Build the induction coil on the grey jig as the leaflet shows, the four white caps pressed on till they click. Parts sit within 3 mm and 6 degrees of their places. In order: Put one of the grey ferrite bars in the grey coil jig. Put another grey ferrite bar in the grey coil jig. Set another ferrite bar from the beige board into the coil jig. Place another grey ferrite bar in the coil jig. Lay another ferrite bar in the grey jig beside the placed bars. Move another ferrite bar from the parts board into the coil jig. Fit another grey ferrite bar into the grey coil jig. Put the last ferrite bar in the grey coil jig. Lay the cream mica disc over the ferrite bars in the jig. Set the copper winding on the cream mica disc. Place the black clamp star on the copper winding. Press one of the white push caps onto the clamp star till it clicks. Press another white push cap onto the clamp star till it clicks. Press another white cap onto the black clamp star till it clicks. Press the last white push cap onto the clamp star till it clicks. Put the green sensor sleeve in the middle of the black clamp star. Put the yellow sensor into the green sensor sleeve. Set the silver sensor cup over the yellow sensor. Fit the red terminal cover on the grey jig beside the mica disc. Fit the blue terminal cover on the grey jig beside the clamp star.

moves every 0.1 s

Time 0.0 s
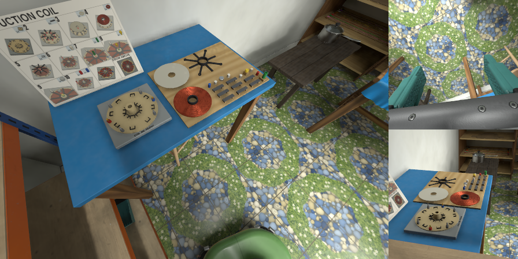C563 R646542264500600500405500469094e635497179

R500500500500500500460
R496503504500497500460
R490509510500492500460
R484516516500488500500
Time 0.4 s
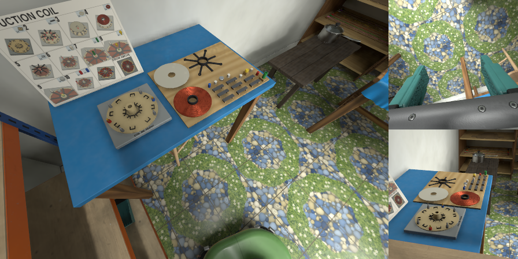C563 R643544266500600500408500462080e636498181

R479521521500484500460
R475523524500481500460e513511522
R474523525500481500460
R474523524500481500468
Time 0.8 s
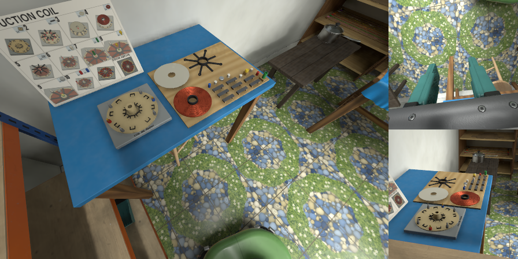C563 R633554277500600500421500438044e642503190

R474524523500481500500
R473524523501481500500
R472523522501481500500e509513529
R472522522500481500500e508511532
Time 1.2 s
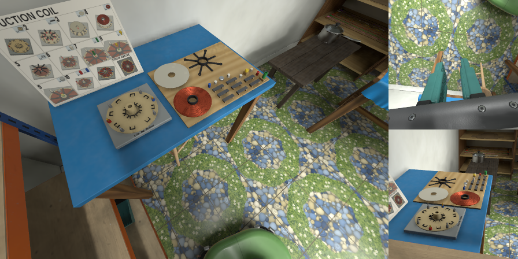C563 R621564286500600500442500419026e647509203

R471522522500481500500e507512535
R471522521500481500500
R470521521500481500500
R469520521500481501500
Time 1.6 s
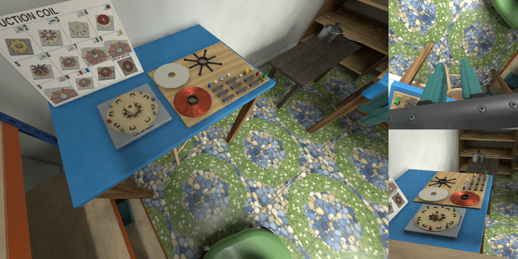C563 R610573295500600499464500407026e649515219

R469519521501481501500
R469518521501482500500
R468518521500482500500e495509542
R467516522500481500500
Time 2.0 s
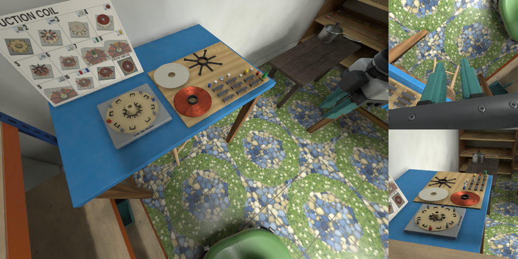C563 R595582305500600499495499400026e649520236

R467514521501481500500
R465512521501481500500
R464511520500481500500
R464509519500481500500
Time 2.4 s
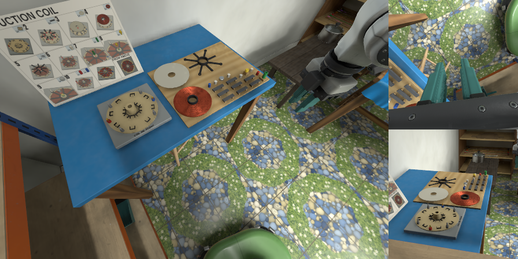C563 R581586313500600500520499402026e644525254

R463507518500481500500
R461506518501485500500
R460505518501490501500e477501539
R465504515e478500533
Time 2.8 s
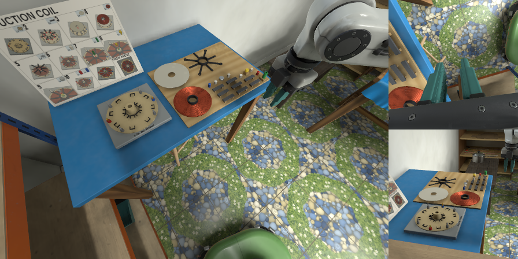C563 R563590322500600500542500409026e635526271

R473502511500499500500e481502526
R484501506
R494501503
R499500501
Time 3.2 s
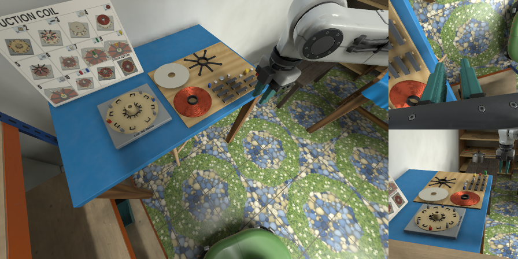C563 R557591324500600500542500409026e630528279

hold
hold
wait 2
Re500513499
Re499524499
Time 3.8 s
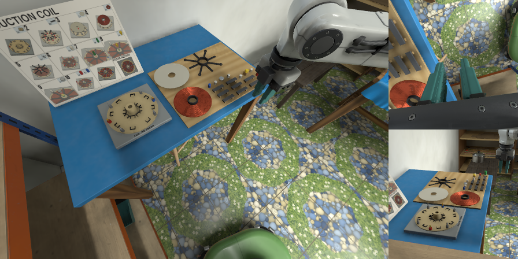C563 R557591324500600500542500409026e630530279

Re498527499
hold
hold
hold
hold
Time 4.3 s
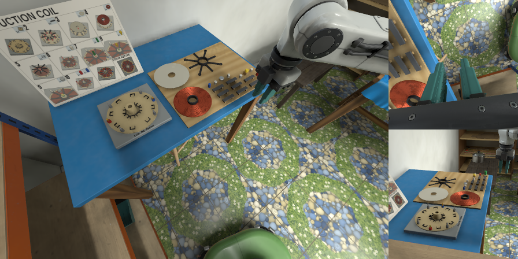C563 R557591324500600500542500409026e630536278

B502499501
B508497504
B515495507
B522493510
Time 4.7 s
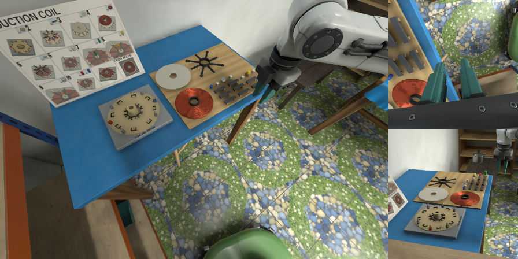C563 R557591324500600500542500409026e630536278

B527491513
B531489515
B535488516
B537488517
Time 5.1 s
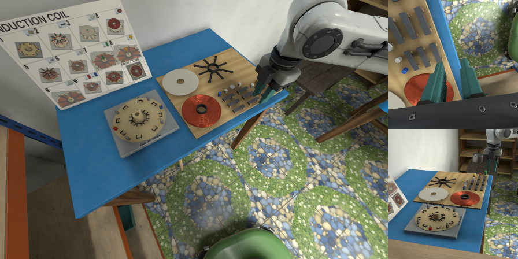C563 R557590324500600500542500409026e629536281

B537488518
B535488517
B532489515
B528490513
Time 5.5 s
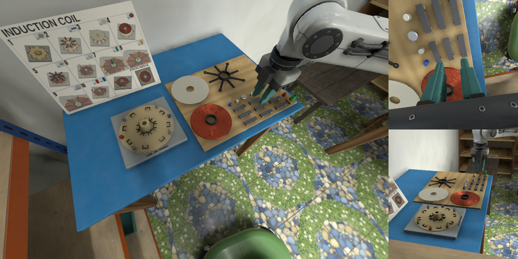C563 R557591324500600500542500409026e630536278

B522492510
B516495507
B509497504
hold
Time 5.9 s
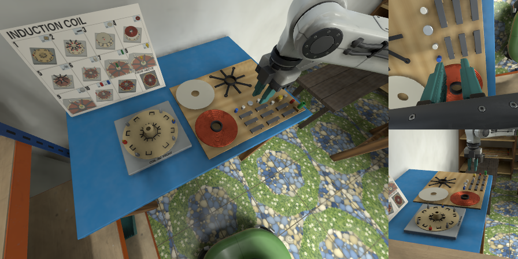C563 R557591324500600500542500409026e630536278

hold
hold
hold
hold
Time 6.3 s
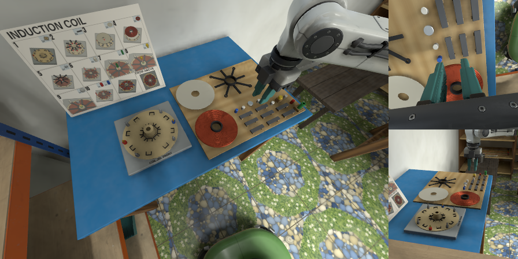C563 R557591324500600500542500409026e630536278

R499508500
R498517501500499500500
R497526502
R497532503500498500500
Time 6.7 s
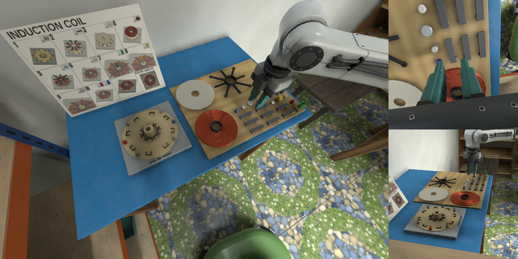C563 R556599325500600500543500410026e629540279

R497534502
R498532501
R499528501
R500525501
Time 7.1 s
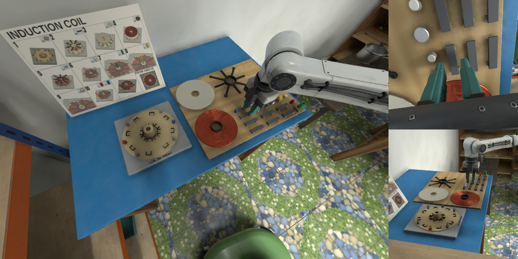C563 R555612326500600499544500410026e627549278

R500521500
R500516499
R500509500
Re500498501
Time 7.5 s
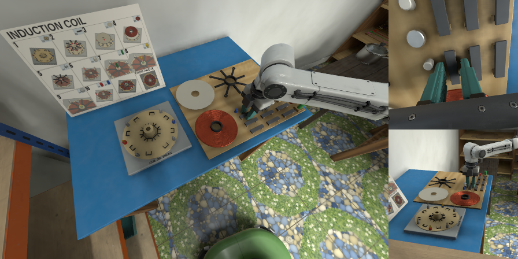C563 R555618326500600500544500410026e626553277

hold
R500499499500499500500
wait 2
R500500500500500500475
hold
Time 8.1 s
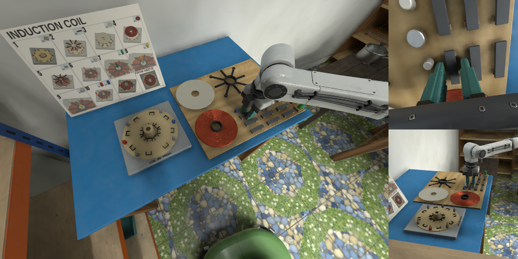C563 R555618326500600500545500411026e626552278

hold
hold
hold
hold
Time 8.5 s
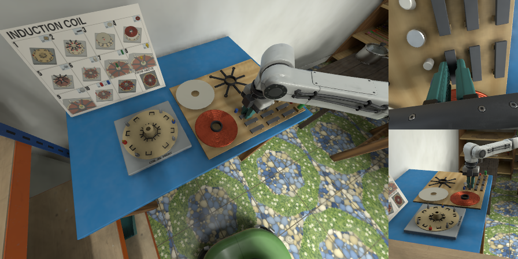C563 R555618326500600500545500411014e626552278

R500498500
R500489500
R499479500
R495472499500501500500
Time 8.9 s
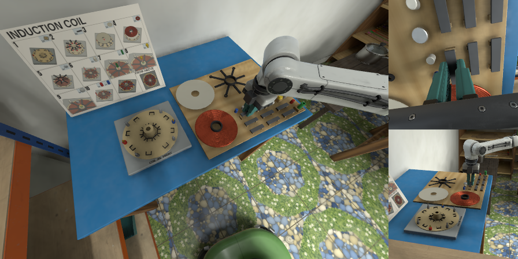C563 R555612326500600500545500410014e627550278

R487470497
R471479494499503500500
R455490491499505500500
R447497490498506500500e465503532
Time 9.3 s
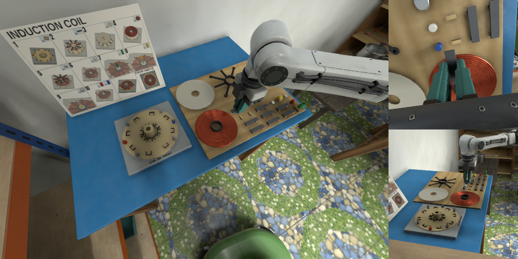C563 R541605323500600499540499408014e621547286

R446499489498506500500e463503531
R446500489499506500500
R445500488499506500500
R445499489499506501500
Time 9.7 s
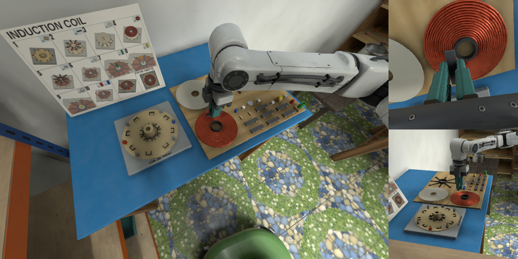C563 R520605319500600497532497405014e603549299

R446500489498506501500
R446500489498506500500e452504519
R445500489499506500500e451501517
R445499489499507501500e449500514
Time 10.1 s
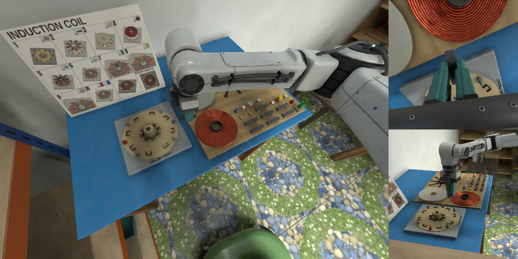C563 R494605314500600494522494403014e582551307

R445499489499507501500
R446499489499506501500
R446500488499506501500
R446500489499506501500e449499501
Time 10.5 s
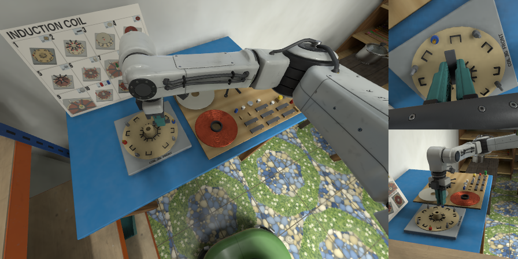C563 R473605310499600492514493401014e560552311

R446500489499506501500e449496499
R448500490499504501500
R453503490500502501500
R466506493
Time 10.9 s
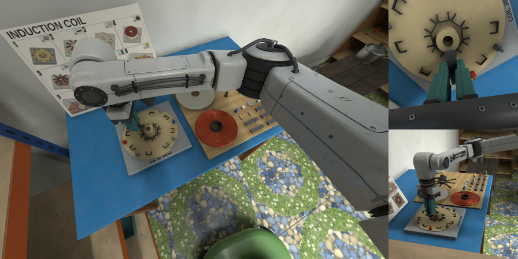C563 R449606305498600491508491401014e538551309

R479509496
R491506499
hold
hold
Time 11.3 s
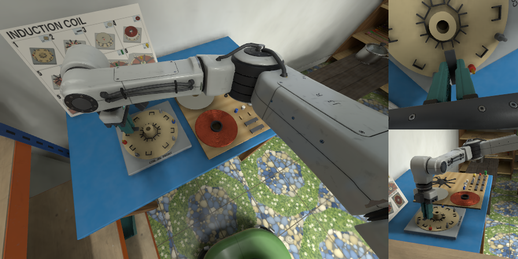C563 R445608304497600492508492401014e533552307

hold
R500500500
hold
R501504500
R501510500
R501514500
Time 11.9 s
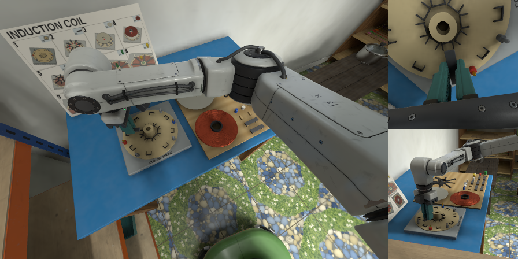C563 R445610304497600491508492401014e533553307

R501514500
R501511500
R500507500e500500500
R501503501
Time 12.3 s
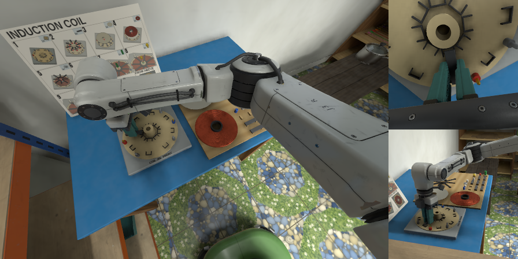C563 R446615304497600491508492401014e533555306

R502502503
R503503503502500499500
R501503501507500498500
R500502500509500497500
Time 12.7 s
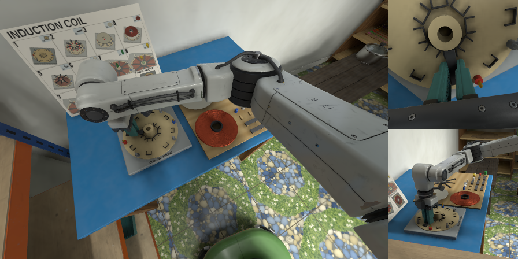C563 R446616305498600494507494400014e533555307

hold
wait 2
R500500500500500500511
hold
hold
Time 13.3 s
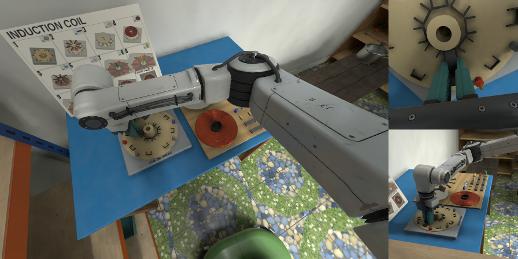C563 R446616305500600500507500400014e532554306

hold
hold
hold
R500494500
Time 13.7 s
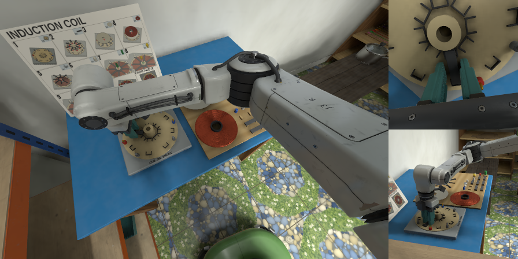C563 R446616305500600500507500400025e532554306

R500484500
R507478501
R519477502
R533482504500498500500e533492510
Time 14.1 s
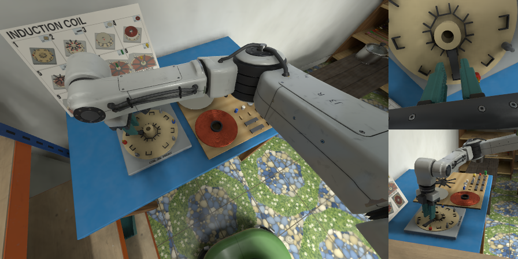C563 R450609306500600500507500400025e536551308

R545490505500495500500e544496509
R553497507500494500500e551500506
R555500507499494500500e554501503
R555500506499494499500
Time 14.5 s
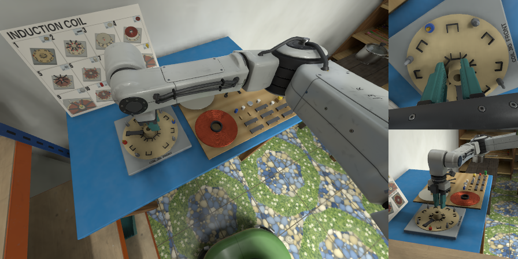C563 R471606308499600500515500401025e557551311

R555500506500494499500
R554500506500493500500
R555500507500493500500
R555499507500494499500e553494487
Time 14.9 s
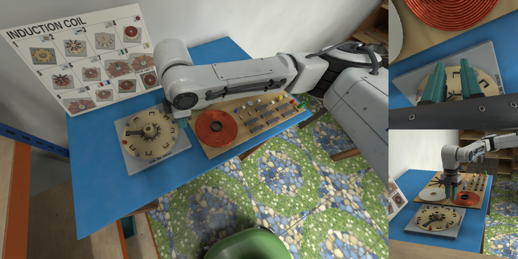C563 R494606311499600500525500403025e581552307

R555500506500494499500
R554500506499494499500
R554500506499494500500
R554499506500494500500
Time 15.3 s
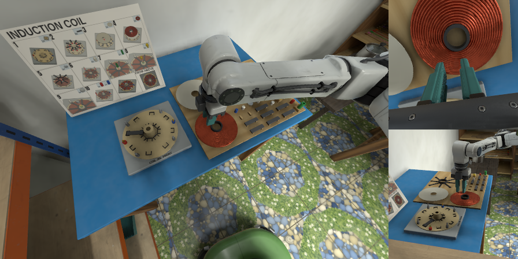C563 R518606313500600500533500406025e603549299

R555499507500494499500e545490472
R555500507500494499500e542488470
R554500506500494500500e540489467
R553501506500495500500
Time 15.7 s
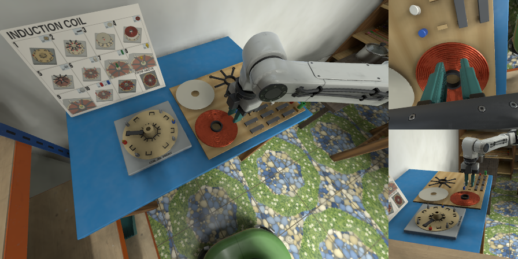C563 R541606316500600500542500409025e622545285

R550502506500497500500
R540506504500498499500
R525510503
R512510502
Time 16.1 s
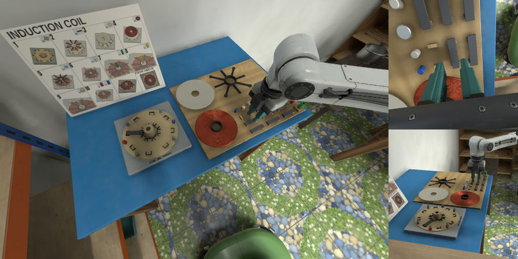C563 R558609318500600500545500411025e632544273

hold
R501500500
hold
hold
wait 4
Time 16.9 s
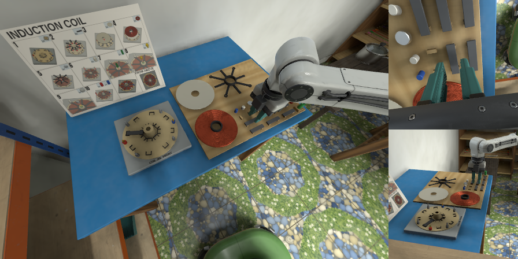C563 R559610318500600500545500411025e632545273

R499508500
R499516500500501501500
R500519500
R501516500
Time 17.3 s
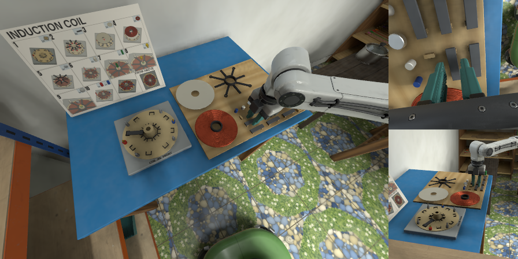C563 R559616318500600500544500410025e632548272

R500510499
hold
R500500500
hold
R500500500500500500475
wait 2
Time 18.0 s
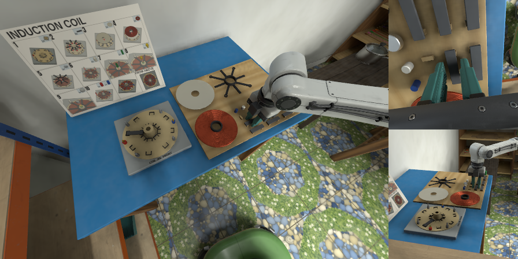C563 R559618318500600500544500410025e631550272

R500499500
hold
hold
hold
hold
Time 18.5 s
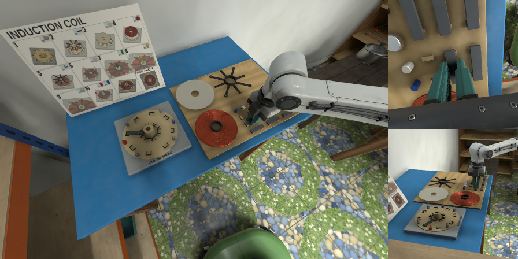C563 R559618318500600500544500410014e631550272

R500498500
R500489500
R499479500
R493472500499499500500
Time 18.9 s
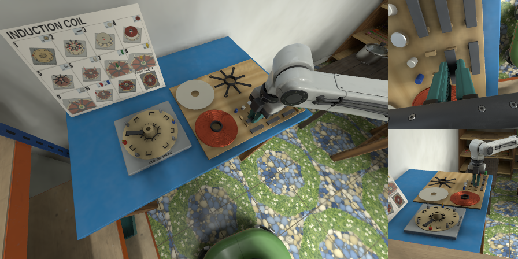C563 R559613318500600500544500410014e632548272

R485471499499497500500
R470479499499495500500e483487526
R455490499498493500500
R446497499498492499500
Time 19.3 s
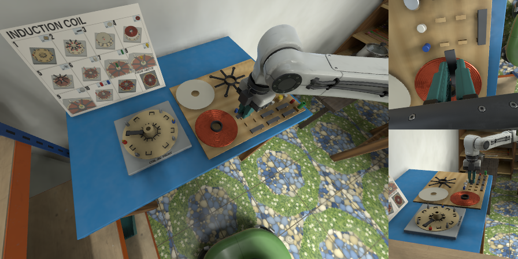C563 R547605318500600498550498414014e625543283

R444499498498493500500
R443500498498493500500
R444500499499492500500
R444499498499492500500e450499530
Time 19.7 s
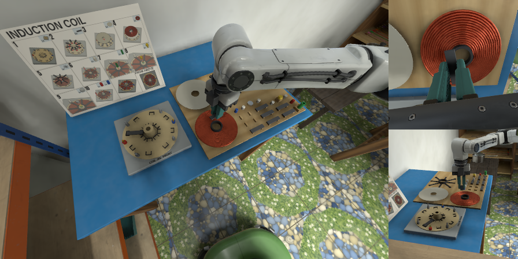C563 R520605317501600495561495421014e605544299

R444499498498492500500e448497527
R444500499498492500500
R444500499499492500500
R444499499499492500500
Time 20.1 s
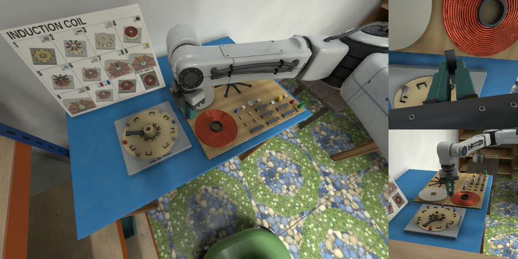C563 R495605317503600493570493429014e582544309

R444500498499492499500
R447501498499494500500e445497508
R452503499499496500500e452497504
R465506500
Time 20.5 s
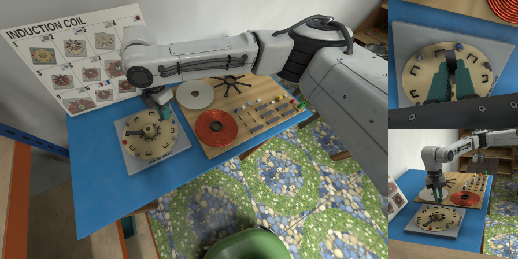C563 R476605317505600491575491435014e559543313

R478509499
R491506500
R497502500
hold
hold
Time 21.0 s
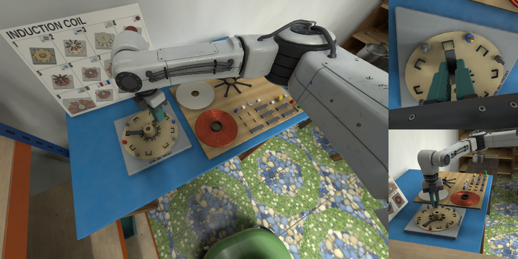C563 R470608316504600491575491435014e553545312

R501506500
R501513500
R500515500
R500512499
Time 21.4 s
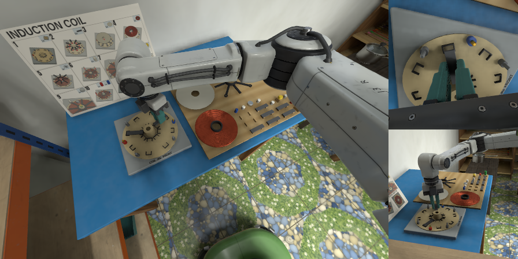C563 R470612316505600491575491435014e553547312

R500508499
R500505500
R500503503
R500502505501500500500
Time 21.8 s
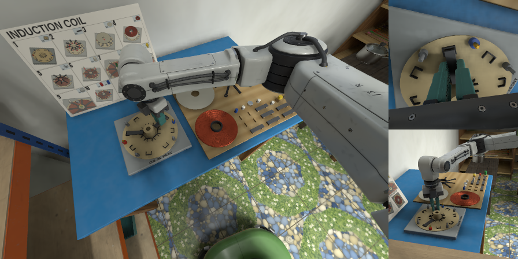C563 R470615316504600491575491435014e552549311

R500503503505500503500
R500503501509500505500
R500502500507500504500
hold
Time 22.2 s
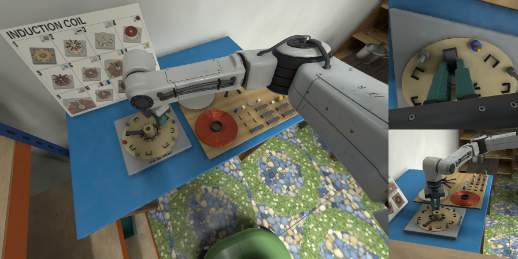C563 R470616317500600500576500435014e555550311

hold
R500500500500500500511
hold
hold
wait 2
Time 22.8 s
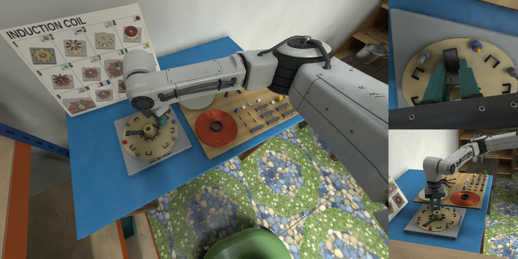C563 R470616317500600500576500435025e556550311

hold
R500498500e499495501
R500489500
R502479500
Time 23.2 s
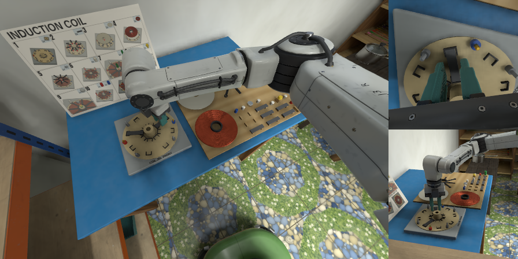C563 R470614317500600500576500435025e556549311

R514476499500501500500
R529479498500503500500
R543487497500505500500
R552495496500507500500e549496495
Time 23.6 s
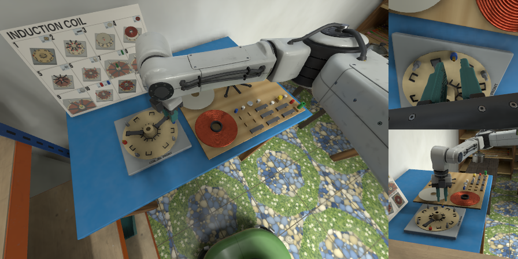C563 R484606316500600500572500431025e567546312

R555499496500508500500e553497491
R556499496500508499500
R557500496499507499500
R557500496499507500500
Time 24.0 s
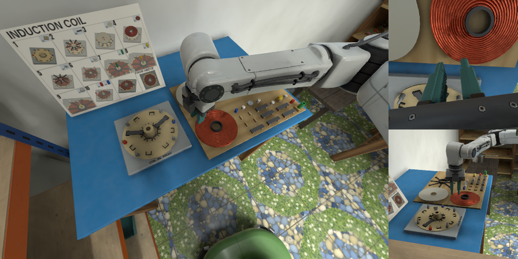C563 R508606314500600500564500423025e591545306

R556500496500508500500
R556500495500508499500
R556500496499508499500e549495468
R557500496499508500500e549493463
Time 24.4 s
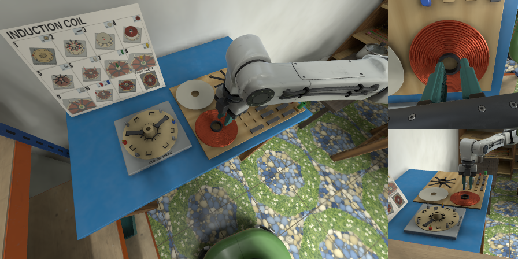C563 R532606312500600500554500416025e613545293

R556500496500508500500
R556500496500507499500
R553501496500505499500
R548504496500504500500
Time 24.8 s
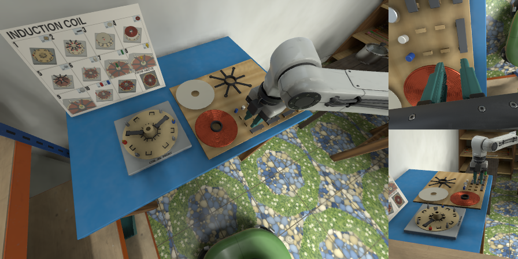C563 R556606311500600500546500411025e631543275

R534508497
R520511499
R508508500
hold
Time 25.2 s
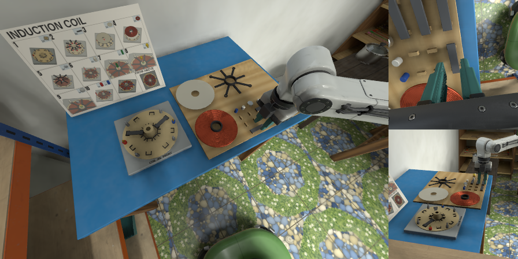C563 R563610310500600500545500411025e637544265

R500500499
hold
R500501500
R500508500500500499500
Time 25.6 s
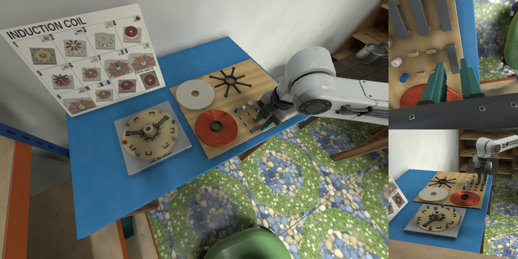C563 R563610310500600500545500411025e637544265

R500515500
R500518500
R500517500
R500510500
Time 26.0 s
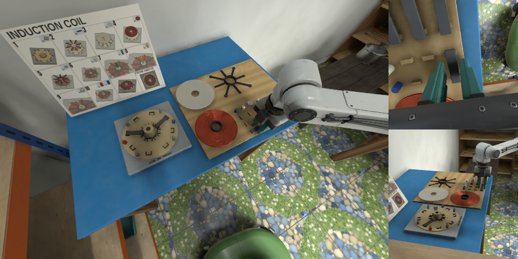C563 R563618310500600500545500411025e636548265

hold
hold
R500500500500500500475
hold
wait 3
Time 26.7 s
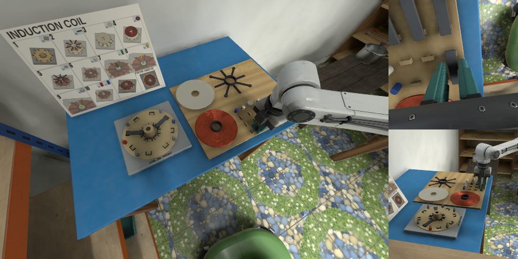C563 R563618310500600500545500411020e636549265

hold
hold
hold
R500498500
R500489500
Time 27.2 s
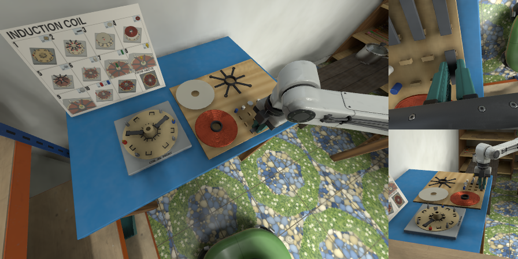C563 R563618310500600500545500411014e636548265

R499479499
R494471499499501500500
R486470499499503500500
R470479499498505500500e484490528
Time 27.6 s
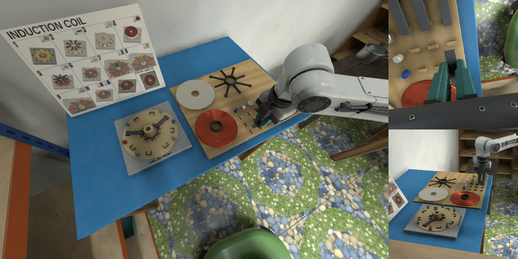C563 R561607310501600500543499410014e635543268

R455490498498506500500
R447497498498507500500
R444499497498508500500
R443500498499508500500
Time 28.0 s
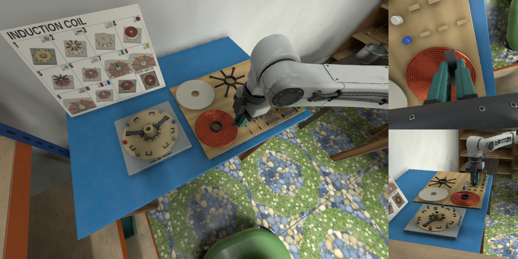C563 R539605309501600496533496406014e621545286

R444500498499508501500
R444500497498508501500e453507532
R444500497498507501500e451506529
R444500498499507501500e449504526
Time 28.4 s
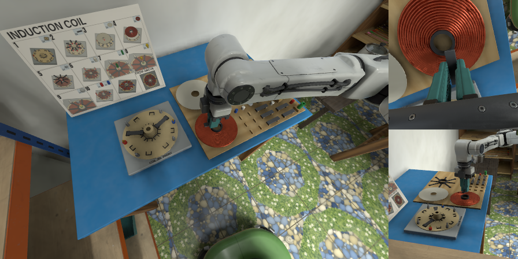C563 R518605308500600494523494403014e600548300

R444499498499508501500
R444499498498508501500
R445500497498507501500
R447501497499506501500
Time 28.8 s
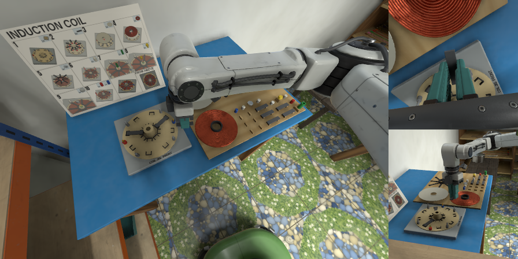C563 R491605307498600491511491401014e578550309

R452503498500504501500
R465506499500502501500e467500504
R479509500e480502501
R490506500
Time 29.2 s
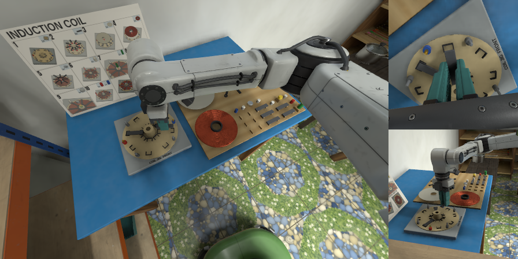C563 R475607307497600491507491401014e563551311

hold
hold
hold
R501507500
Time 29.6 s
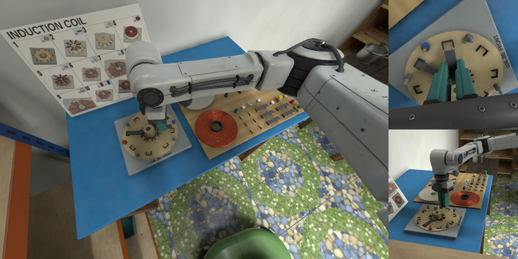C563 R474608307497600491507491401014e562552311

R501514499
R500516499
R500513500
R500509500
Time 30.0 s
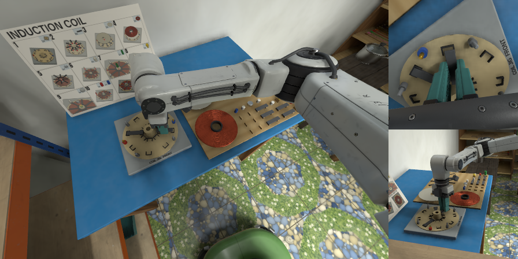C563 R474614306497600491507491401014e562555309

R501505501
R502503502
R503503503501500500500
R502503502505500499500
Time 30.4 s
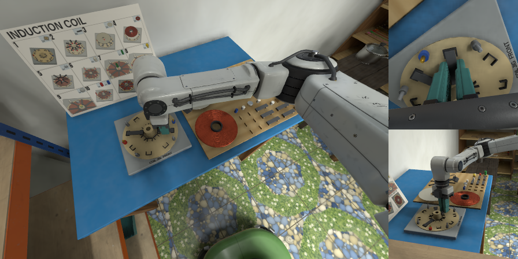C563 R475616307497600491507491401014e563556309

R500502500509500497500
R500501500507500497500
R500500500503500499500
hold
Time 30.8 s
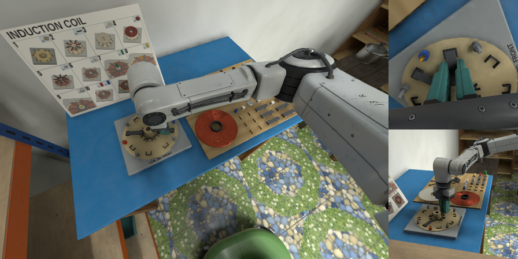C563 R475616307500600500507500400014e561555309

hold
R500500500500500500511
hold
hold
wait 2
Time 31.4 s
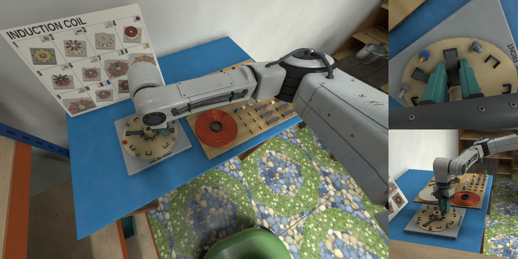C563 R475616307500600500507500400025e561555309

hold
R500498500
R500489500
R502480500e502487504
R512476503e512484504
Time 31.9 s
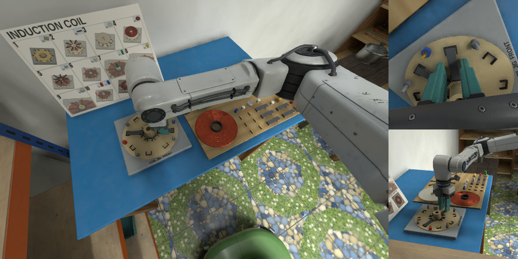C563 R475612307500600500507500400025e561553310

R525478507500498500500e525486502
R538486512500496500500e539491498
R548495514500494500500e547496493
R553499515499493500500e551497489
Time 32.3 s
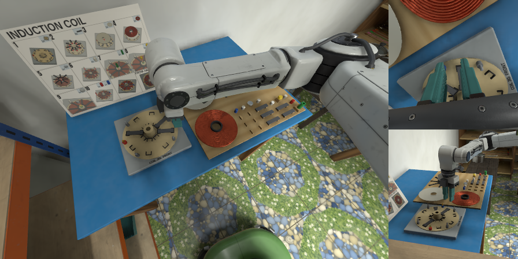C563 R490606312500600500513500401025e577549309

R553499515499493500500e550493487
R553499515500493499500
R553500515500493499500
R553500515500493500500
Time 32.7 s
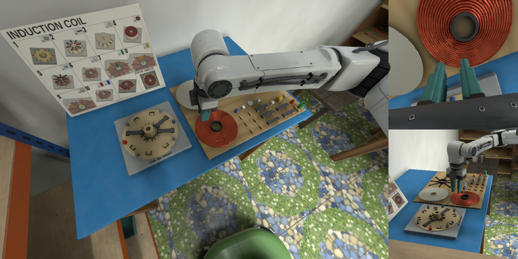C563 R510606317500600500522500402025e598546302

R553500515500494500500
R553500516500494500500e539490476
R553500516500493499500
R553499515500493499500
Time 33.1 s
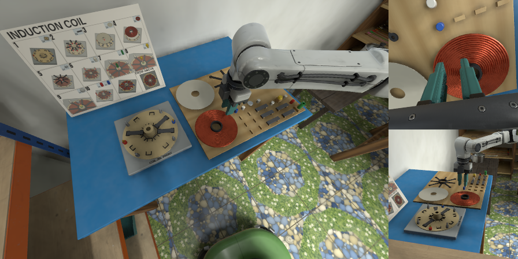C563 R536606325500600500533500406025e616543291

R553499515500493500500
R553499515500493500500
R552500515500494500500
R550502515500496500500e520492478
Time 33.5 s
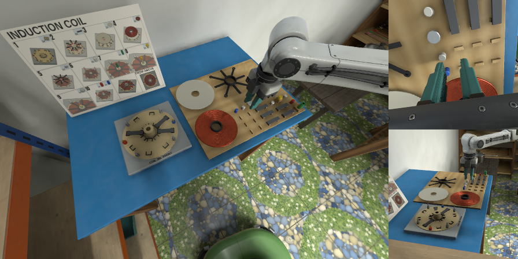C563 R559606331500600500542500409025e628541280

R545504513500497500500
R532508509
R518511505
R507508502
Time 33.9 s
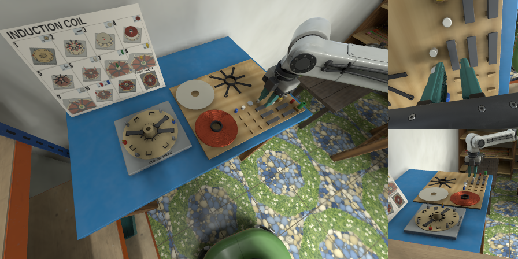C563 R573609335499600500545500410025e633540274

hold
hold
hold
R500508500500500499500
R500516500
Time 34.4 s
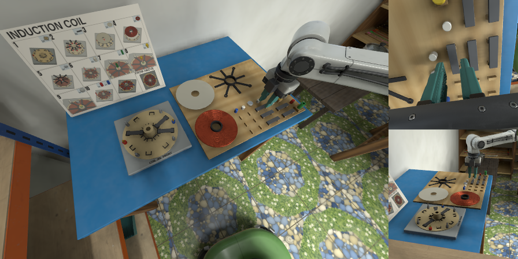C563 R574611335500600500545500410025e632541274

R500518500
R500516499
R500510499501500500500
hold
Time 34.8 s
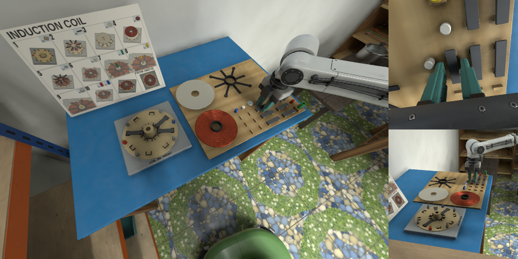C563 R574618335500600500545499410025e632545273

hold
hold
R500500500500500500475
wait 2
R500499500
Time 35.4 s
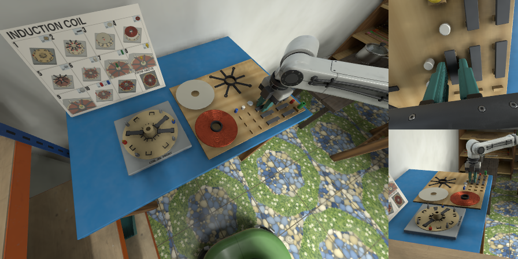C563 R574618335501600500545500410016e632545273

hold
hold
hold
hold
R500495500
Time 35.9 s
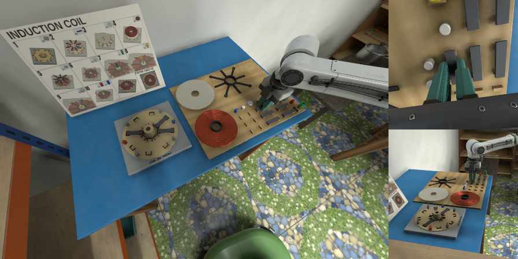C563 R574618335501600500545500410014e632545273

R500485500
R498476499e502484502
R494470498e501481504
R483473494499499500500e497486508
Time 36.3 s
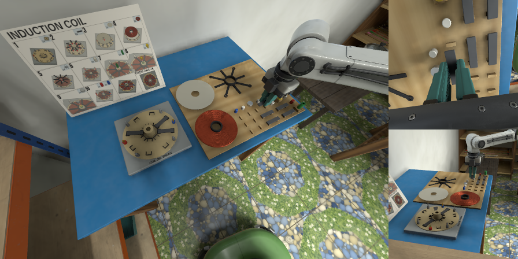C563 R572608335501600500545500410014e632540274

R467483489499497500500e490494515
R455493485499496500500e484498521
R451498484499495500500e479500525
R450500483498495500500
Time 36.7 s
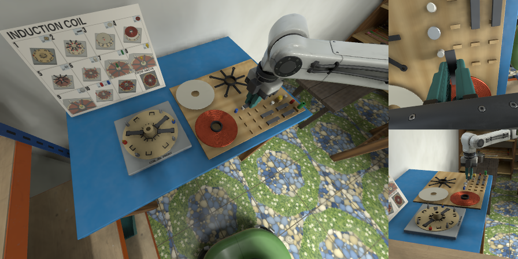C563 R553605328501600499550499414014e626538282

R449500482498494500500
R449500482499494500500
R449500483499495500500
R449500483498495500500
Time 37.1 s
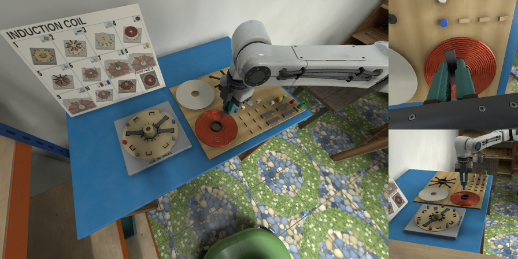C563 R531605321502600497557497418014e613541294

R450499483498495500500e461501526
R450499483499495500500
R450500483499494500500
R449500483499494500500
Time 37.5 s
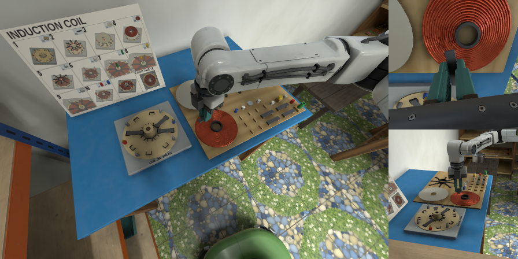C563 R512605315503600495563495422014e596542304

R449499483499495501500
R450499482499495500500e451500515
R450500482499495500500e451500512
R449500483499495500500e448501509
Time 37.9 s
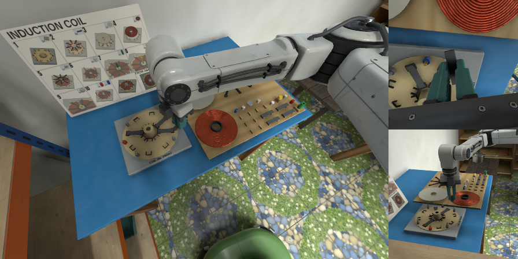C563 R490605307503600494569493428014e574543311

R450500483498494500500e448500506
R450499483499494500500
R450499483499495500500
R451500483499496500500
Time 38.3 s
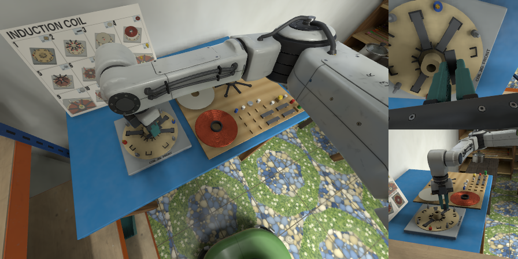C563 R468605300505600492574491434014e551543313

R454502485
R463505487e463501493
R476508491
R488508496
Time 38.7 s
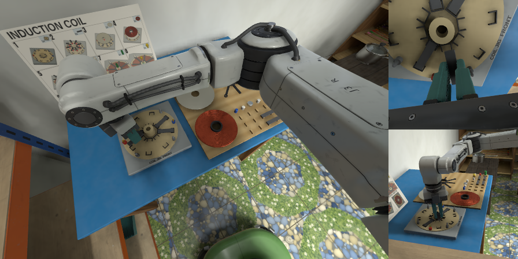C563 R452607294505599491575491435014e535544310

R495505499
hold
hold
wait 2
R500506500
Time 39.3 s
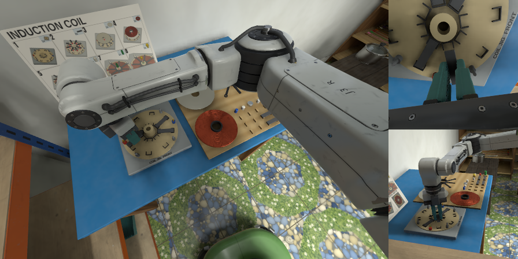C563 R451608294505600491575491435014e534545309

R500513500
R500515499
R500513499
R500509500
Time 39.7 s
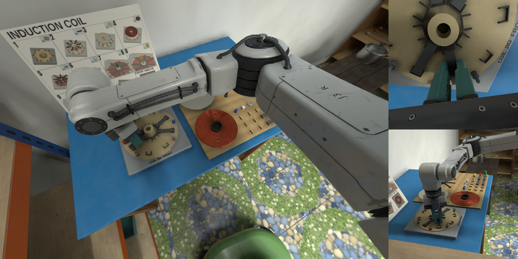C563 R451613294505600491575491435014e534548309

R500505501
R500503503
R500502504501500501500
R500503502505500503500
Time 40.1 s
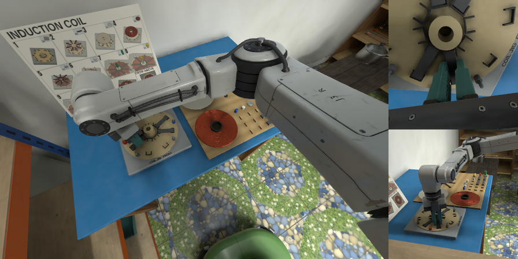C563 R451616295504600491575491435014e534549308

R500502501509500504500
R500501500507500503500
R500500500
hold
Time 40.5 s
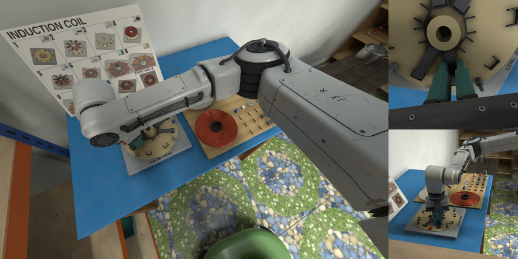C563 R451616295500600500576500435014e535550309

hold
R500500500500500500511
hold
hold
hold
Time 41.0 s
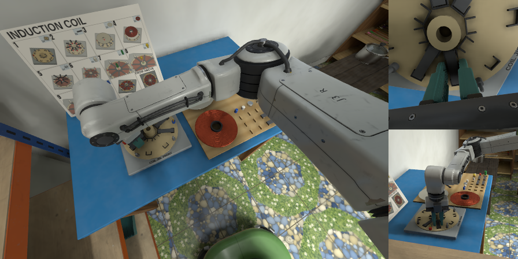C563 R451617295501600500576500435025e535550309

hold
hold
R500494500e501494502
R500483500e501489503
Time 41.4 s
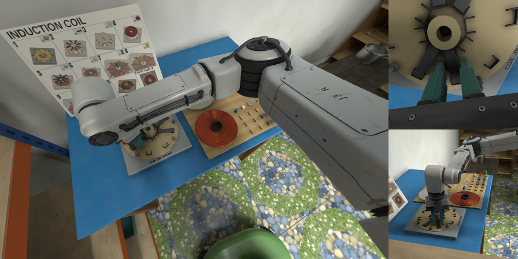C563 R451615295500600500576500435025e535549309

R507476502e508486505
R521477505e520488507
R535483509500502500500e536490509
R546491512499504500500
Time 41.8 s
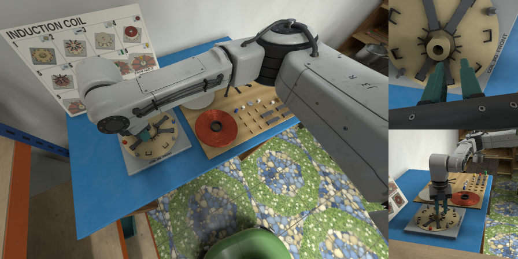C563 R459607297500600500575500434025e544544312

R553497513499505500500
R555499514500506500500
R555500514500506500500e557498497
R555501514500506499500
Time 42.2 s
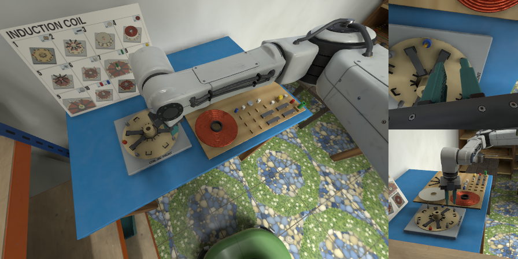C563 R485606304499600500568500427025e568544312

R555500514500505499500
R555499514500505499500
R555500514500506500500
R555500514500506500500e552494479
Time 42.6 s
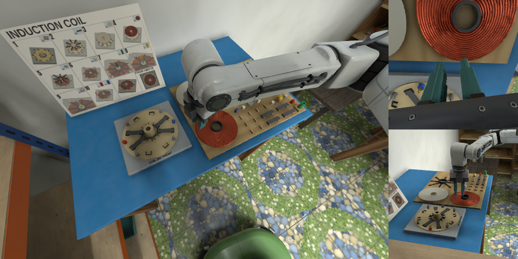C563 R509606310499600500562500421025e592543306

R555500514500506499500
R555499514500506499500
R555500514499505500500
R555500514500505500500
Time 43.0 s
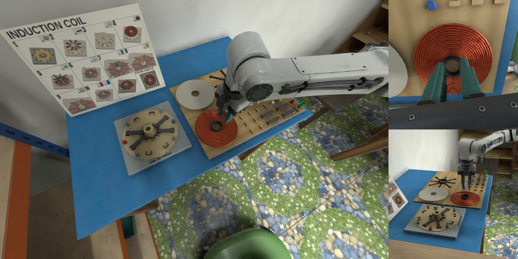C563 R533606316500600500555500417025e613541294

R554500514500506500500e538492468
R554499514500506499500e535490468
R555499514500506499500e531491468
R555500514500506500500e527494468
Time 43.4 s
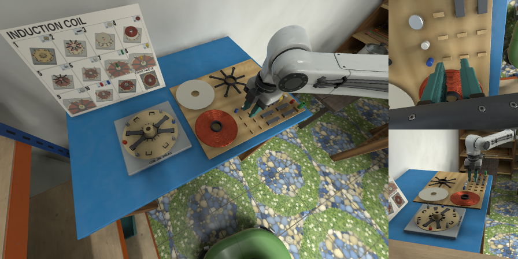C563 R556606322500600500548500412025e628538280

R553501514500505500500e523495470
R550502513e519495473
R541506510e513498480
R527510506
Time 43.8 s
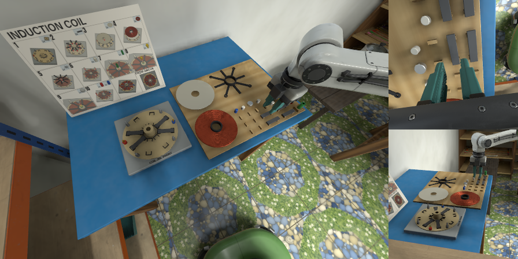C563 R574608326500600500545500410025e637536268

R513510503
hold
hold
R500500500
hold
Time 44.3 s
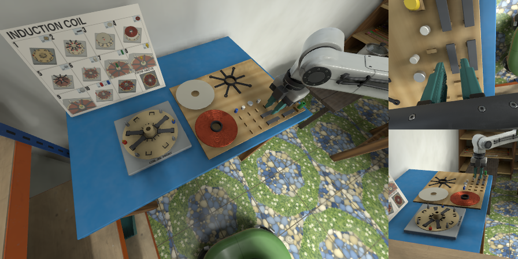C563 R578610327500600500545500411025e637537267

R500504500
R499512500
R499517500
R500518500
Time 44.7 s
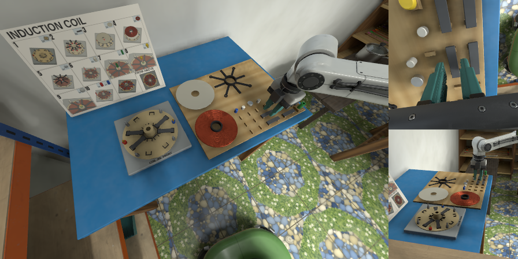C563 R578614327500600500545500411025e637540267

R500513500
R500506500
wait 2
R500500499500500500475
hold
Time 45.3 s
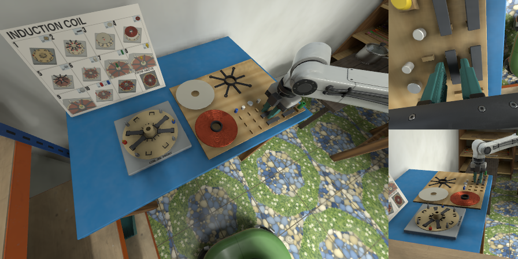C563 R578618327500600500545500411025e636543267

hold
hold
hold
hold
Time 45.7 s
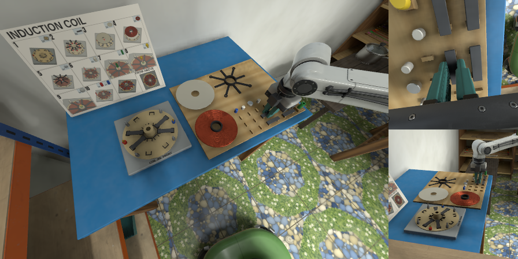C563 R578618327500600500545500411015e637543266

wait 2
R500498500
R500489500
R499478500
R494471500500501500500
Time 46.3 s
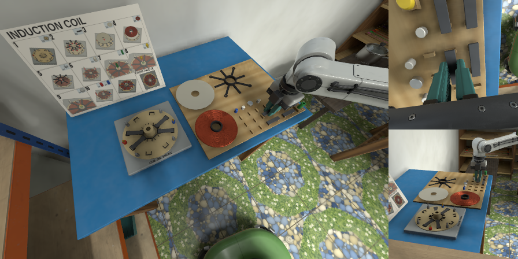C563 R577613327500600500545500411014e637540267

R485470499500502500500e497480510
R468479497499507500500
R453490495498513500500
R445497494498516500500
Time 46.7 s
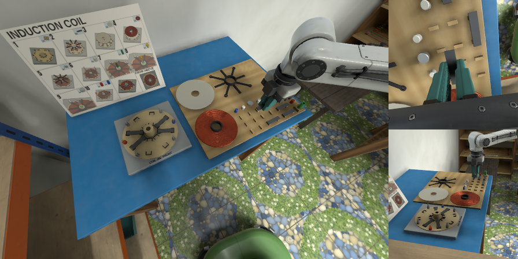C563 R565605326500600499535499406014e633536274

R443499494499517500500
R442500494499517500500
R442500494499517501500e463509534
R443500494499517501500e461508532
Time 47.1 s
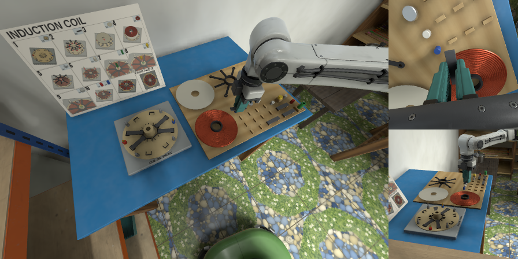C563 R543604324500600497513497401014e619540289

R443500494499517501500e458509530
R443500495499517501500e456508528
R442500495499517501500
R443500494499518501500
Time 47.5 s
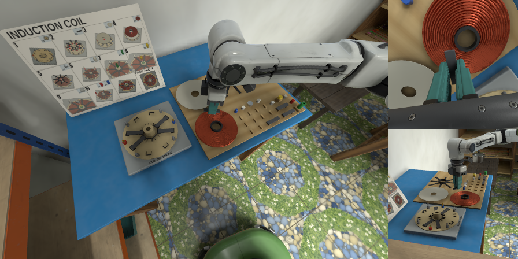C563 R515605321498600496485495401014e600544302

R443499494499518501500
R443499494499517502500e451507516
R442500494499517502500e450504514
R442500495499517502500
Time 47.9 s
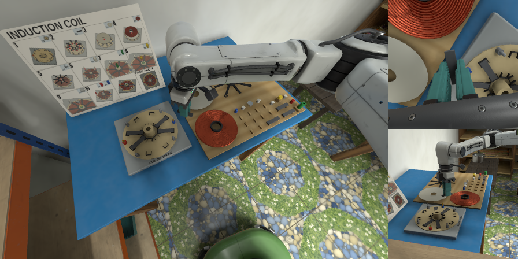C563 R491605319495600495460493409014e579547309

R443500495500517501500
R443499495500517501500
R443499494500516502500e450502501
R446501495500511502500e450498499
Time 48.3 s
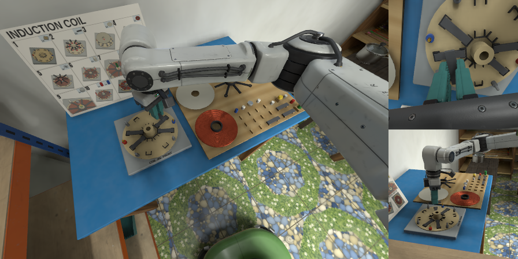C563 R466605317493600495439492422014e556549311

R451503496500505501500e453497497
R463506497
R478508498
R491506500
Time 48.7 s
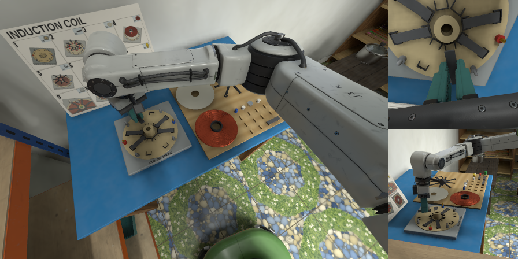C563 R450607315492600495435491425014e540549310

hold
R500500500
hold
R500501500
R500506500
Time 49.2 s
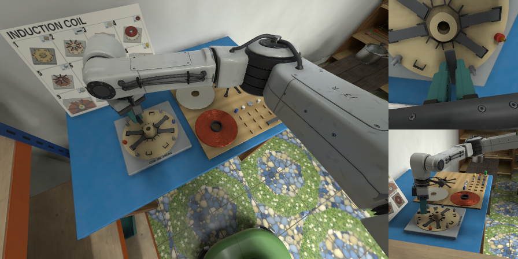C563 R449608316492600495435491424014e540549310

R500512500
R500514500
R500513500
R500509499
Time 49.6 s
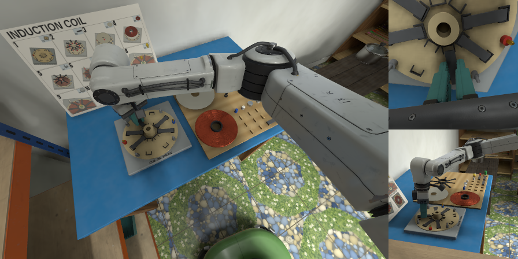C563 R449614316492600495435491424014e539552309

R501505499
R503503500
R505502501501500499500
R503503501503500495500
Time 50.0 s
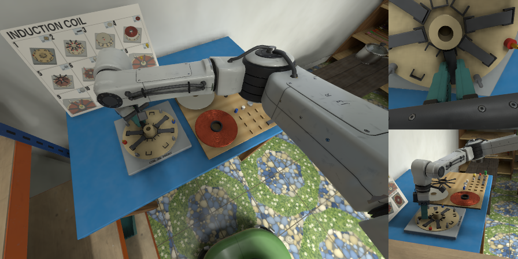C563 R450615315492600496435491424014e540554309

R500503500505500492500
R500502500504500493500
hold
R500499500
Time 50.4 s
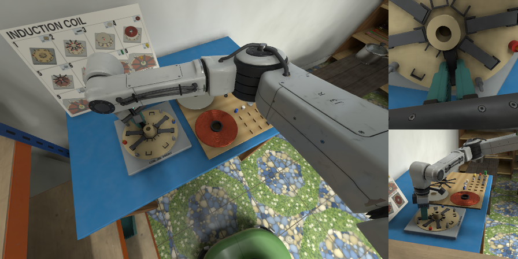C563 R450616315500600500435500424014e535552308

hold
R500499500500500500511
hold
hold
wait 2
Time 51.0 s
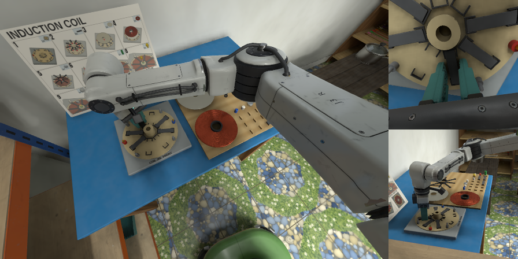C563 R450616316500600500435500424025e535552308

hold
R500498500
R500489500e501493502
R503480500e504488504
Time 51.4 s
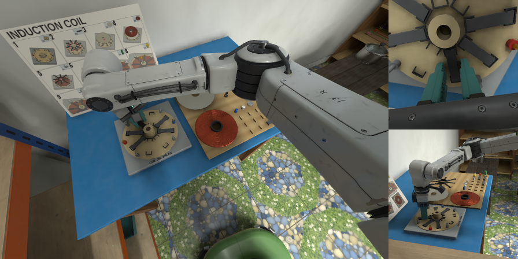C563 R450613315500600500435500424025e535551308

R515476500500499500500e516487507
R529480501499498500500e530492508
R543487502499492500500e543495508
R552495502500486500500e552498506
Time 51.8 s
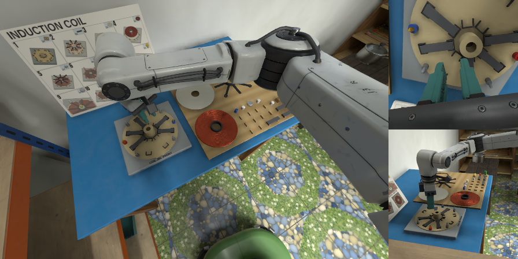C563 R464606316500600500441500419025e547547311

R557499501500483500500e557500502
R558500501500483499500e555498499
R558500502500483499500e556497495
R558500502499483499500e557498491
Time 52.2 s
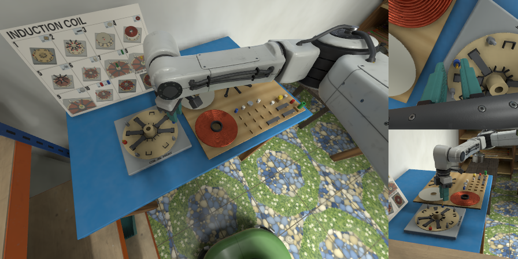C563 R488606317500600500463500407025e571546311

R558500502499483500500e556494488
R557500502500483500500
R557500502500483499500
R557500501500483499500
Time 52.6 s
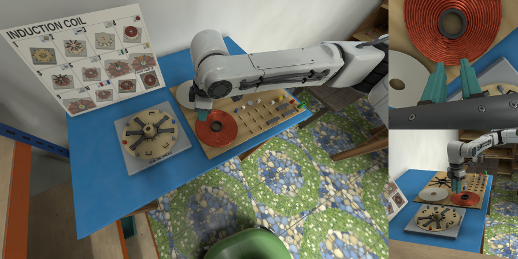C563 R513606317500600500488500401025e595544304

R558500501499483499500
R558499502499483500500e548488471
R557500502500483500500e547485468
R557500502500483499500e543488466
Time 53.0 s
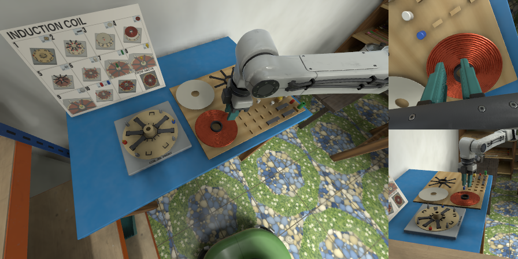C563 R538606318500600500513500401025e617540291

R557500502500483499500e539490464
R557500502500483500500e537486462
R557499501500483500500e533486461
R557499501500484500500e528489461
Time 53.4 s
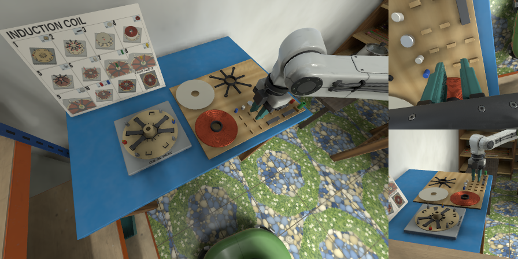C563 R562606319500600500538500407025e633534275

R554501502500489500500e524490463
R549504501500495500500
R535508501500498499500
R520511501
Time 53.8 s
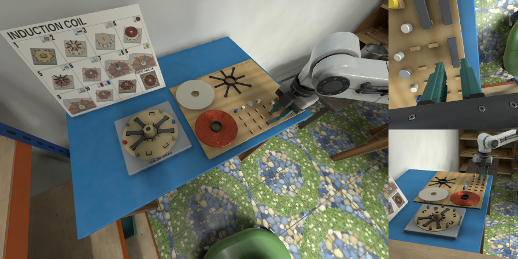C563 R580608319500600500545500411025e641532261

R508509501
hold
hold
hold
R500507499
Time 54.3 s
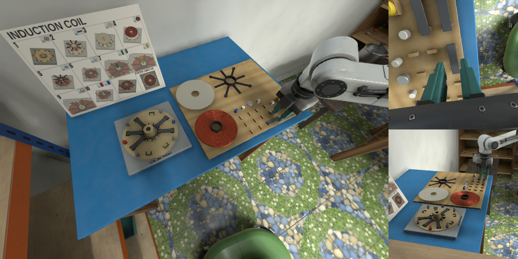C563 R582610319500600500545500411025e641533260

R500515499
R500519500
R500517500
R500510500500501500500
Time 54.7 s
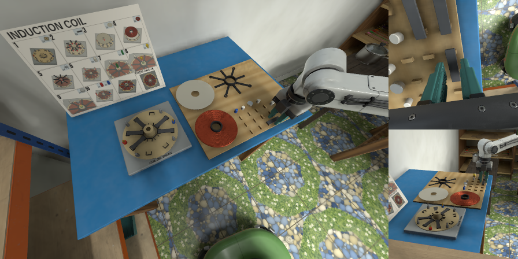C563 R582617319500600500545500411025e641538260

hold
hold
hold
R500500500500500500475
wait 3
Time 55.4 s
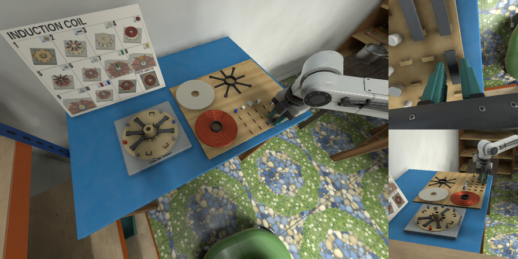C563 R582618319500600500544500410021e641539260

hold
hold
hold
hold
R500494500
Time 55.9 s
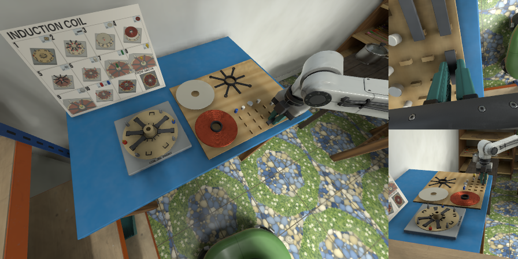C563 R582618319500600500544500410014e641539260

R500484500
R497475499
R492469498500501500500
R479473495499506500500e496486511
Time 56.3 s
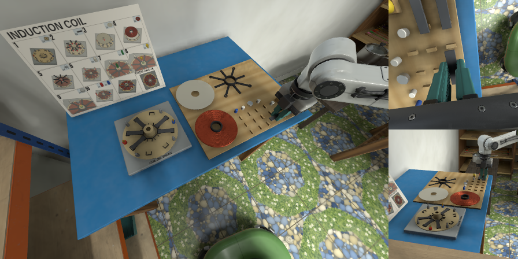C563 R580609319500600500543500410014e641533260

R462485492498512500500e489495523
R451495490498516500500e483504531
R447499489499518500500
R446499488499519501500
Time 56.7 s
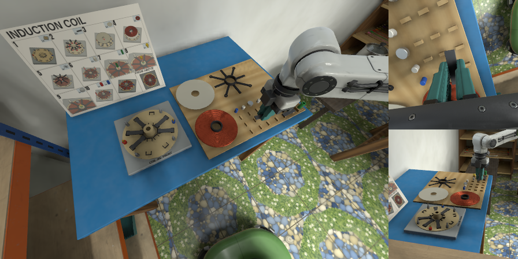C563 R564605315500600498526498404014e634534272

R444499488498519501500
R445500488498519501500
R445500488499519501500
R445500488499519501500e462511533
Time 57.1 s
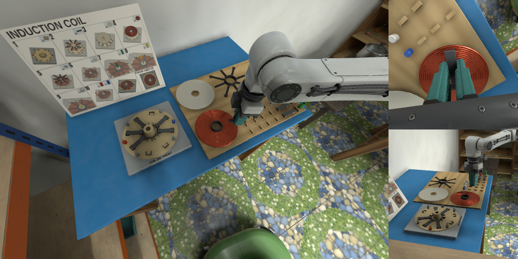C563 R541604310499600496498496400014e621540287

R445500488499519501500
R445500489499519501500
R445500489499519501500
R445499489499519501500
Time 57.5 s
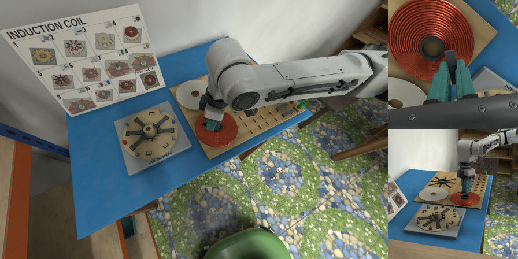C563 R514605305496600495467494406014e602546300

R445499488499519501500e451509521
R445500488499519502500
R445500488499519502500
R447500489499516502500
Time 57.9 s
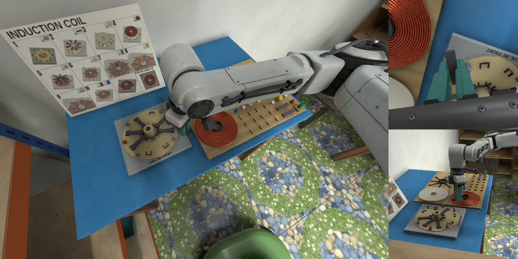C563 R490605300493600495442492419014e580550308

R449501490500510501500e451504508
R459505492500504501500
R472508494
R486508497
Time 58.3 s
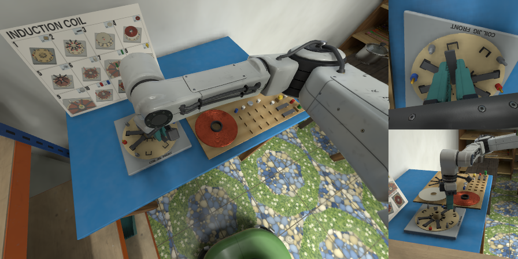C563 R472607297492600495435491424014e562552310

R495504499
hold
hold
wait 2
R500507500
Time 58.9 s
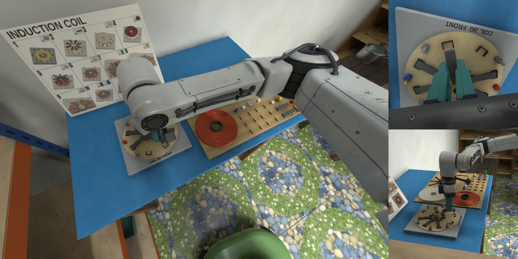C563 R471608296492600495435491424014e561553310

R500513499
R500515499
R500512500501501500500
R500509500
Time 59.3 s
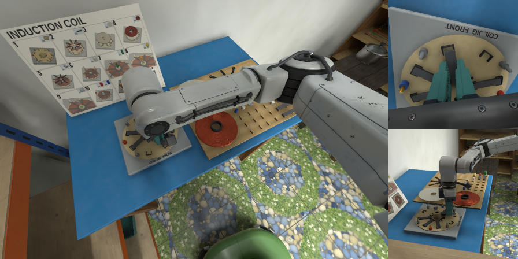C563 R471613296492600495435491424014e561557309

R500506500500500500500
R503503500
R505502501500500499500
R503503500503500495500
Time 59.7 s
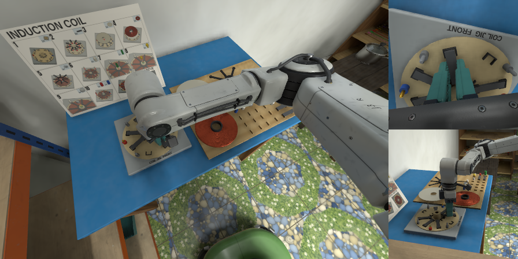C563 R472615296492600495435491425014e562558309

R500503500505500492500e481490504
R499502500504500494500
hold
R500499500500500499500
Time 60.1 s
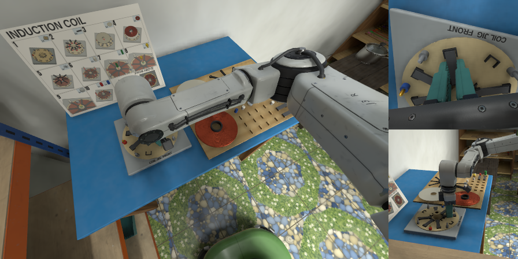C563 R472616296500600500435500424014e557555310

hold
hold
R500500500500500500511
hold
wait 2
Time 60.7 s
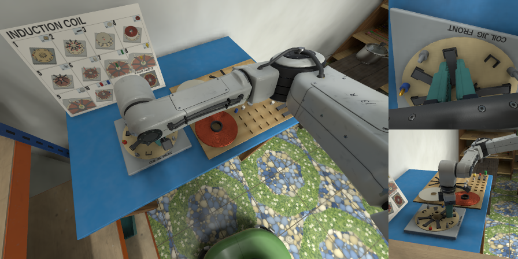C563 R472616297500600500435500424015e556555310

hold
hold
R500498499
R501489499
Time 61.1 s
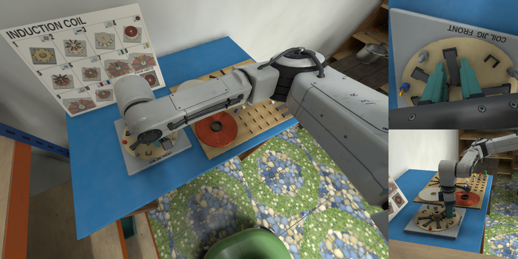C563 R472616296500600500435500424025e556555310

R503480501
R514476505500499500500
R527479508500497500500
R540487513500492500500e542488500
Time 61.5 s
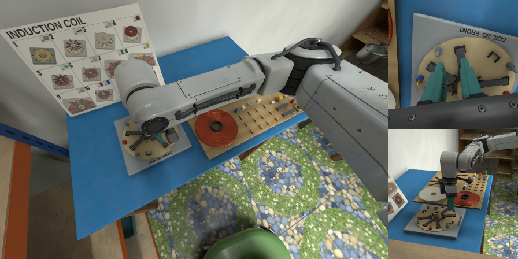C563 R478607298500600500436500423025e563550311

R549495516499487500500e552489496
R554499518499484500500e556491491
R554499518500483500500e554490488
R554499517500483500500
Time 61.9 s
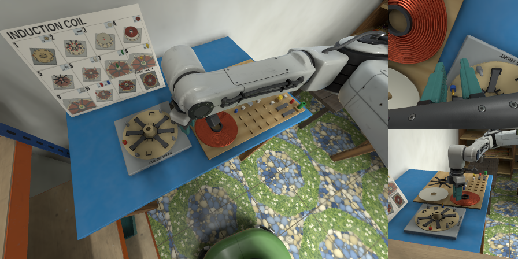C563 R499606305500600500455500411025e586546307

R554500517500483499500
R554500518500483499500
R554500518500483500500e547488475
R554500517500483500500e545486473
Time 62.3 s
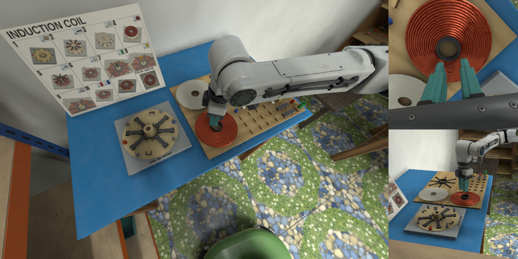C563 R523606313500600500478500402025e608542298

R554499517500483500500e540486472
R554499518500483499500e536486472
R554500518500483499500e533488471
R554500517500483500500e529488471
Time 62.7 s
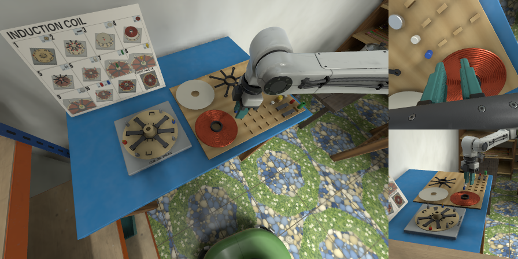C563 R546606321500600500504500400025e624537285

R554499517500483500500e527487471
R554499518500483500500e523487473
R554500518500483500500
R554500517500483500500
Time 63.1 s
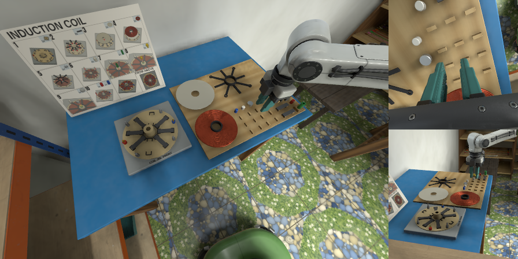C563 R569606328500600500528500404025e634532273

R553500517500483499500
R550501517500489500500
R546503515501495500500e507496488
R533508510
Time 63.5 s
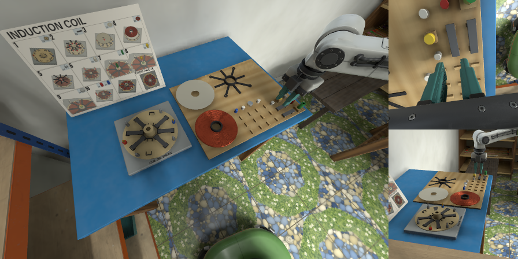C563 R591607335500600500544500410025e639530265

R519511506
R508508503
hold
R500500500
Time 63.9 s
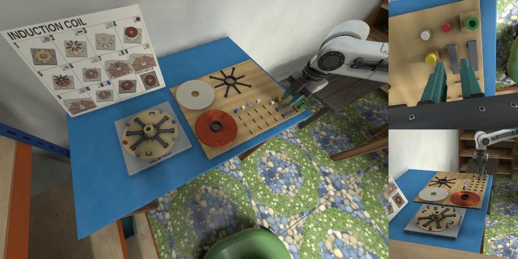C563 R596610337500600500544500410025e639531264

hold
R500501499
R499508499
R499515499499501500500
R499518500
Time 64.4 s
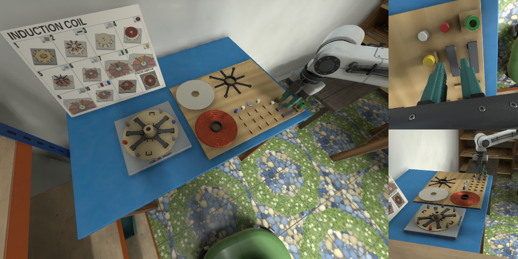C563 R596614336500600500544500410025e639534265

R500516500
R499510499
hold
R500500500
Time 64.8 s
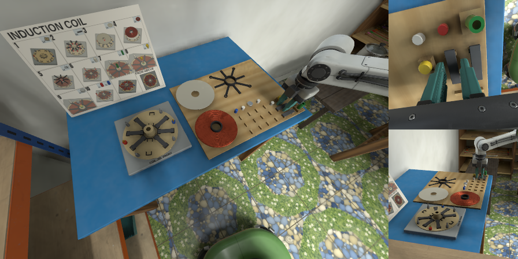C563 R596618336500600499543499410025e638537265

hold
R500500500500500500475
hold
hold
hold
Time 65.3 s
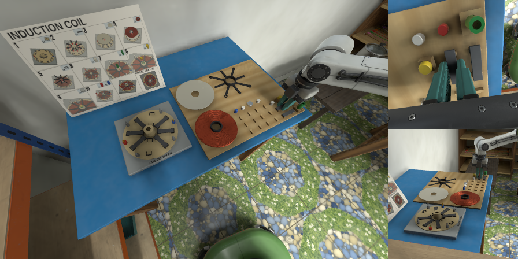C563 R596619336500600499544499410015e638537265

hold
hold
R500498500
R500489500
R499479500
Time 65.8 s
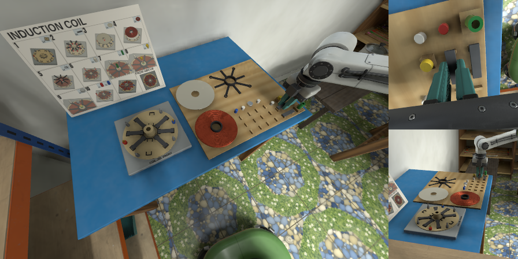C563 R596617336500600499544499410014e638536265

R494471499e502481500
R486470498500499500500e500480503
R470478496499494500500e494485512
R455490494499489500500
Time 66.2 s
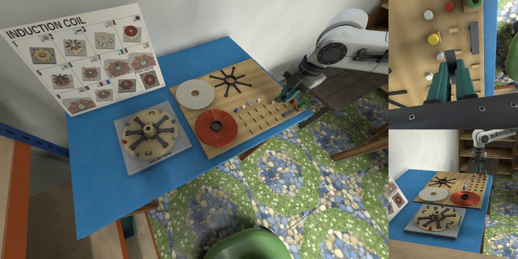C563 R589605335500600499547499412014e638528267

R447497493499485499500
R445499493499484500500
R444500493498484500500
R444500492498484500500e475500531
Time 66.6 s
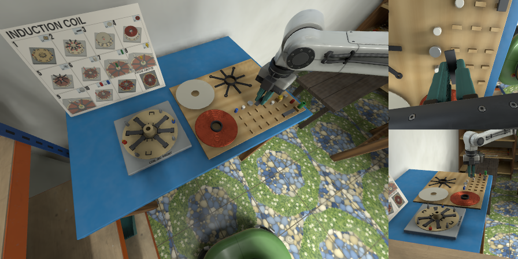C563 R563604332501600497568497427014e630529279

R444500492499484500500e471499532
R445500493499484500500e469501531
R445500493499484500500e463504532
R444500493499484500500e462503530
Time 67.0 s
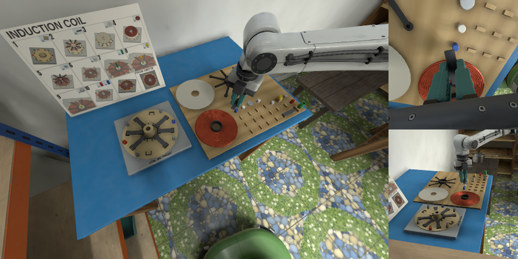C563 R542605329503600496582496442014e616529293

R444499493499484500500
R445500493499484499500
R445499493499484499500
R445499492500484500500e452500522
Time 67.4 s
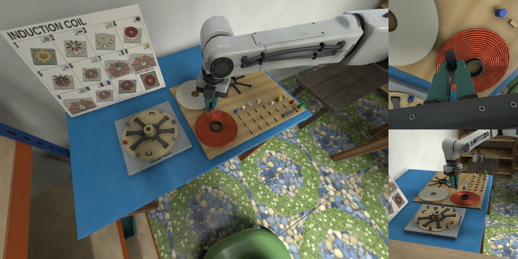C563 R518605327505600495593494464014e597531305

R445499493500484500500
R445499493499484499500
R444500493499484499500
R445500493500484499500e445501509
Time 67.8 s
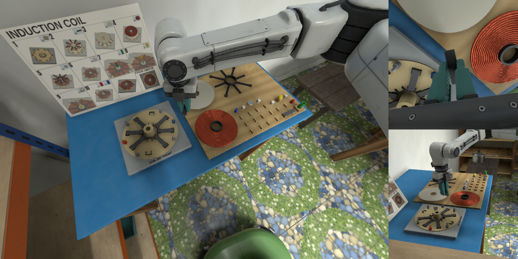C563 R494604324507600496599492487014e574532313

R445499493500484500500e443497506
R445500493500486500500
R447502493500491500500
R452502494
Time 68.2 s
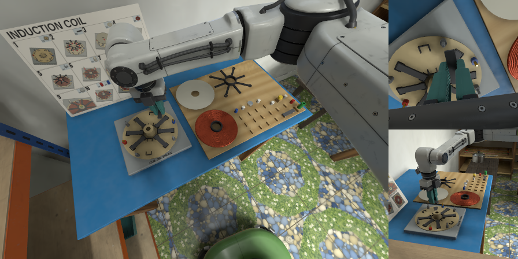C563 R468605321509600497599491507014e550532314

R465506496
R479509497
R491506499
hold
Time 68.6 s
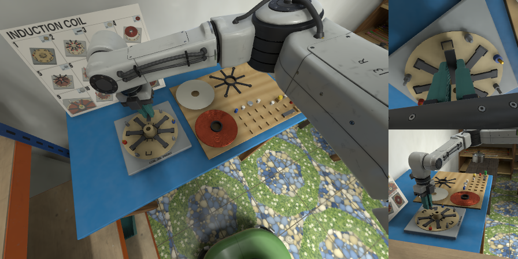C563 R460608320509600497599491507014e539535312

R500500500
hold
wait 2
R500506500e497499500
R500513500
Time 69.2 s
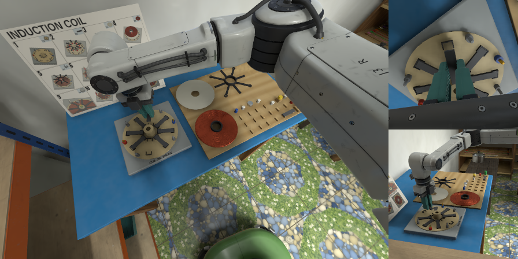C563 R460609320509600497599491507014e539535312

R500515500
R500512500
R500509500
R500506500
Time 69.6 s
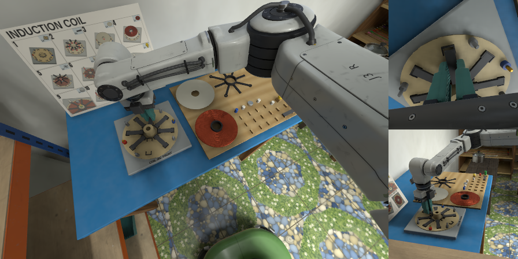C563 R460614320509600497599491507014e538538312

R498503502
R497502503
R499503502501500505500
R500502500503500509500
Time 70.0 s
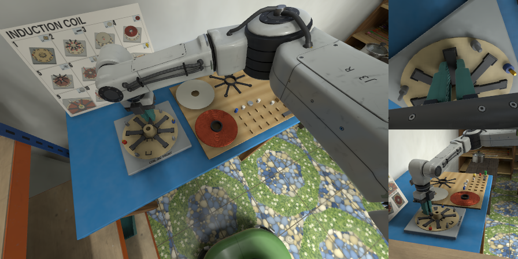C563 R459615320509600497599492507014e539539312

R500501500503500507500
R500500500501500503500
hold
hold
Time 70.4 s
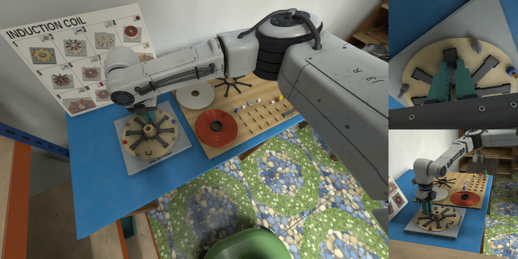C563 R459616320500600500600500507014e543540312

R500500500500500500511
hold
hold
hold
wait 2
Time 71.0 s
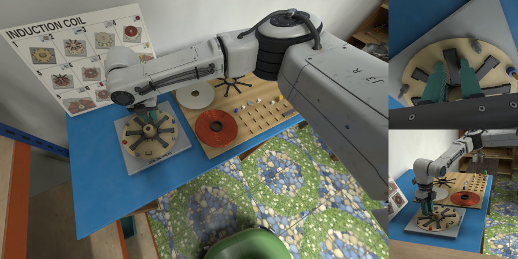C563 R459616320500600500600500507025e543540312

R500494500
R500484500
R508477500
R521477501e523484504
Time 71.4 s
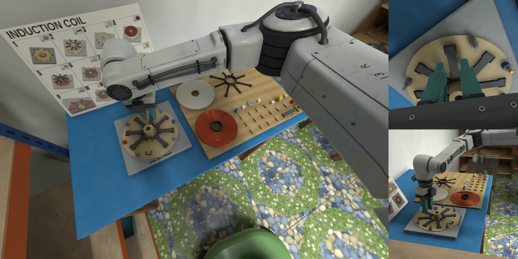C563 R461611320500600500600500507025e545537313

R535482502500504500500e536486504
R547491503500510500500e545491503
R554498503500514500500
R556499503500515500500
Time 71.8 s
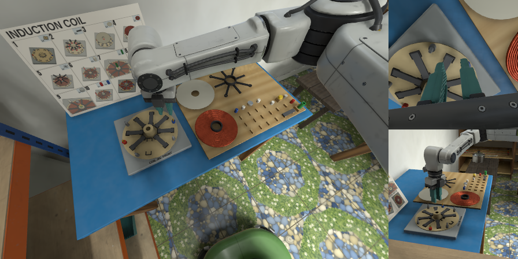C563 R479606322500600500600500495025e564533314

R556499503499515500500
R556500503499516499500e552498489
R556500503500516499500e551495486
R556500503500516499500e549497483
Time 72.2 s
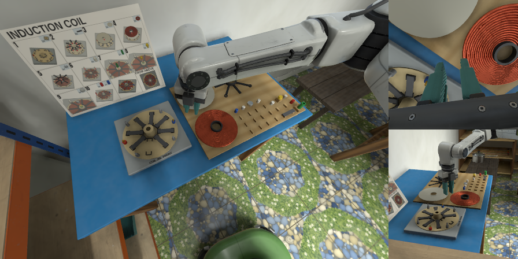C563 R503606323500600500596500472025e587533309

R556500504500516500500e550498479
R556500504500516500500e549496476
R556500503499515500500
R556499503499515499500
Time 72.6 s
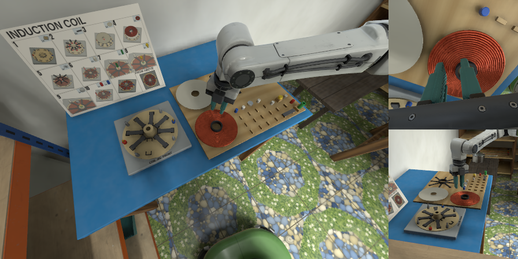C563 R527606324499600500587500450025e608532299

R556499503500516499500
R556500503500516500500
R556500503500515500500e535496466
R555500503500515499500e532492466
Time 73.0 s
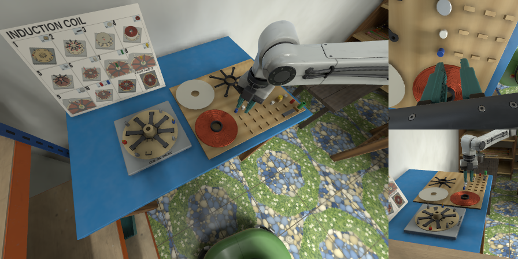C563 R552606325500600500573500431025e625531284

R555500503500516499500
R556500503500516500500
R556499504500516500500
R556499504500516500500
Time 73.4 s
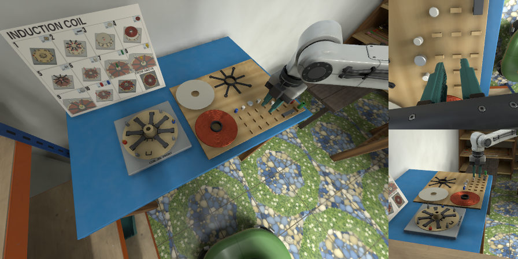C563 R575606327500600500554500416025e637530269

R554501503500512499500e516495471
R551502503e512494476
R541506502500501500500e509498481
R526511501
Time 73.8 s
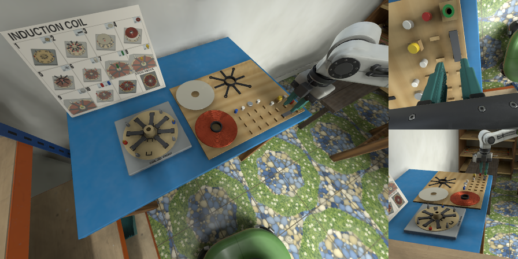C563 R597608328500600500545500411025e642529258

R513510501
R505504501
hold
hold
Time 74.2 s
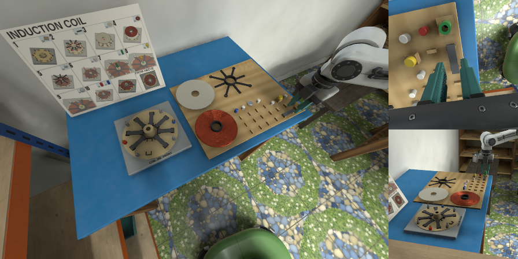C563 R600610328500600500545500411025e643530256

R500508500
R500516500500501499500
R499519500
R499516499
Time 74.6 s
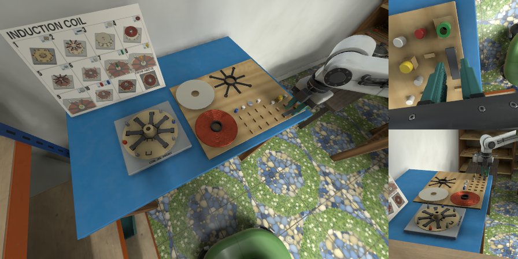C563 R600615328500600500544500410025e642533257

R500510499
hold
R500500500
hold
R500500500500500500475
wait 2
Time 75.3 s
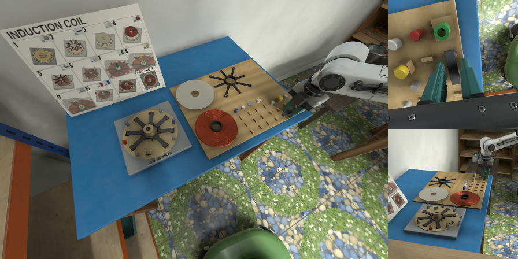C563 R600618328501600500544500410025e642535257

hold
R500499500
hold
R500498500
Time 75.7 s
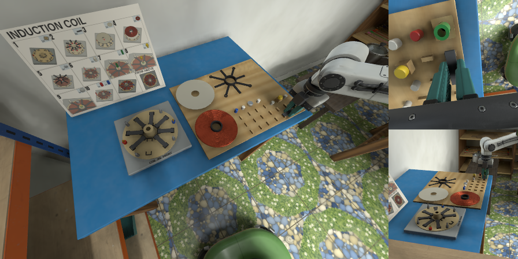C563 R600618328501600500544500410014e642535257

R500490500
R499480500
R495472499
R489470497500499500500e500478503
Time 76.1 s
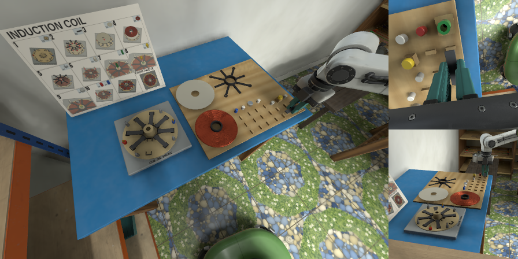C563 R599611328501600500544500410014e643531257

R474478492499495500500e497485508
R459489488499491500500e493493516
R450496487499488500500
R449499486499486500500
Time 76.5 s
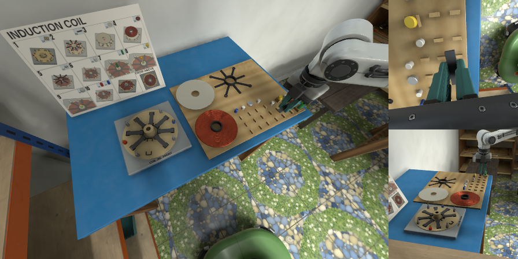C563 R587605324501600499552499415014e640527263

R448500485498485500500
R448500485498485500500
R447500486499485500500
R447499486499485500500e475501534
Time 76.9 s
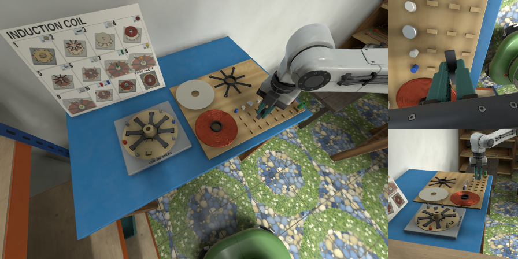C563 R564605318502600498570497428014e632529276

R448500485499485500500
R448500485499485500500
R448500485499486500500
R448499486499486500500
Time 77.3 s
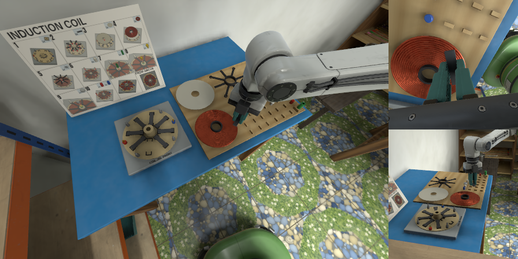C563 R539605311503600497585496448014e619531291

R448499486499485499500e455501534
R448500486499485499500
R448500486499485500500
R448500485499485500500
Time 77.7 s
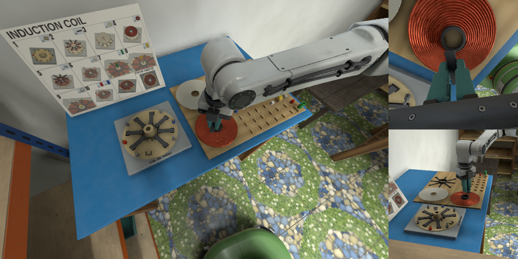C563 R516605306505600496595494468014e598532304

R448499486499485499500
R448499486499485499500e443501518
R448500486499486500500e444499514
R448500486500486500500
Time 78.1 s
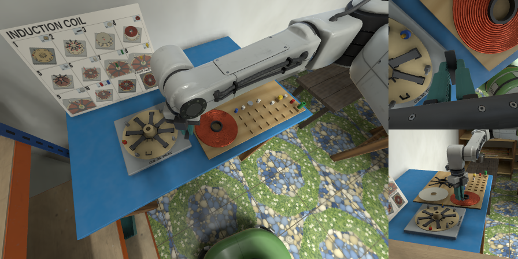C563 R494604300508600496599492490014e574532313

R448499486500486499500
R449499485500487499500
R451501486500492500500
R456503488e454504495
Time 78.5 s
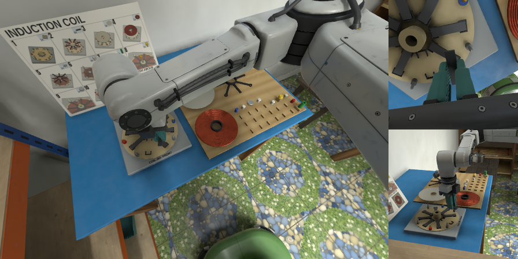C563 R472604294510599497599491507014e550533314

R468506491e467503495
R480509495
R491507498
hold
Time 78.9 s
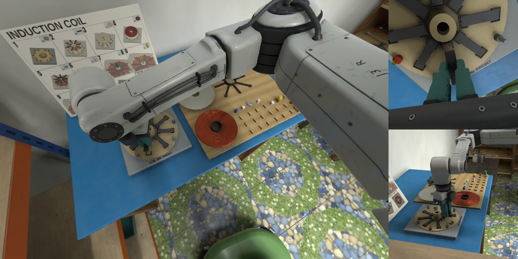C563 R462608291509600497599491507014e539536312

hold
hold
hold
R500507500
R500514500
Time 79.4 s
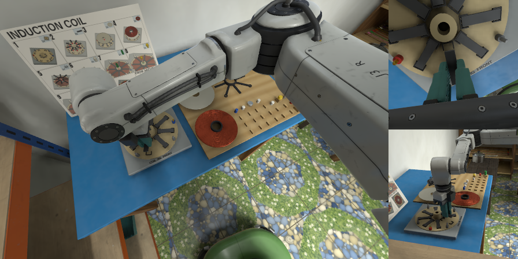C563 R462609291509600497599491507014e539537312

R500516499
R500512500
R500508500
R500505500
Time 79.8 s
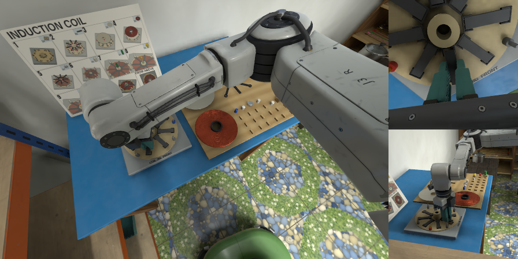C563 R462615291509600497599491507014e539540311

R498503501
R497502503500500501500
R499503502501500505500
R500502500503500509500
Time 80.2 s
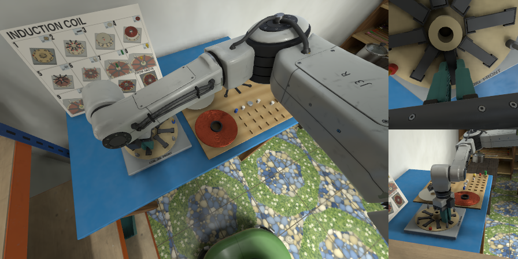C563 R461616292506600498600494507014e540542312

R500502500502500507500
hold
hold
R500500500500500500511
hold
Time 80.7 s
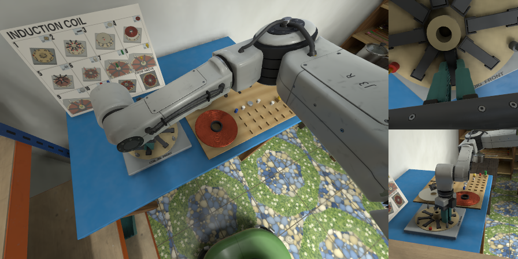C563 R461616292500600500600500507014e544543312

hold
hold
R500498500
R500488500e501490502
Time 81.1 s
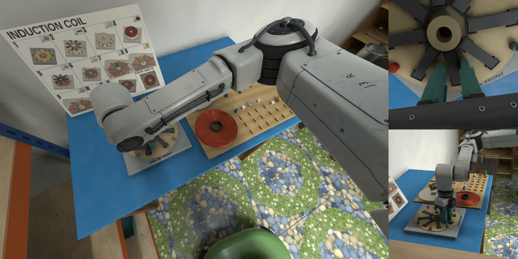C563 R461616292500600500600500507025e544543312

R500476499e501483503
R500469500e502481503
R501470500e501484502
R500480500e500490501
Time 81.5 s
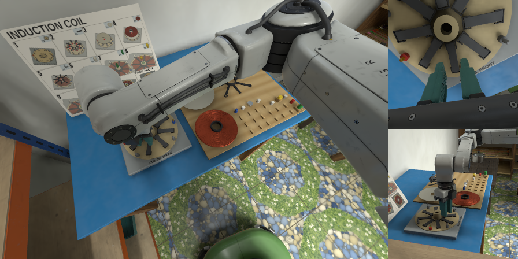C563 R462605292500600500600500507025e544535313

Re499495500
R500499500
hold
hold
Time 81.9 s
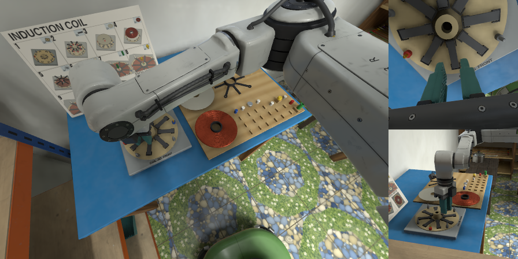C563 R461604292500600500600500507025e544535313

hold
R507500508500500500540
R514501516500501500540
R520501521500506500540
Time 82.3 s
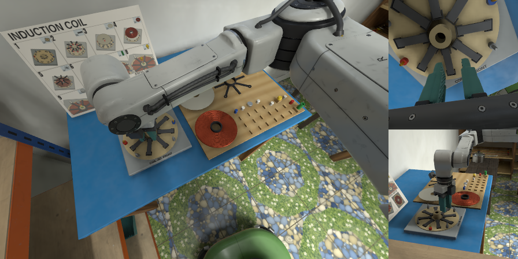C563 R464604295500600500600500507028e548535313

R521501523500512500540
R522501524500516500540
R522501524500518500539
R522501524500519500500e524499500
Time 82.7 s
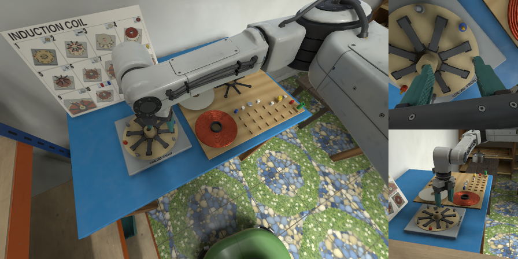C563 R475605306500600499598500481069e559536314

R521501524500519500500e522497500
R521501524500519500500
R521500524501519500500
R522501524501519500500
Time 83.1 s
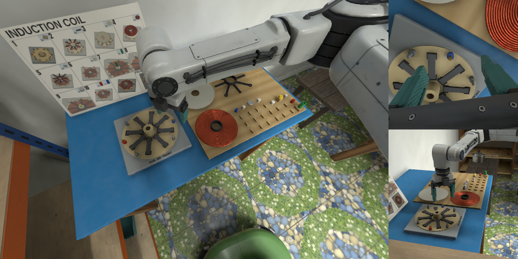C563 R484604317500600500589500454085e568534313

R522501524500519500500
R521501524500519500500
R521501523500519499500
R521501523500519499500
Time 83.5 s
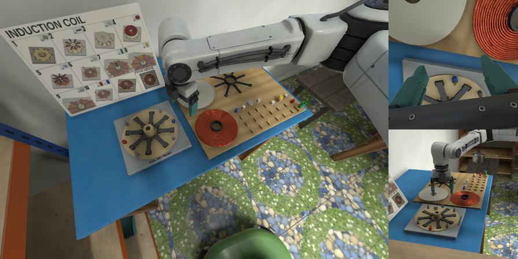C563 R492604326500600500575500434085e576535312

R521501524500519500500e516499496
R521501524500519500500e515498496
R522502524500518500500e514500496
R522504523500516500500e513503496
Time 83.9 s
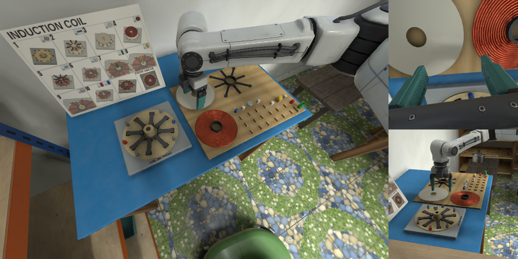C563 R503606337500600499551499414085e583536310

R521505523501513500500e512503496
R516510518501508500500
R510513511
R504509505
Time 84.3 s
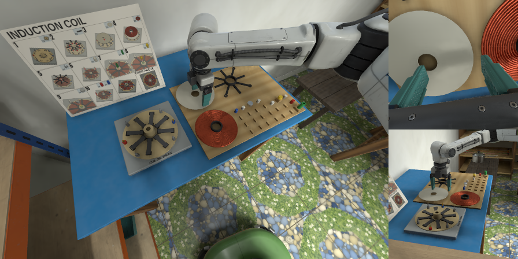C563 R509610344500600500542500409085e586539309

R501503501
hold
hold
R500507500
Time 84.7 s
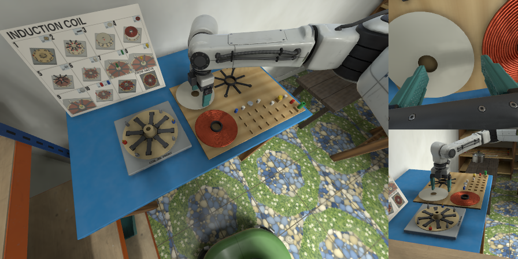C563 R509611344500600500542500409085e586539309

R500515500
R500519499
R500516499
R500510500500499500500
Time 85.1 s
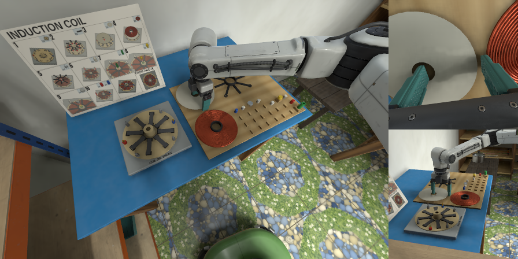C563 R509618344500600500542500409085e585544308

hold
hold
hold
R500499500500500500497
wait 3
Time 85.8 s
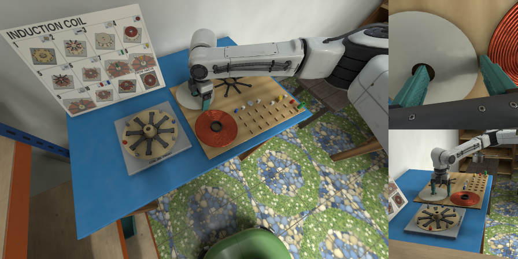C563 R509619344500600500543500410082e585544308

R500500500500500500497
hold
R500500499500500500497
hold
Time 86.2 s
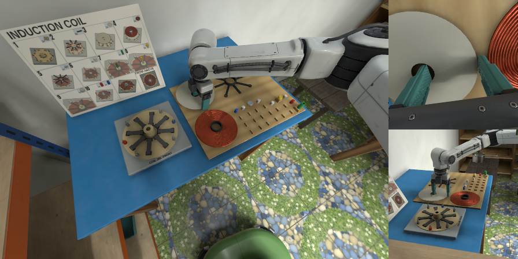C563 R509619344500600500543500410076e585544308

R501500500500500500497
hold
R500500500500501500497
hold
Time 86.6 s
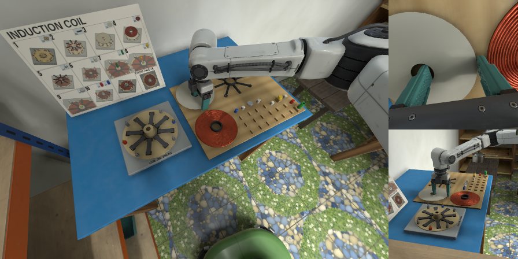C563 R509619344500600500543500410074e585544308

hold
hold
R500489500
R499478499e502486502
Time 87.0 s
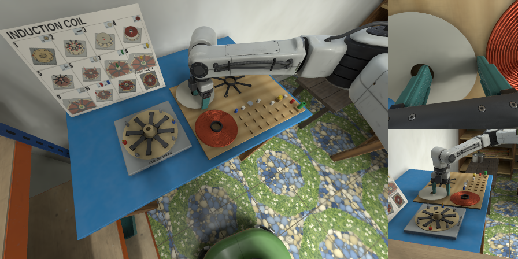C563 R509617344500600500542500409074e585543308

R497470496499500500500e501481503
R492470490e497481504
R481478479498500499500
R471489467
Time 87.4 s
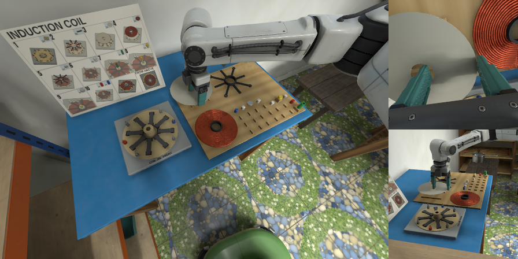C563 R505606339501600498542498409074e584536310

R465496460498500499500
R464498458497500499500e470500507
R463499458497500498500
R463499458498500499500
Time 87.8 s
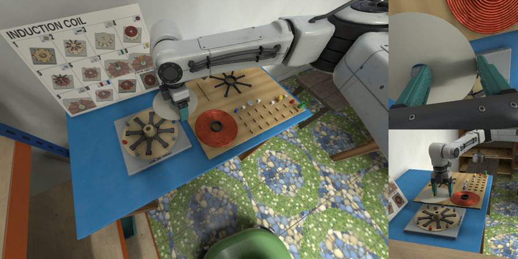C563 R489605322503600495542494409074e572537312

R463499457497500499500
R464499458
R465499460498500499500e464501501
R468499463
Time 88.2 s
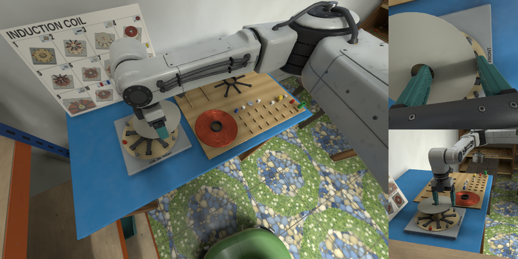C563 R472605302505600491542490410074e557539313

R475499472499499500500
R483500481
R492499491
R497499497
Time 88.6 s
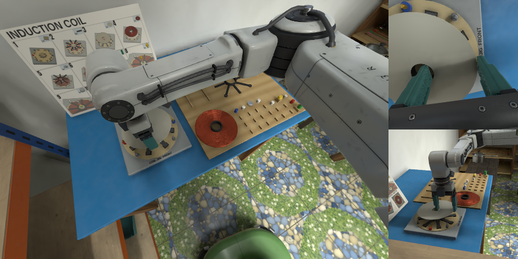C563 R466604295505599491542490410074e548540313

hold
R500500500
R501501500
R501504500500501500500
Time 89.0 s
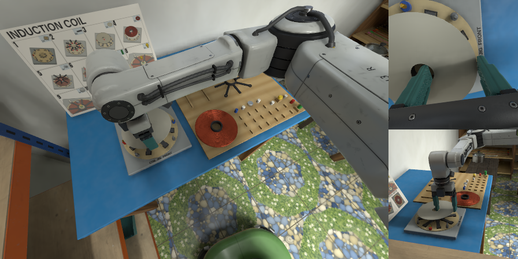C563 R466605295505599491543490410074e548540313

R500508499
R500509500
R500507500
R501503498
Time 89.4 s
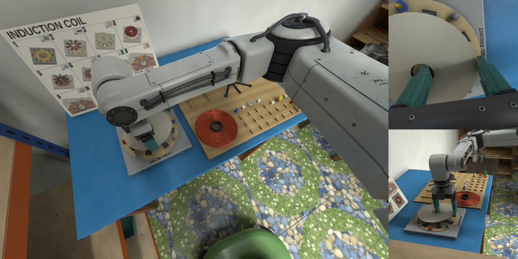C563 R466608295504599490542489410074e548542313

R501501497
R501500498
hold
hold
R500500500499500500506
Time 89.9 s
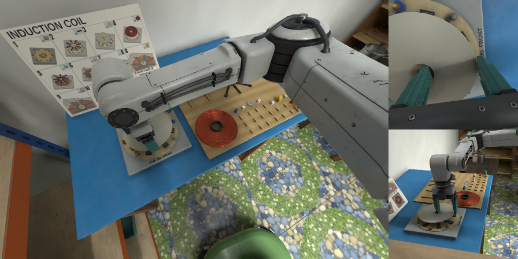C563 R466608294504599491542490410074e548542312

hold
R500500500500500500500
hold
hold
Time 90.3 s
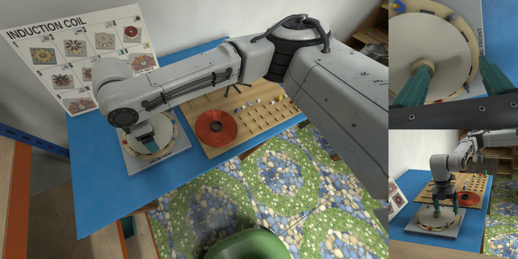C563 R466608294504599490542489410080e548542313

hold
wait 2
R508496503
R518493506e519492503
R531493510501500500500
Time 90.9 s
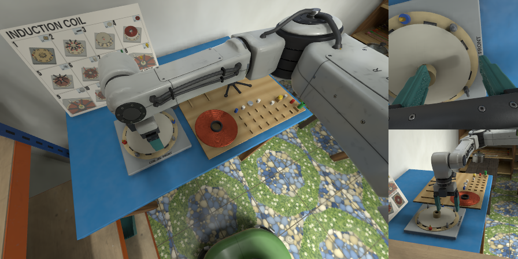C563 R469607296504599490542489410080e552541313

R541496513502500501500
R548498515502500501500
R551499516502500501500e553496494
R551500516503500501500e554494491
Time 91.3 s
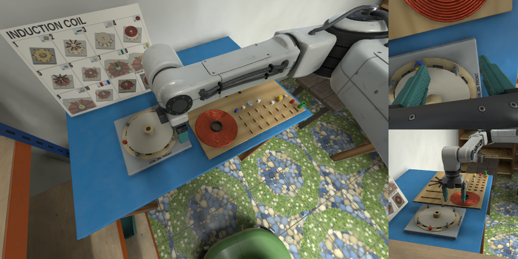C563 R489606302503600493542493409080e573539312

R551500516503500501500e552493488
R551500516503500501500
R551500516503500501500
R547502515502499501500
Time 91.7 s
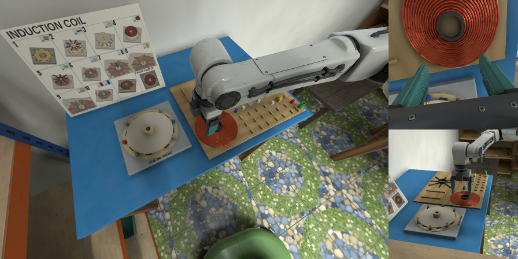C563 R513606309500600499542499409080e596537305

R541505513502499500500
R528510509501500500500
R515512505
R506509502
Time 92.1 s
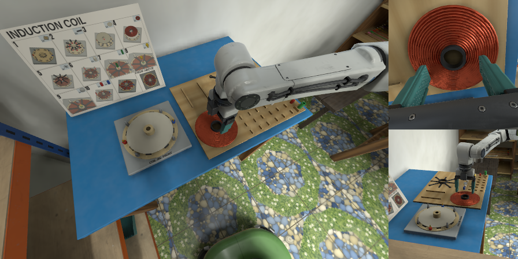C563 R524610313500600499543500410080e608539298

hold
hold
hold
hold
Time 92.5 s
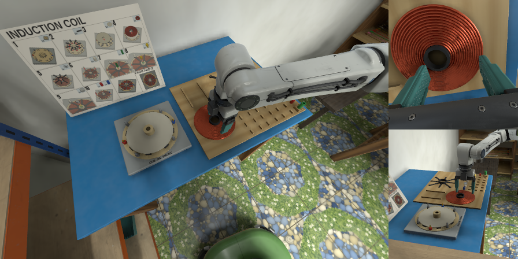C563 R524610313500600500543500410080e608539298

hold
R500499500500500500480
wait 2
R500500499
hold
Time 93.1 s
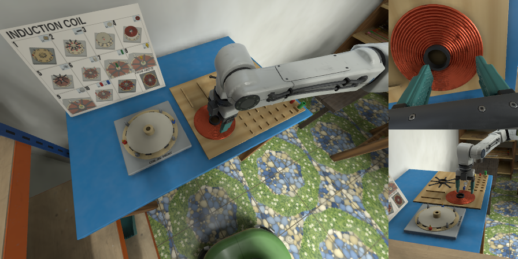C563 R524610313500600500543500410066e608539298

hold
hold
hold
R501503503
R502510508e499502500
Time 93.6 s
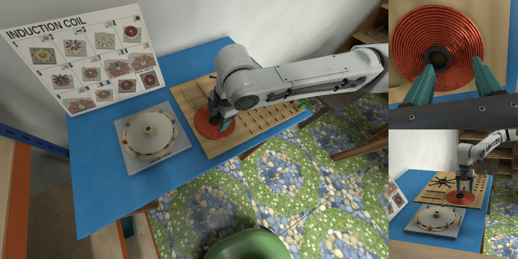C563 R524611313500600500543500410060e608539298

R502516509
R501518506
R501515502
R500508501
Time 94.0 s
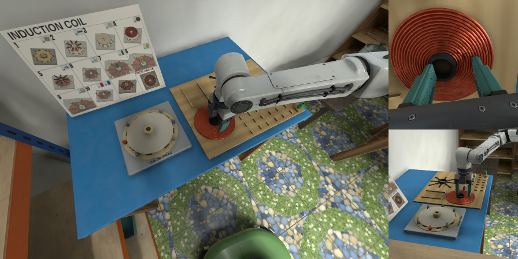C563 R525617316500600500543500410059e607542298

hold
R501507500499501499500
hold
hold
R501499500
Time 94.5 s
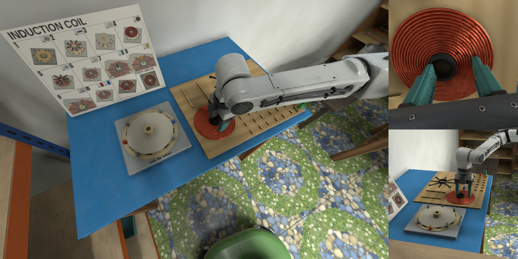C563 R525617316499600501542501409059e608543298

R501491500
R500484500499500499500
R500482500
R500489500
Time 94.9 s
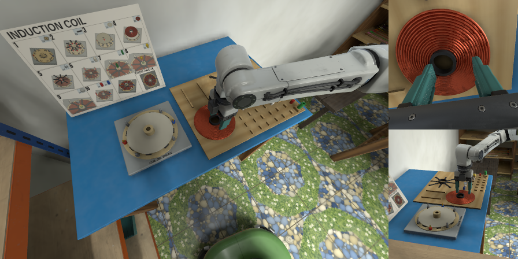C563 R525612316500600500542500409060e608539298

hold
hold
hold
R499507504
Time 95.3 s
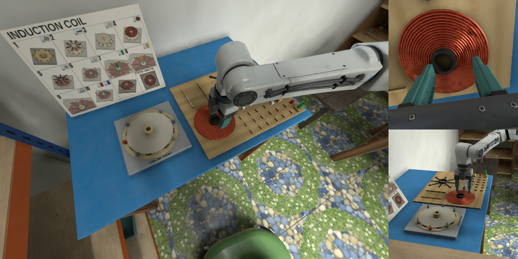C563 R525611316500600500542500409060e608539298

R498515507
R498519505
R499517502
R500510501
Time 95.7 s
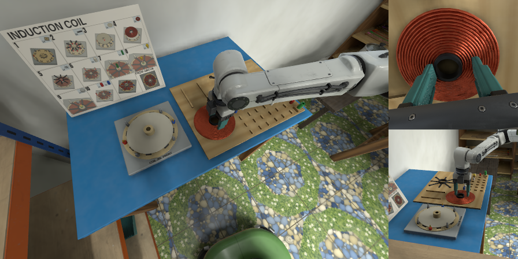C563 R524617318500600501542500409059e606543299

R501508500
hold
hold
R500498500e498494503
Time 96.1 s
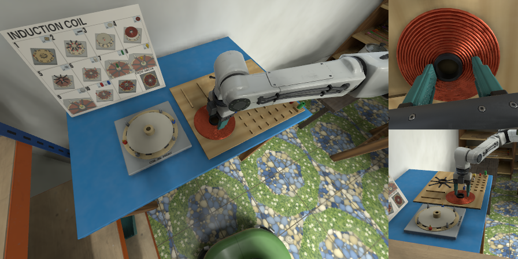C563 R524617318499600501542502409059e607543298

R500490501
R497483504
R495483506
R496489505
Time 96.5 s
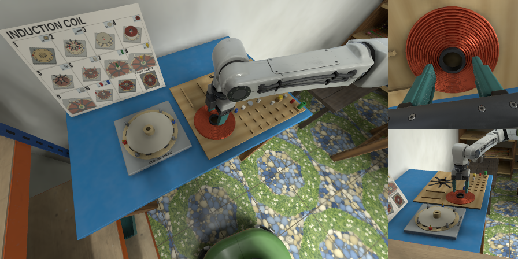C563 R523611320500600500542500409060e605538300

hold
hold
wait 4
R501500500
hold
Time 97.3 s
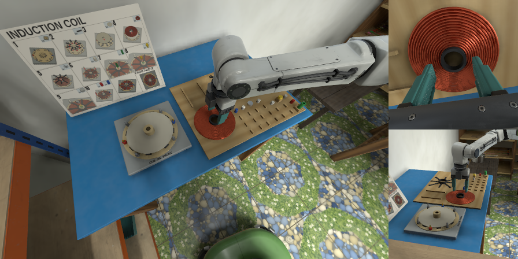C563 R523610320500600500542500409060e605538300

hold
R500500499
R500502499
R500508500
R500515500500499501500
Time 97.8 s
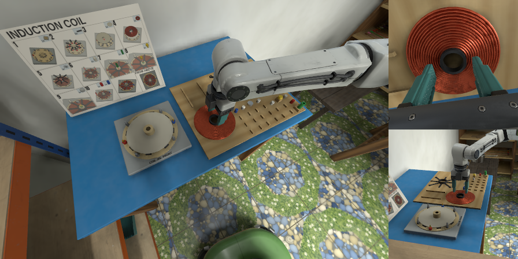C563 R523613320500600500542500409060e605539300

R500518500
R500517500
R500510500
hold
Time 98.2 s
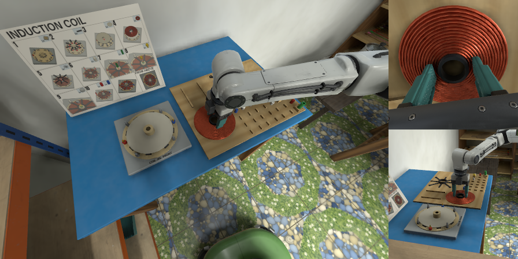C563 R523619320500600500543500410060e605543299

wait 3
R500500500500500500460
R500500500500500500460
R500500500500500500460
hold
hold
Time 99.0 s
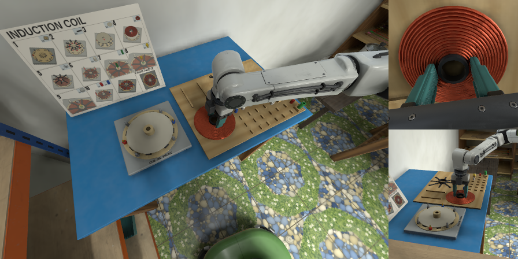C563 R523619320500600500543500410054e605543299

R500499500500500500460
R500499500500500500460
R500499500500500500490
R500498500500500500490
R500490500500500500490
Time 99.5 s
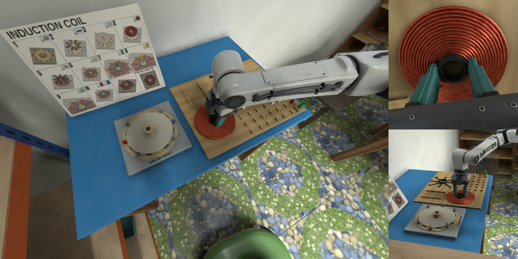C563 R523618320500600500543500410047e605543299

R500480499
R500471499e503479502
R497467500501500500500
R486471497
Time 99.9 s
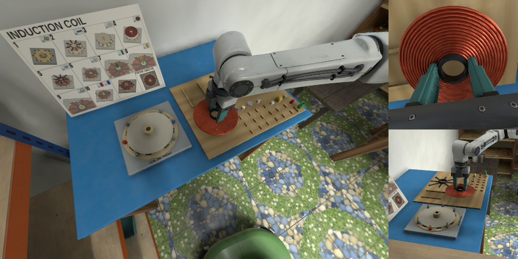C563 R522607320500600501543501410047e606536300

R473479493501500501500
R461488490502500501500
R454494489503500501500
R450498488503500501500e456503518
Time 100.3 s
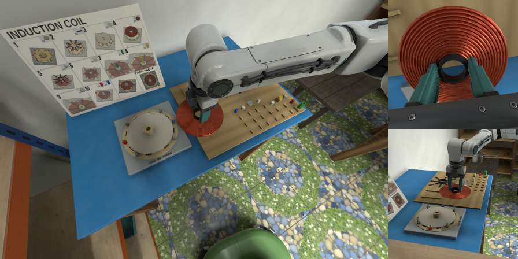C563 R505602316498600504543504410047e594535306

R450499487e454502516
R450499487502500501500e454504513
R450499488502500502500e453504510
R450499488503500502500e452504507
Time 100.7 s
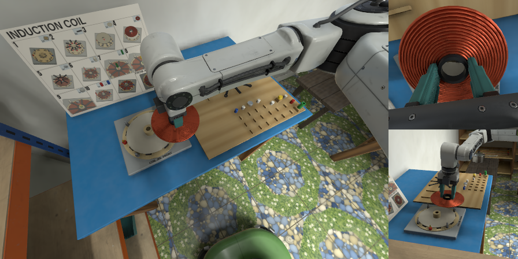C563 R483602311497600507543507410047e573537312

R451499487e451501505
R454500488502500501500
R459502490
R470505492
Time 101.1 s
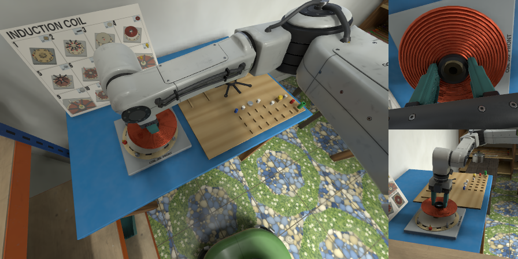C563 R464603306496600509542510410047e553538313

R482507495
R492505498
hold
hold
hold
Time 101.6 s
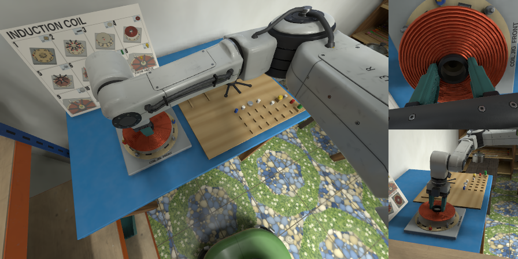C563 R461605305496600509542510410047e548540313

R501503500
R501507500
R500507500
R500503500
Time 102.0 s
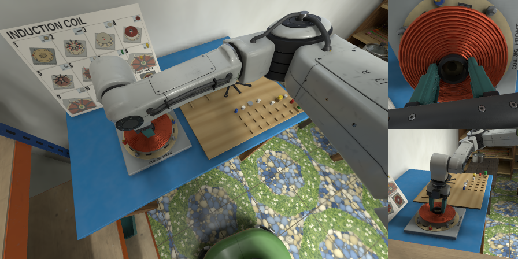C563 R461608305496600509542510410047e548541313

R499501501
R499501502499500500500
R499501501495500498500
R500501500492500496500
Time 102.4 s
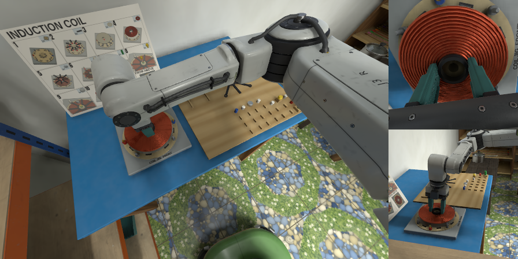C563 R461609306498600504542505410047e548542312

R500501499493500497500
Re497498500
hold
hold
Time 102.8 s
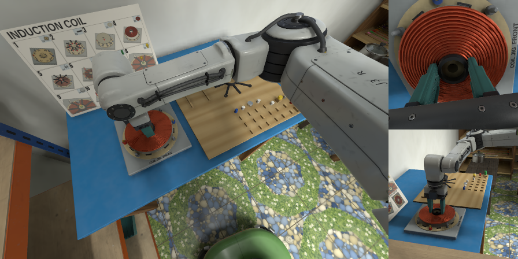C563 R461610306500600500543500410047e546542312

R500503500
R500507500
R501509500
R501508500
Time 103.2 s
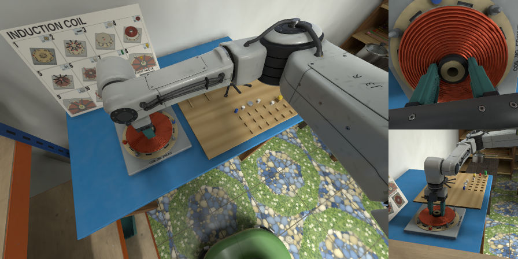C563 R461613306500600500543500410047e546543312

hold
R500501500
hold
hold
R500500500500500500523
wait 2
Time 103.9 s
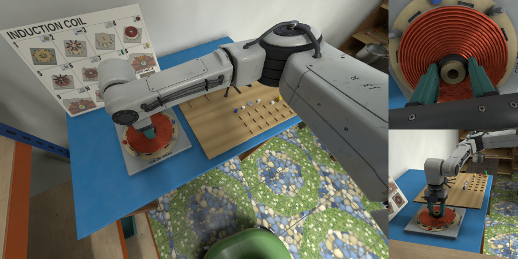C563 R461614306500600500543500410047e546544312

hold
hold
hold
hold
hold
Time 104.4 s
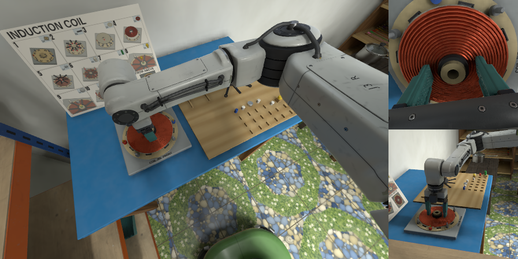C563 R461614306500600500543500410070e546544312

R501494500
R502484501
R510480509
R524484521e524487504
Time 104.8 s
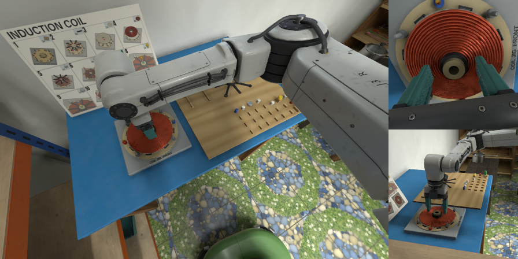C563 R462610306499600500543500410070e549542313

R536491530e534488504
R542496534
R544499536
R544499536
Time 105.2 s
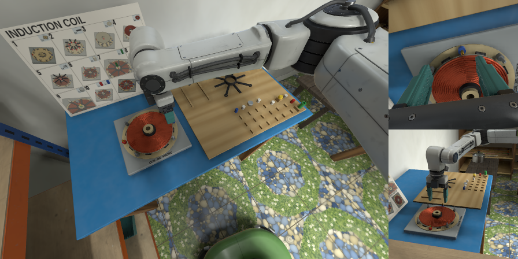C563 R477606319499600500543500410070e565538313

R544500536e535494496
R544500536500499499500
R544499537
R544500536
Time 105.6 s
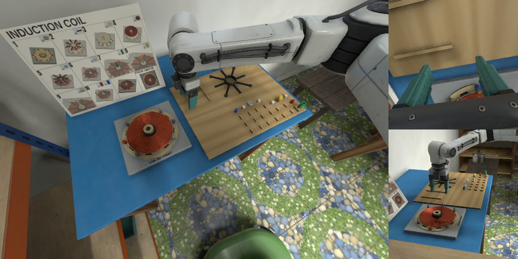C563 R499606337500600500544500410070e580537311

R544500537e526494493
R544500536
R544499536
R544499536500499500500
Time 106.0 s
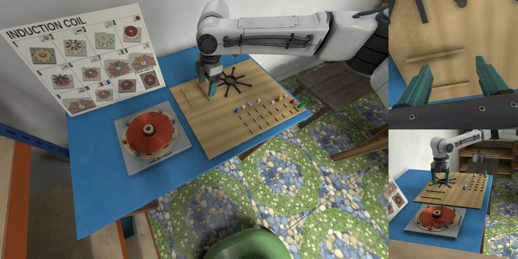C563 R518606353500600499544500410070e590535308

R544499537e513497495
R544500536e510496496
R543501535e507498497
R539503533e503501498
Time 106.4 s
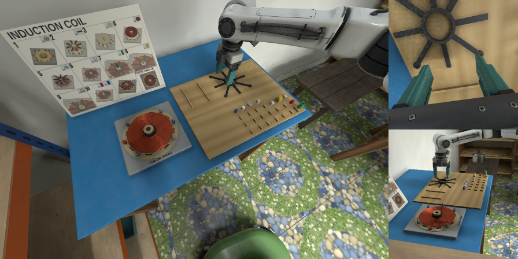C563 R537607368500600499544499410070e594535306

R531507526
R519512515
R508513507
hold
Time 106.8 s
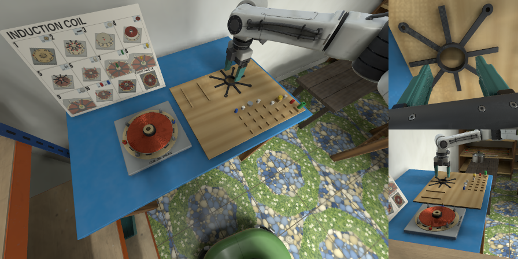C563 R546611376500600499544499410070e594538306

hold
hold
hold
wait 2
R499499500
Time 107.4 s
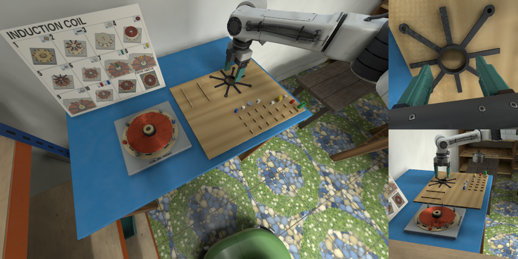C563 R546611376500600500544500410070e594538306

hold
hold
hold
R500508499
R501516499501499500500
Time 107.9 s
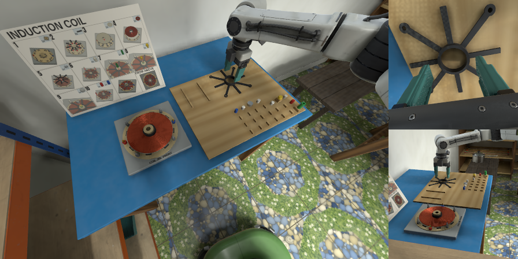C563 R546612376500600500544500410070e593538306

R501519499
R500516500500500500500
R500510500
hold
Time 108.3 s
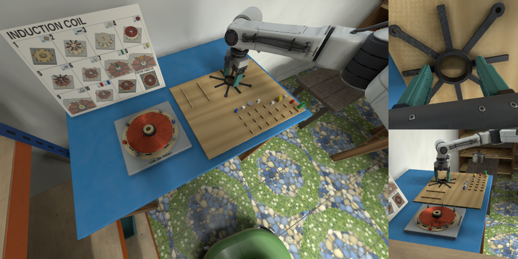C563 R546619376500600500545500411070e593542306

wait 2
R500499500500500500460
R500499500500500500460
R500500500500500500460
hold
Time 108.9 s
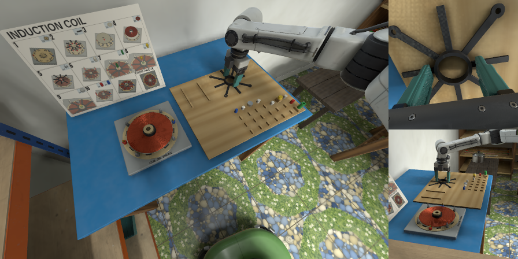C563 R546619376500600500545500411065e593543306

hold
R500499500500500500460
R500499500500500500490
R500499500500500500490
R500498500500500500490
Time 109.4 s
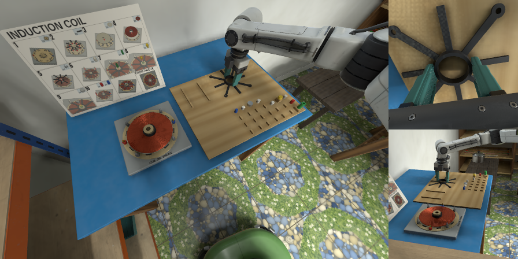C563 R546619376500600500545500411057e593543306

R500489500e502490501
R499479499
R499469498
R495466496
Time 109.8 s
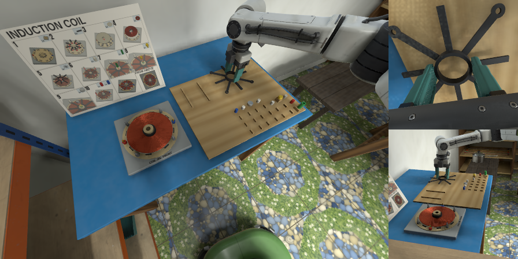C563 R546611376500600500545500411057e594537306

R483474486
R469486474e500491501
R461494467e497494502
R458498465e494498503
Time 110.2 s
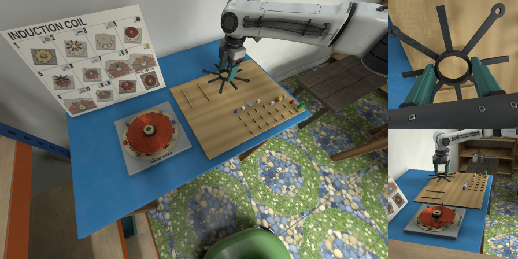C563 R534604366500600500545500411057e595533306

R457501464e489502505
R456499464e487501505
R456499464e484501506
R457500464e480503507
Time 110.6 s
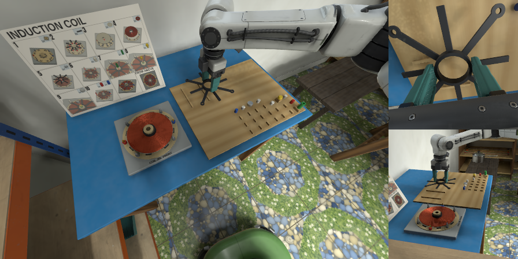C563 R518603353500600500545500411057e589533308

R457500464e478503507
R456500464e475504507
R457500464e473502507
R457499464
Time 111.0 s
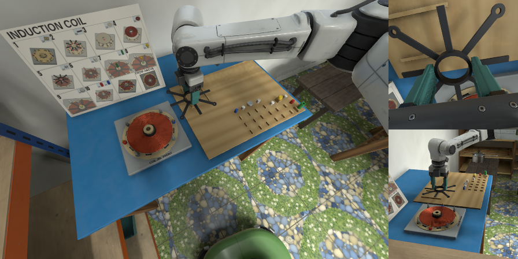C563 R497604336500600500545500411057e579535311

R457499464
R457499464
R457500464e462501504
R457500464
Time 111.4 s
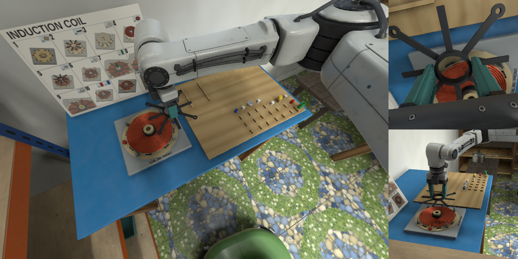C563 R478603320500600500545500411057e563536314

R459501466
R463502469
R473506477
R483508486
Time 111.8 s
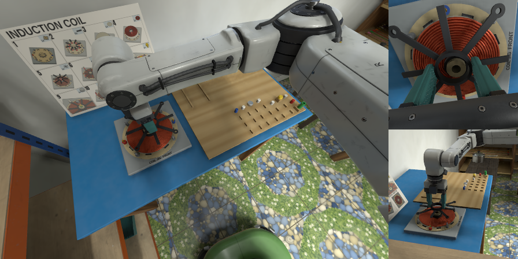C563 R463605307500600500545500411057e548538313

R492506494
hold
hold
hold
hold
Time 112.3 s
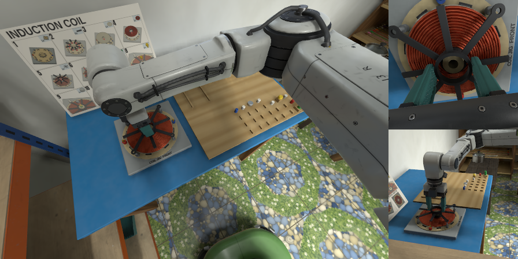C563 R461606306500600500545500411057e546539313

R501502500500499500500
R501505500
R501507500
R500506500e500499500
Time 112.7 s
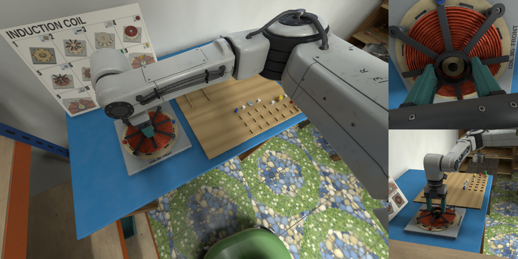C563 R461609306500600500546500411057e546541313

R500506500e500499500
R500506500
R500507500
R500506500
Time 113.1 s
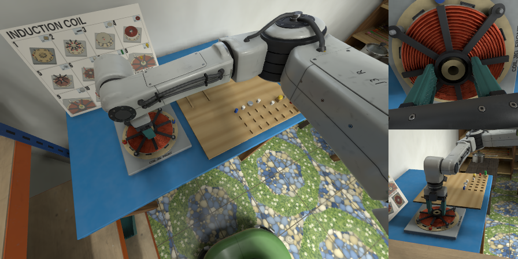C563 R461611306500600500545500411057e546541312

hold
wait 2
R500500500500500500510
R500500500500500500507
hold
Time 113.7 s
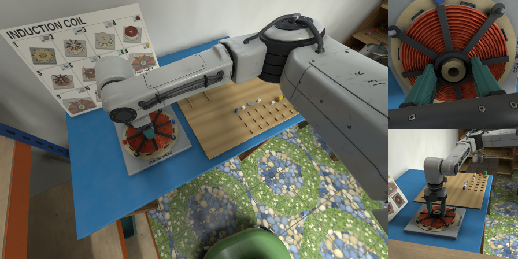C563 R461612306500600500545500411057e546542312

hold
hold
hold
R500495499
R500487499
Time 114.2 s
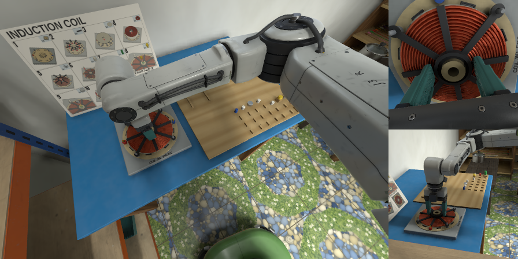C563 R461612306500600500545500411064e546542312

R501480500
R501478500
R500482500
R500491500
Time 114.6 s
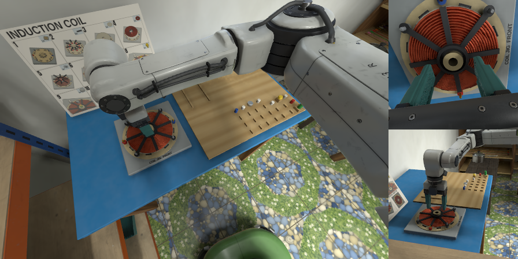C563 R461603306500600500545500411064e546538313

hold
hold
hold
R509500503500500500462
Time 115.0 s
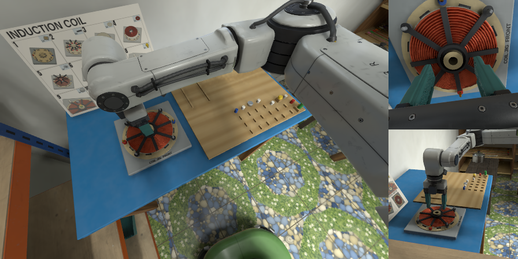C563 R461603306500600500545500411064e546537313

R521500506
R534501511e533498502
R543501513e543497501
R549501516e548496499
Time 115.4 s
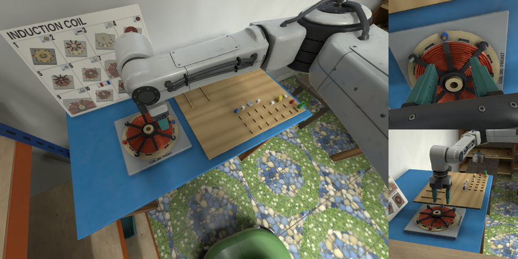C563 R474604310500600500545500411053e560537314

R551502516500501500500e549497496
R552501516
R552501516
R552502516
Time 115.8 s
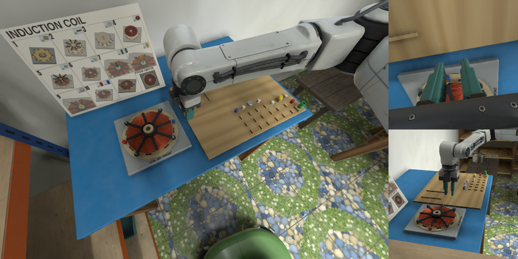C563 R496604317499600500545500411026e582536310

R551502516500501499500e545495485
R552501517e543493483
R552501517e541494481
R552502516500501500500e541497478
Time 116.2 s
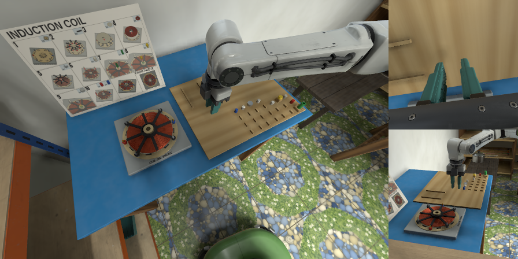C563 R521605325500600500544500410026e601534303

R551501516e538496477
R552501516e534495477
R551501516e531494477
R548503516500501500500
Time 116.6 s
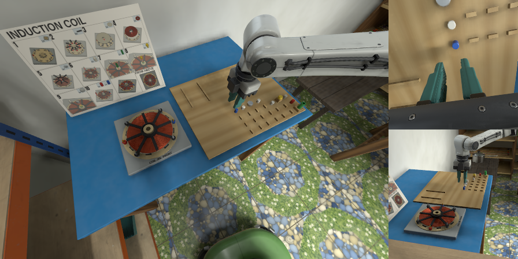C563 R543606332500600500543500410026e617532292

R543506514
R529511509
R516512505500500499500
R506508502
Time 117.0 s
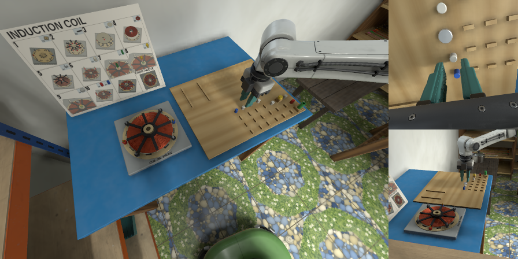C563 R554610335500600500543500410026e623534286

hold
hold
hold
R499508500
R500516500
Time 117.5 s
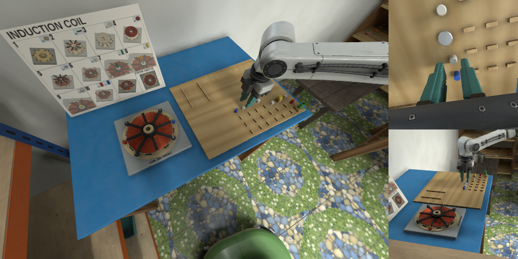C563 R554612335500600500542500409026e623535286

R500519500
R500516499
R500510499
R500503500
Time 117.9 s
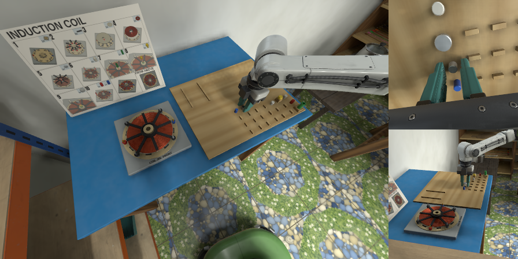C563 R554618335500600500543500410026e622540286

hold
hold
R500500500500500500474
hold
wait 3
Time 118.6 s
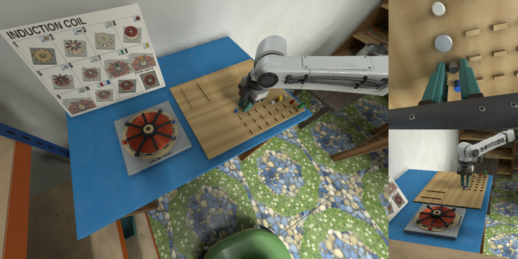C563 R554619335500600500542500409018e622540286

hold
hold
hold
R500498500
R500489500e502491500
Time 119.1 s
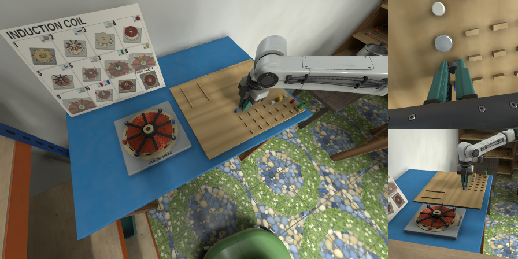C563 R554618335500600500543500409013e622540286

R500478499e503484500
R498469499e502480501
R493466499e498480504
R477474499e489487512
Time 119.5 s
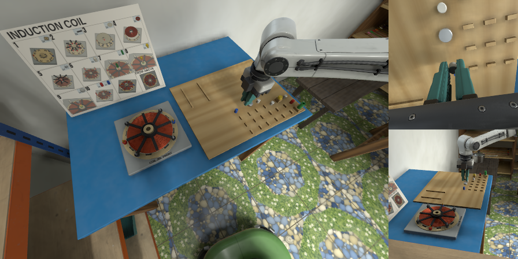C563 R553607335500600500542500409013e623532287

R460486497e476495522
R449495495e468500527
R445498496e463502528
R444500495
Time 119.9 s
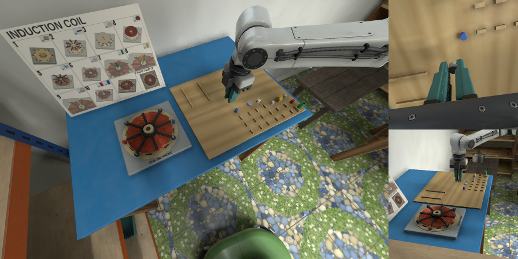C563 R536603334501600500543500410013e610531298

R444499495
R444500495
R443500495e454504520
R444500495e451501518
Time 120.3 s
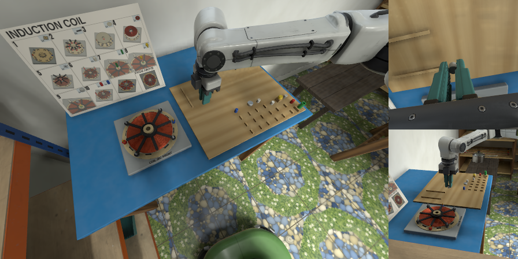C563 R509603332501600500542499409013e590533308

R444500495e450501515
R444500495e449502512
R445499495
R447500496
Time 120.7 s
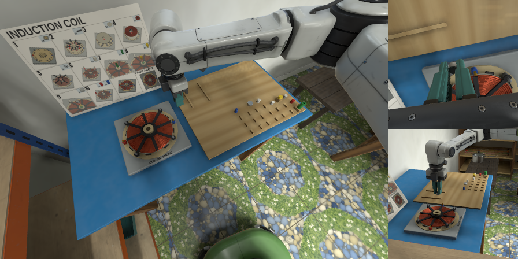C563 R485603330501600499542499409013e568534313

R452502496
R464506497
R478508498e479503499
R490506499
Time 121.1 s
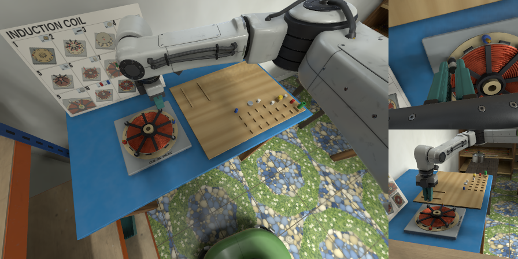C563 R470605329501600500542499409013e553536314

hold
hold
hold
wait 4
R501504500
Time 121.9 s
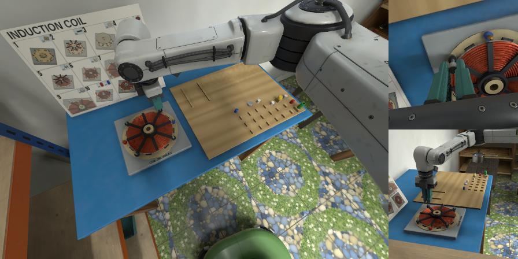C563 R468606329500600500543500409013e552537314

R501508500
R501509500
R500508500
R500510500
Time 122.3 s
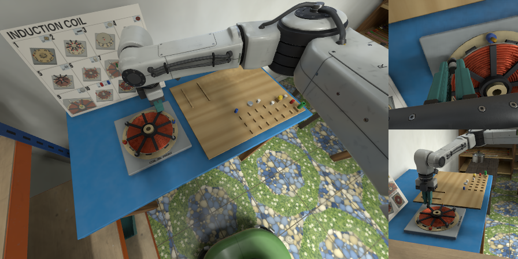C563 R468610329500600500543500410013e552539313

R501510500
R501506500
R501505500
R501501500
R501497500
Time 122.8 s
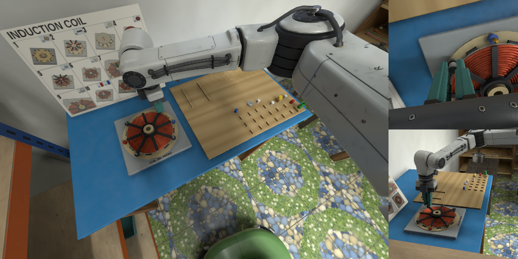C563 R468611329500600500543500410013e552540313

R501496500
hold
hold
R501496500500500500513
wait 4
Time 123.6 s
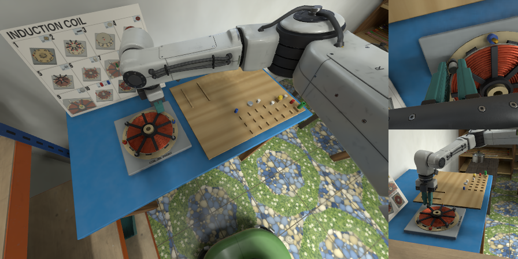C563 R468610329500600500543500410022e552540313

hold
R503496500
R508489501
R520487503e520489502
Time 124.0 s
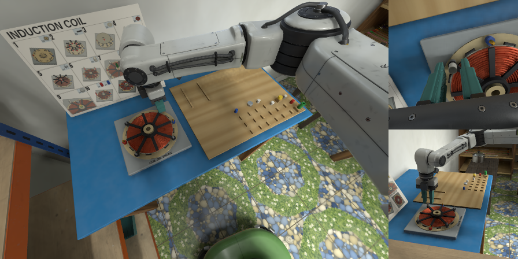C563 R470608329500600500543500409026e554538313

R535490505e533491501
R547495508e545496498
R551498508e549497495
R553500508e547496493
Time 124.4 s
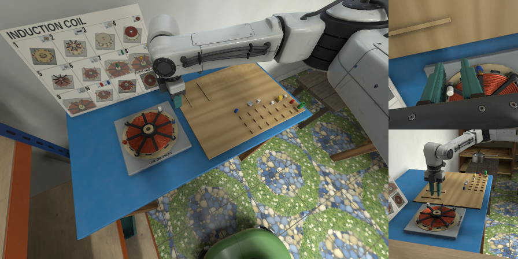C563 R488605332500600500543500410026e571536313

R553500508
R553499508
R553499508
R554500508e543495483
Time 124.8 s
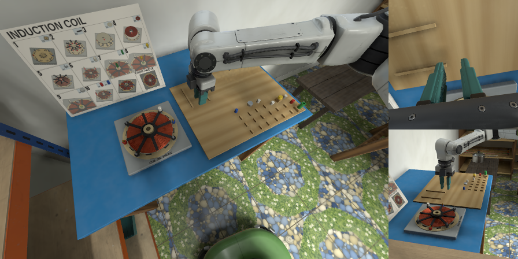C563 R511605335500600500543500410026e592535307

R554500508e542492481
R553499508
R553500508
R553500508
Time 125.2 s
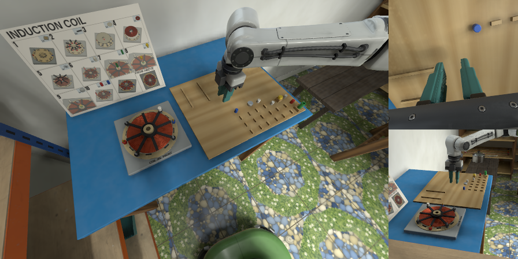C563 R534605338500600500543500410026e609533298

R554500509e533493476
R553499509
R553499508
R551501507
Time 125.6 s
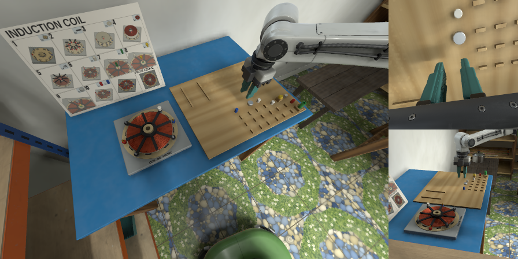C563 R557604342500600500543500410026e622530288

R547504507e520498479
R536509506
R520513503
R508513501
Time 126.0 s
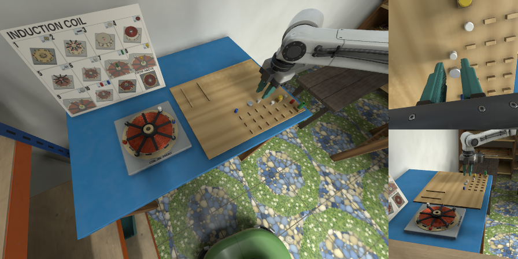C563 R572608344500600500543500410026e628532281

hold
R501501500
hold
hold
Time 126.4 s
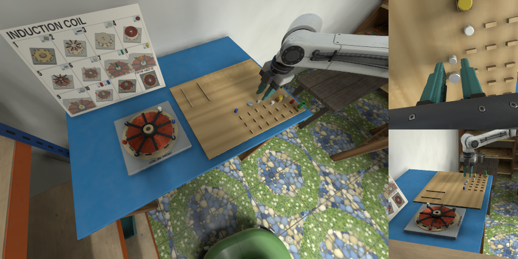C563 R573610344500600500543500410026e628533281

R500508500
R500516500
R499519500
R500516500
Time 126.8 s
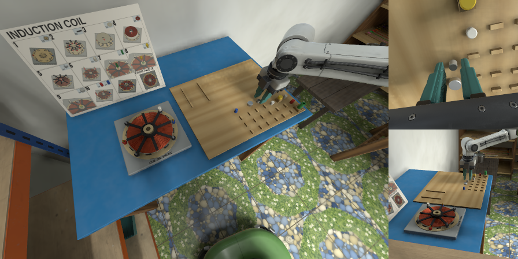C563 R573617345500600500543500410026e627537281

R500509500
R500503500
hold
hold
R500499499500500500474
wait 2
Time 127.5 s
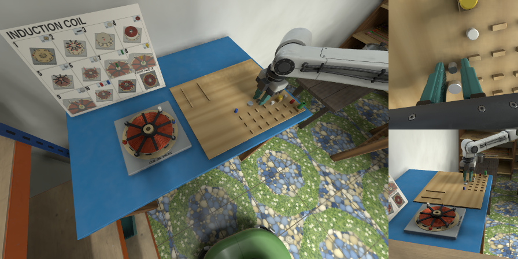C563 R573618344500600500543500410026e627538281

hold
R500500500
hold
hold
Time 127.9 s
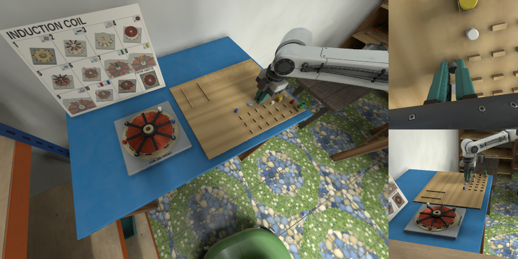C563 R573618344500600500543500410013e627538281

hold
R500495500
R500485500e501488501
R500475500
R500467500
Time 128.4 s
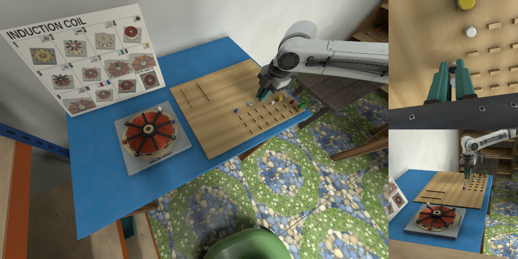C563 R573613344500600500543500410013e628534281

R491469498
R475477494
R459487490e486492516
R452494489e479496522
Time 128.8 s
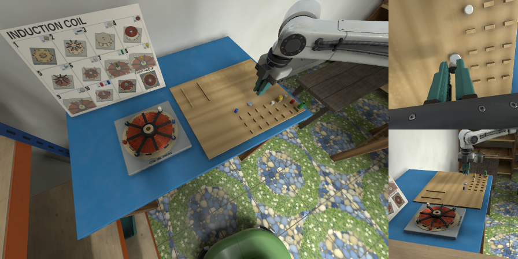C563 R563602342500600500543500410013e625529284

R449499488e476502523
R447500487e473505524
R447500487e471503524
R447500487
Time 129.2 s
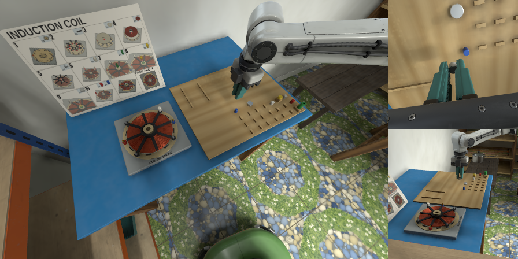C563 R541602337500600500543500410013e614529295

R448499488
R447500487
R447500487e462502521
R447499488
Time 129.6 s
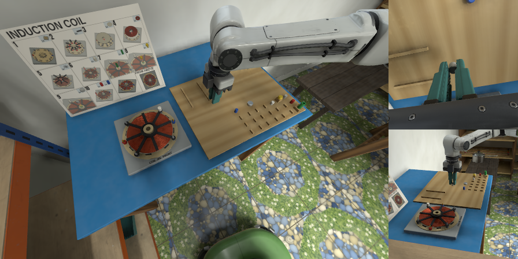C563 R521602332500600500543500410013e599531304

R448499488
R448500487
R448500487
R447500488e452501511
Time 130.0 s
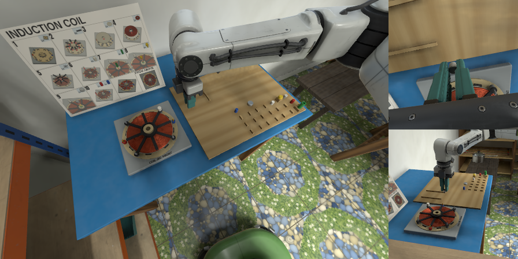C563 R495602327500600500543499410013e579533311

R447500488e452501508
R448499488e452502505
R448500487e449501503
R448500487
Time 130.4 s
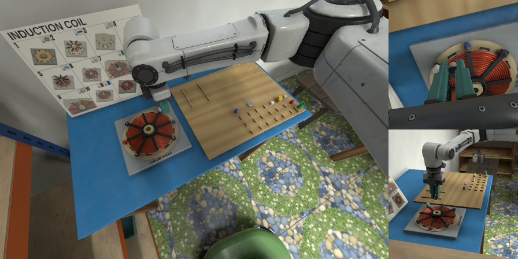C563 R473602321500600499543499410013e558534314

R448499487
R447498488
R449501488e449501490
R453503488e453501488
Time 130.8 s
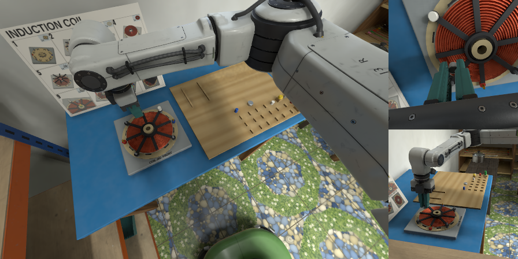C563 R453602317500600499543499410013e535535311

R462506491e464501489
R475510494e475507491
R488507498e488505495
R496504499
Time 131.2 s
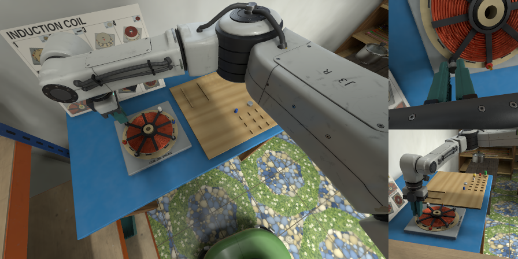C563 R438606313500600500543499410013e524537308

hold
hold
R500503500
R499508500
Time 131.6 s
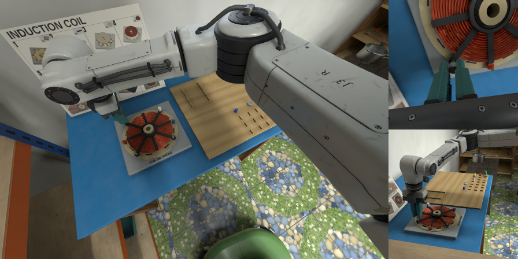C563 R438607314500600500543500409013e523537307

R499509500
R500508500
R500509500
R500510500
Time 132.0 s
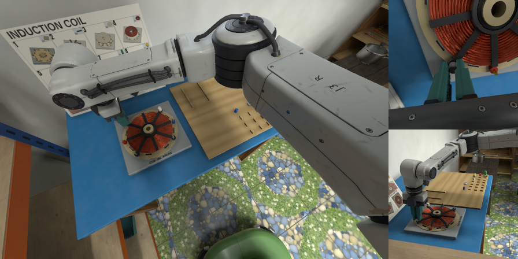C563 R438610314500600500543500410013e523539307

R500507499
R501506500
R501502500
R501498500
R501497500
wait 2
R500496500500500500513
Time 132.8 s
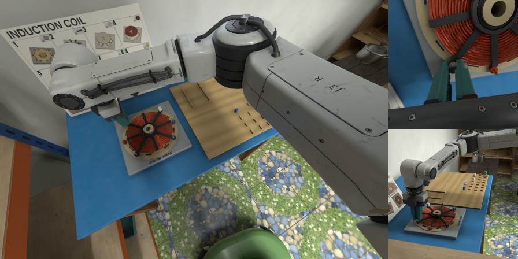C563 R438610313500600500543500410013e523540307

hold
hold
hold
hold
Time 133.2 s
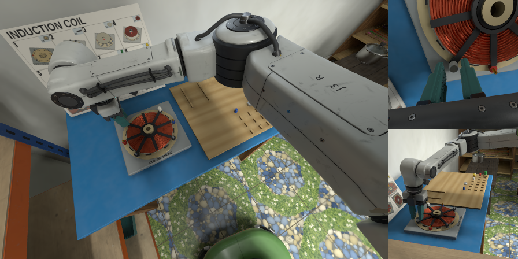C563 R438609314500600500543500409026e523539307

hold
R503497500
R509490501
R520487504e520489509
R535491507
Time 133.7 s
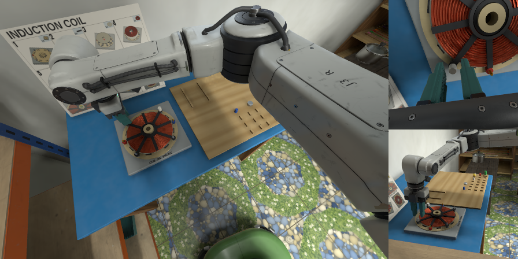C563 R442606314500600500543500410026e528537309

R546496509
R551498510
R553499510500500499500e550496508
R553500510
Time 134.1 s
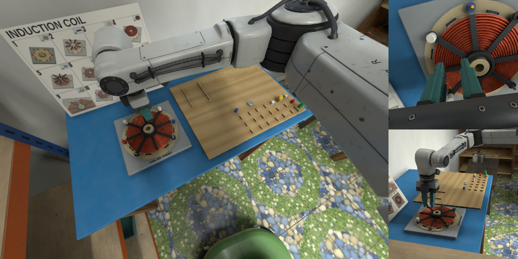C563 R463605318500600500543500409026e549536313

R553500510
R553500510
R553500510e552497495
R553500510e549493493
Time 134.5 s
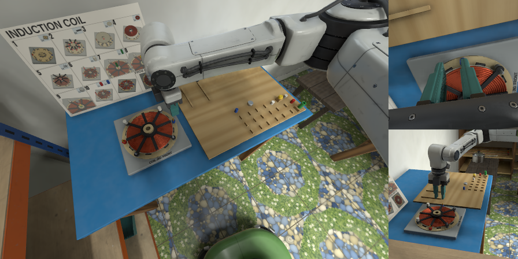C563 R486605323500600500542500409026e571535313

R553499510e549493490
R553500510e548496487
R553499510e545496485
R553500510e545497482
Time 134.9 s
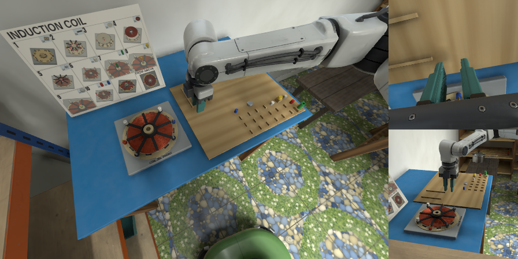C563 R506605326500600500543500409026e592534307

R553500510e543496480
R553500510e541495478
R552500510e538495477
R552499510e536493476
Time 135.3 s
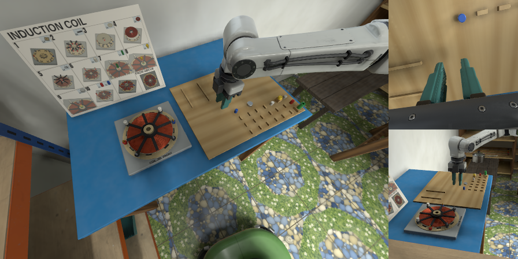C563 R531606331500600500543500410026e610532298

R553499510e533495475
R553499510e530495475
R553500511e527494475
R553501510e526496474
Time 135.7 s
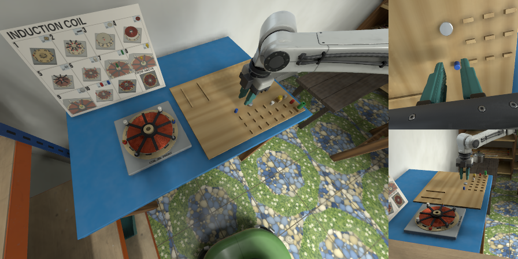C563 R554606335500600500543500410026e623530287

R553499510e524495474
R553500510e520495477
R550500510
R546504509
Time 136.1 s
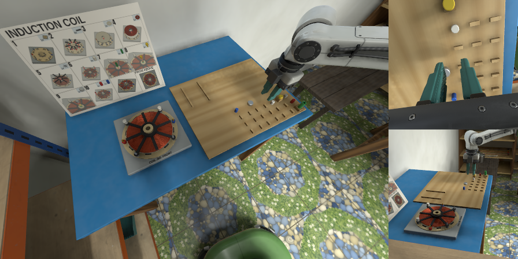C563 R577605340500600500543500410026e632527276

R535507507
R520513503
R508513501
hold
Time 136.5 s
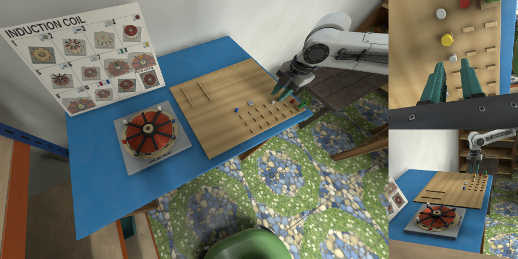C563 R587609341500600500543500410026e634530273

hold
hold
R500500500
hold
hold
R499500500
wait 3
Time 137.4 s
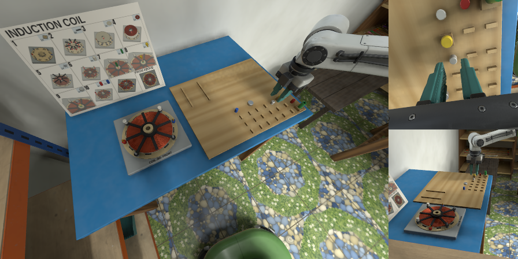C563 R587610342500600500543500409026e634530273

R500508500
R500516500
R500519500e498510501
R500516500e498508501
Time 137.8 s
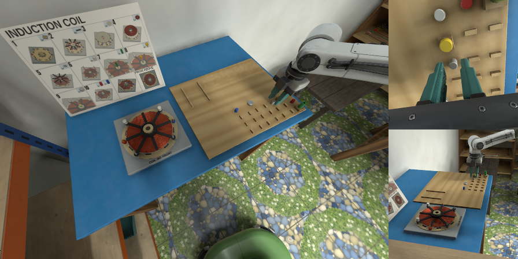C563 R587616342500600500542500409026e634534273

R500510500500500500500e498504502
hold
hold
hold
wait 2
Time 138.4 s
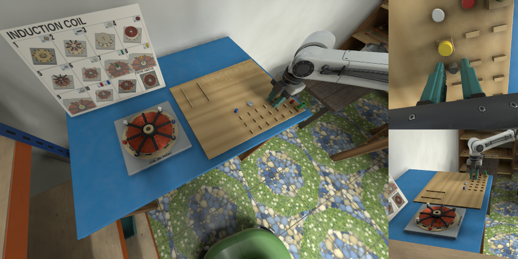C563 R587619342500600500542500409026e633535274

R500499500500500501474
hold
R500500500500500500500
hold
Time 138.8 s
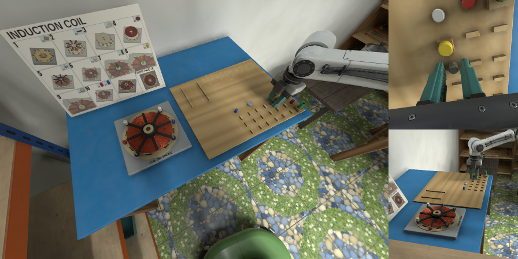C563 R587619342500600500543500409022e633535273

hold
hold
hold
hold
R500494500
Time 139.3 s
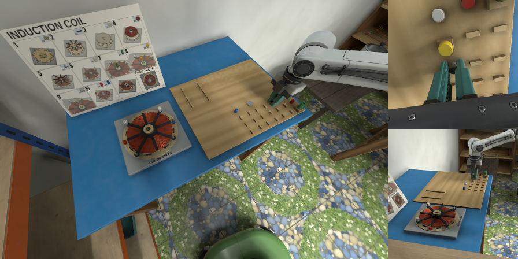C563 R587619342500600500543500409013e633535273

R500484500
R500473499
R499466499
R489468495
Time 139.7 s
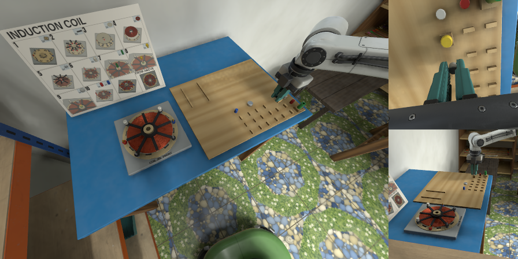C563 R587611341500600500542500409013e635530272

R472478488e497485506
R458489482e493491511
R452496478e490498515
R449499477e487503517
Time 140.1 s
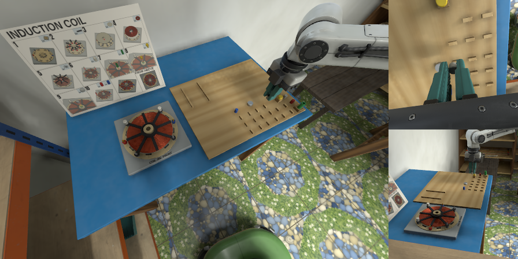C563 R571602335500600500542500409013e632526276

R448500477e484505520
R448500477e480506523
R448500477e478505524
R449500477e475505525
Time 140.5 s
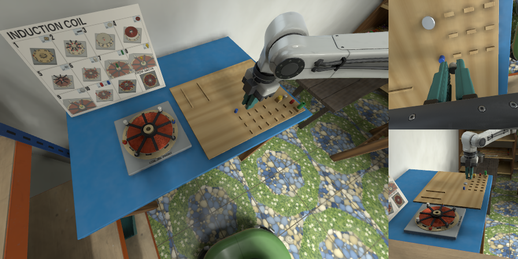C563 R551602326500600500542500409013e624528286

R449500477e470505527
R448500477
R448500477
R448499478
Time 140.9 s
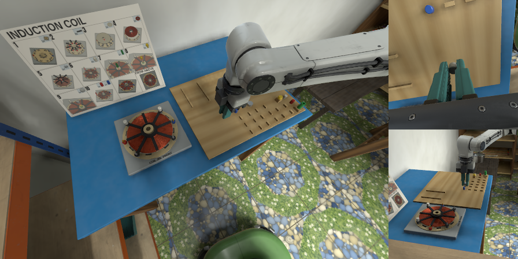C563 R529603316500600500542500409013e610531298

R449499478
R448500477e452504524
R448500477
R449500477
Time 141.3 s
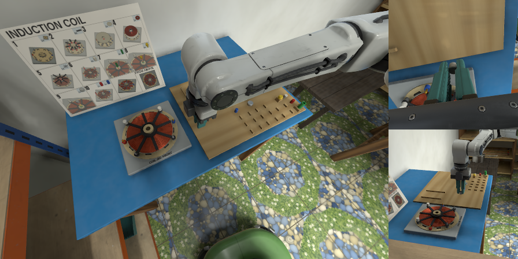C563 R507602307500600500543500409013e589533308

R449499477
R448500477
R448500477e444502508
R449499477
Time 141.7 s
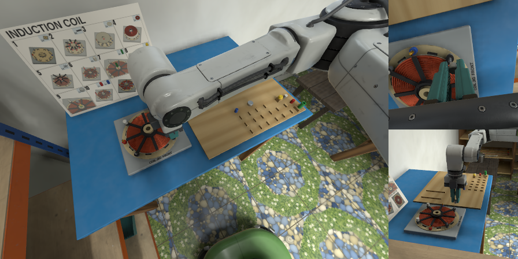C563 R482602296500600499542499409013e566535313

R449499477
R450501478
R453502479
R462505483e459502493
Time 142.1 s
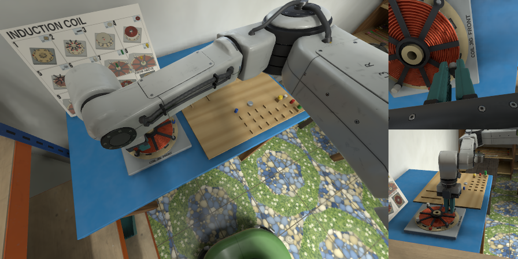C563 R460603287500600499542499409013e542538312

R475509488e473503494
R487509494
R495505498
hold
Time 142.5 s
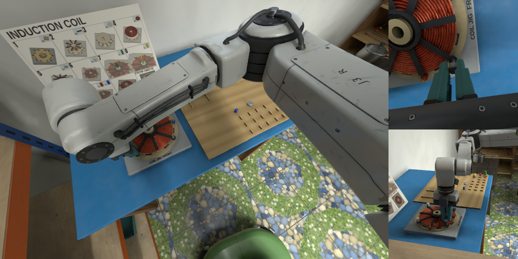C563 R453606283500600500542500409013e534539311

hold
R501503500
R501507500501500499500
R500509500
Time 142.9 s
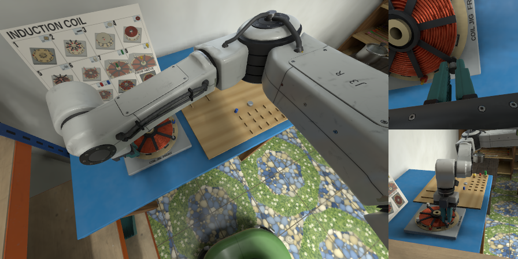C563 R453608283501600500542500409013e534540310

R500509499500500500500
R500509500
R500509500
R501506500
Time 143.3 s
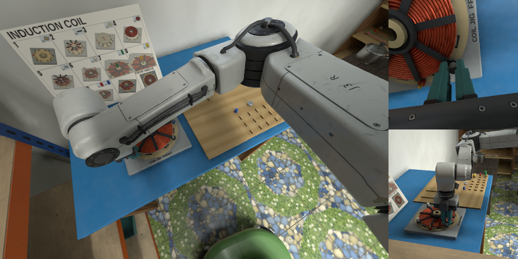C563 R453611283500600500543500409013e534542310

hold
R501501500
R501497500
R501496500
hold
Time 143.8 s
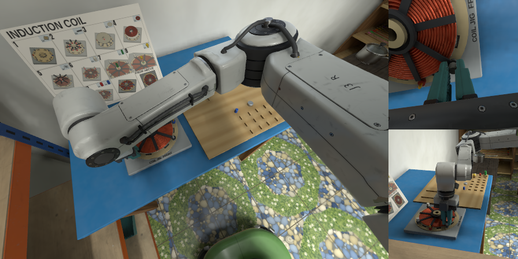C563 R453611283500600500542500409013e534542310

hold
R501496500500500499513
hold
hold
hold
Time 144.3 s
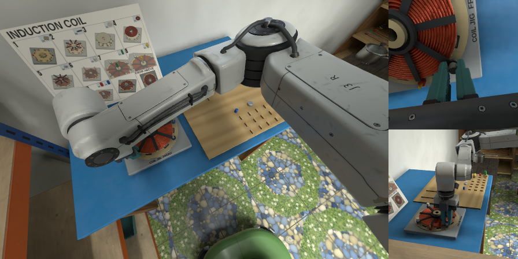C563 R453610283500600500542500409019e534542310

R500497500500500500500
hold
R503496501
R508490503
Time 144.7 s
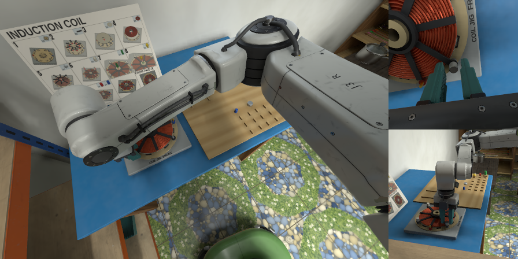C563 R454609283500600500543500409026e535541310

R519487509
R533491515e535491508
R543495520e547492508
R548498522e551495505
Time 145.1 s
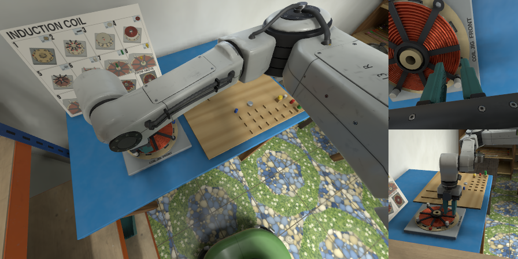C563 R464606288500600500542500409026e548538313

R549500522e554496502
R549500522
R550500522
R550500522
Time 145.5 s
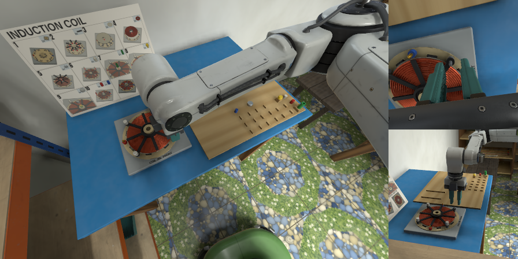C563 R488605299500600500542500409026e572537312

R549499522e552492489
R549499522e550491486
R550500523e548492483
R550500523e547493480
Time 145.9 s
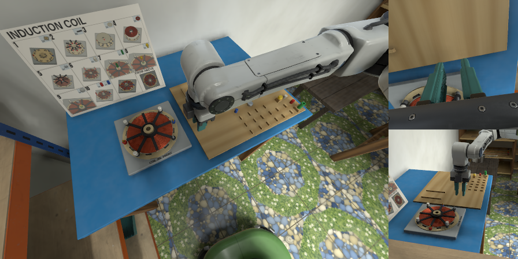C563 R509605308500600500542500409026e594534306

R549500522e545493478
R549500522e541491477
R550500522
R550499522
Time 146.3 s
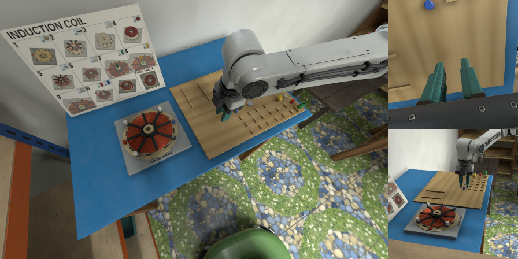C563 R530606318500600500543500409026e612531296

R549499522
R549499523
R549500523e523491478
R550500523
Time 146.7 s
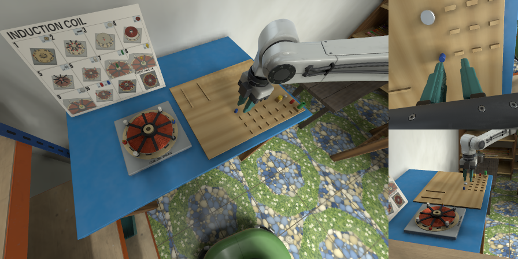C563 R552606327500600500543500409026e624528285

R550499522
R549500522
R549499522500500500500
R550499522e511496486
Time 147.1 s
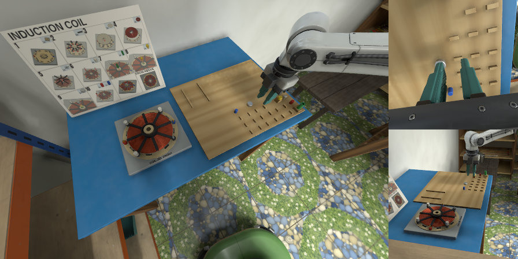C563 R573606337500600500543500410026e631527277

R550500522e508494489
R549500523
R547501522
R543504519
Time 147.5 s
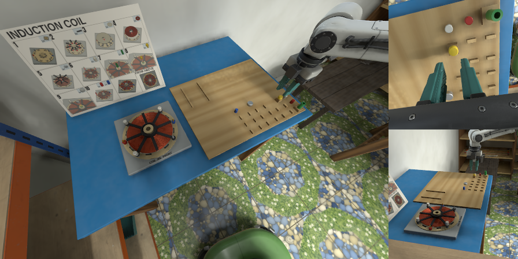C563 R594606347500600500543500409026e634526273

R533508515
R519513509e499506501
R507512503
R502506501
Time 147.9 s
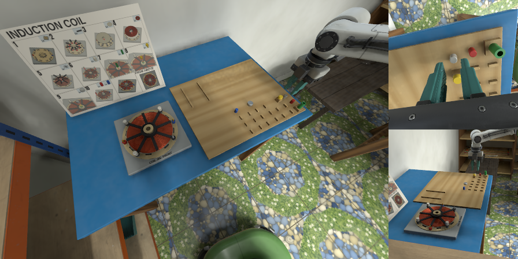C563 R604610351500600500543500410026e634529273

hold
hold
hold
hold
R500508499
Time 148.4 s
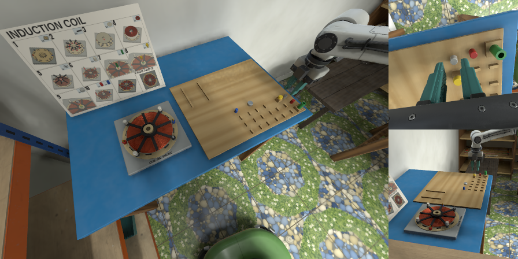C563 R604610351500600500543500410026e634529273

R500516499
R499519499
R499516500
R500510500
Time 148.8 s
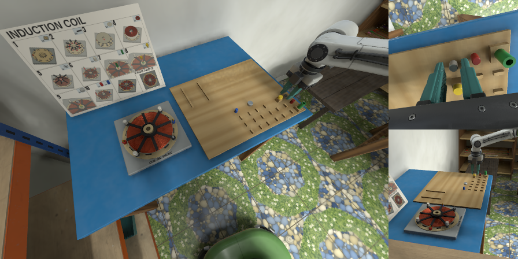C563 R604617351500600500543500410026e633534274

hold
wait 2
R500500499500500500474
hold
hold
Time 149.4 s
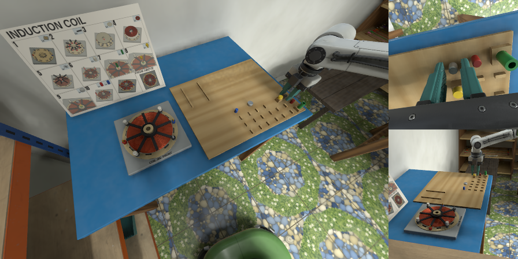C563 R604618350500600500543500410026e633534274

R500499500
hold
hold
R500494500
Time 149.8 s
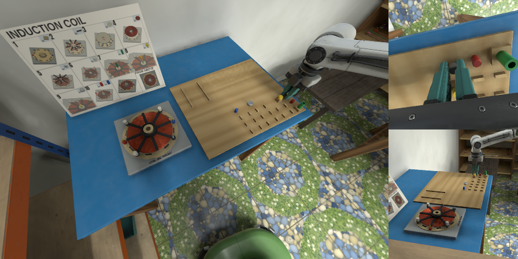C563 R604618350500600500543500410013e633534274

R500484500
R500474500e502482499
R499466500
R489469495
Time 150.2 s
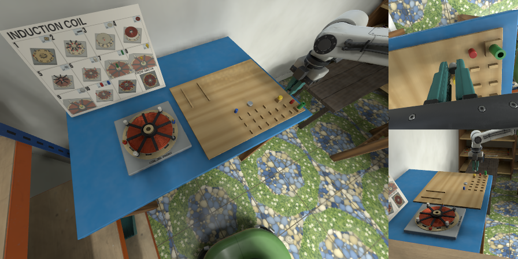C563 R604609351500600500543500409013e634528273

R473478488
R460488483
R453495479
R450499478
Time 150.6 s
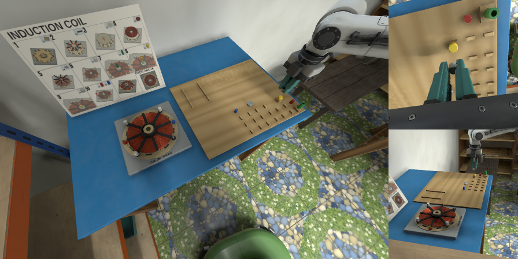C563 R591603345501600500543500409013e634525273

R449500478
R449500478e489494515
R449500477e487494517
R449500477e486499518
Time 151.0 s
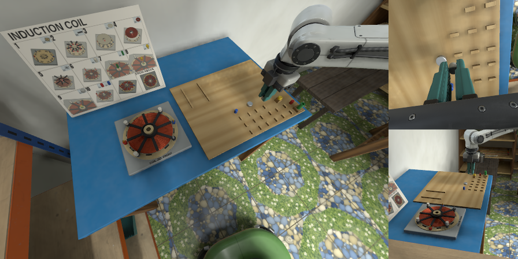C563 R567603335500600500543500409013e630524279

R449500477e483505520
R449499478e479503523
R449500478e475505525
R449500478e472504526
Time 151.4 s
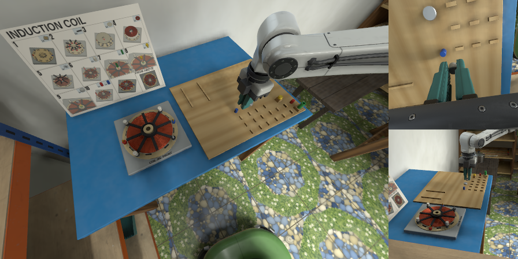C563 R545602325500600500542500409013e621526289

R449500478
R449500478
R449499478
R450500477
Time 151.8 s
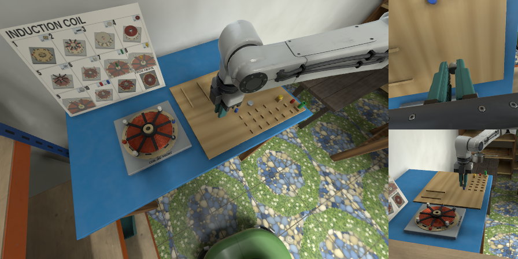C563 R522602316500600500542500409013e606528300

R450500477e455504523
R449500477
R449499478
R451500478
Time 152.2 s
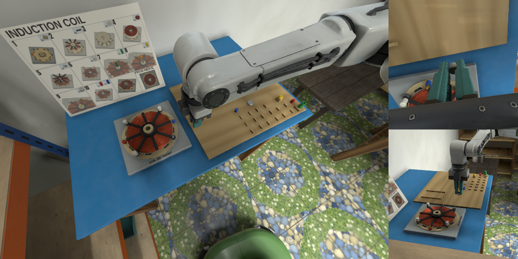C563 R501602306500600500543500410013e586530310

R454502479
R462506483
R475510490e472507503
R488509495e486504501
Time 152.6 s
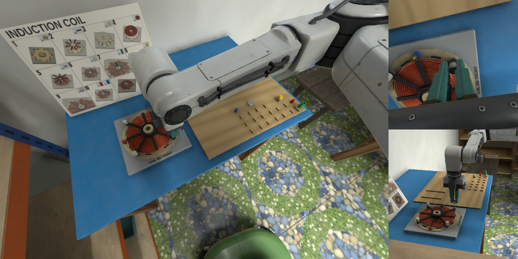C563 R485605299501600499543499410013e568535313

R496504498
hold
R500499500
hold
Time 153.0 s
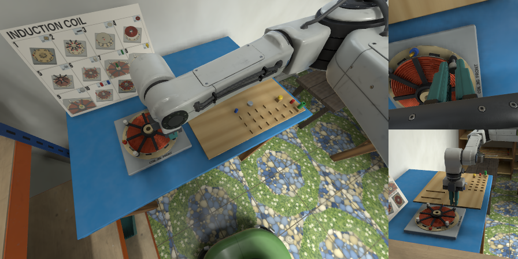C563 R483606298500600500542500409013e567535313

R500502500
R501505500
R501508500
R501508500
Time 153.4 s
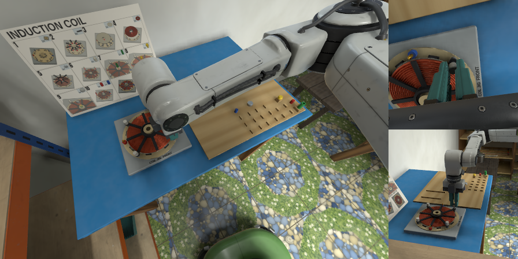C563 R484609298500600500543500410013e567537313

R500509500
R500510500
R500508500501500500500
R501505500
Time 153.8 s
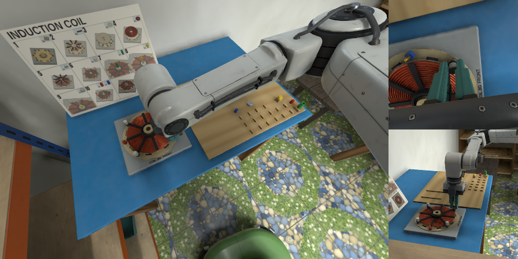C563 R483611298500600500543500410013e567539313

R501502500
R501498500
R501495500
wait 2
R501495500500500500513
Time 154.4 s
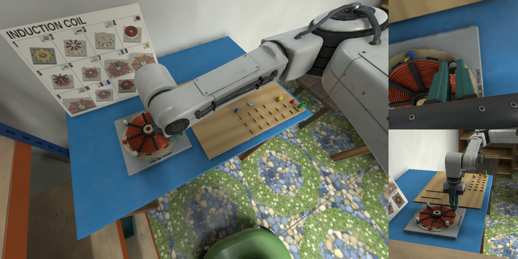C563 R484611298500600500543500410013e568539313

hold
hold
hold
hold
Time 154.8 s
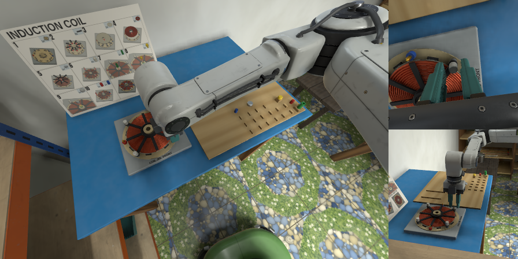C563 R484610298500600500543500409026e568538313

hold
R501499500
R505493502
R513487504
R527488508e528487497
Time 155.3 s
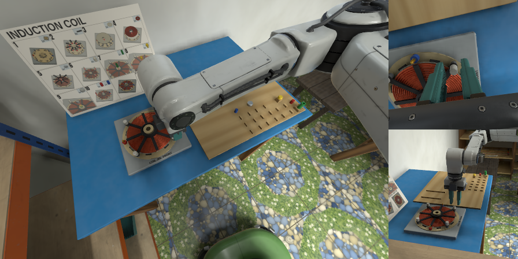C563 R488606300500600500543500410026e571536313

R541493512
R550497514
R552499515
R553500515e550490480
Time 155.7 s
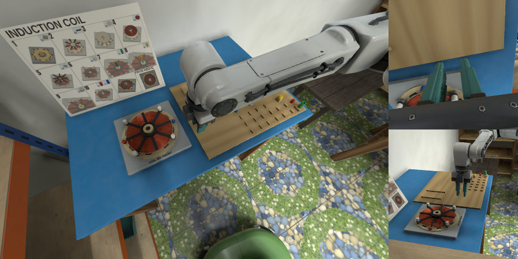C563 R509605306499600500543500410026e591532307

R553499515e548490477
R553499515e547490474
R553500515
R553499515
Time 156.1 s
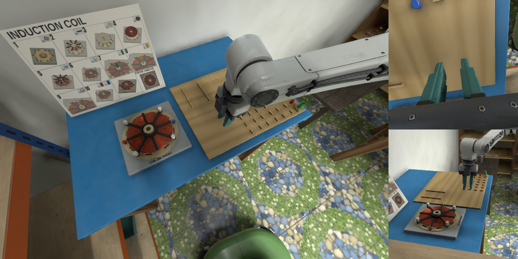C563 R532605312499600500543500410026e612529296

R553500515
R553500515
R553500515e531489468
R552499515500500499500
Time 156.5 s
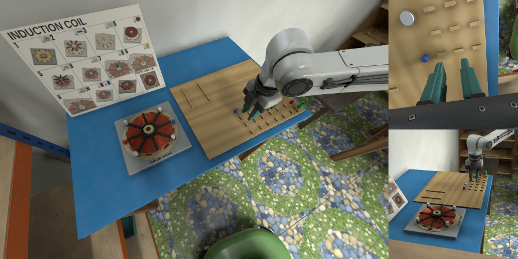C563 R555606319500600500543500410026e628526282

R552499515
R553500515
R553499515
R553499515e514494476
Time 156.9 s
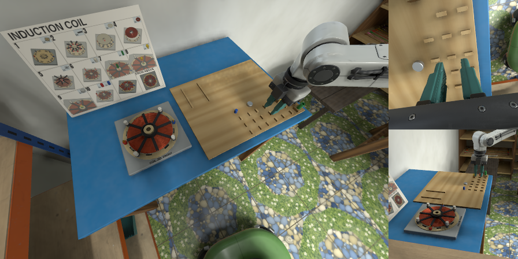C563 R574606324500600500543500410026e637523269

R552499515e513493477
R552499515e509495482
R552499515e508497484
R550500514e506499487
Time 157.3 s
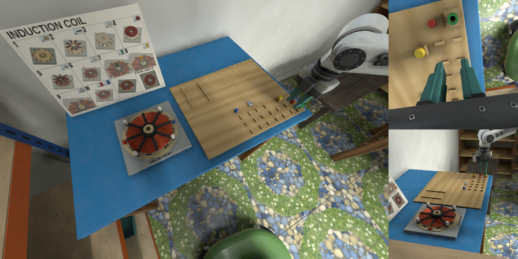C563 R600605331500600500543500410026e641521261

R547499513e504498491
R536499510
R524499507
R511501503
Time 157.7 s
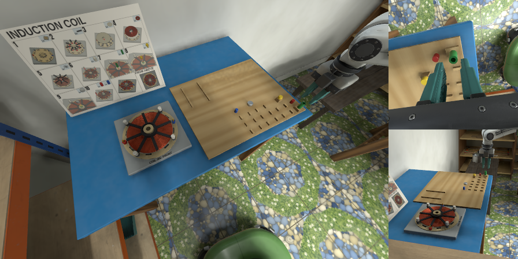C563 R613605335500600500543500410026e642520258

hold
hold
hold
R500508500
R499516500
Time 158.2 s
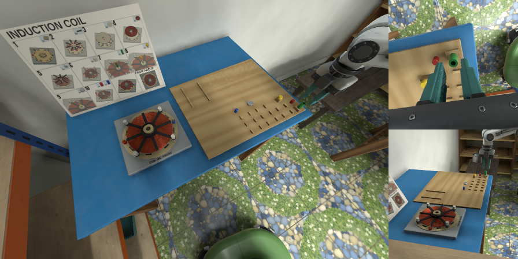C563 R614607335500600500543500410026e642521258

R499518500
R500516499
R500510499
hold
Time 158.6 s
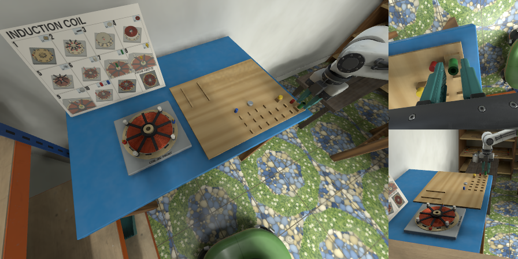C563 R614613335500600500543500410026e642526259

hold
hold
R500500500500500500474
hold
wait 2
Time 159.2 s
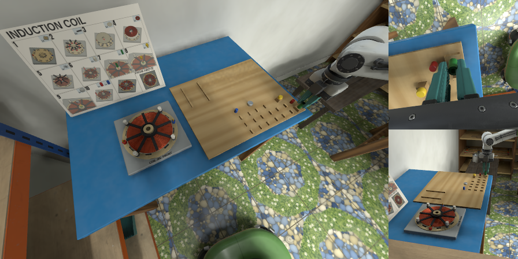C563 R614613335500600500543500410016e642526259

hold
hold
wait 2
R500489499
R500478499
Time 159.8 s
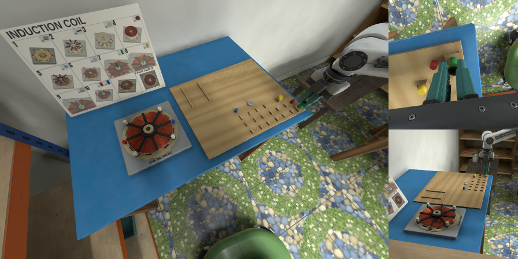C563 R613610335500600500543500410015e642525258

R499469500e500478498
R496466500
R480472496500500501500
R463484492501500501500
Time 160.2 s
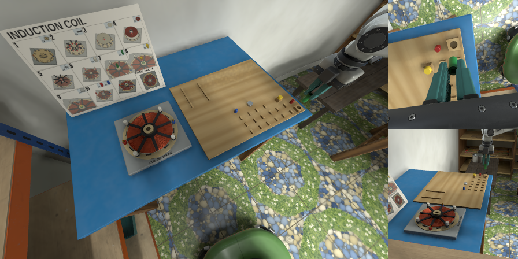C563 R610599334500600500542500409015e642517257

R452493490502500501500e495494509
R447498489502500501500e494496512
R446500489502500502500e493502515
R445500489503500502500e491504518
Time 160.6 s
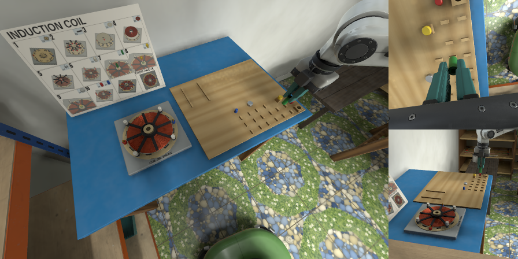C563 R585597329498600504542504409015e640516262

R445499489503500502500
R445500489503500502500
R446500489503500502500
R446500489503500501500e481505529
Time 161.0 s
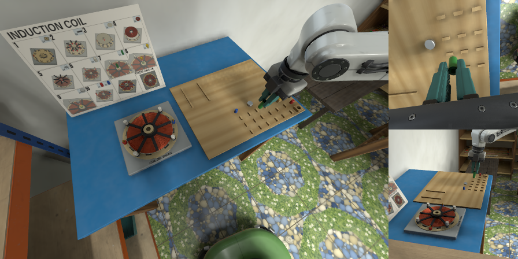C563 R565597325496600508542509410015e635519272

R445499489503500501500
R445500489502500502500
R446500489502500502500
R446500489503500502500
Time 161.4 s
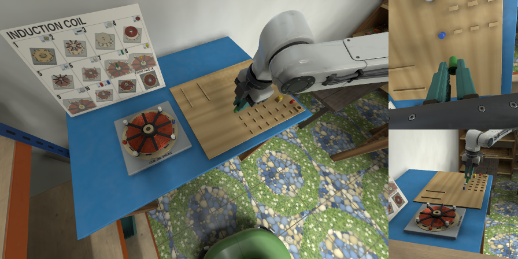C563 R538597320494599512542514410015e624522286

R445499488503500502500e464507533
R445499489503500501500
R446499489503499501500
R446500489503499502500
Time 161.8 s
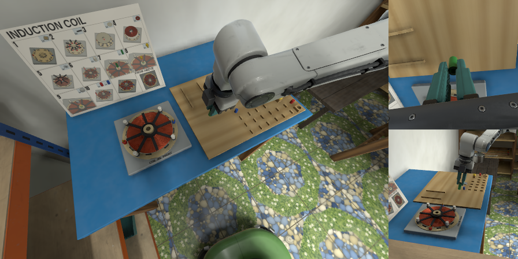C563 R515597315492598517542518411015e606525300

R446500489503500502500
R445500489503500502500e448505523
R445499488503500501500
R446499489503500501500
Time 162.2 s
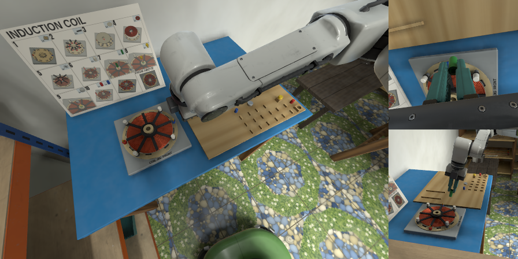C563 R491596311491597521541523412015e584528310

R446500489502500502500
R447500489502500502500
R449501489e445504504
R454503490e450502501
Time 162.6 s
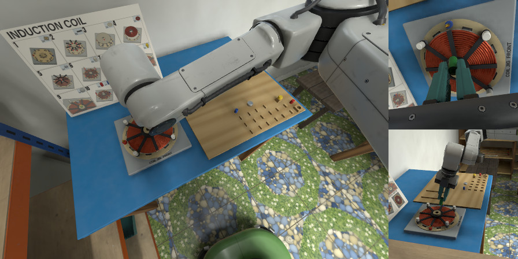C563 R469597306489597523541525412015e560532314

R468508493
R482511495
R493507498
hold
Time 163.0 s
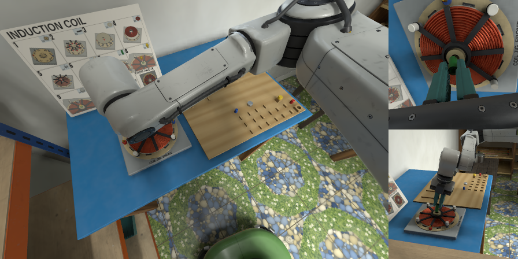C563 R461601305489597523541526412015e550534314

R500500500
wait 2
R500502500
R500504500
R500504500
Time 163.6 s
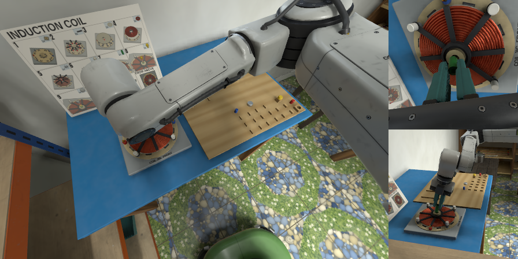C563 R461602305489597523541526412015e550535314

R501503500
R501502499
R501501498
hold
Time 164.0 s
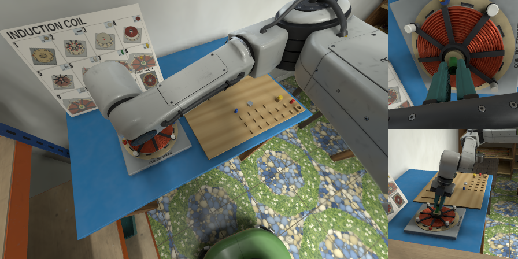C563 R462603304489597523541526412015e550535314

R500500499498500499500
R499500501493500496500
R499500503488500494500
R498501504486500493500
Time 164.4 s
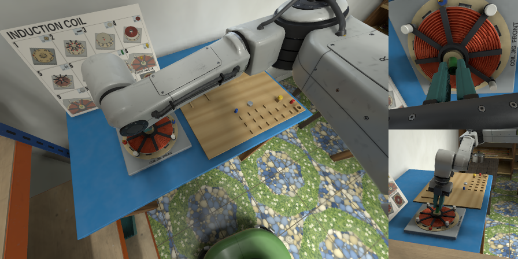C563 R461603305494599513542515410015e549535314

R498501504486500494500
R498500502491500496500
Re497497500
hold
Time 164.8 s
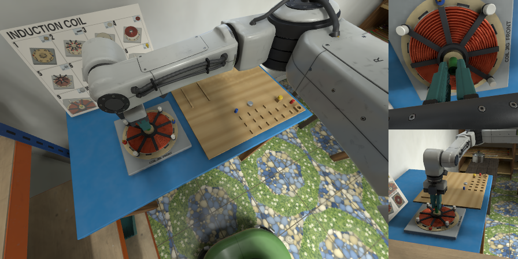C563 R461603306500600500542500409015e546535313

hold
hold
hold
R501505500
R501511500
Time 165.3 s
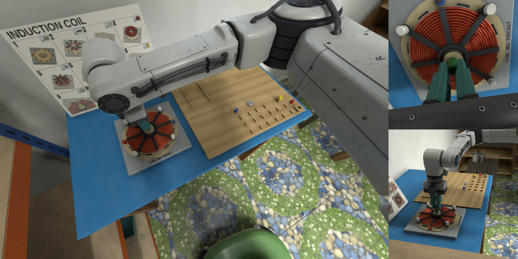C563 R461604306500600500542500409015e546535313

R500514500
R500513500
R500508499
R500502500
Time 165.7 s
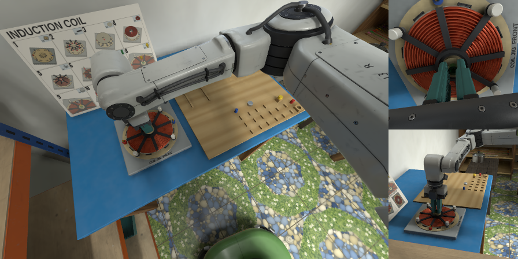C563 R461609306500600500542500409015e546538313

hold
hold
R500500500500500500513
hold
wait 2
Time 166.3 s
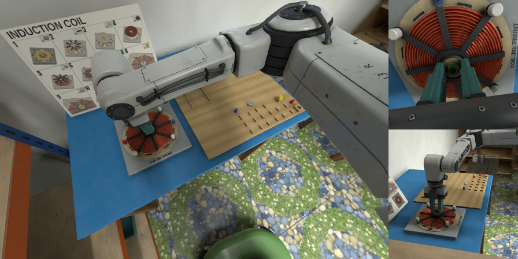C563 R461609306500600500542500409028e546538313

hold
hold
R502495500
R505487501
R515485505
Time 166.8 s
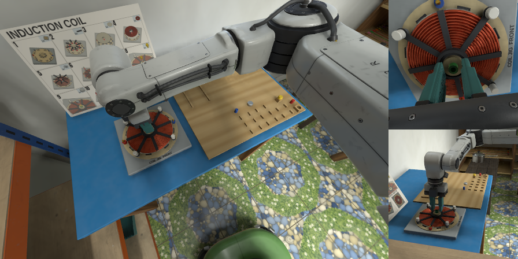C563 R462607306500600500542500409028e547537313

R531489510e531490503
R544494514e544492502
R550497515e549493500
R552499515
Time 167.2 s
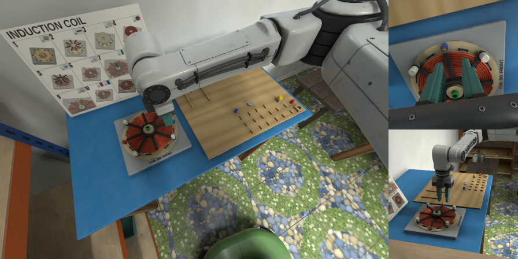C563 R481603312500600500542500409028e564533314

R552499515
R551499516
R551500516e547493488
R552500516
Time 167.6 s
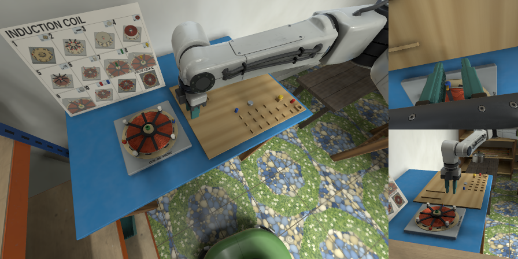C563 R503603319500600500542500409028e586532310

R552500515
R552500515
R551500515e540494479
R551500516e539492477
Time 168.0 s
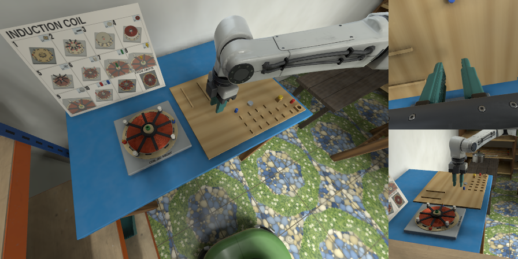C563 R526603325500600500543500409028e605530301

R552500516e536493476
R552500516e534494475
R551499516e529494477
R551499515e526495477
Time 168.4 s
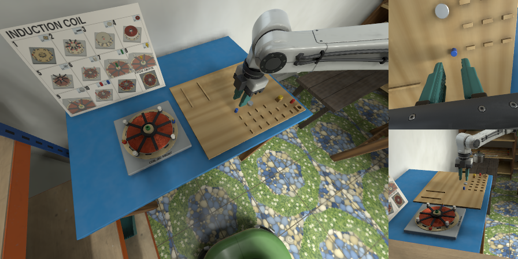C563 R548603332500600500543500409028e619527290

R552499515e524496477
R552499516e522494478
R552501516
R551499516
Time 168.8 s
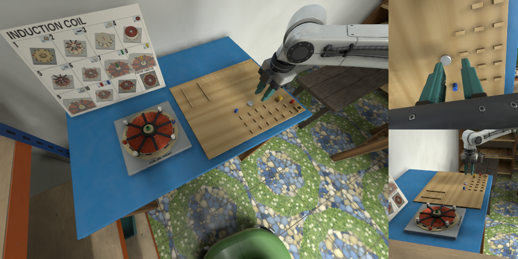C563 R570604339500600500542500409028e629526280

R551499515
R549501515e511498485
R547503514e509499489
R537506511e505501492
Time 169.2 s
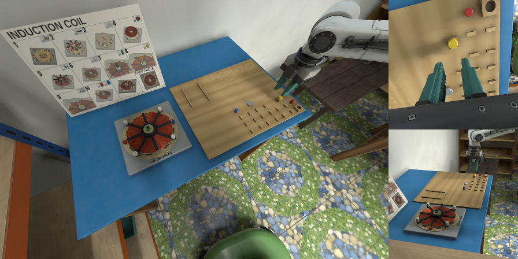C563 R591605345500600500542500409028e634526274

R523510506e503505496
R511510503
hold
hold
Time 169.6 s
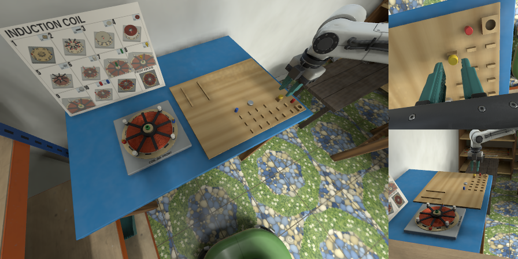C563 R595607346500600500542500409028e635526272

R500500500
hold
R500504500
R500512500499500500500
R500517500
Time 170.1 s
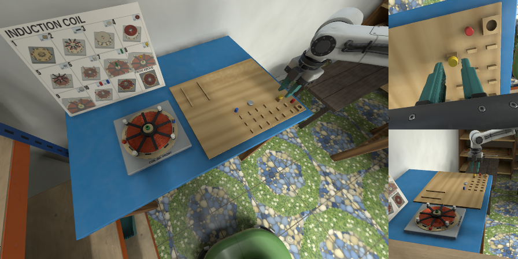C563 R595609346500600500542500409028e634528273

R500518500
R500513499
R500506500
hold
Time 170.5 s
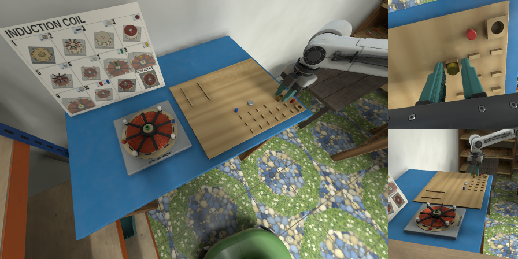C563 R596615346500600499542499409028e634532273

hold
hold
R499500500500500500472
hold
hold
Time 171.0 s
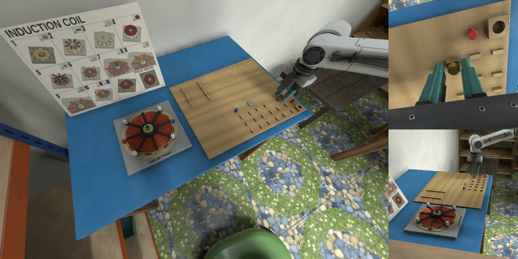C563 R595615346500600499542499409028e634532274

hold
hold
hold
hold
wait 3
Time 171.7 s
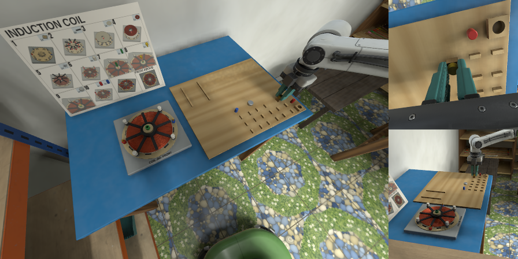C563 R595615346500600499542499409017e634532274

R500489500
R500478500
R501469499e503479498
R498466498
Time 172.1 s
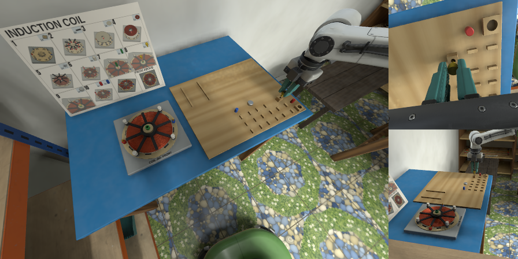C563 R595607346500600500542499409017e634527273

R485470495
R470479491
R458489487e492492511
R451496485500500500500e489496515
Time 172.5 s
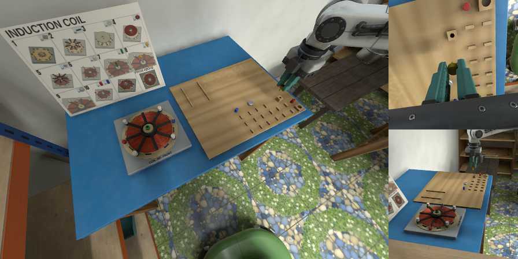C563 R584598343500600499542499409017e633521275

R447500484e487498517
R447500484e485502519
R447499484e481502522
R447499484e478501524
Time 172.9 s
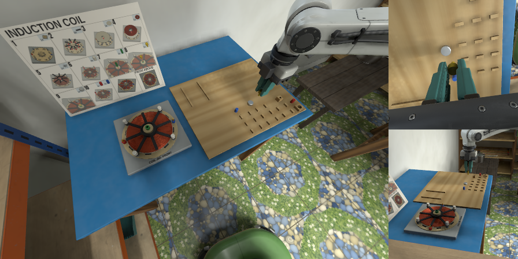C563 R561597336500600500542500409016e626521283

R448501484e478502523
R448500484e475502524
R447500483
R447499484
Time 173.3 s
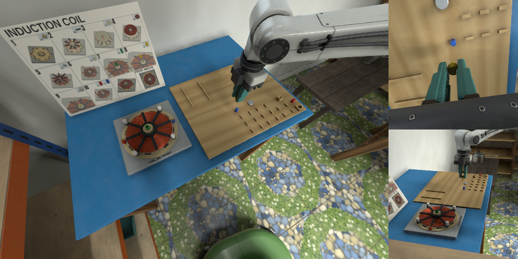C563 R539597329500600500542499409016e615522294

R447500484
R447500484e463503524
R448499484e458500523
R448500484
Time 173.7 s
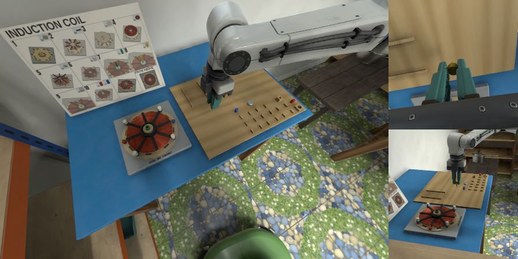C563 R516597323500600499542499409016e599524305

R447500484
R447499484
R447499483e451503514
R448500483e450501511
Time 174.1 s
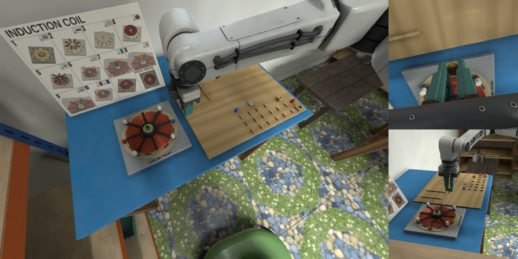C563 R493597316500600499542499409016e578526312

R448500484e448502508
R448500484e448503505
R450500485
R455502486
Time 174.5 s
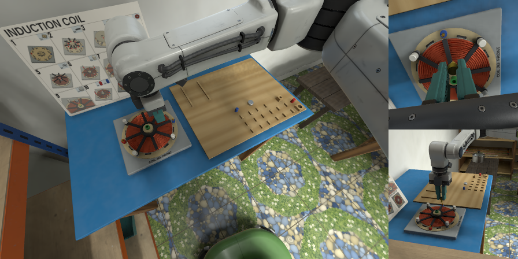C563 R471597309501600499542499409016e556526314

R467505490501500501500
R479508493
R491505497
R497501499
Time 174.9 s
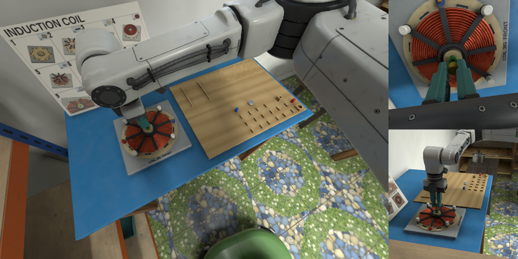C563 R461599306500600500542500409016e546529314

hold
R500500500
hold
R501503500
R501505500
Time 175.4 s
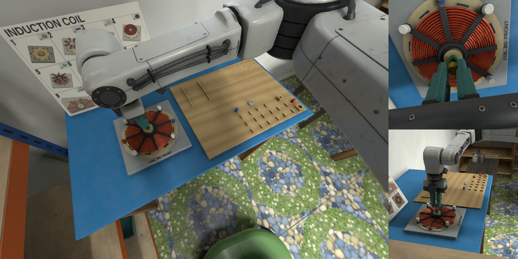C563 R461600306500600500542500409016e546530314

R501506500500500499500
R501505500
R500503500
hold
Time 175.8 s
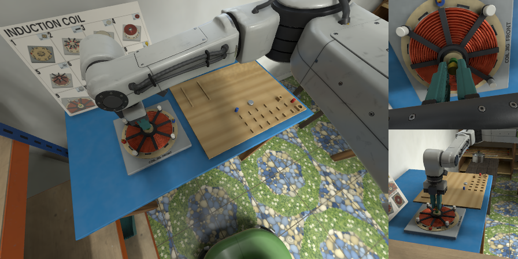C563 R461602306501600500542500409016e545531314

hold
hold
hold
R500503500
R500506500
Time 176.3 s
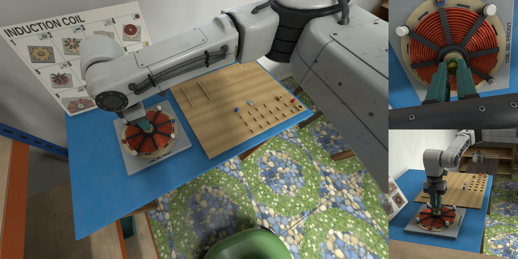C563 R461603306501600500542500409016e545531313

R500507499e501500500
R500506499
R500503500
hold
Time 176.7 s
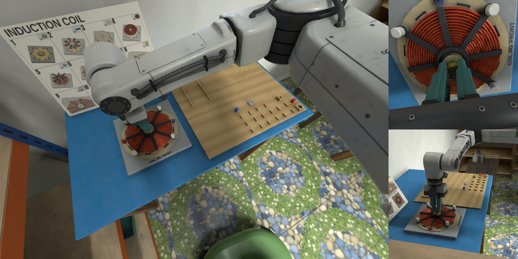C563 R461605306501600500542500409016e545532313

hold
hold
R500500500500500500518
hold
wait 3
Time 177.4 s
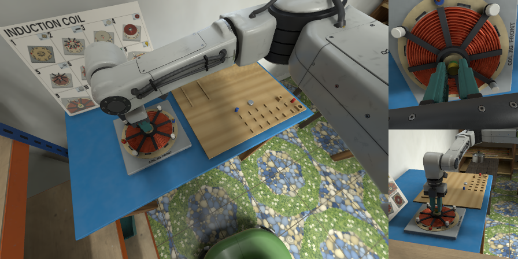C563 R461605306501600500542500409025e545532313

hold
hold
hold
R502495500
R505487501
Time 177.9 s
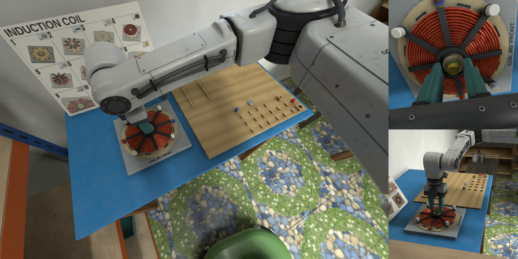C563 R461605306501600500542500409034e545531313

R516484505
R532488511
R544494516e544492502
R549497518e550493499
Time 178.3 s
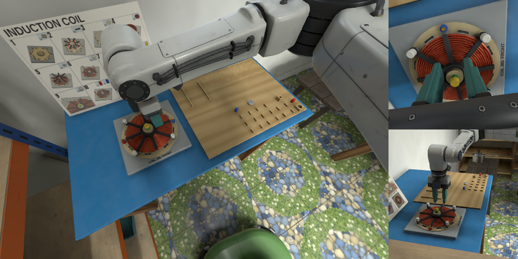C563 R473600310500600500542500409034e558528314

R551499518e551496497
R552500517e552498493
R552501517
R552498518e548493488
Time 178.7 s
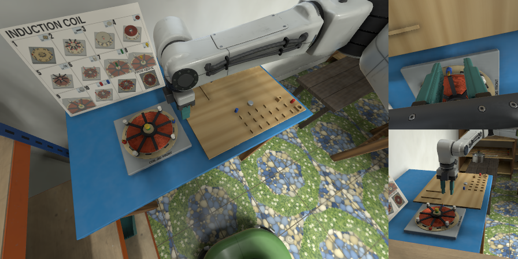C563 R493600317500600500542500409034e580528311

R552501518e546494486
R552499518500500500500e546495483
R551499518e543495481
R551500518e538496480
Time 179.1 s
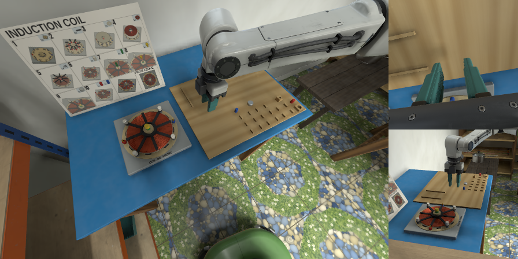C563 R518600325500600500543500410034e600525304

R551500518e536494479
R552500518
R552499518
R552500517
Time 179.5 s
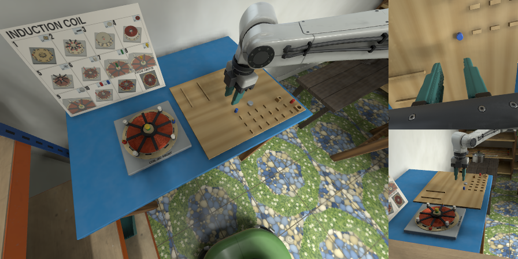C563 R537601332500600500543500409034e615524294

R550500517e524495479
R548502517
R539508514
R525517508
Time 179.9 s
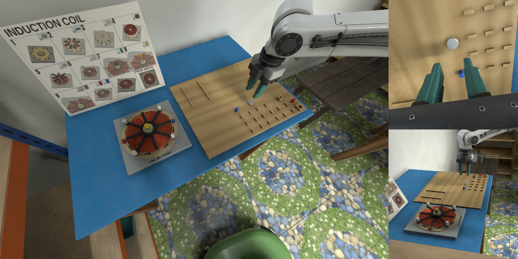C563 R560601340500600500543500409034e624523286

R512523504
R505521502
R501515500
R500507500
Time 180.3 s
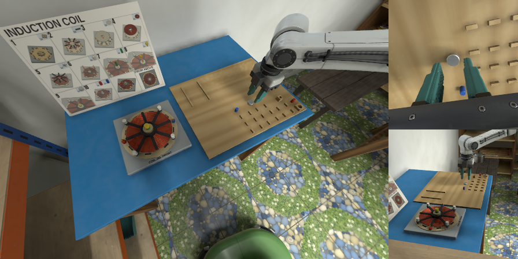C563 R563610341500600500543500409034e625528285

hold
hold
hold
R499507500e497501503
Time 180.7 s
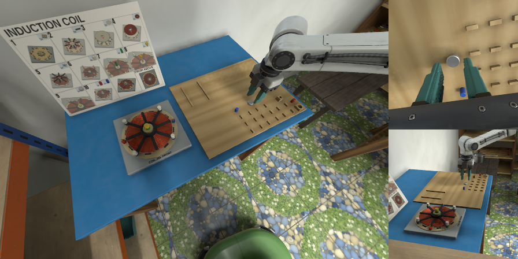C563 R563611341500600500542500409034e625529285

R499515500
R500519500
R501517500
R500509500
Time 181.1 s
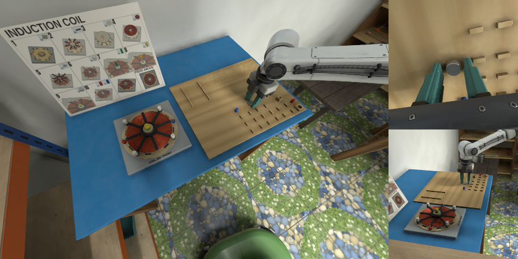C563 R563618341500600500542500409034e624533286

R500503499
hold
hold
R500500500500500500466
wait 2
R500499500
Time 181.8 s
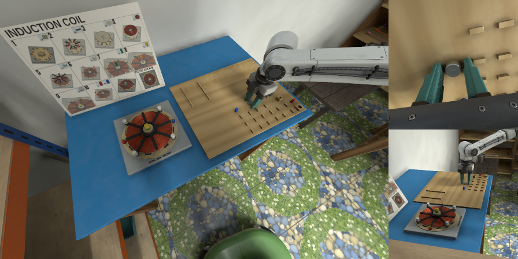C563 R563619341500600500543500409034e624534286

hold
hold
hold
hold
R500498500
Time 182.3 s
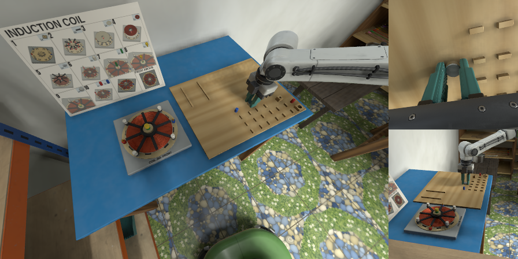C563 R563618341500600500543500409023e624534286

R500490500
R500480500
R500471500
R499466499e503478498
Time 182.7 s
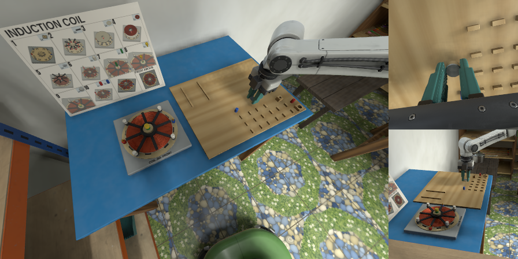C563 R563611341500600500542500409023e624529285

R494466498
R486470495
R471480490
R459490485e482495517
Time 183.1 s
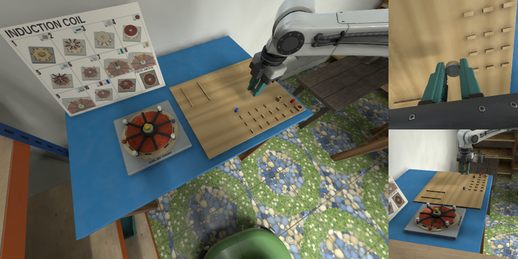C563 R557599339500600500542500409023e623522287

R451498483e477498521
R450500483e474499522
R449500482
R449499482
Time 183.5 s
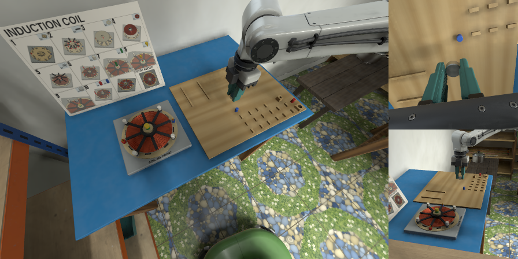C563 R535598332500600500542500409023e612521296

R449499482
R450500482e464503521
R450500482e461502520
R450500483e460504519
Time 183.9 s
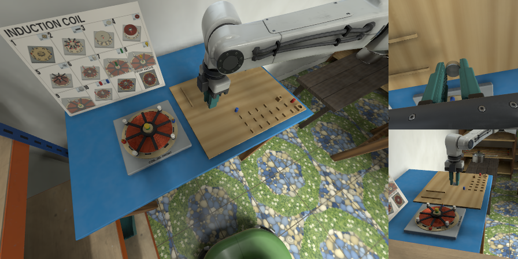C563 R516598325500600500542500409023e596523306

R449500483e458506517
R449500482e456505515
R450500481e453503512
R450498482e452502510
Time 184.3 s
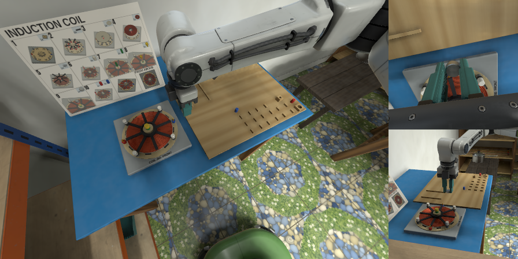C563 R494598317500600500542500409023e576525312

R449499483e450503507
R450500483e450504504
R453501483e453505501
R458503484e457504499
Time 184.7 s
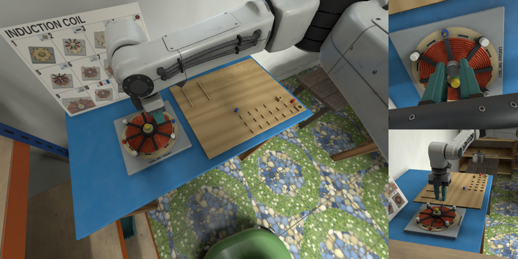C563 R470599309501600500542500409023e555527314

R469506488
R481507493
R491503498
R497502499
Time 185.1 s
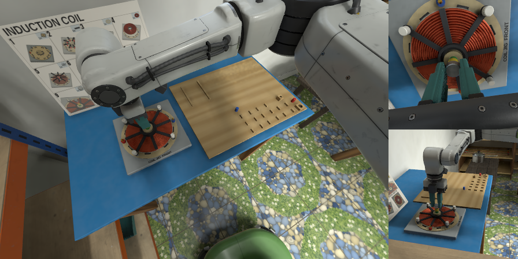C563 R461600306500600500543500409023e545528314

hold
hold
R501503500
R501506500
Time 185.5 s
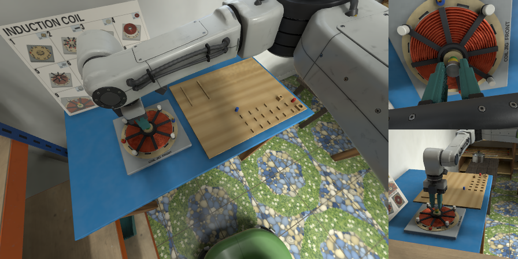C563 R461601306500600500543500409023e545528314

R501506501e500501499
R500505501e501498500
R500505500e501500500
R501506499
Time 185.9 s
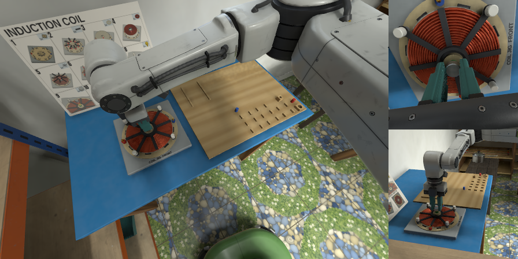C563 R461604306500600500543500409023e545530313

hold
hold
hold
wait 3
R500500500500500500510
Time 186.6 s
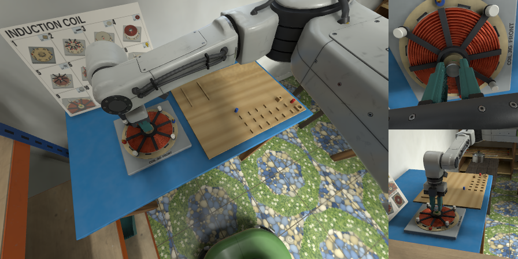C563 R461605306500600500543500409023e545530314

R500500500500500500507
hold
hold
hold
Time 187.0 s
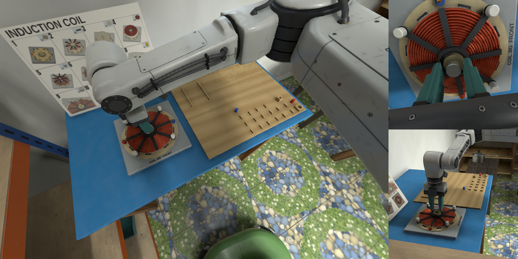C563 R461605306500600500543500409033e545531313

hold
R502495500
R506487501
R519484505
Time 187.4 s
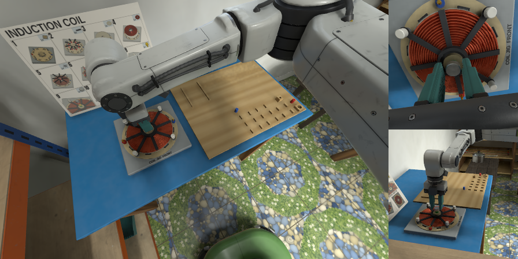C563 R462604306500600500543500410030e547529314

R536488510
R548494512e549491502
R553498513
R555499514
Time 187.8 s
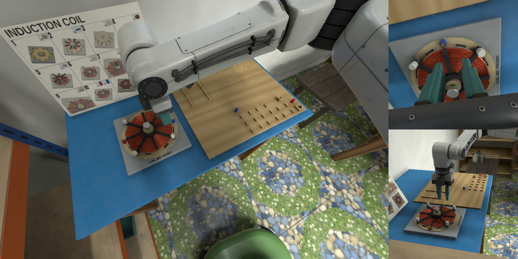C563 R481599311500600500542500409030e565526314

R556500514e554497492
R555500514e552494488
R555500514e552495485
R555500514e551495482
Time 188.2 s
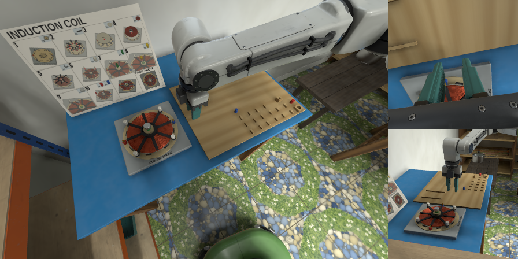C563 R501600316500600500543500410030e589525309

R555500514e548493479
R555500514e547494476
R556500514e544494474
R555498514e540492473
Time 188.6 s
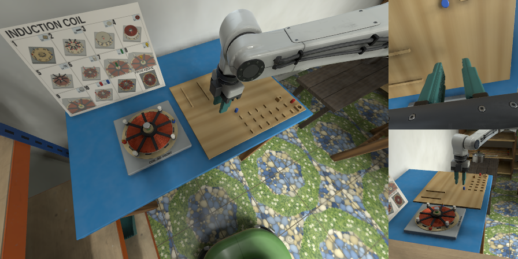C563 R528600323500600500543500410030e609522298

R555499514
R555501514
R556500514
R555499514e528494471
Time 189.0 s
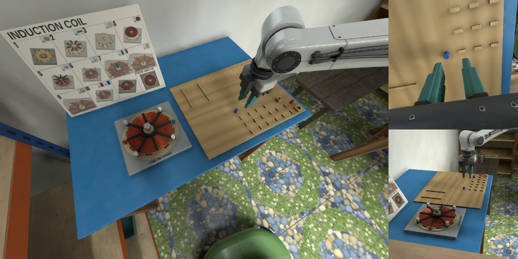C563 R552601329500600500543500410030e624522286

R555499514e523492473
R555500514e521496474
R555500514e518498476
R555499514e516497477
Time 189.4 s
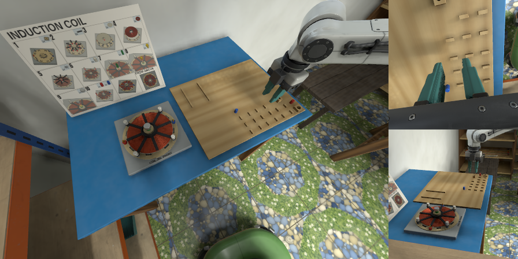C563 R576601335500600500543500410030e633519274

R555500514e513499480
R554500514e510500484
R553501513e508502487
R546506511e506504490
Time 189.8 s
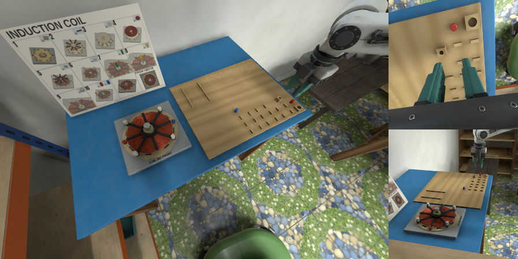C563 R597600340500600500543500410030e638519267

R533514508
R519520505
R508521502
R502516500
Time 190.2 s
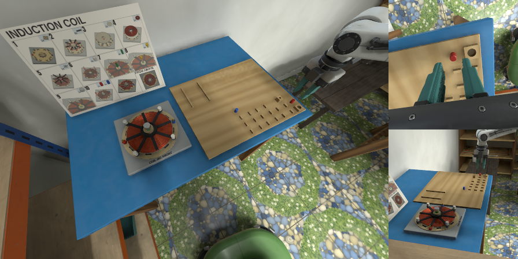C563 R609608343500600500543500410030e638524266

hold
hold
hold
hold
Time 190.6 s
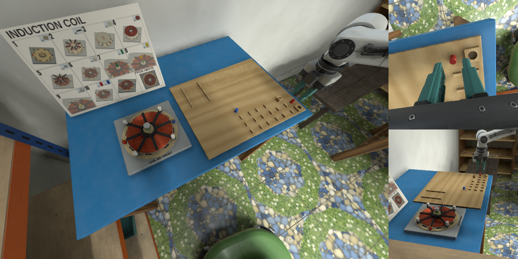C563 R609609343500600500543500410030e638525266

R500508500
R500516500
R499519500
R500516500
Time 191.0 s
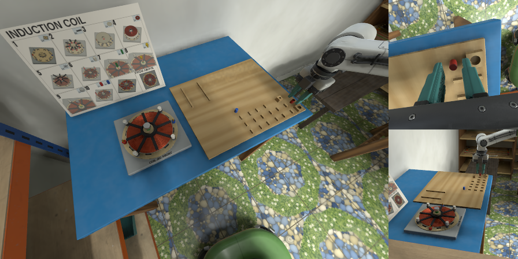C563 R609615343500600500543500410030e638529267

R500510500e499504501
Re499499502
hold
hold
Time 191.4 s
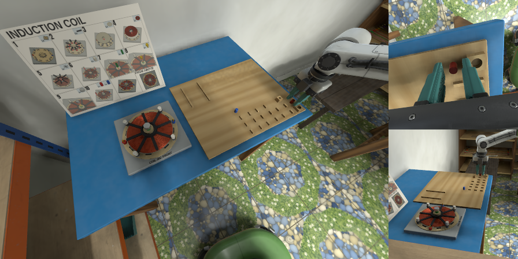C563 R609618343500600500543500409030e638530267

R500500500500500500470
hold
hold
hold
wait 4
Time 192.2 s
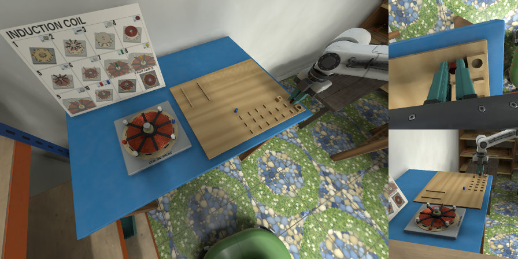C563 R609618343500600500543500409013e638530267

hold
hold
R500498500
R500489500
R500478500
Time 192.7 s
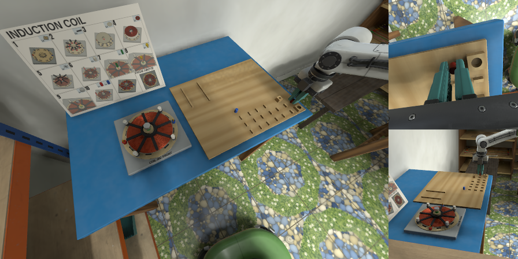C563 R609616343500600500543500410012e638529267

R500469499
R499464499e502478496
R493465498e500475498
R484469496
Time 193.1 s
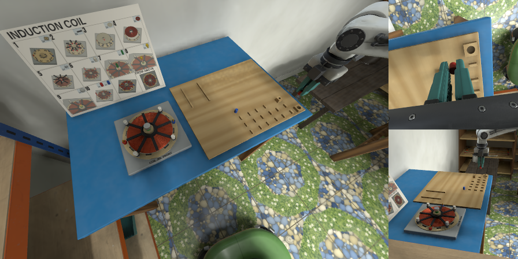C563 R608602343500600500542500409012e639520266

R468480491
R455491487
R448498485e492497513
R446499484e490498516
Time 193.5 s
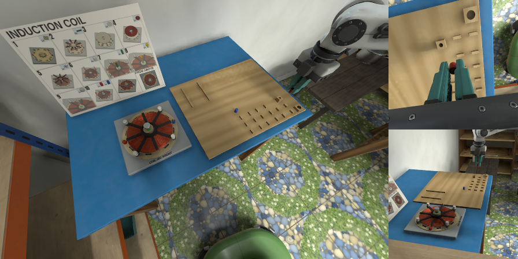C563 R591597338501600500542500409012e637516268

R446500484e489498517
R446500484e486499520
R446500485e485501522
R446500485e480503526
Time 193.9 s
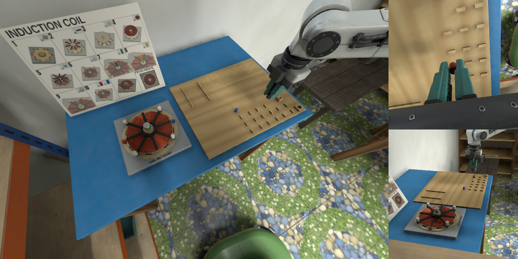C563 R570596332501600500542500409012e631516277

R446500484e479503526
R446500484e476505527
R446499485e473504528
R446500484e468503529
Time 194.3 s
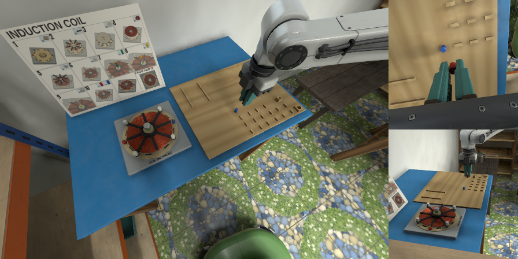C563 R544597325500600500542500409012e620518289

R446500484e465504529
R446500484e462504528
R446500485
R446500485
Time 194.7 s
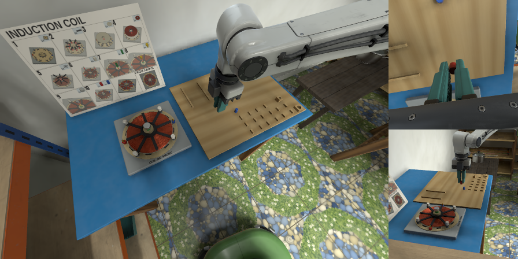C563 R521597318501600500542500409012e603519302

R446499484
R446499484e452504520
R446500485e450501517
R446500484
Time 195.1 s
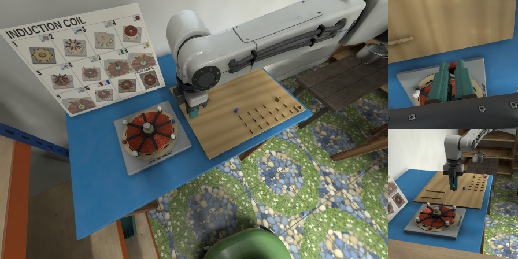C563 R497596312501600500542499409012e582521311

R446499484
R446499484
R447500485e447504504
R447500485e445500500
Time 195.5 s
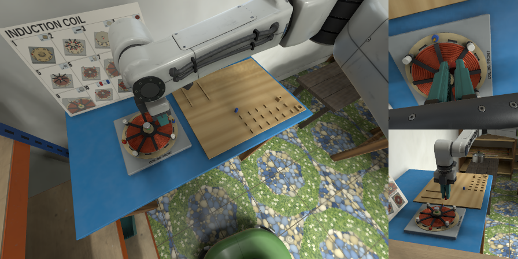C563 R474597305501600499542499409012e558524314

R446500484
R446501484
R448499485
R452502486e453503489
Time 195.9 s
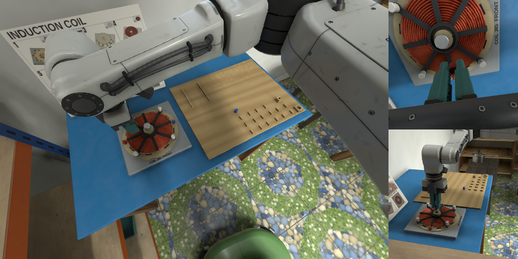C563 R451597299501600499543499409012e535526312

R462510489
R474517492
R488521496
R497519499
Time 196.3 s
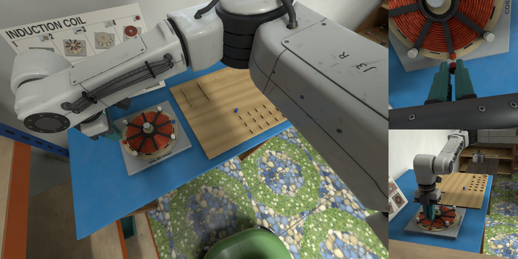C563 R439603295501600500543499410012e523530308

R500511501
R500504500
hold
hold
hold
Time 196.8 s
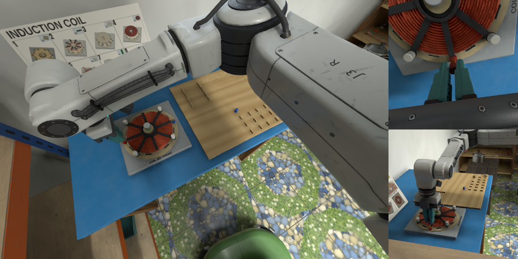C563 R439606295500600500543500409012e523532308

hold
R501499499
hold
R500499500
hold
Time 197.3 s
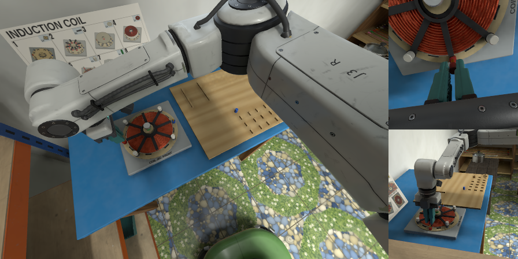C563 R439606295500600500543500409012e523532308

hold
hold
R501502500
R501506500
R501508500
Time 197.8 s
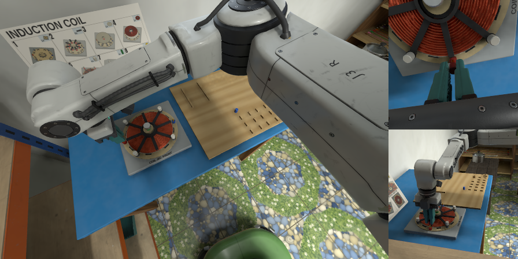C563 R439607295500600500543500409012e523533308

R500508500
R500508500e498502499
R501509500e498502499
R501505500501500500500
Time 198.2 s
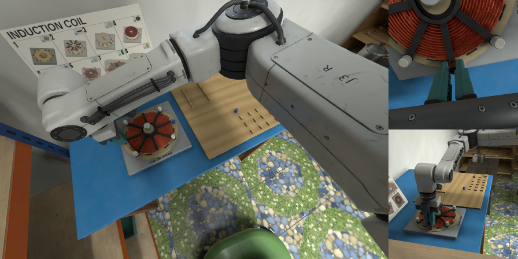C563 R439611295500600500543500410012e523535307

hold
hold
R500499500500500500518
hold
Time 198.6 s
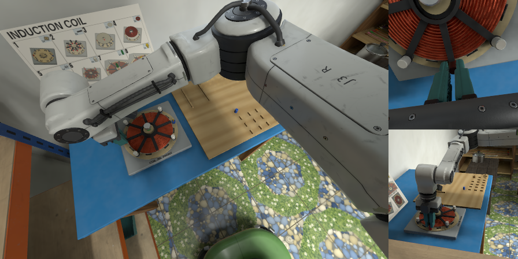C563 R439612295500600500543500410012e523535307

hold
hold
hold
hold
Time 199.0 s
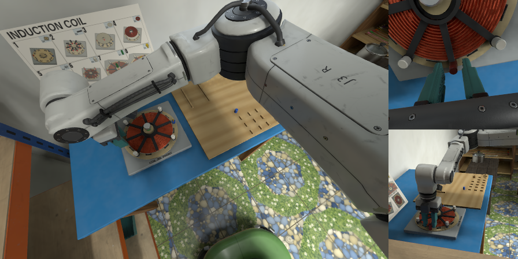C563 R439612295500600500543500410030e523535307

R500498500
R500490500
R502481500
R509475503
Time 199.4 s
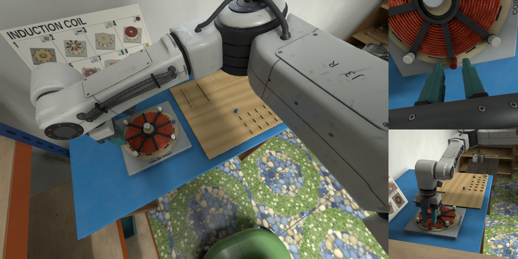C563 R440606295500600500543501410030e524533308

R519475506e519483508
R533482512e532486511
R544492515e543492512
R550498517e549494511
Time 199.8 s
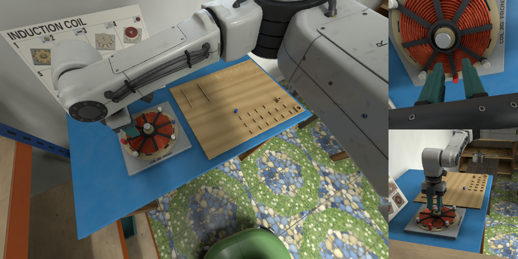C563 R455601301500600501543501409030e537528312

R552500517e552497508
R552499518e553497505
R551499518e552496502
R551500517e549495498
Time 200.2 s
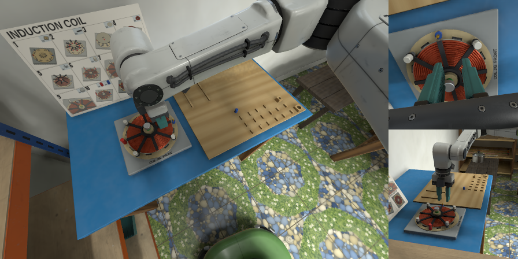C563 R477600308499600500543501410030e560526314

R551501517e551495496
R552501517e549495492
R552500517e550496489
R551499517e548496487
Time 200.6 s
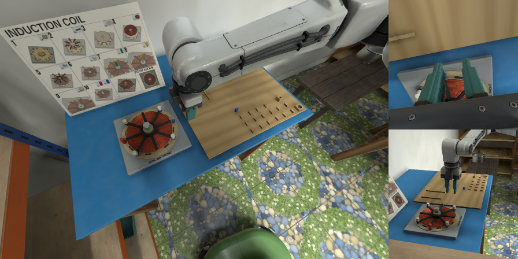C563 R500599316499600500543501410030e582523311

R551498518e546494484
R551500518e544494482
R552501517e541496480
R551498518e538493479
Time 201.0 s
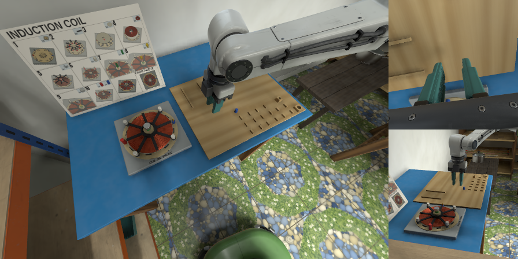C563 R522600323500600500543500410030e601521303

R551501517e537496477
R550501517e533495477
R546503515
R535510512
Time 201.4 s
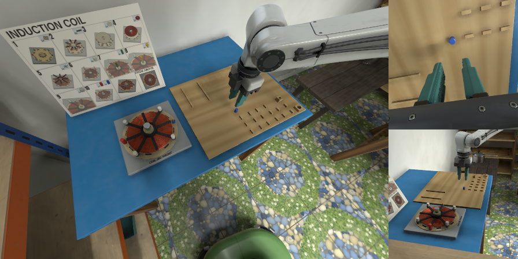C563 R542601330499600500543500410030e616519293

R523518508
R511521504
R503519501500500499500
R499511500
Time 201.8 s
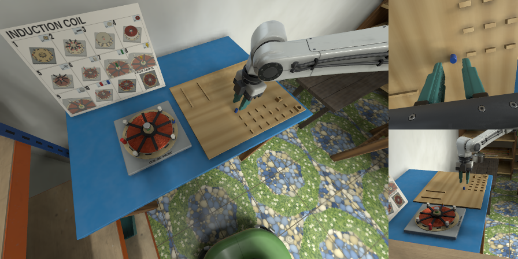C563 R546609331500600500543500410030e618525291

hold
hold
R500508500
R500516500
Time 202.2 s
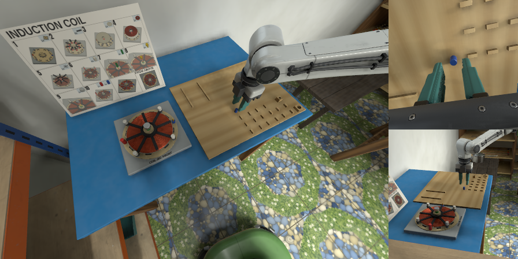C563 R546612331500600500543500410030e618526292

R500519499
R501516499
R500510500
hold
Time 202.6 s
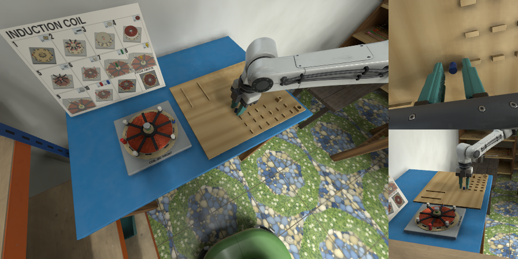C563 R546618331500600500543500410030e617531292

hold
hold
R500499500500500500470
hold
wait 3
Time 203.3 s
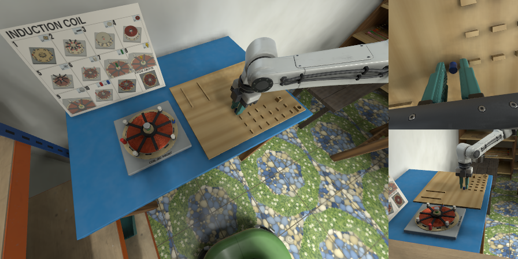C563 R546617331500600500543500410019e617531292

hold
hold
hold
R500494500
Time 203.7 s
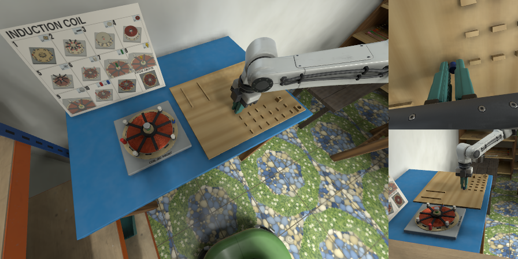C563 R546617331500600500543500410012e617531292

R500485500e502487499
R501474500e503481499
R500466500e504477497
R496464499e502476498
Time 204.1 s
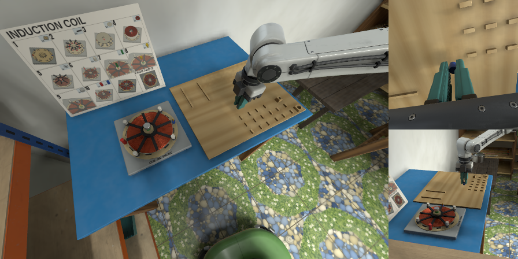C563 R546608331500600500543500409012e618524291

R490466497e496478502
R478474495e488486509
R462486491e477494518
R451495489e467498524
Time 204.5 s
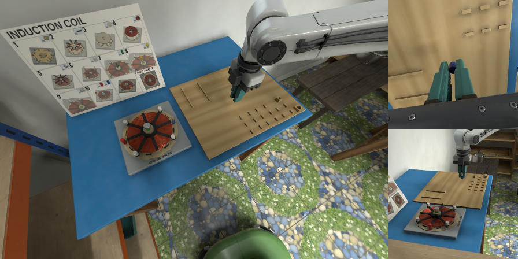C563 R537597329500600500543500409012e613518295

R447499488
R446499487
R446499487
R446500487500500501500e455503520
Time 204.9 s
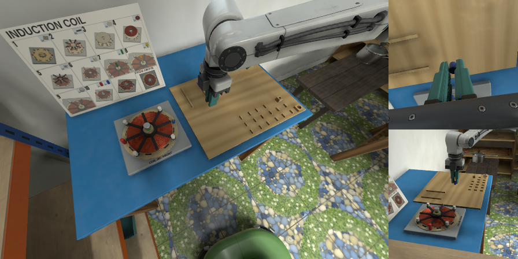C563 R517596325501600500543500410012e596519306

R446500487
R447500487
R449501488
R457507490e459505508
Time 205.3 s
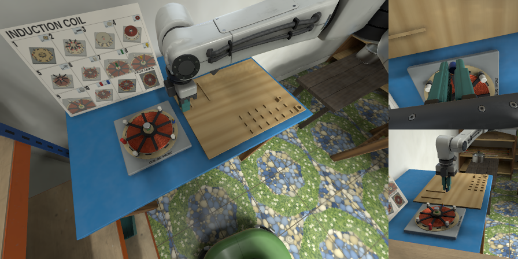C563 R491597319500600500542500409012e575521312

R469515493e469508506
R483519496
R493520498
R499517499
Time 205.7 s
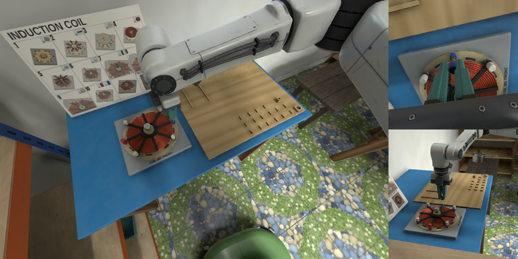C563 R482605317500600499543499409012e566527314

R500506500
hold
hold
R500503500
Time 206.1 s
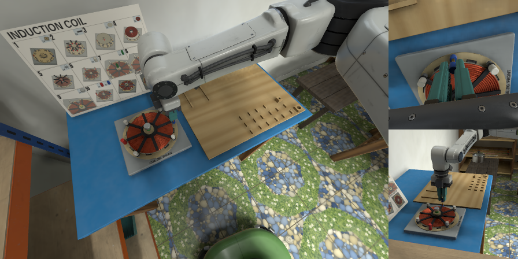C563 R482607317500600500542500409012e566528314

R500506500
R500508499
R500508499
R500508500
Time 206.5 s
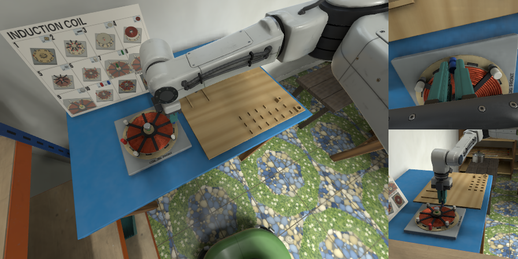C563 R482610317500600500542500409012e566530314

R500507500
R500504500
hold
R500500499500500499500
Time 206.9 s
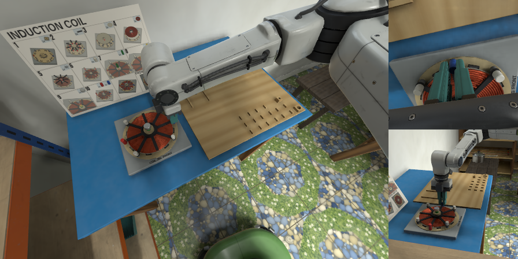C563 R482612317500600500543500409012e566532314

hold
hold
R501500500500500500522
hold
hold
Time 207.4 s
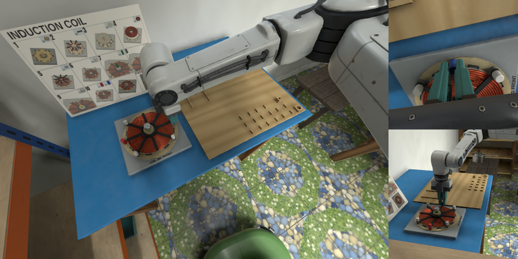C563 R482612317501600500543500410012e565531314

R500500500
hold
hold
R500497500
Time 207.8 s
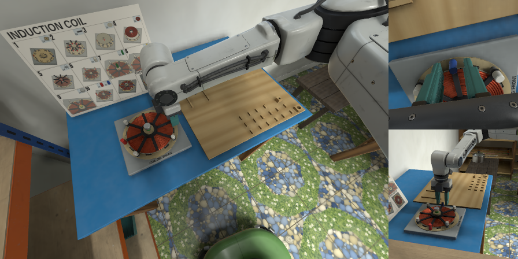C563 R482612317501600500543500410034e565531314

R500488500
R500477500
R501466498
R503458494e506470499
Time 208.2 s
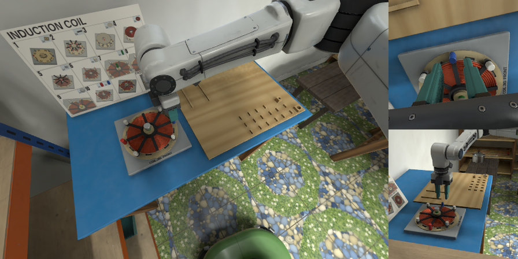C563 R482603316501600500543500409034e566527314

R507457486e510470498
R512461476500500500500e514473496
R517472467e518480496
R519482463e516486496
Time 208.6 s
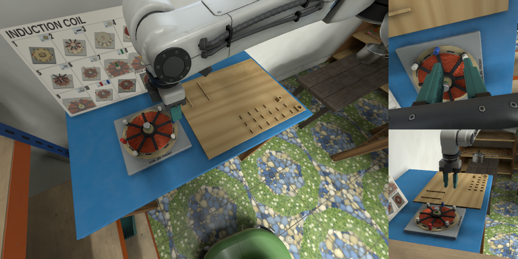C563 R488586305500600500542500409034e572515312

R516490468e513492497
R512496477e509496498
R506498488e505498499
Re500497499
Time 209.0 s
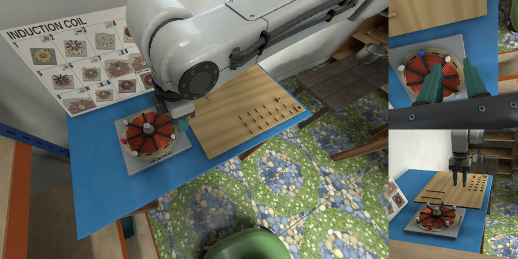C563 R492584297500600500542500409034e576512311

R500500499
hold
hold
hold
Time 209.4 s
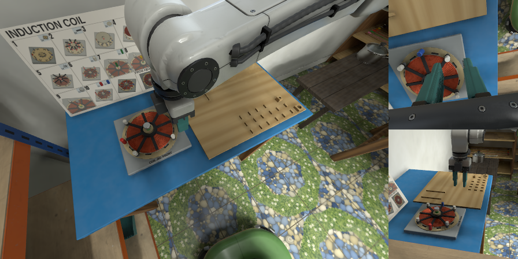C563 R492583296500600500542500409034e576511311

hold
hold
hold
hold
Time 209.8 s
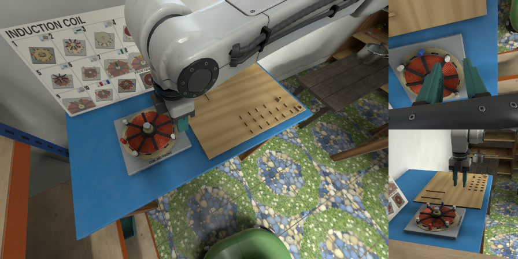C563 R492584296501600500542500409034e576511311

done
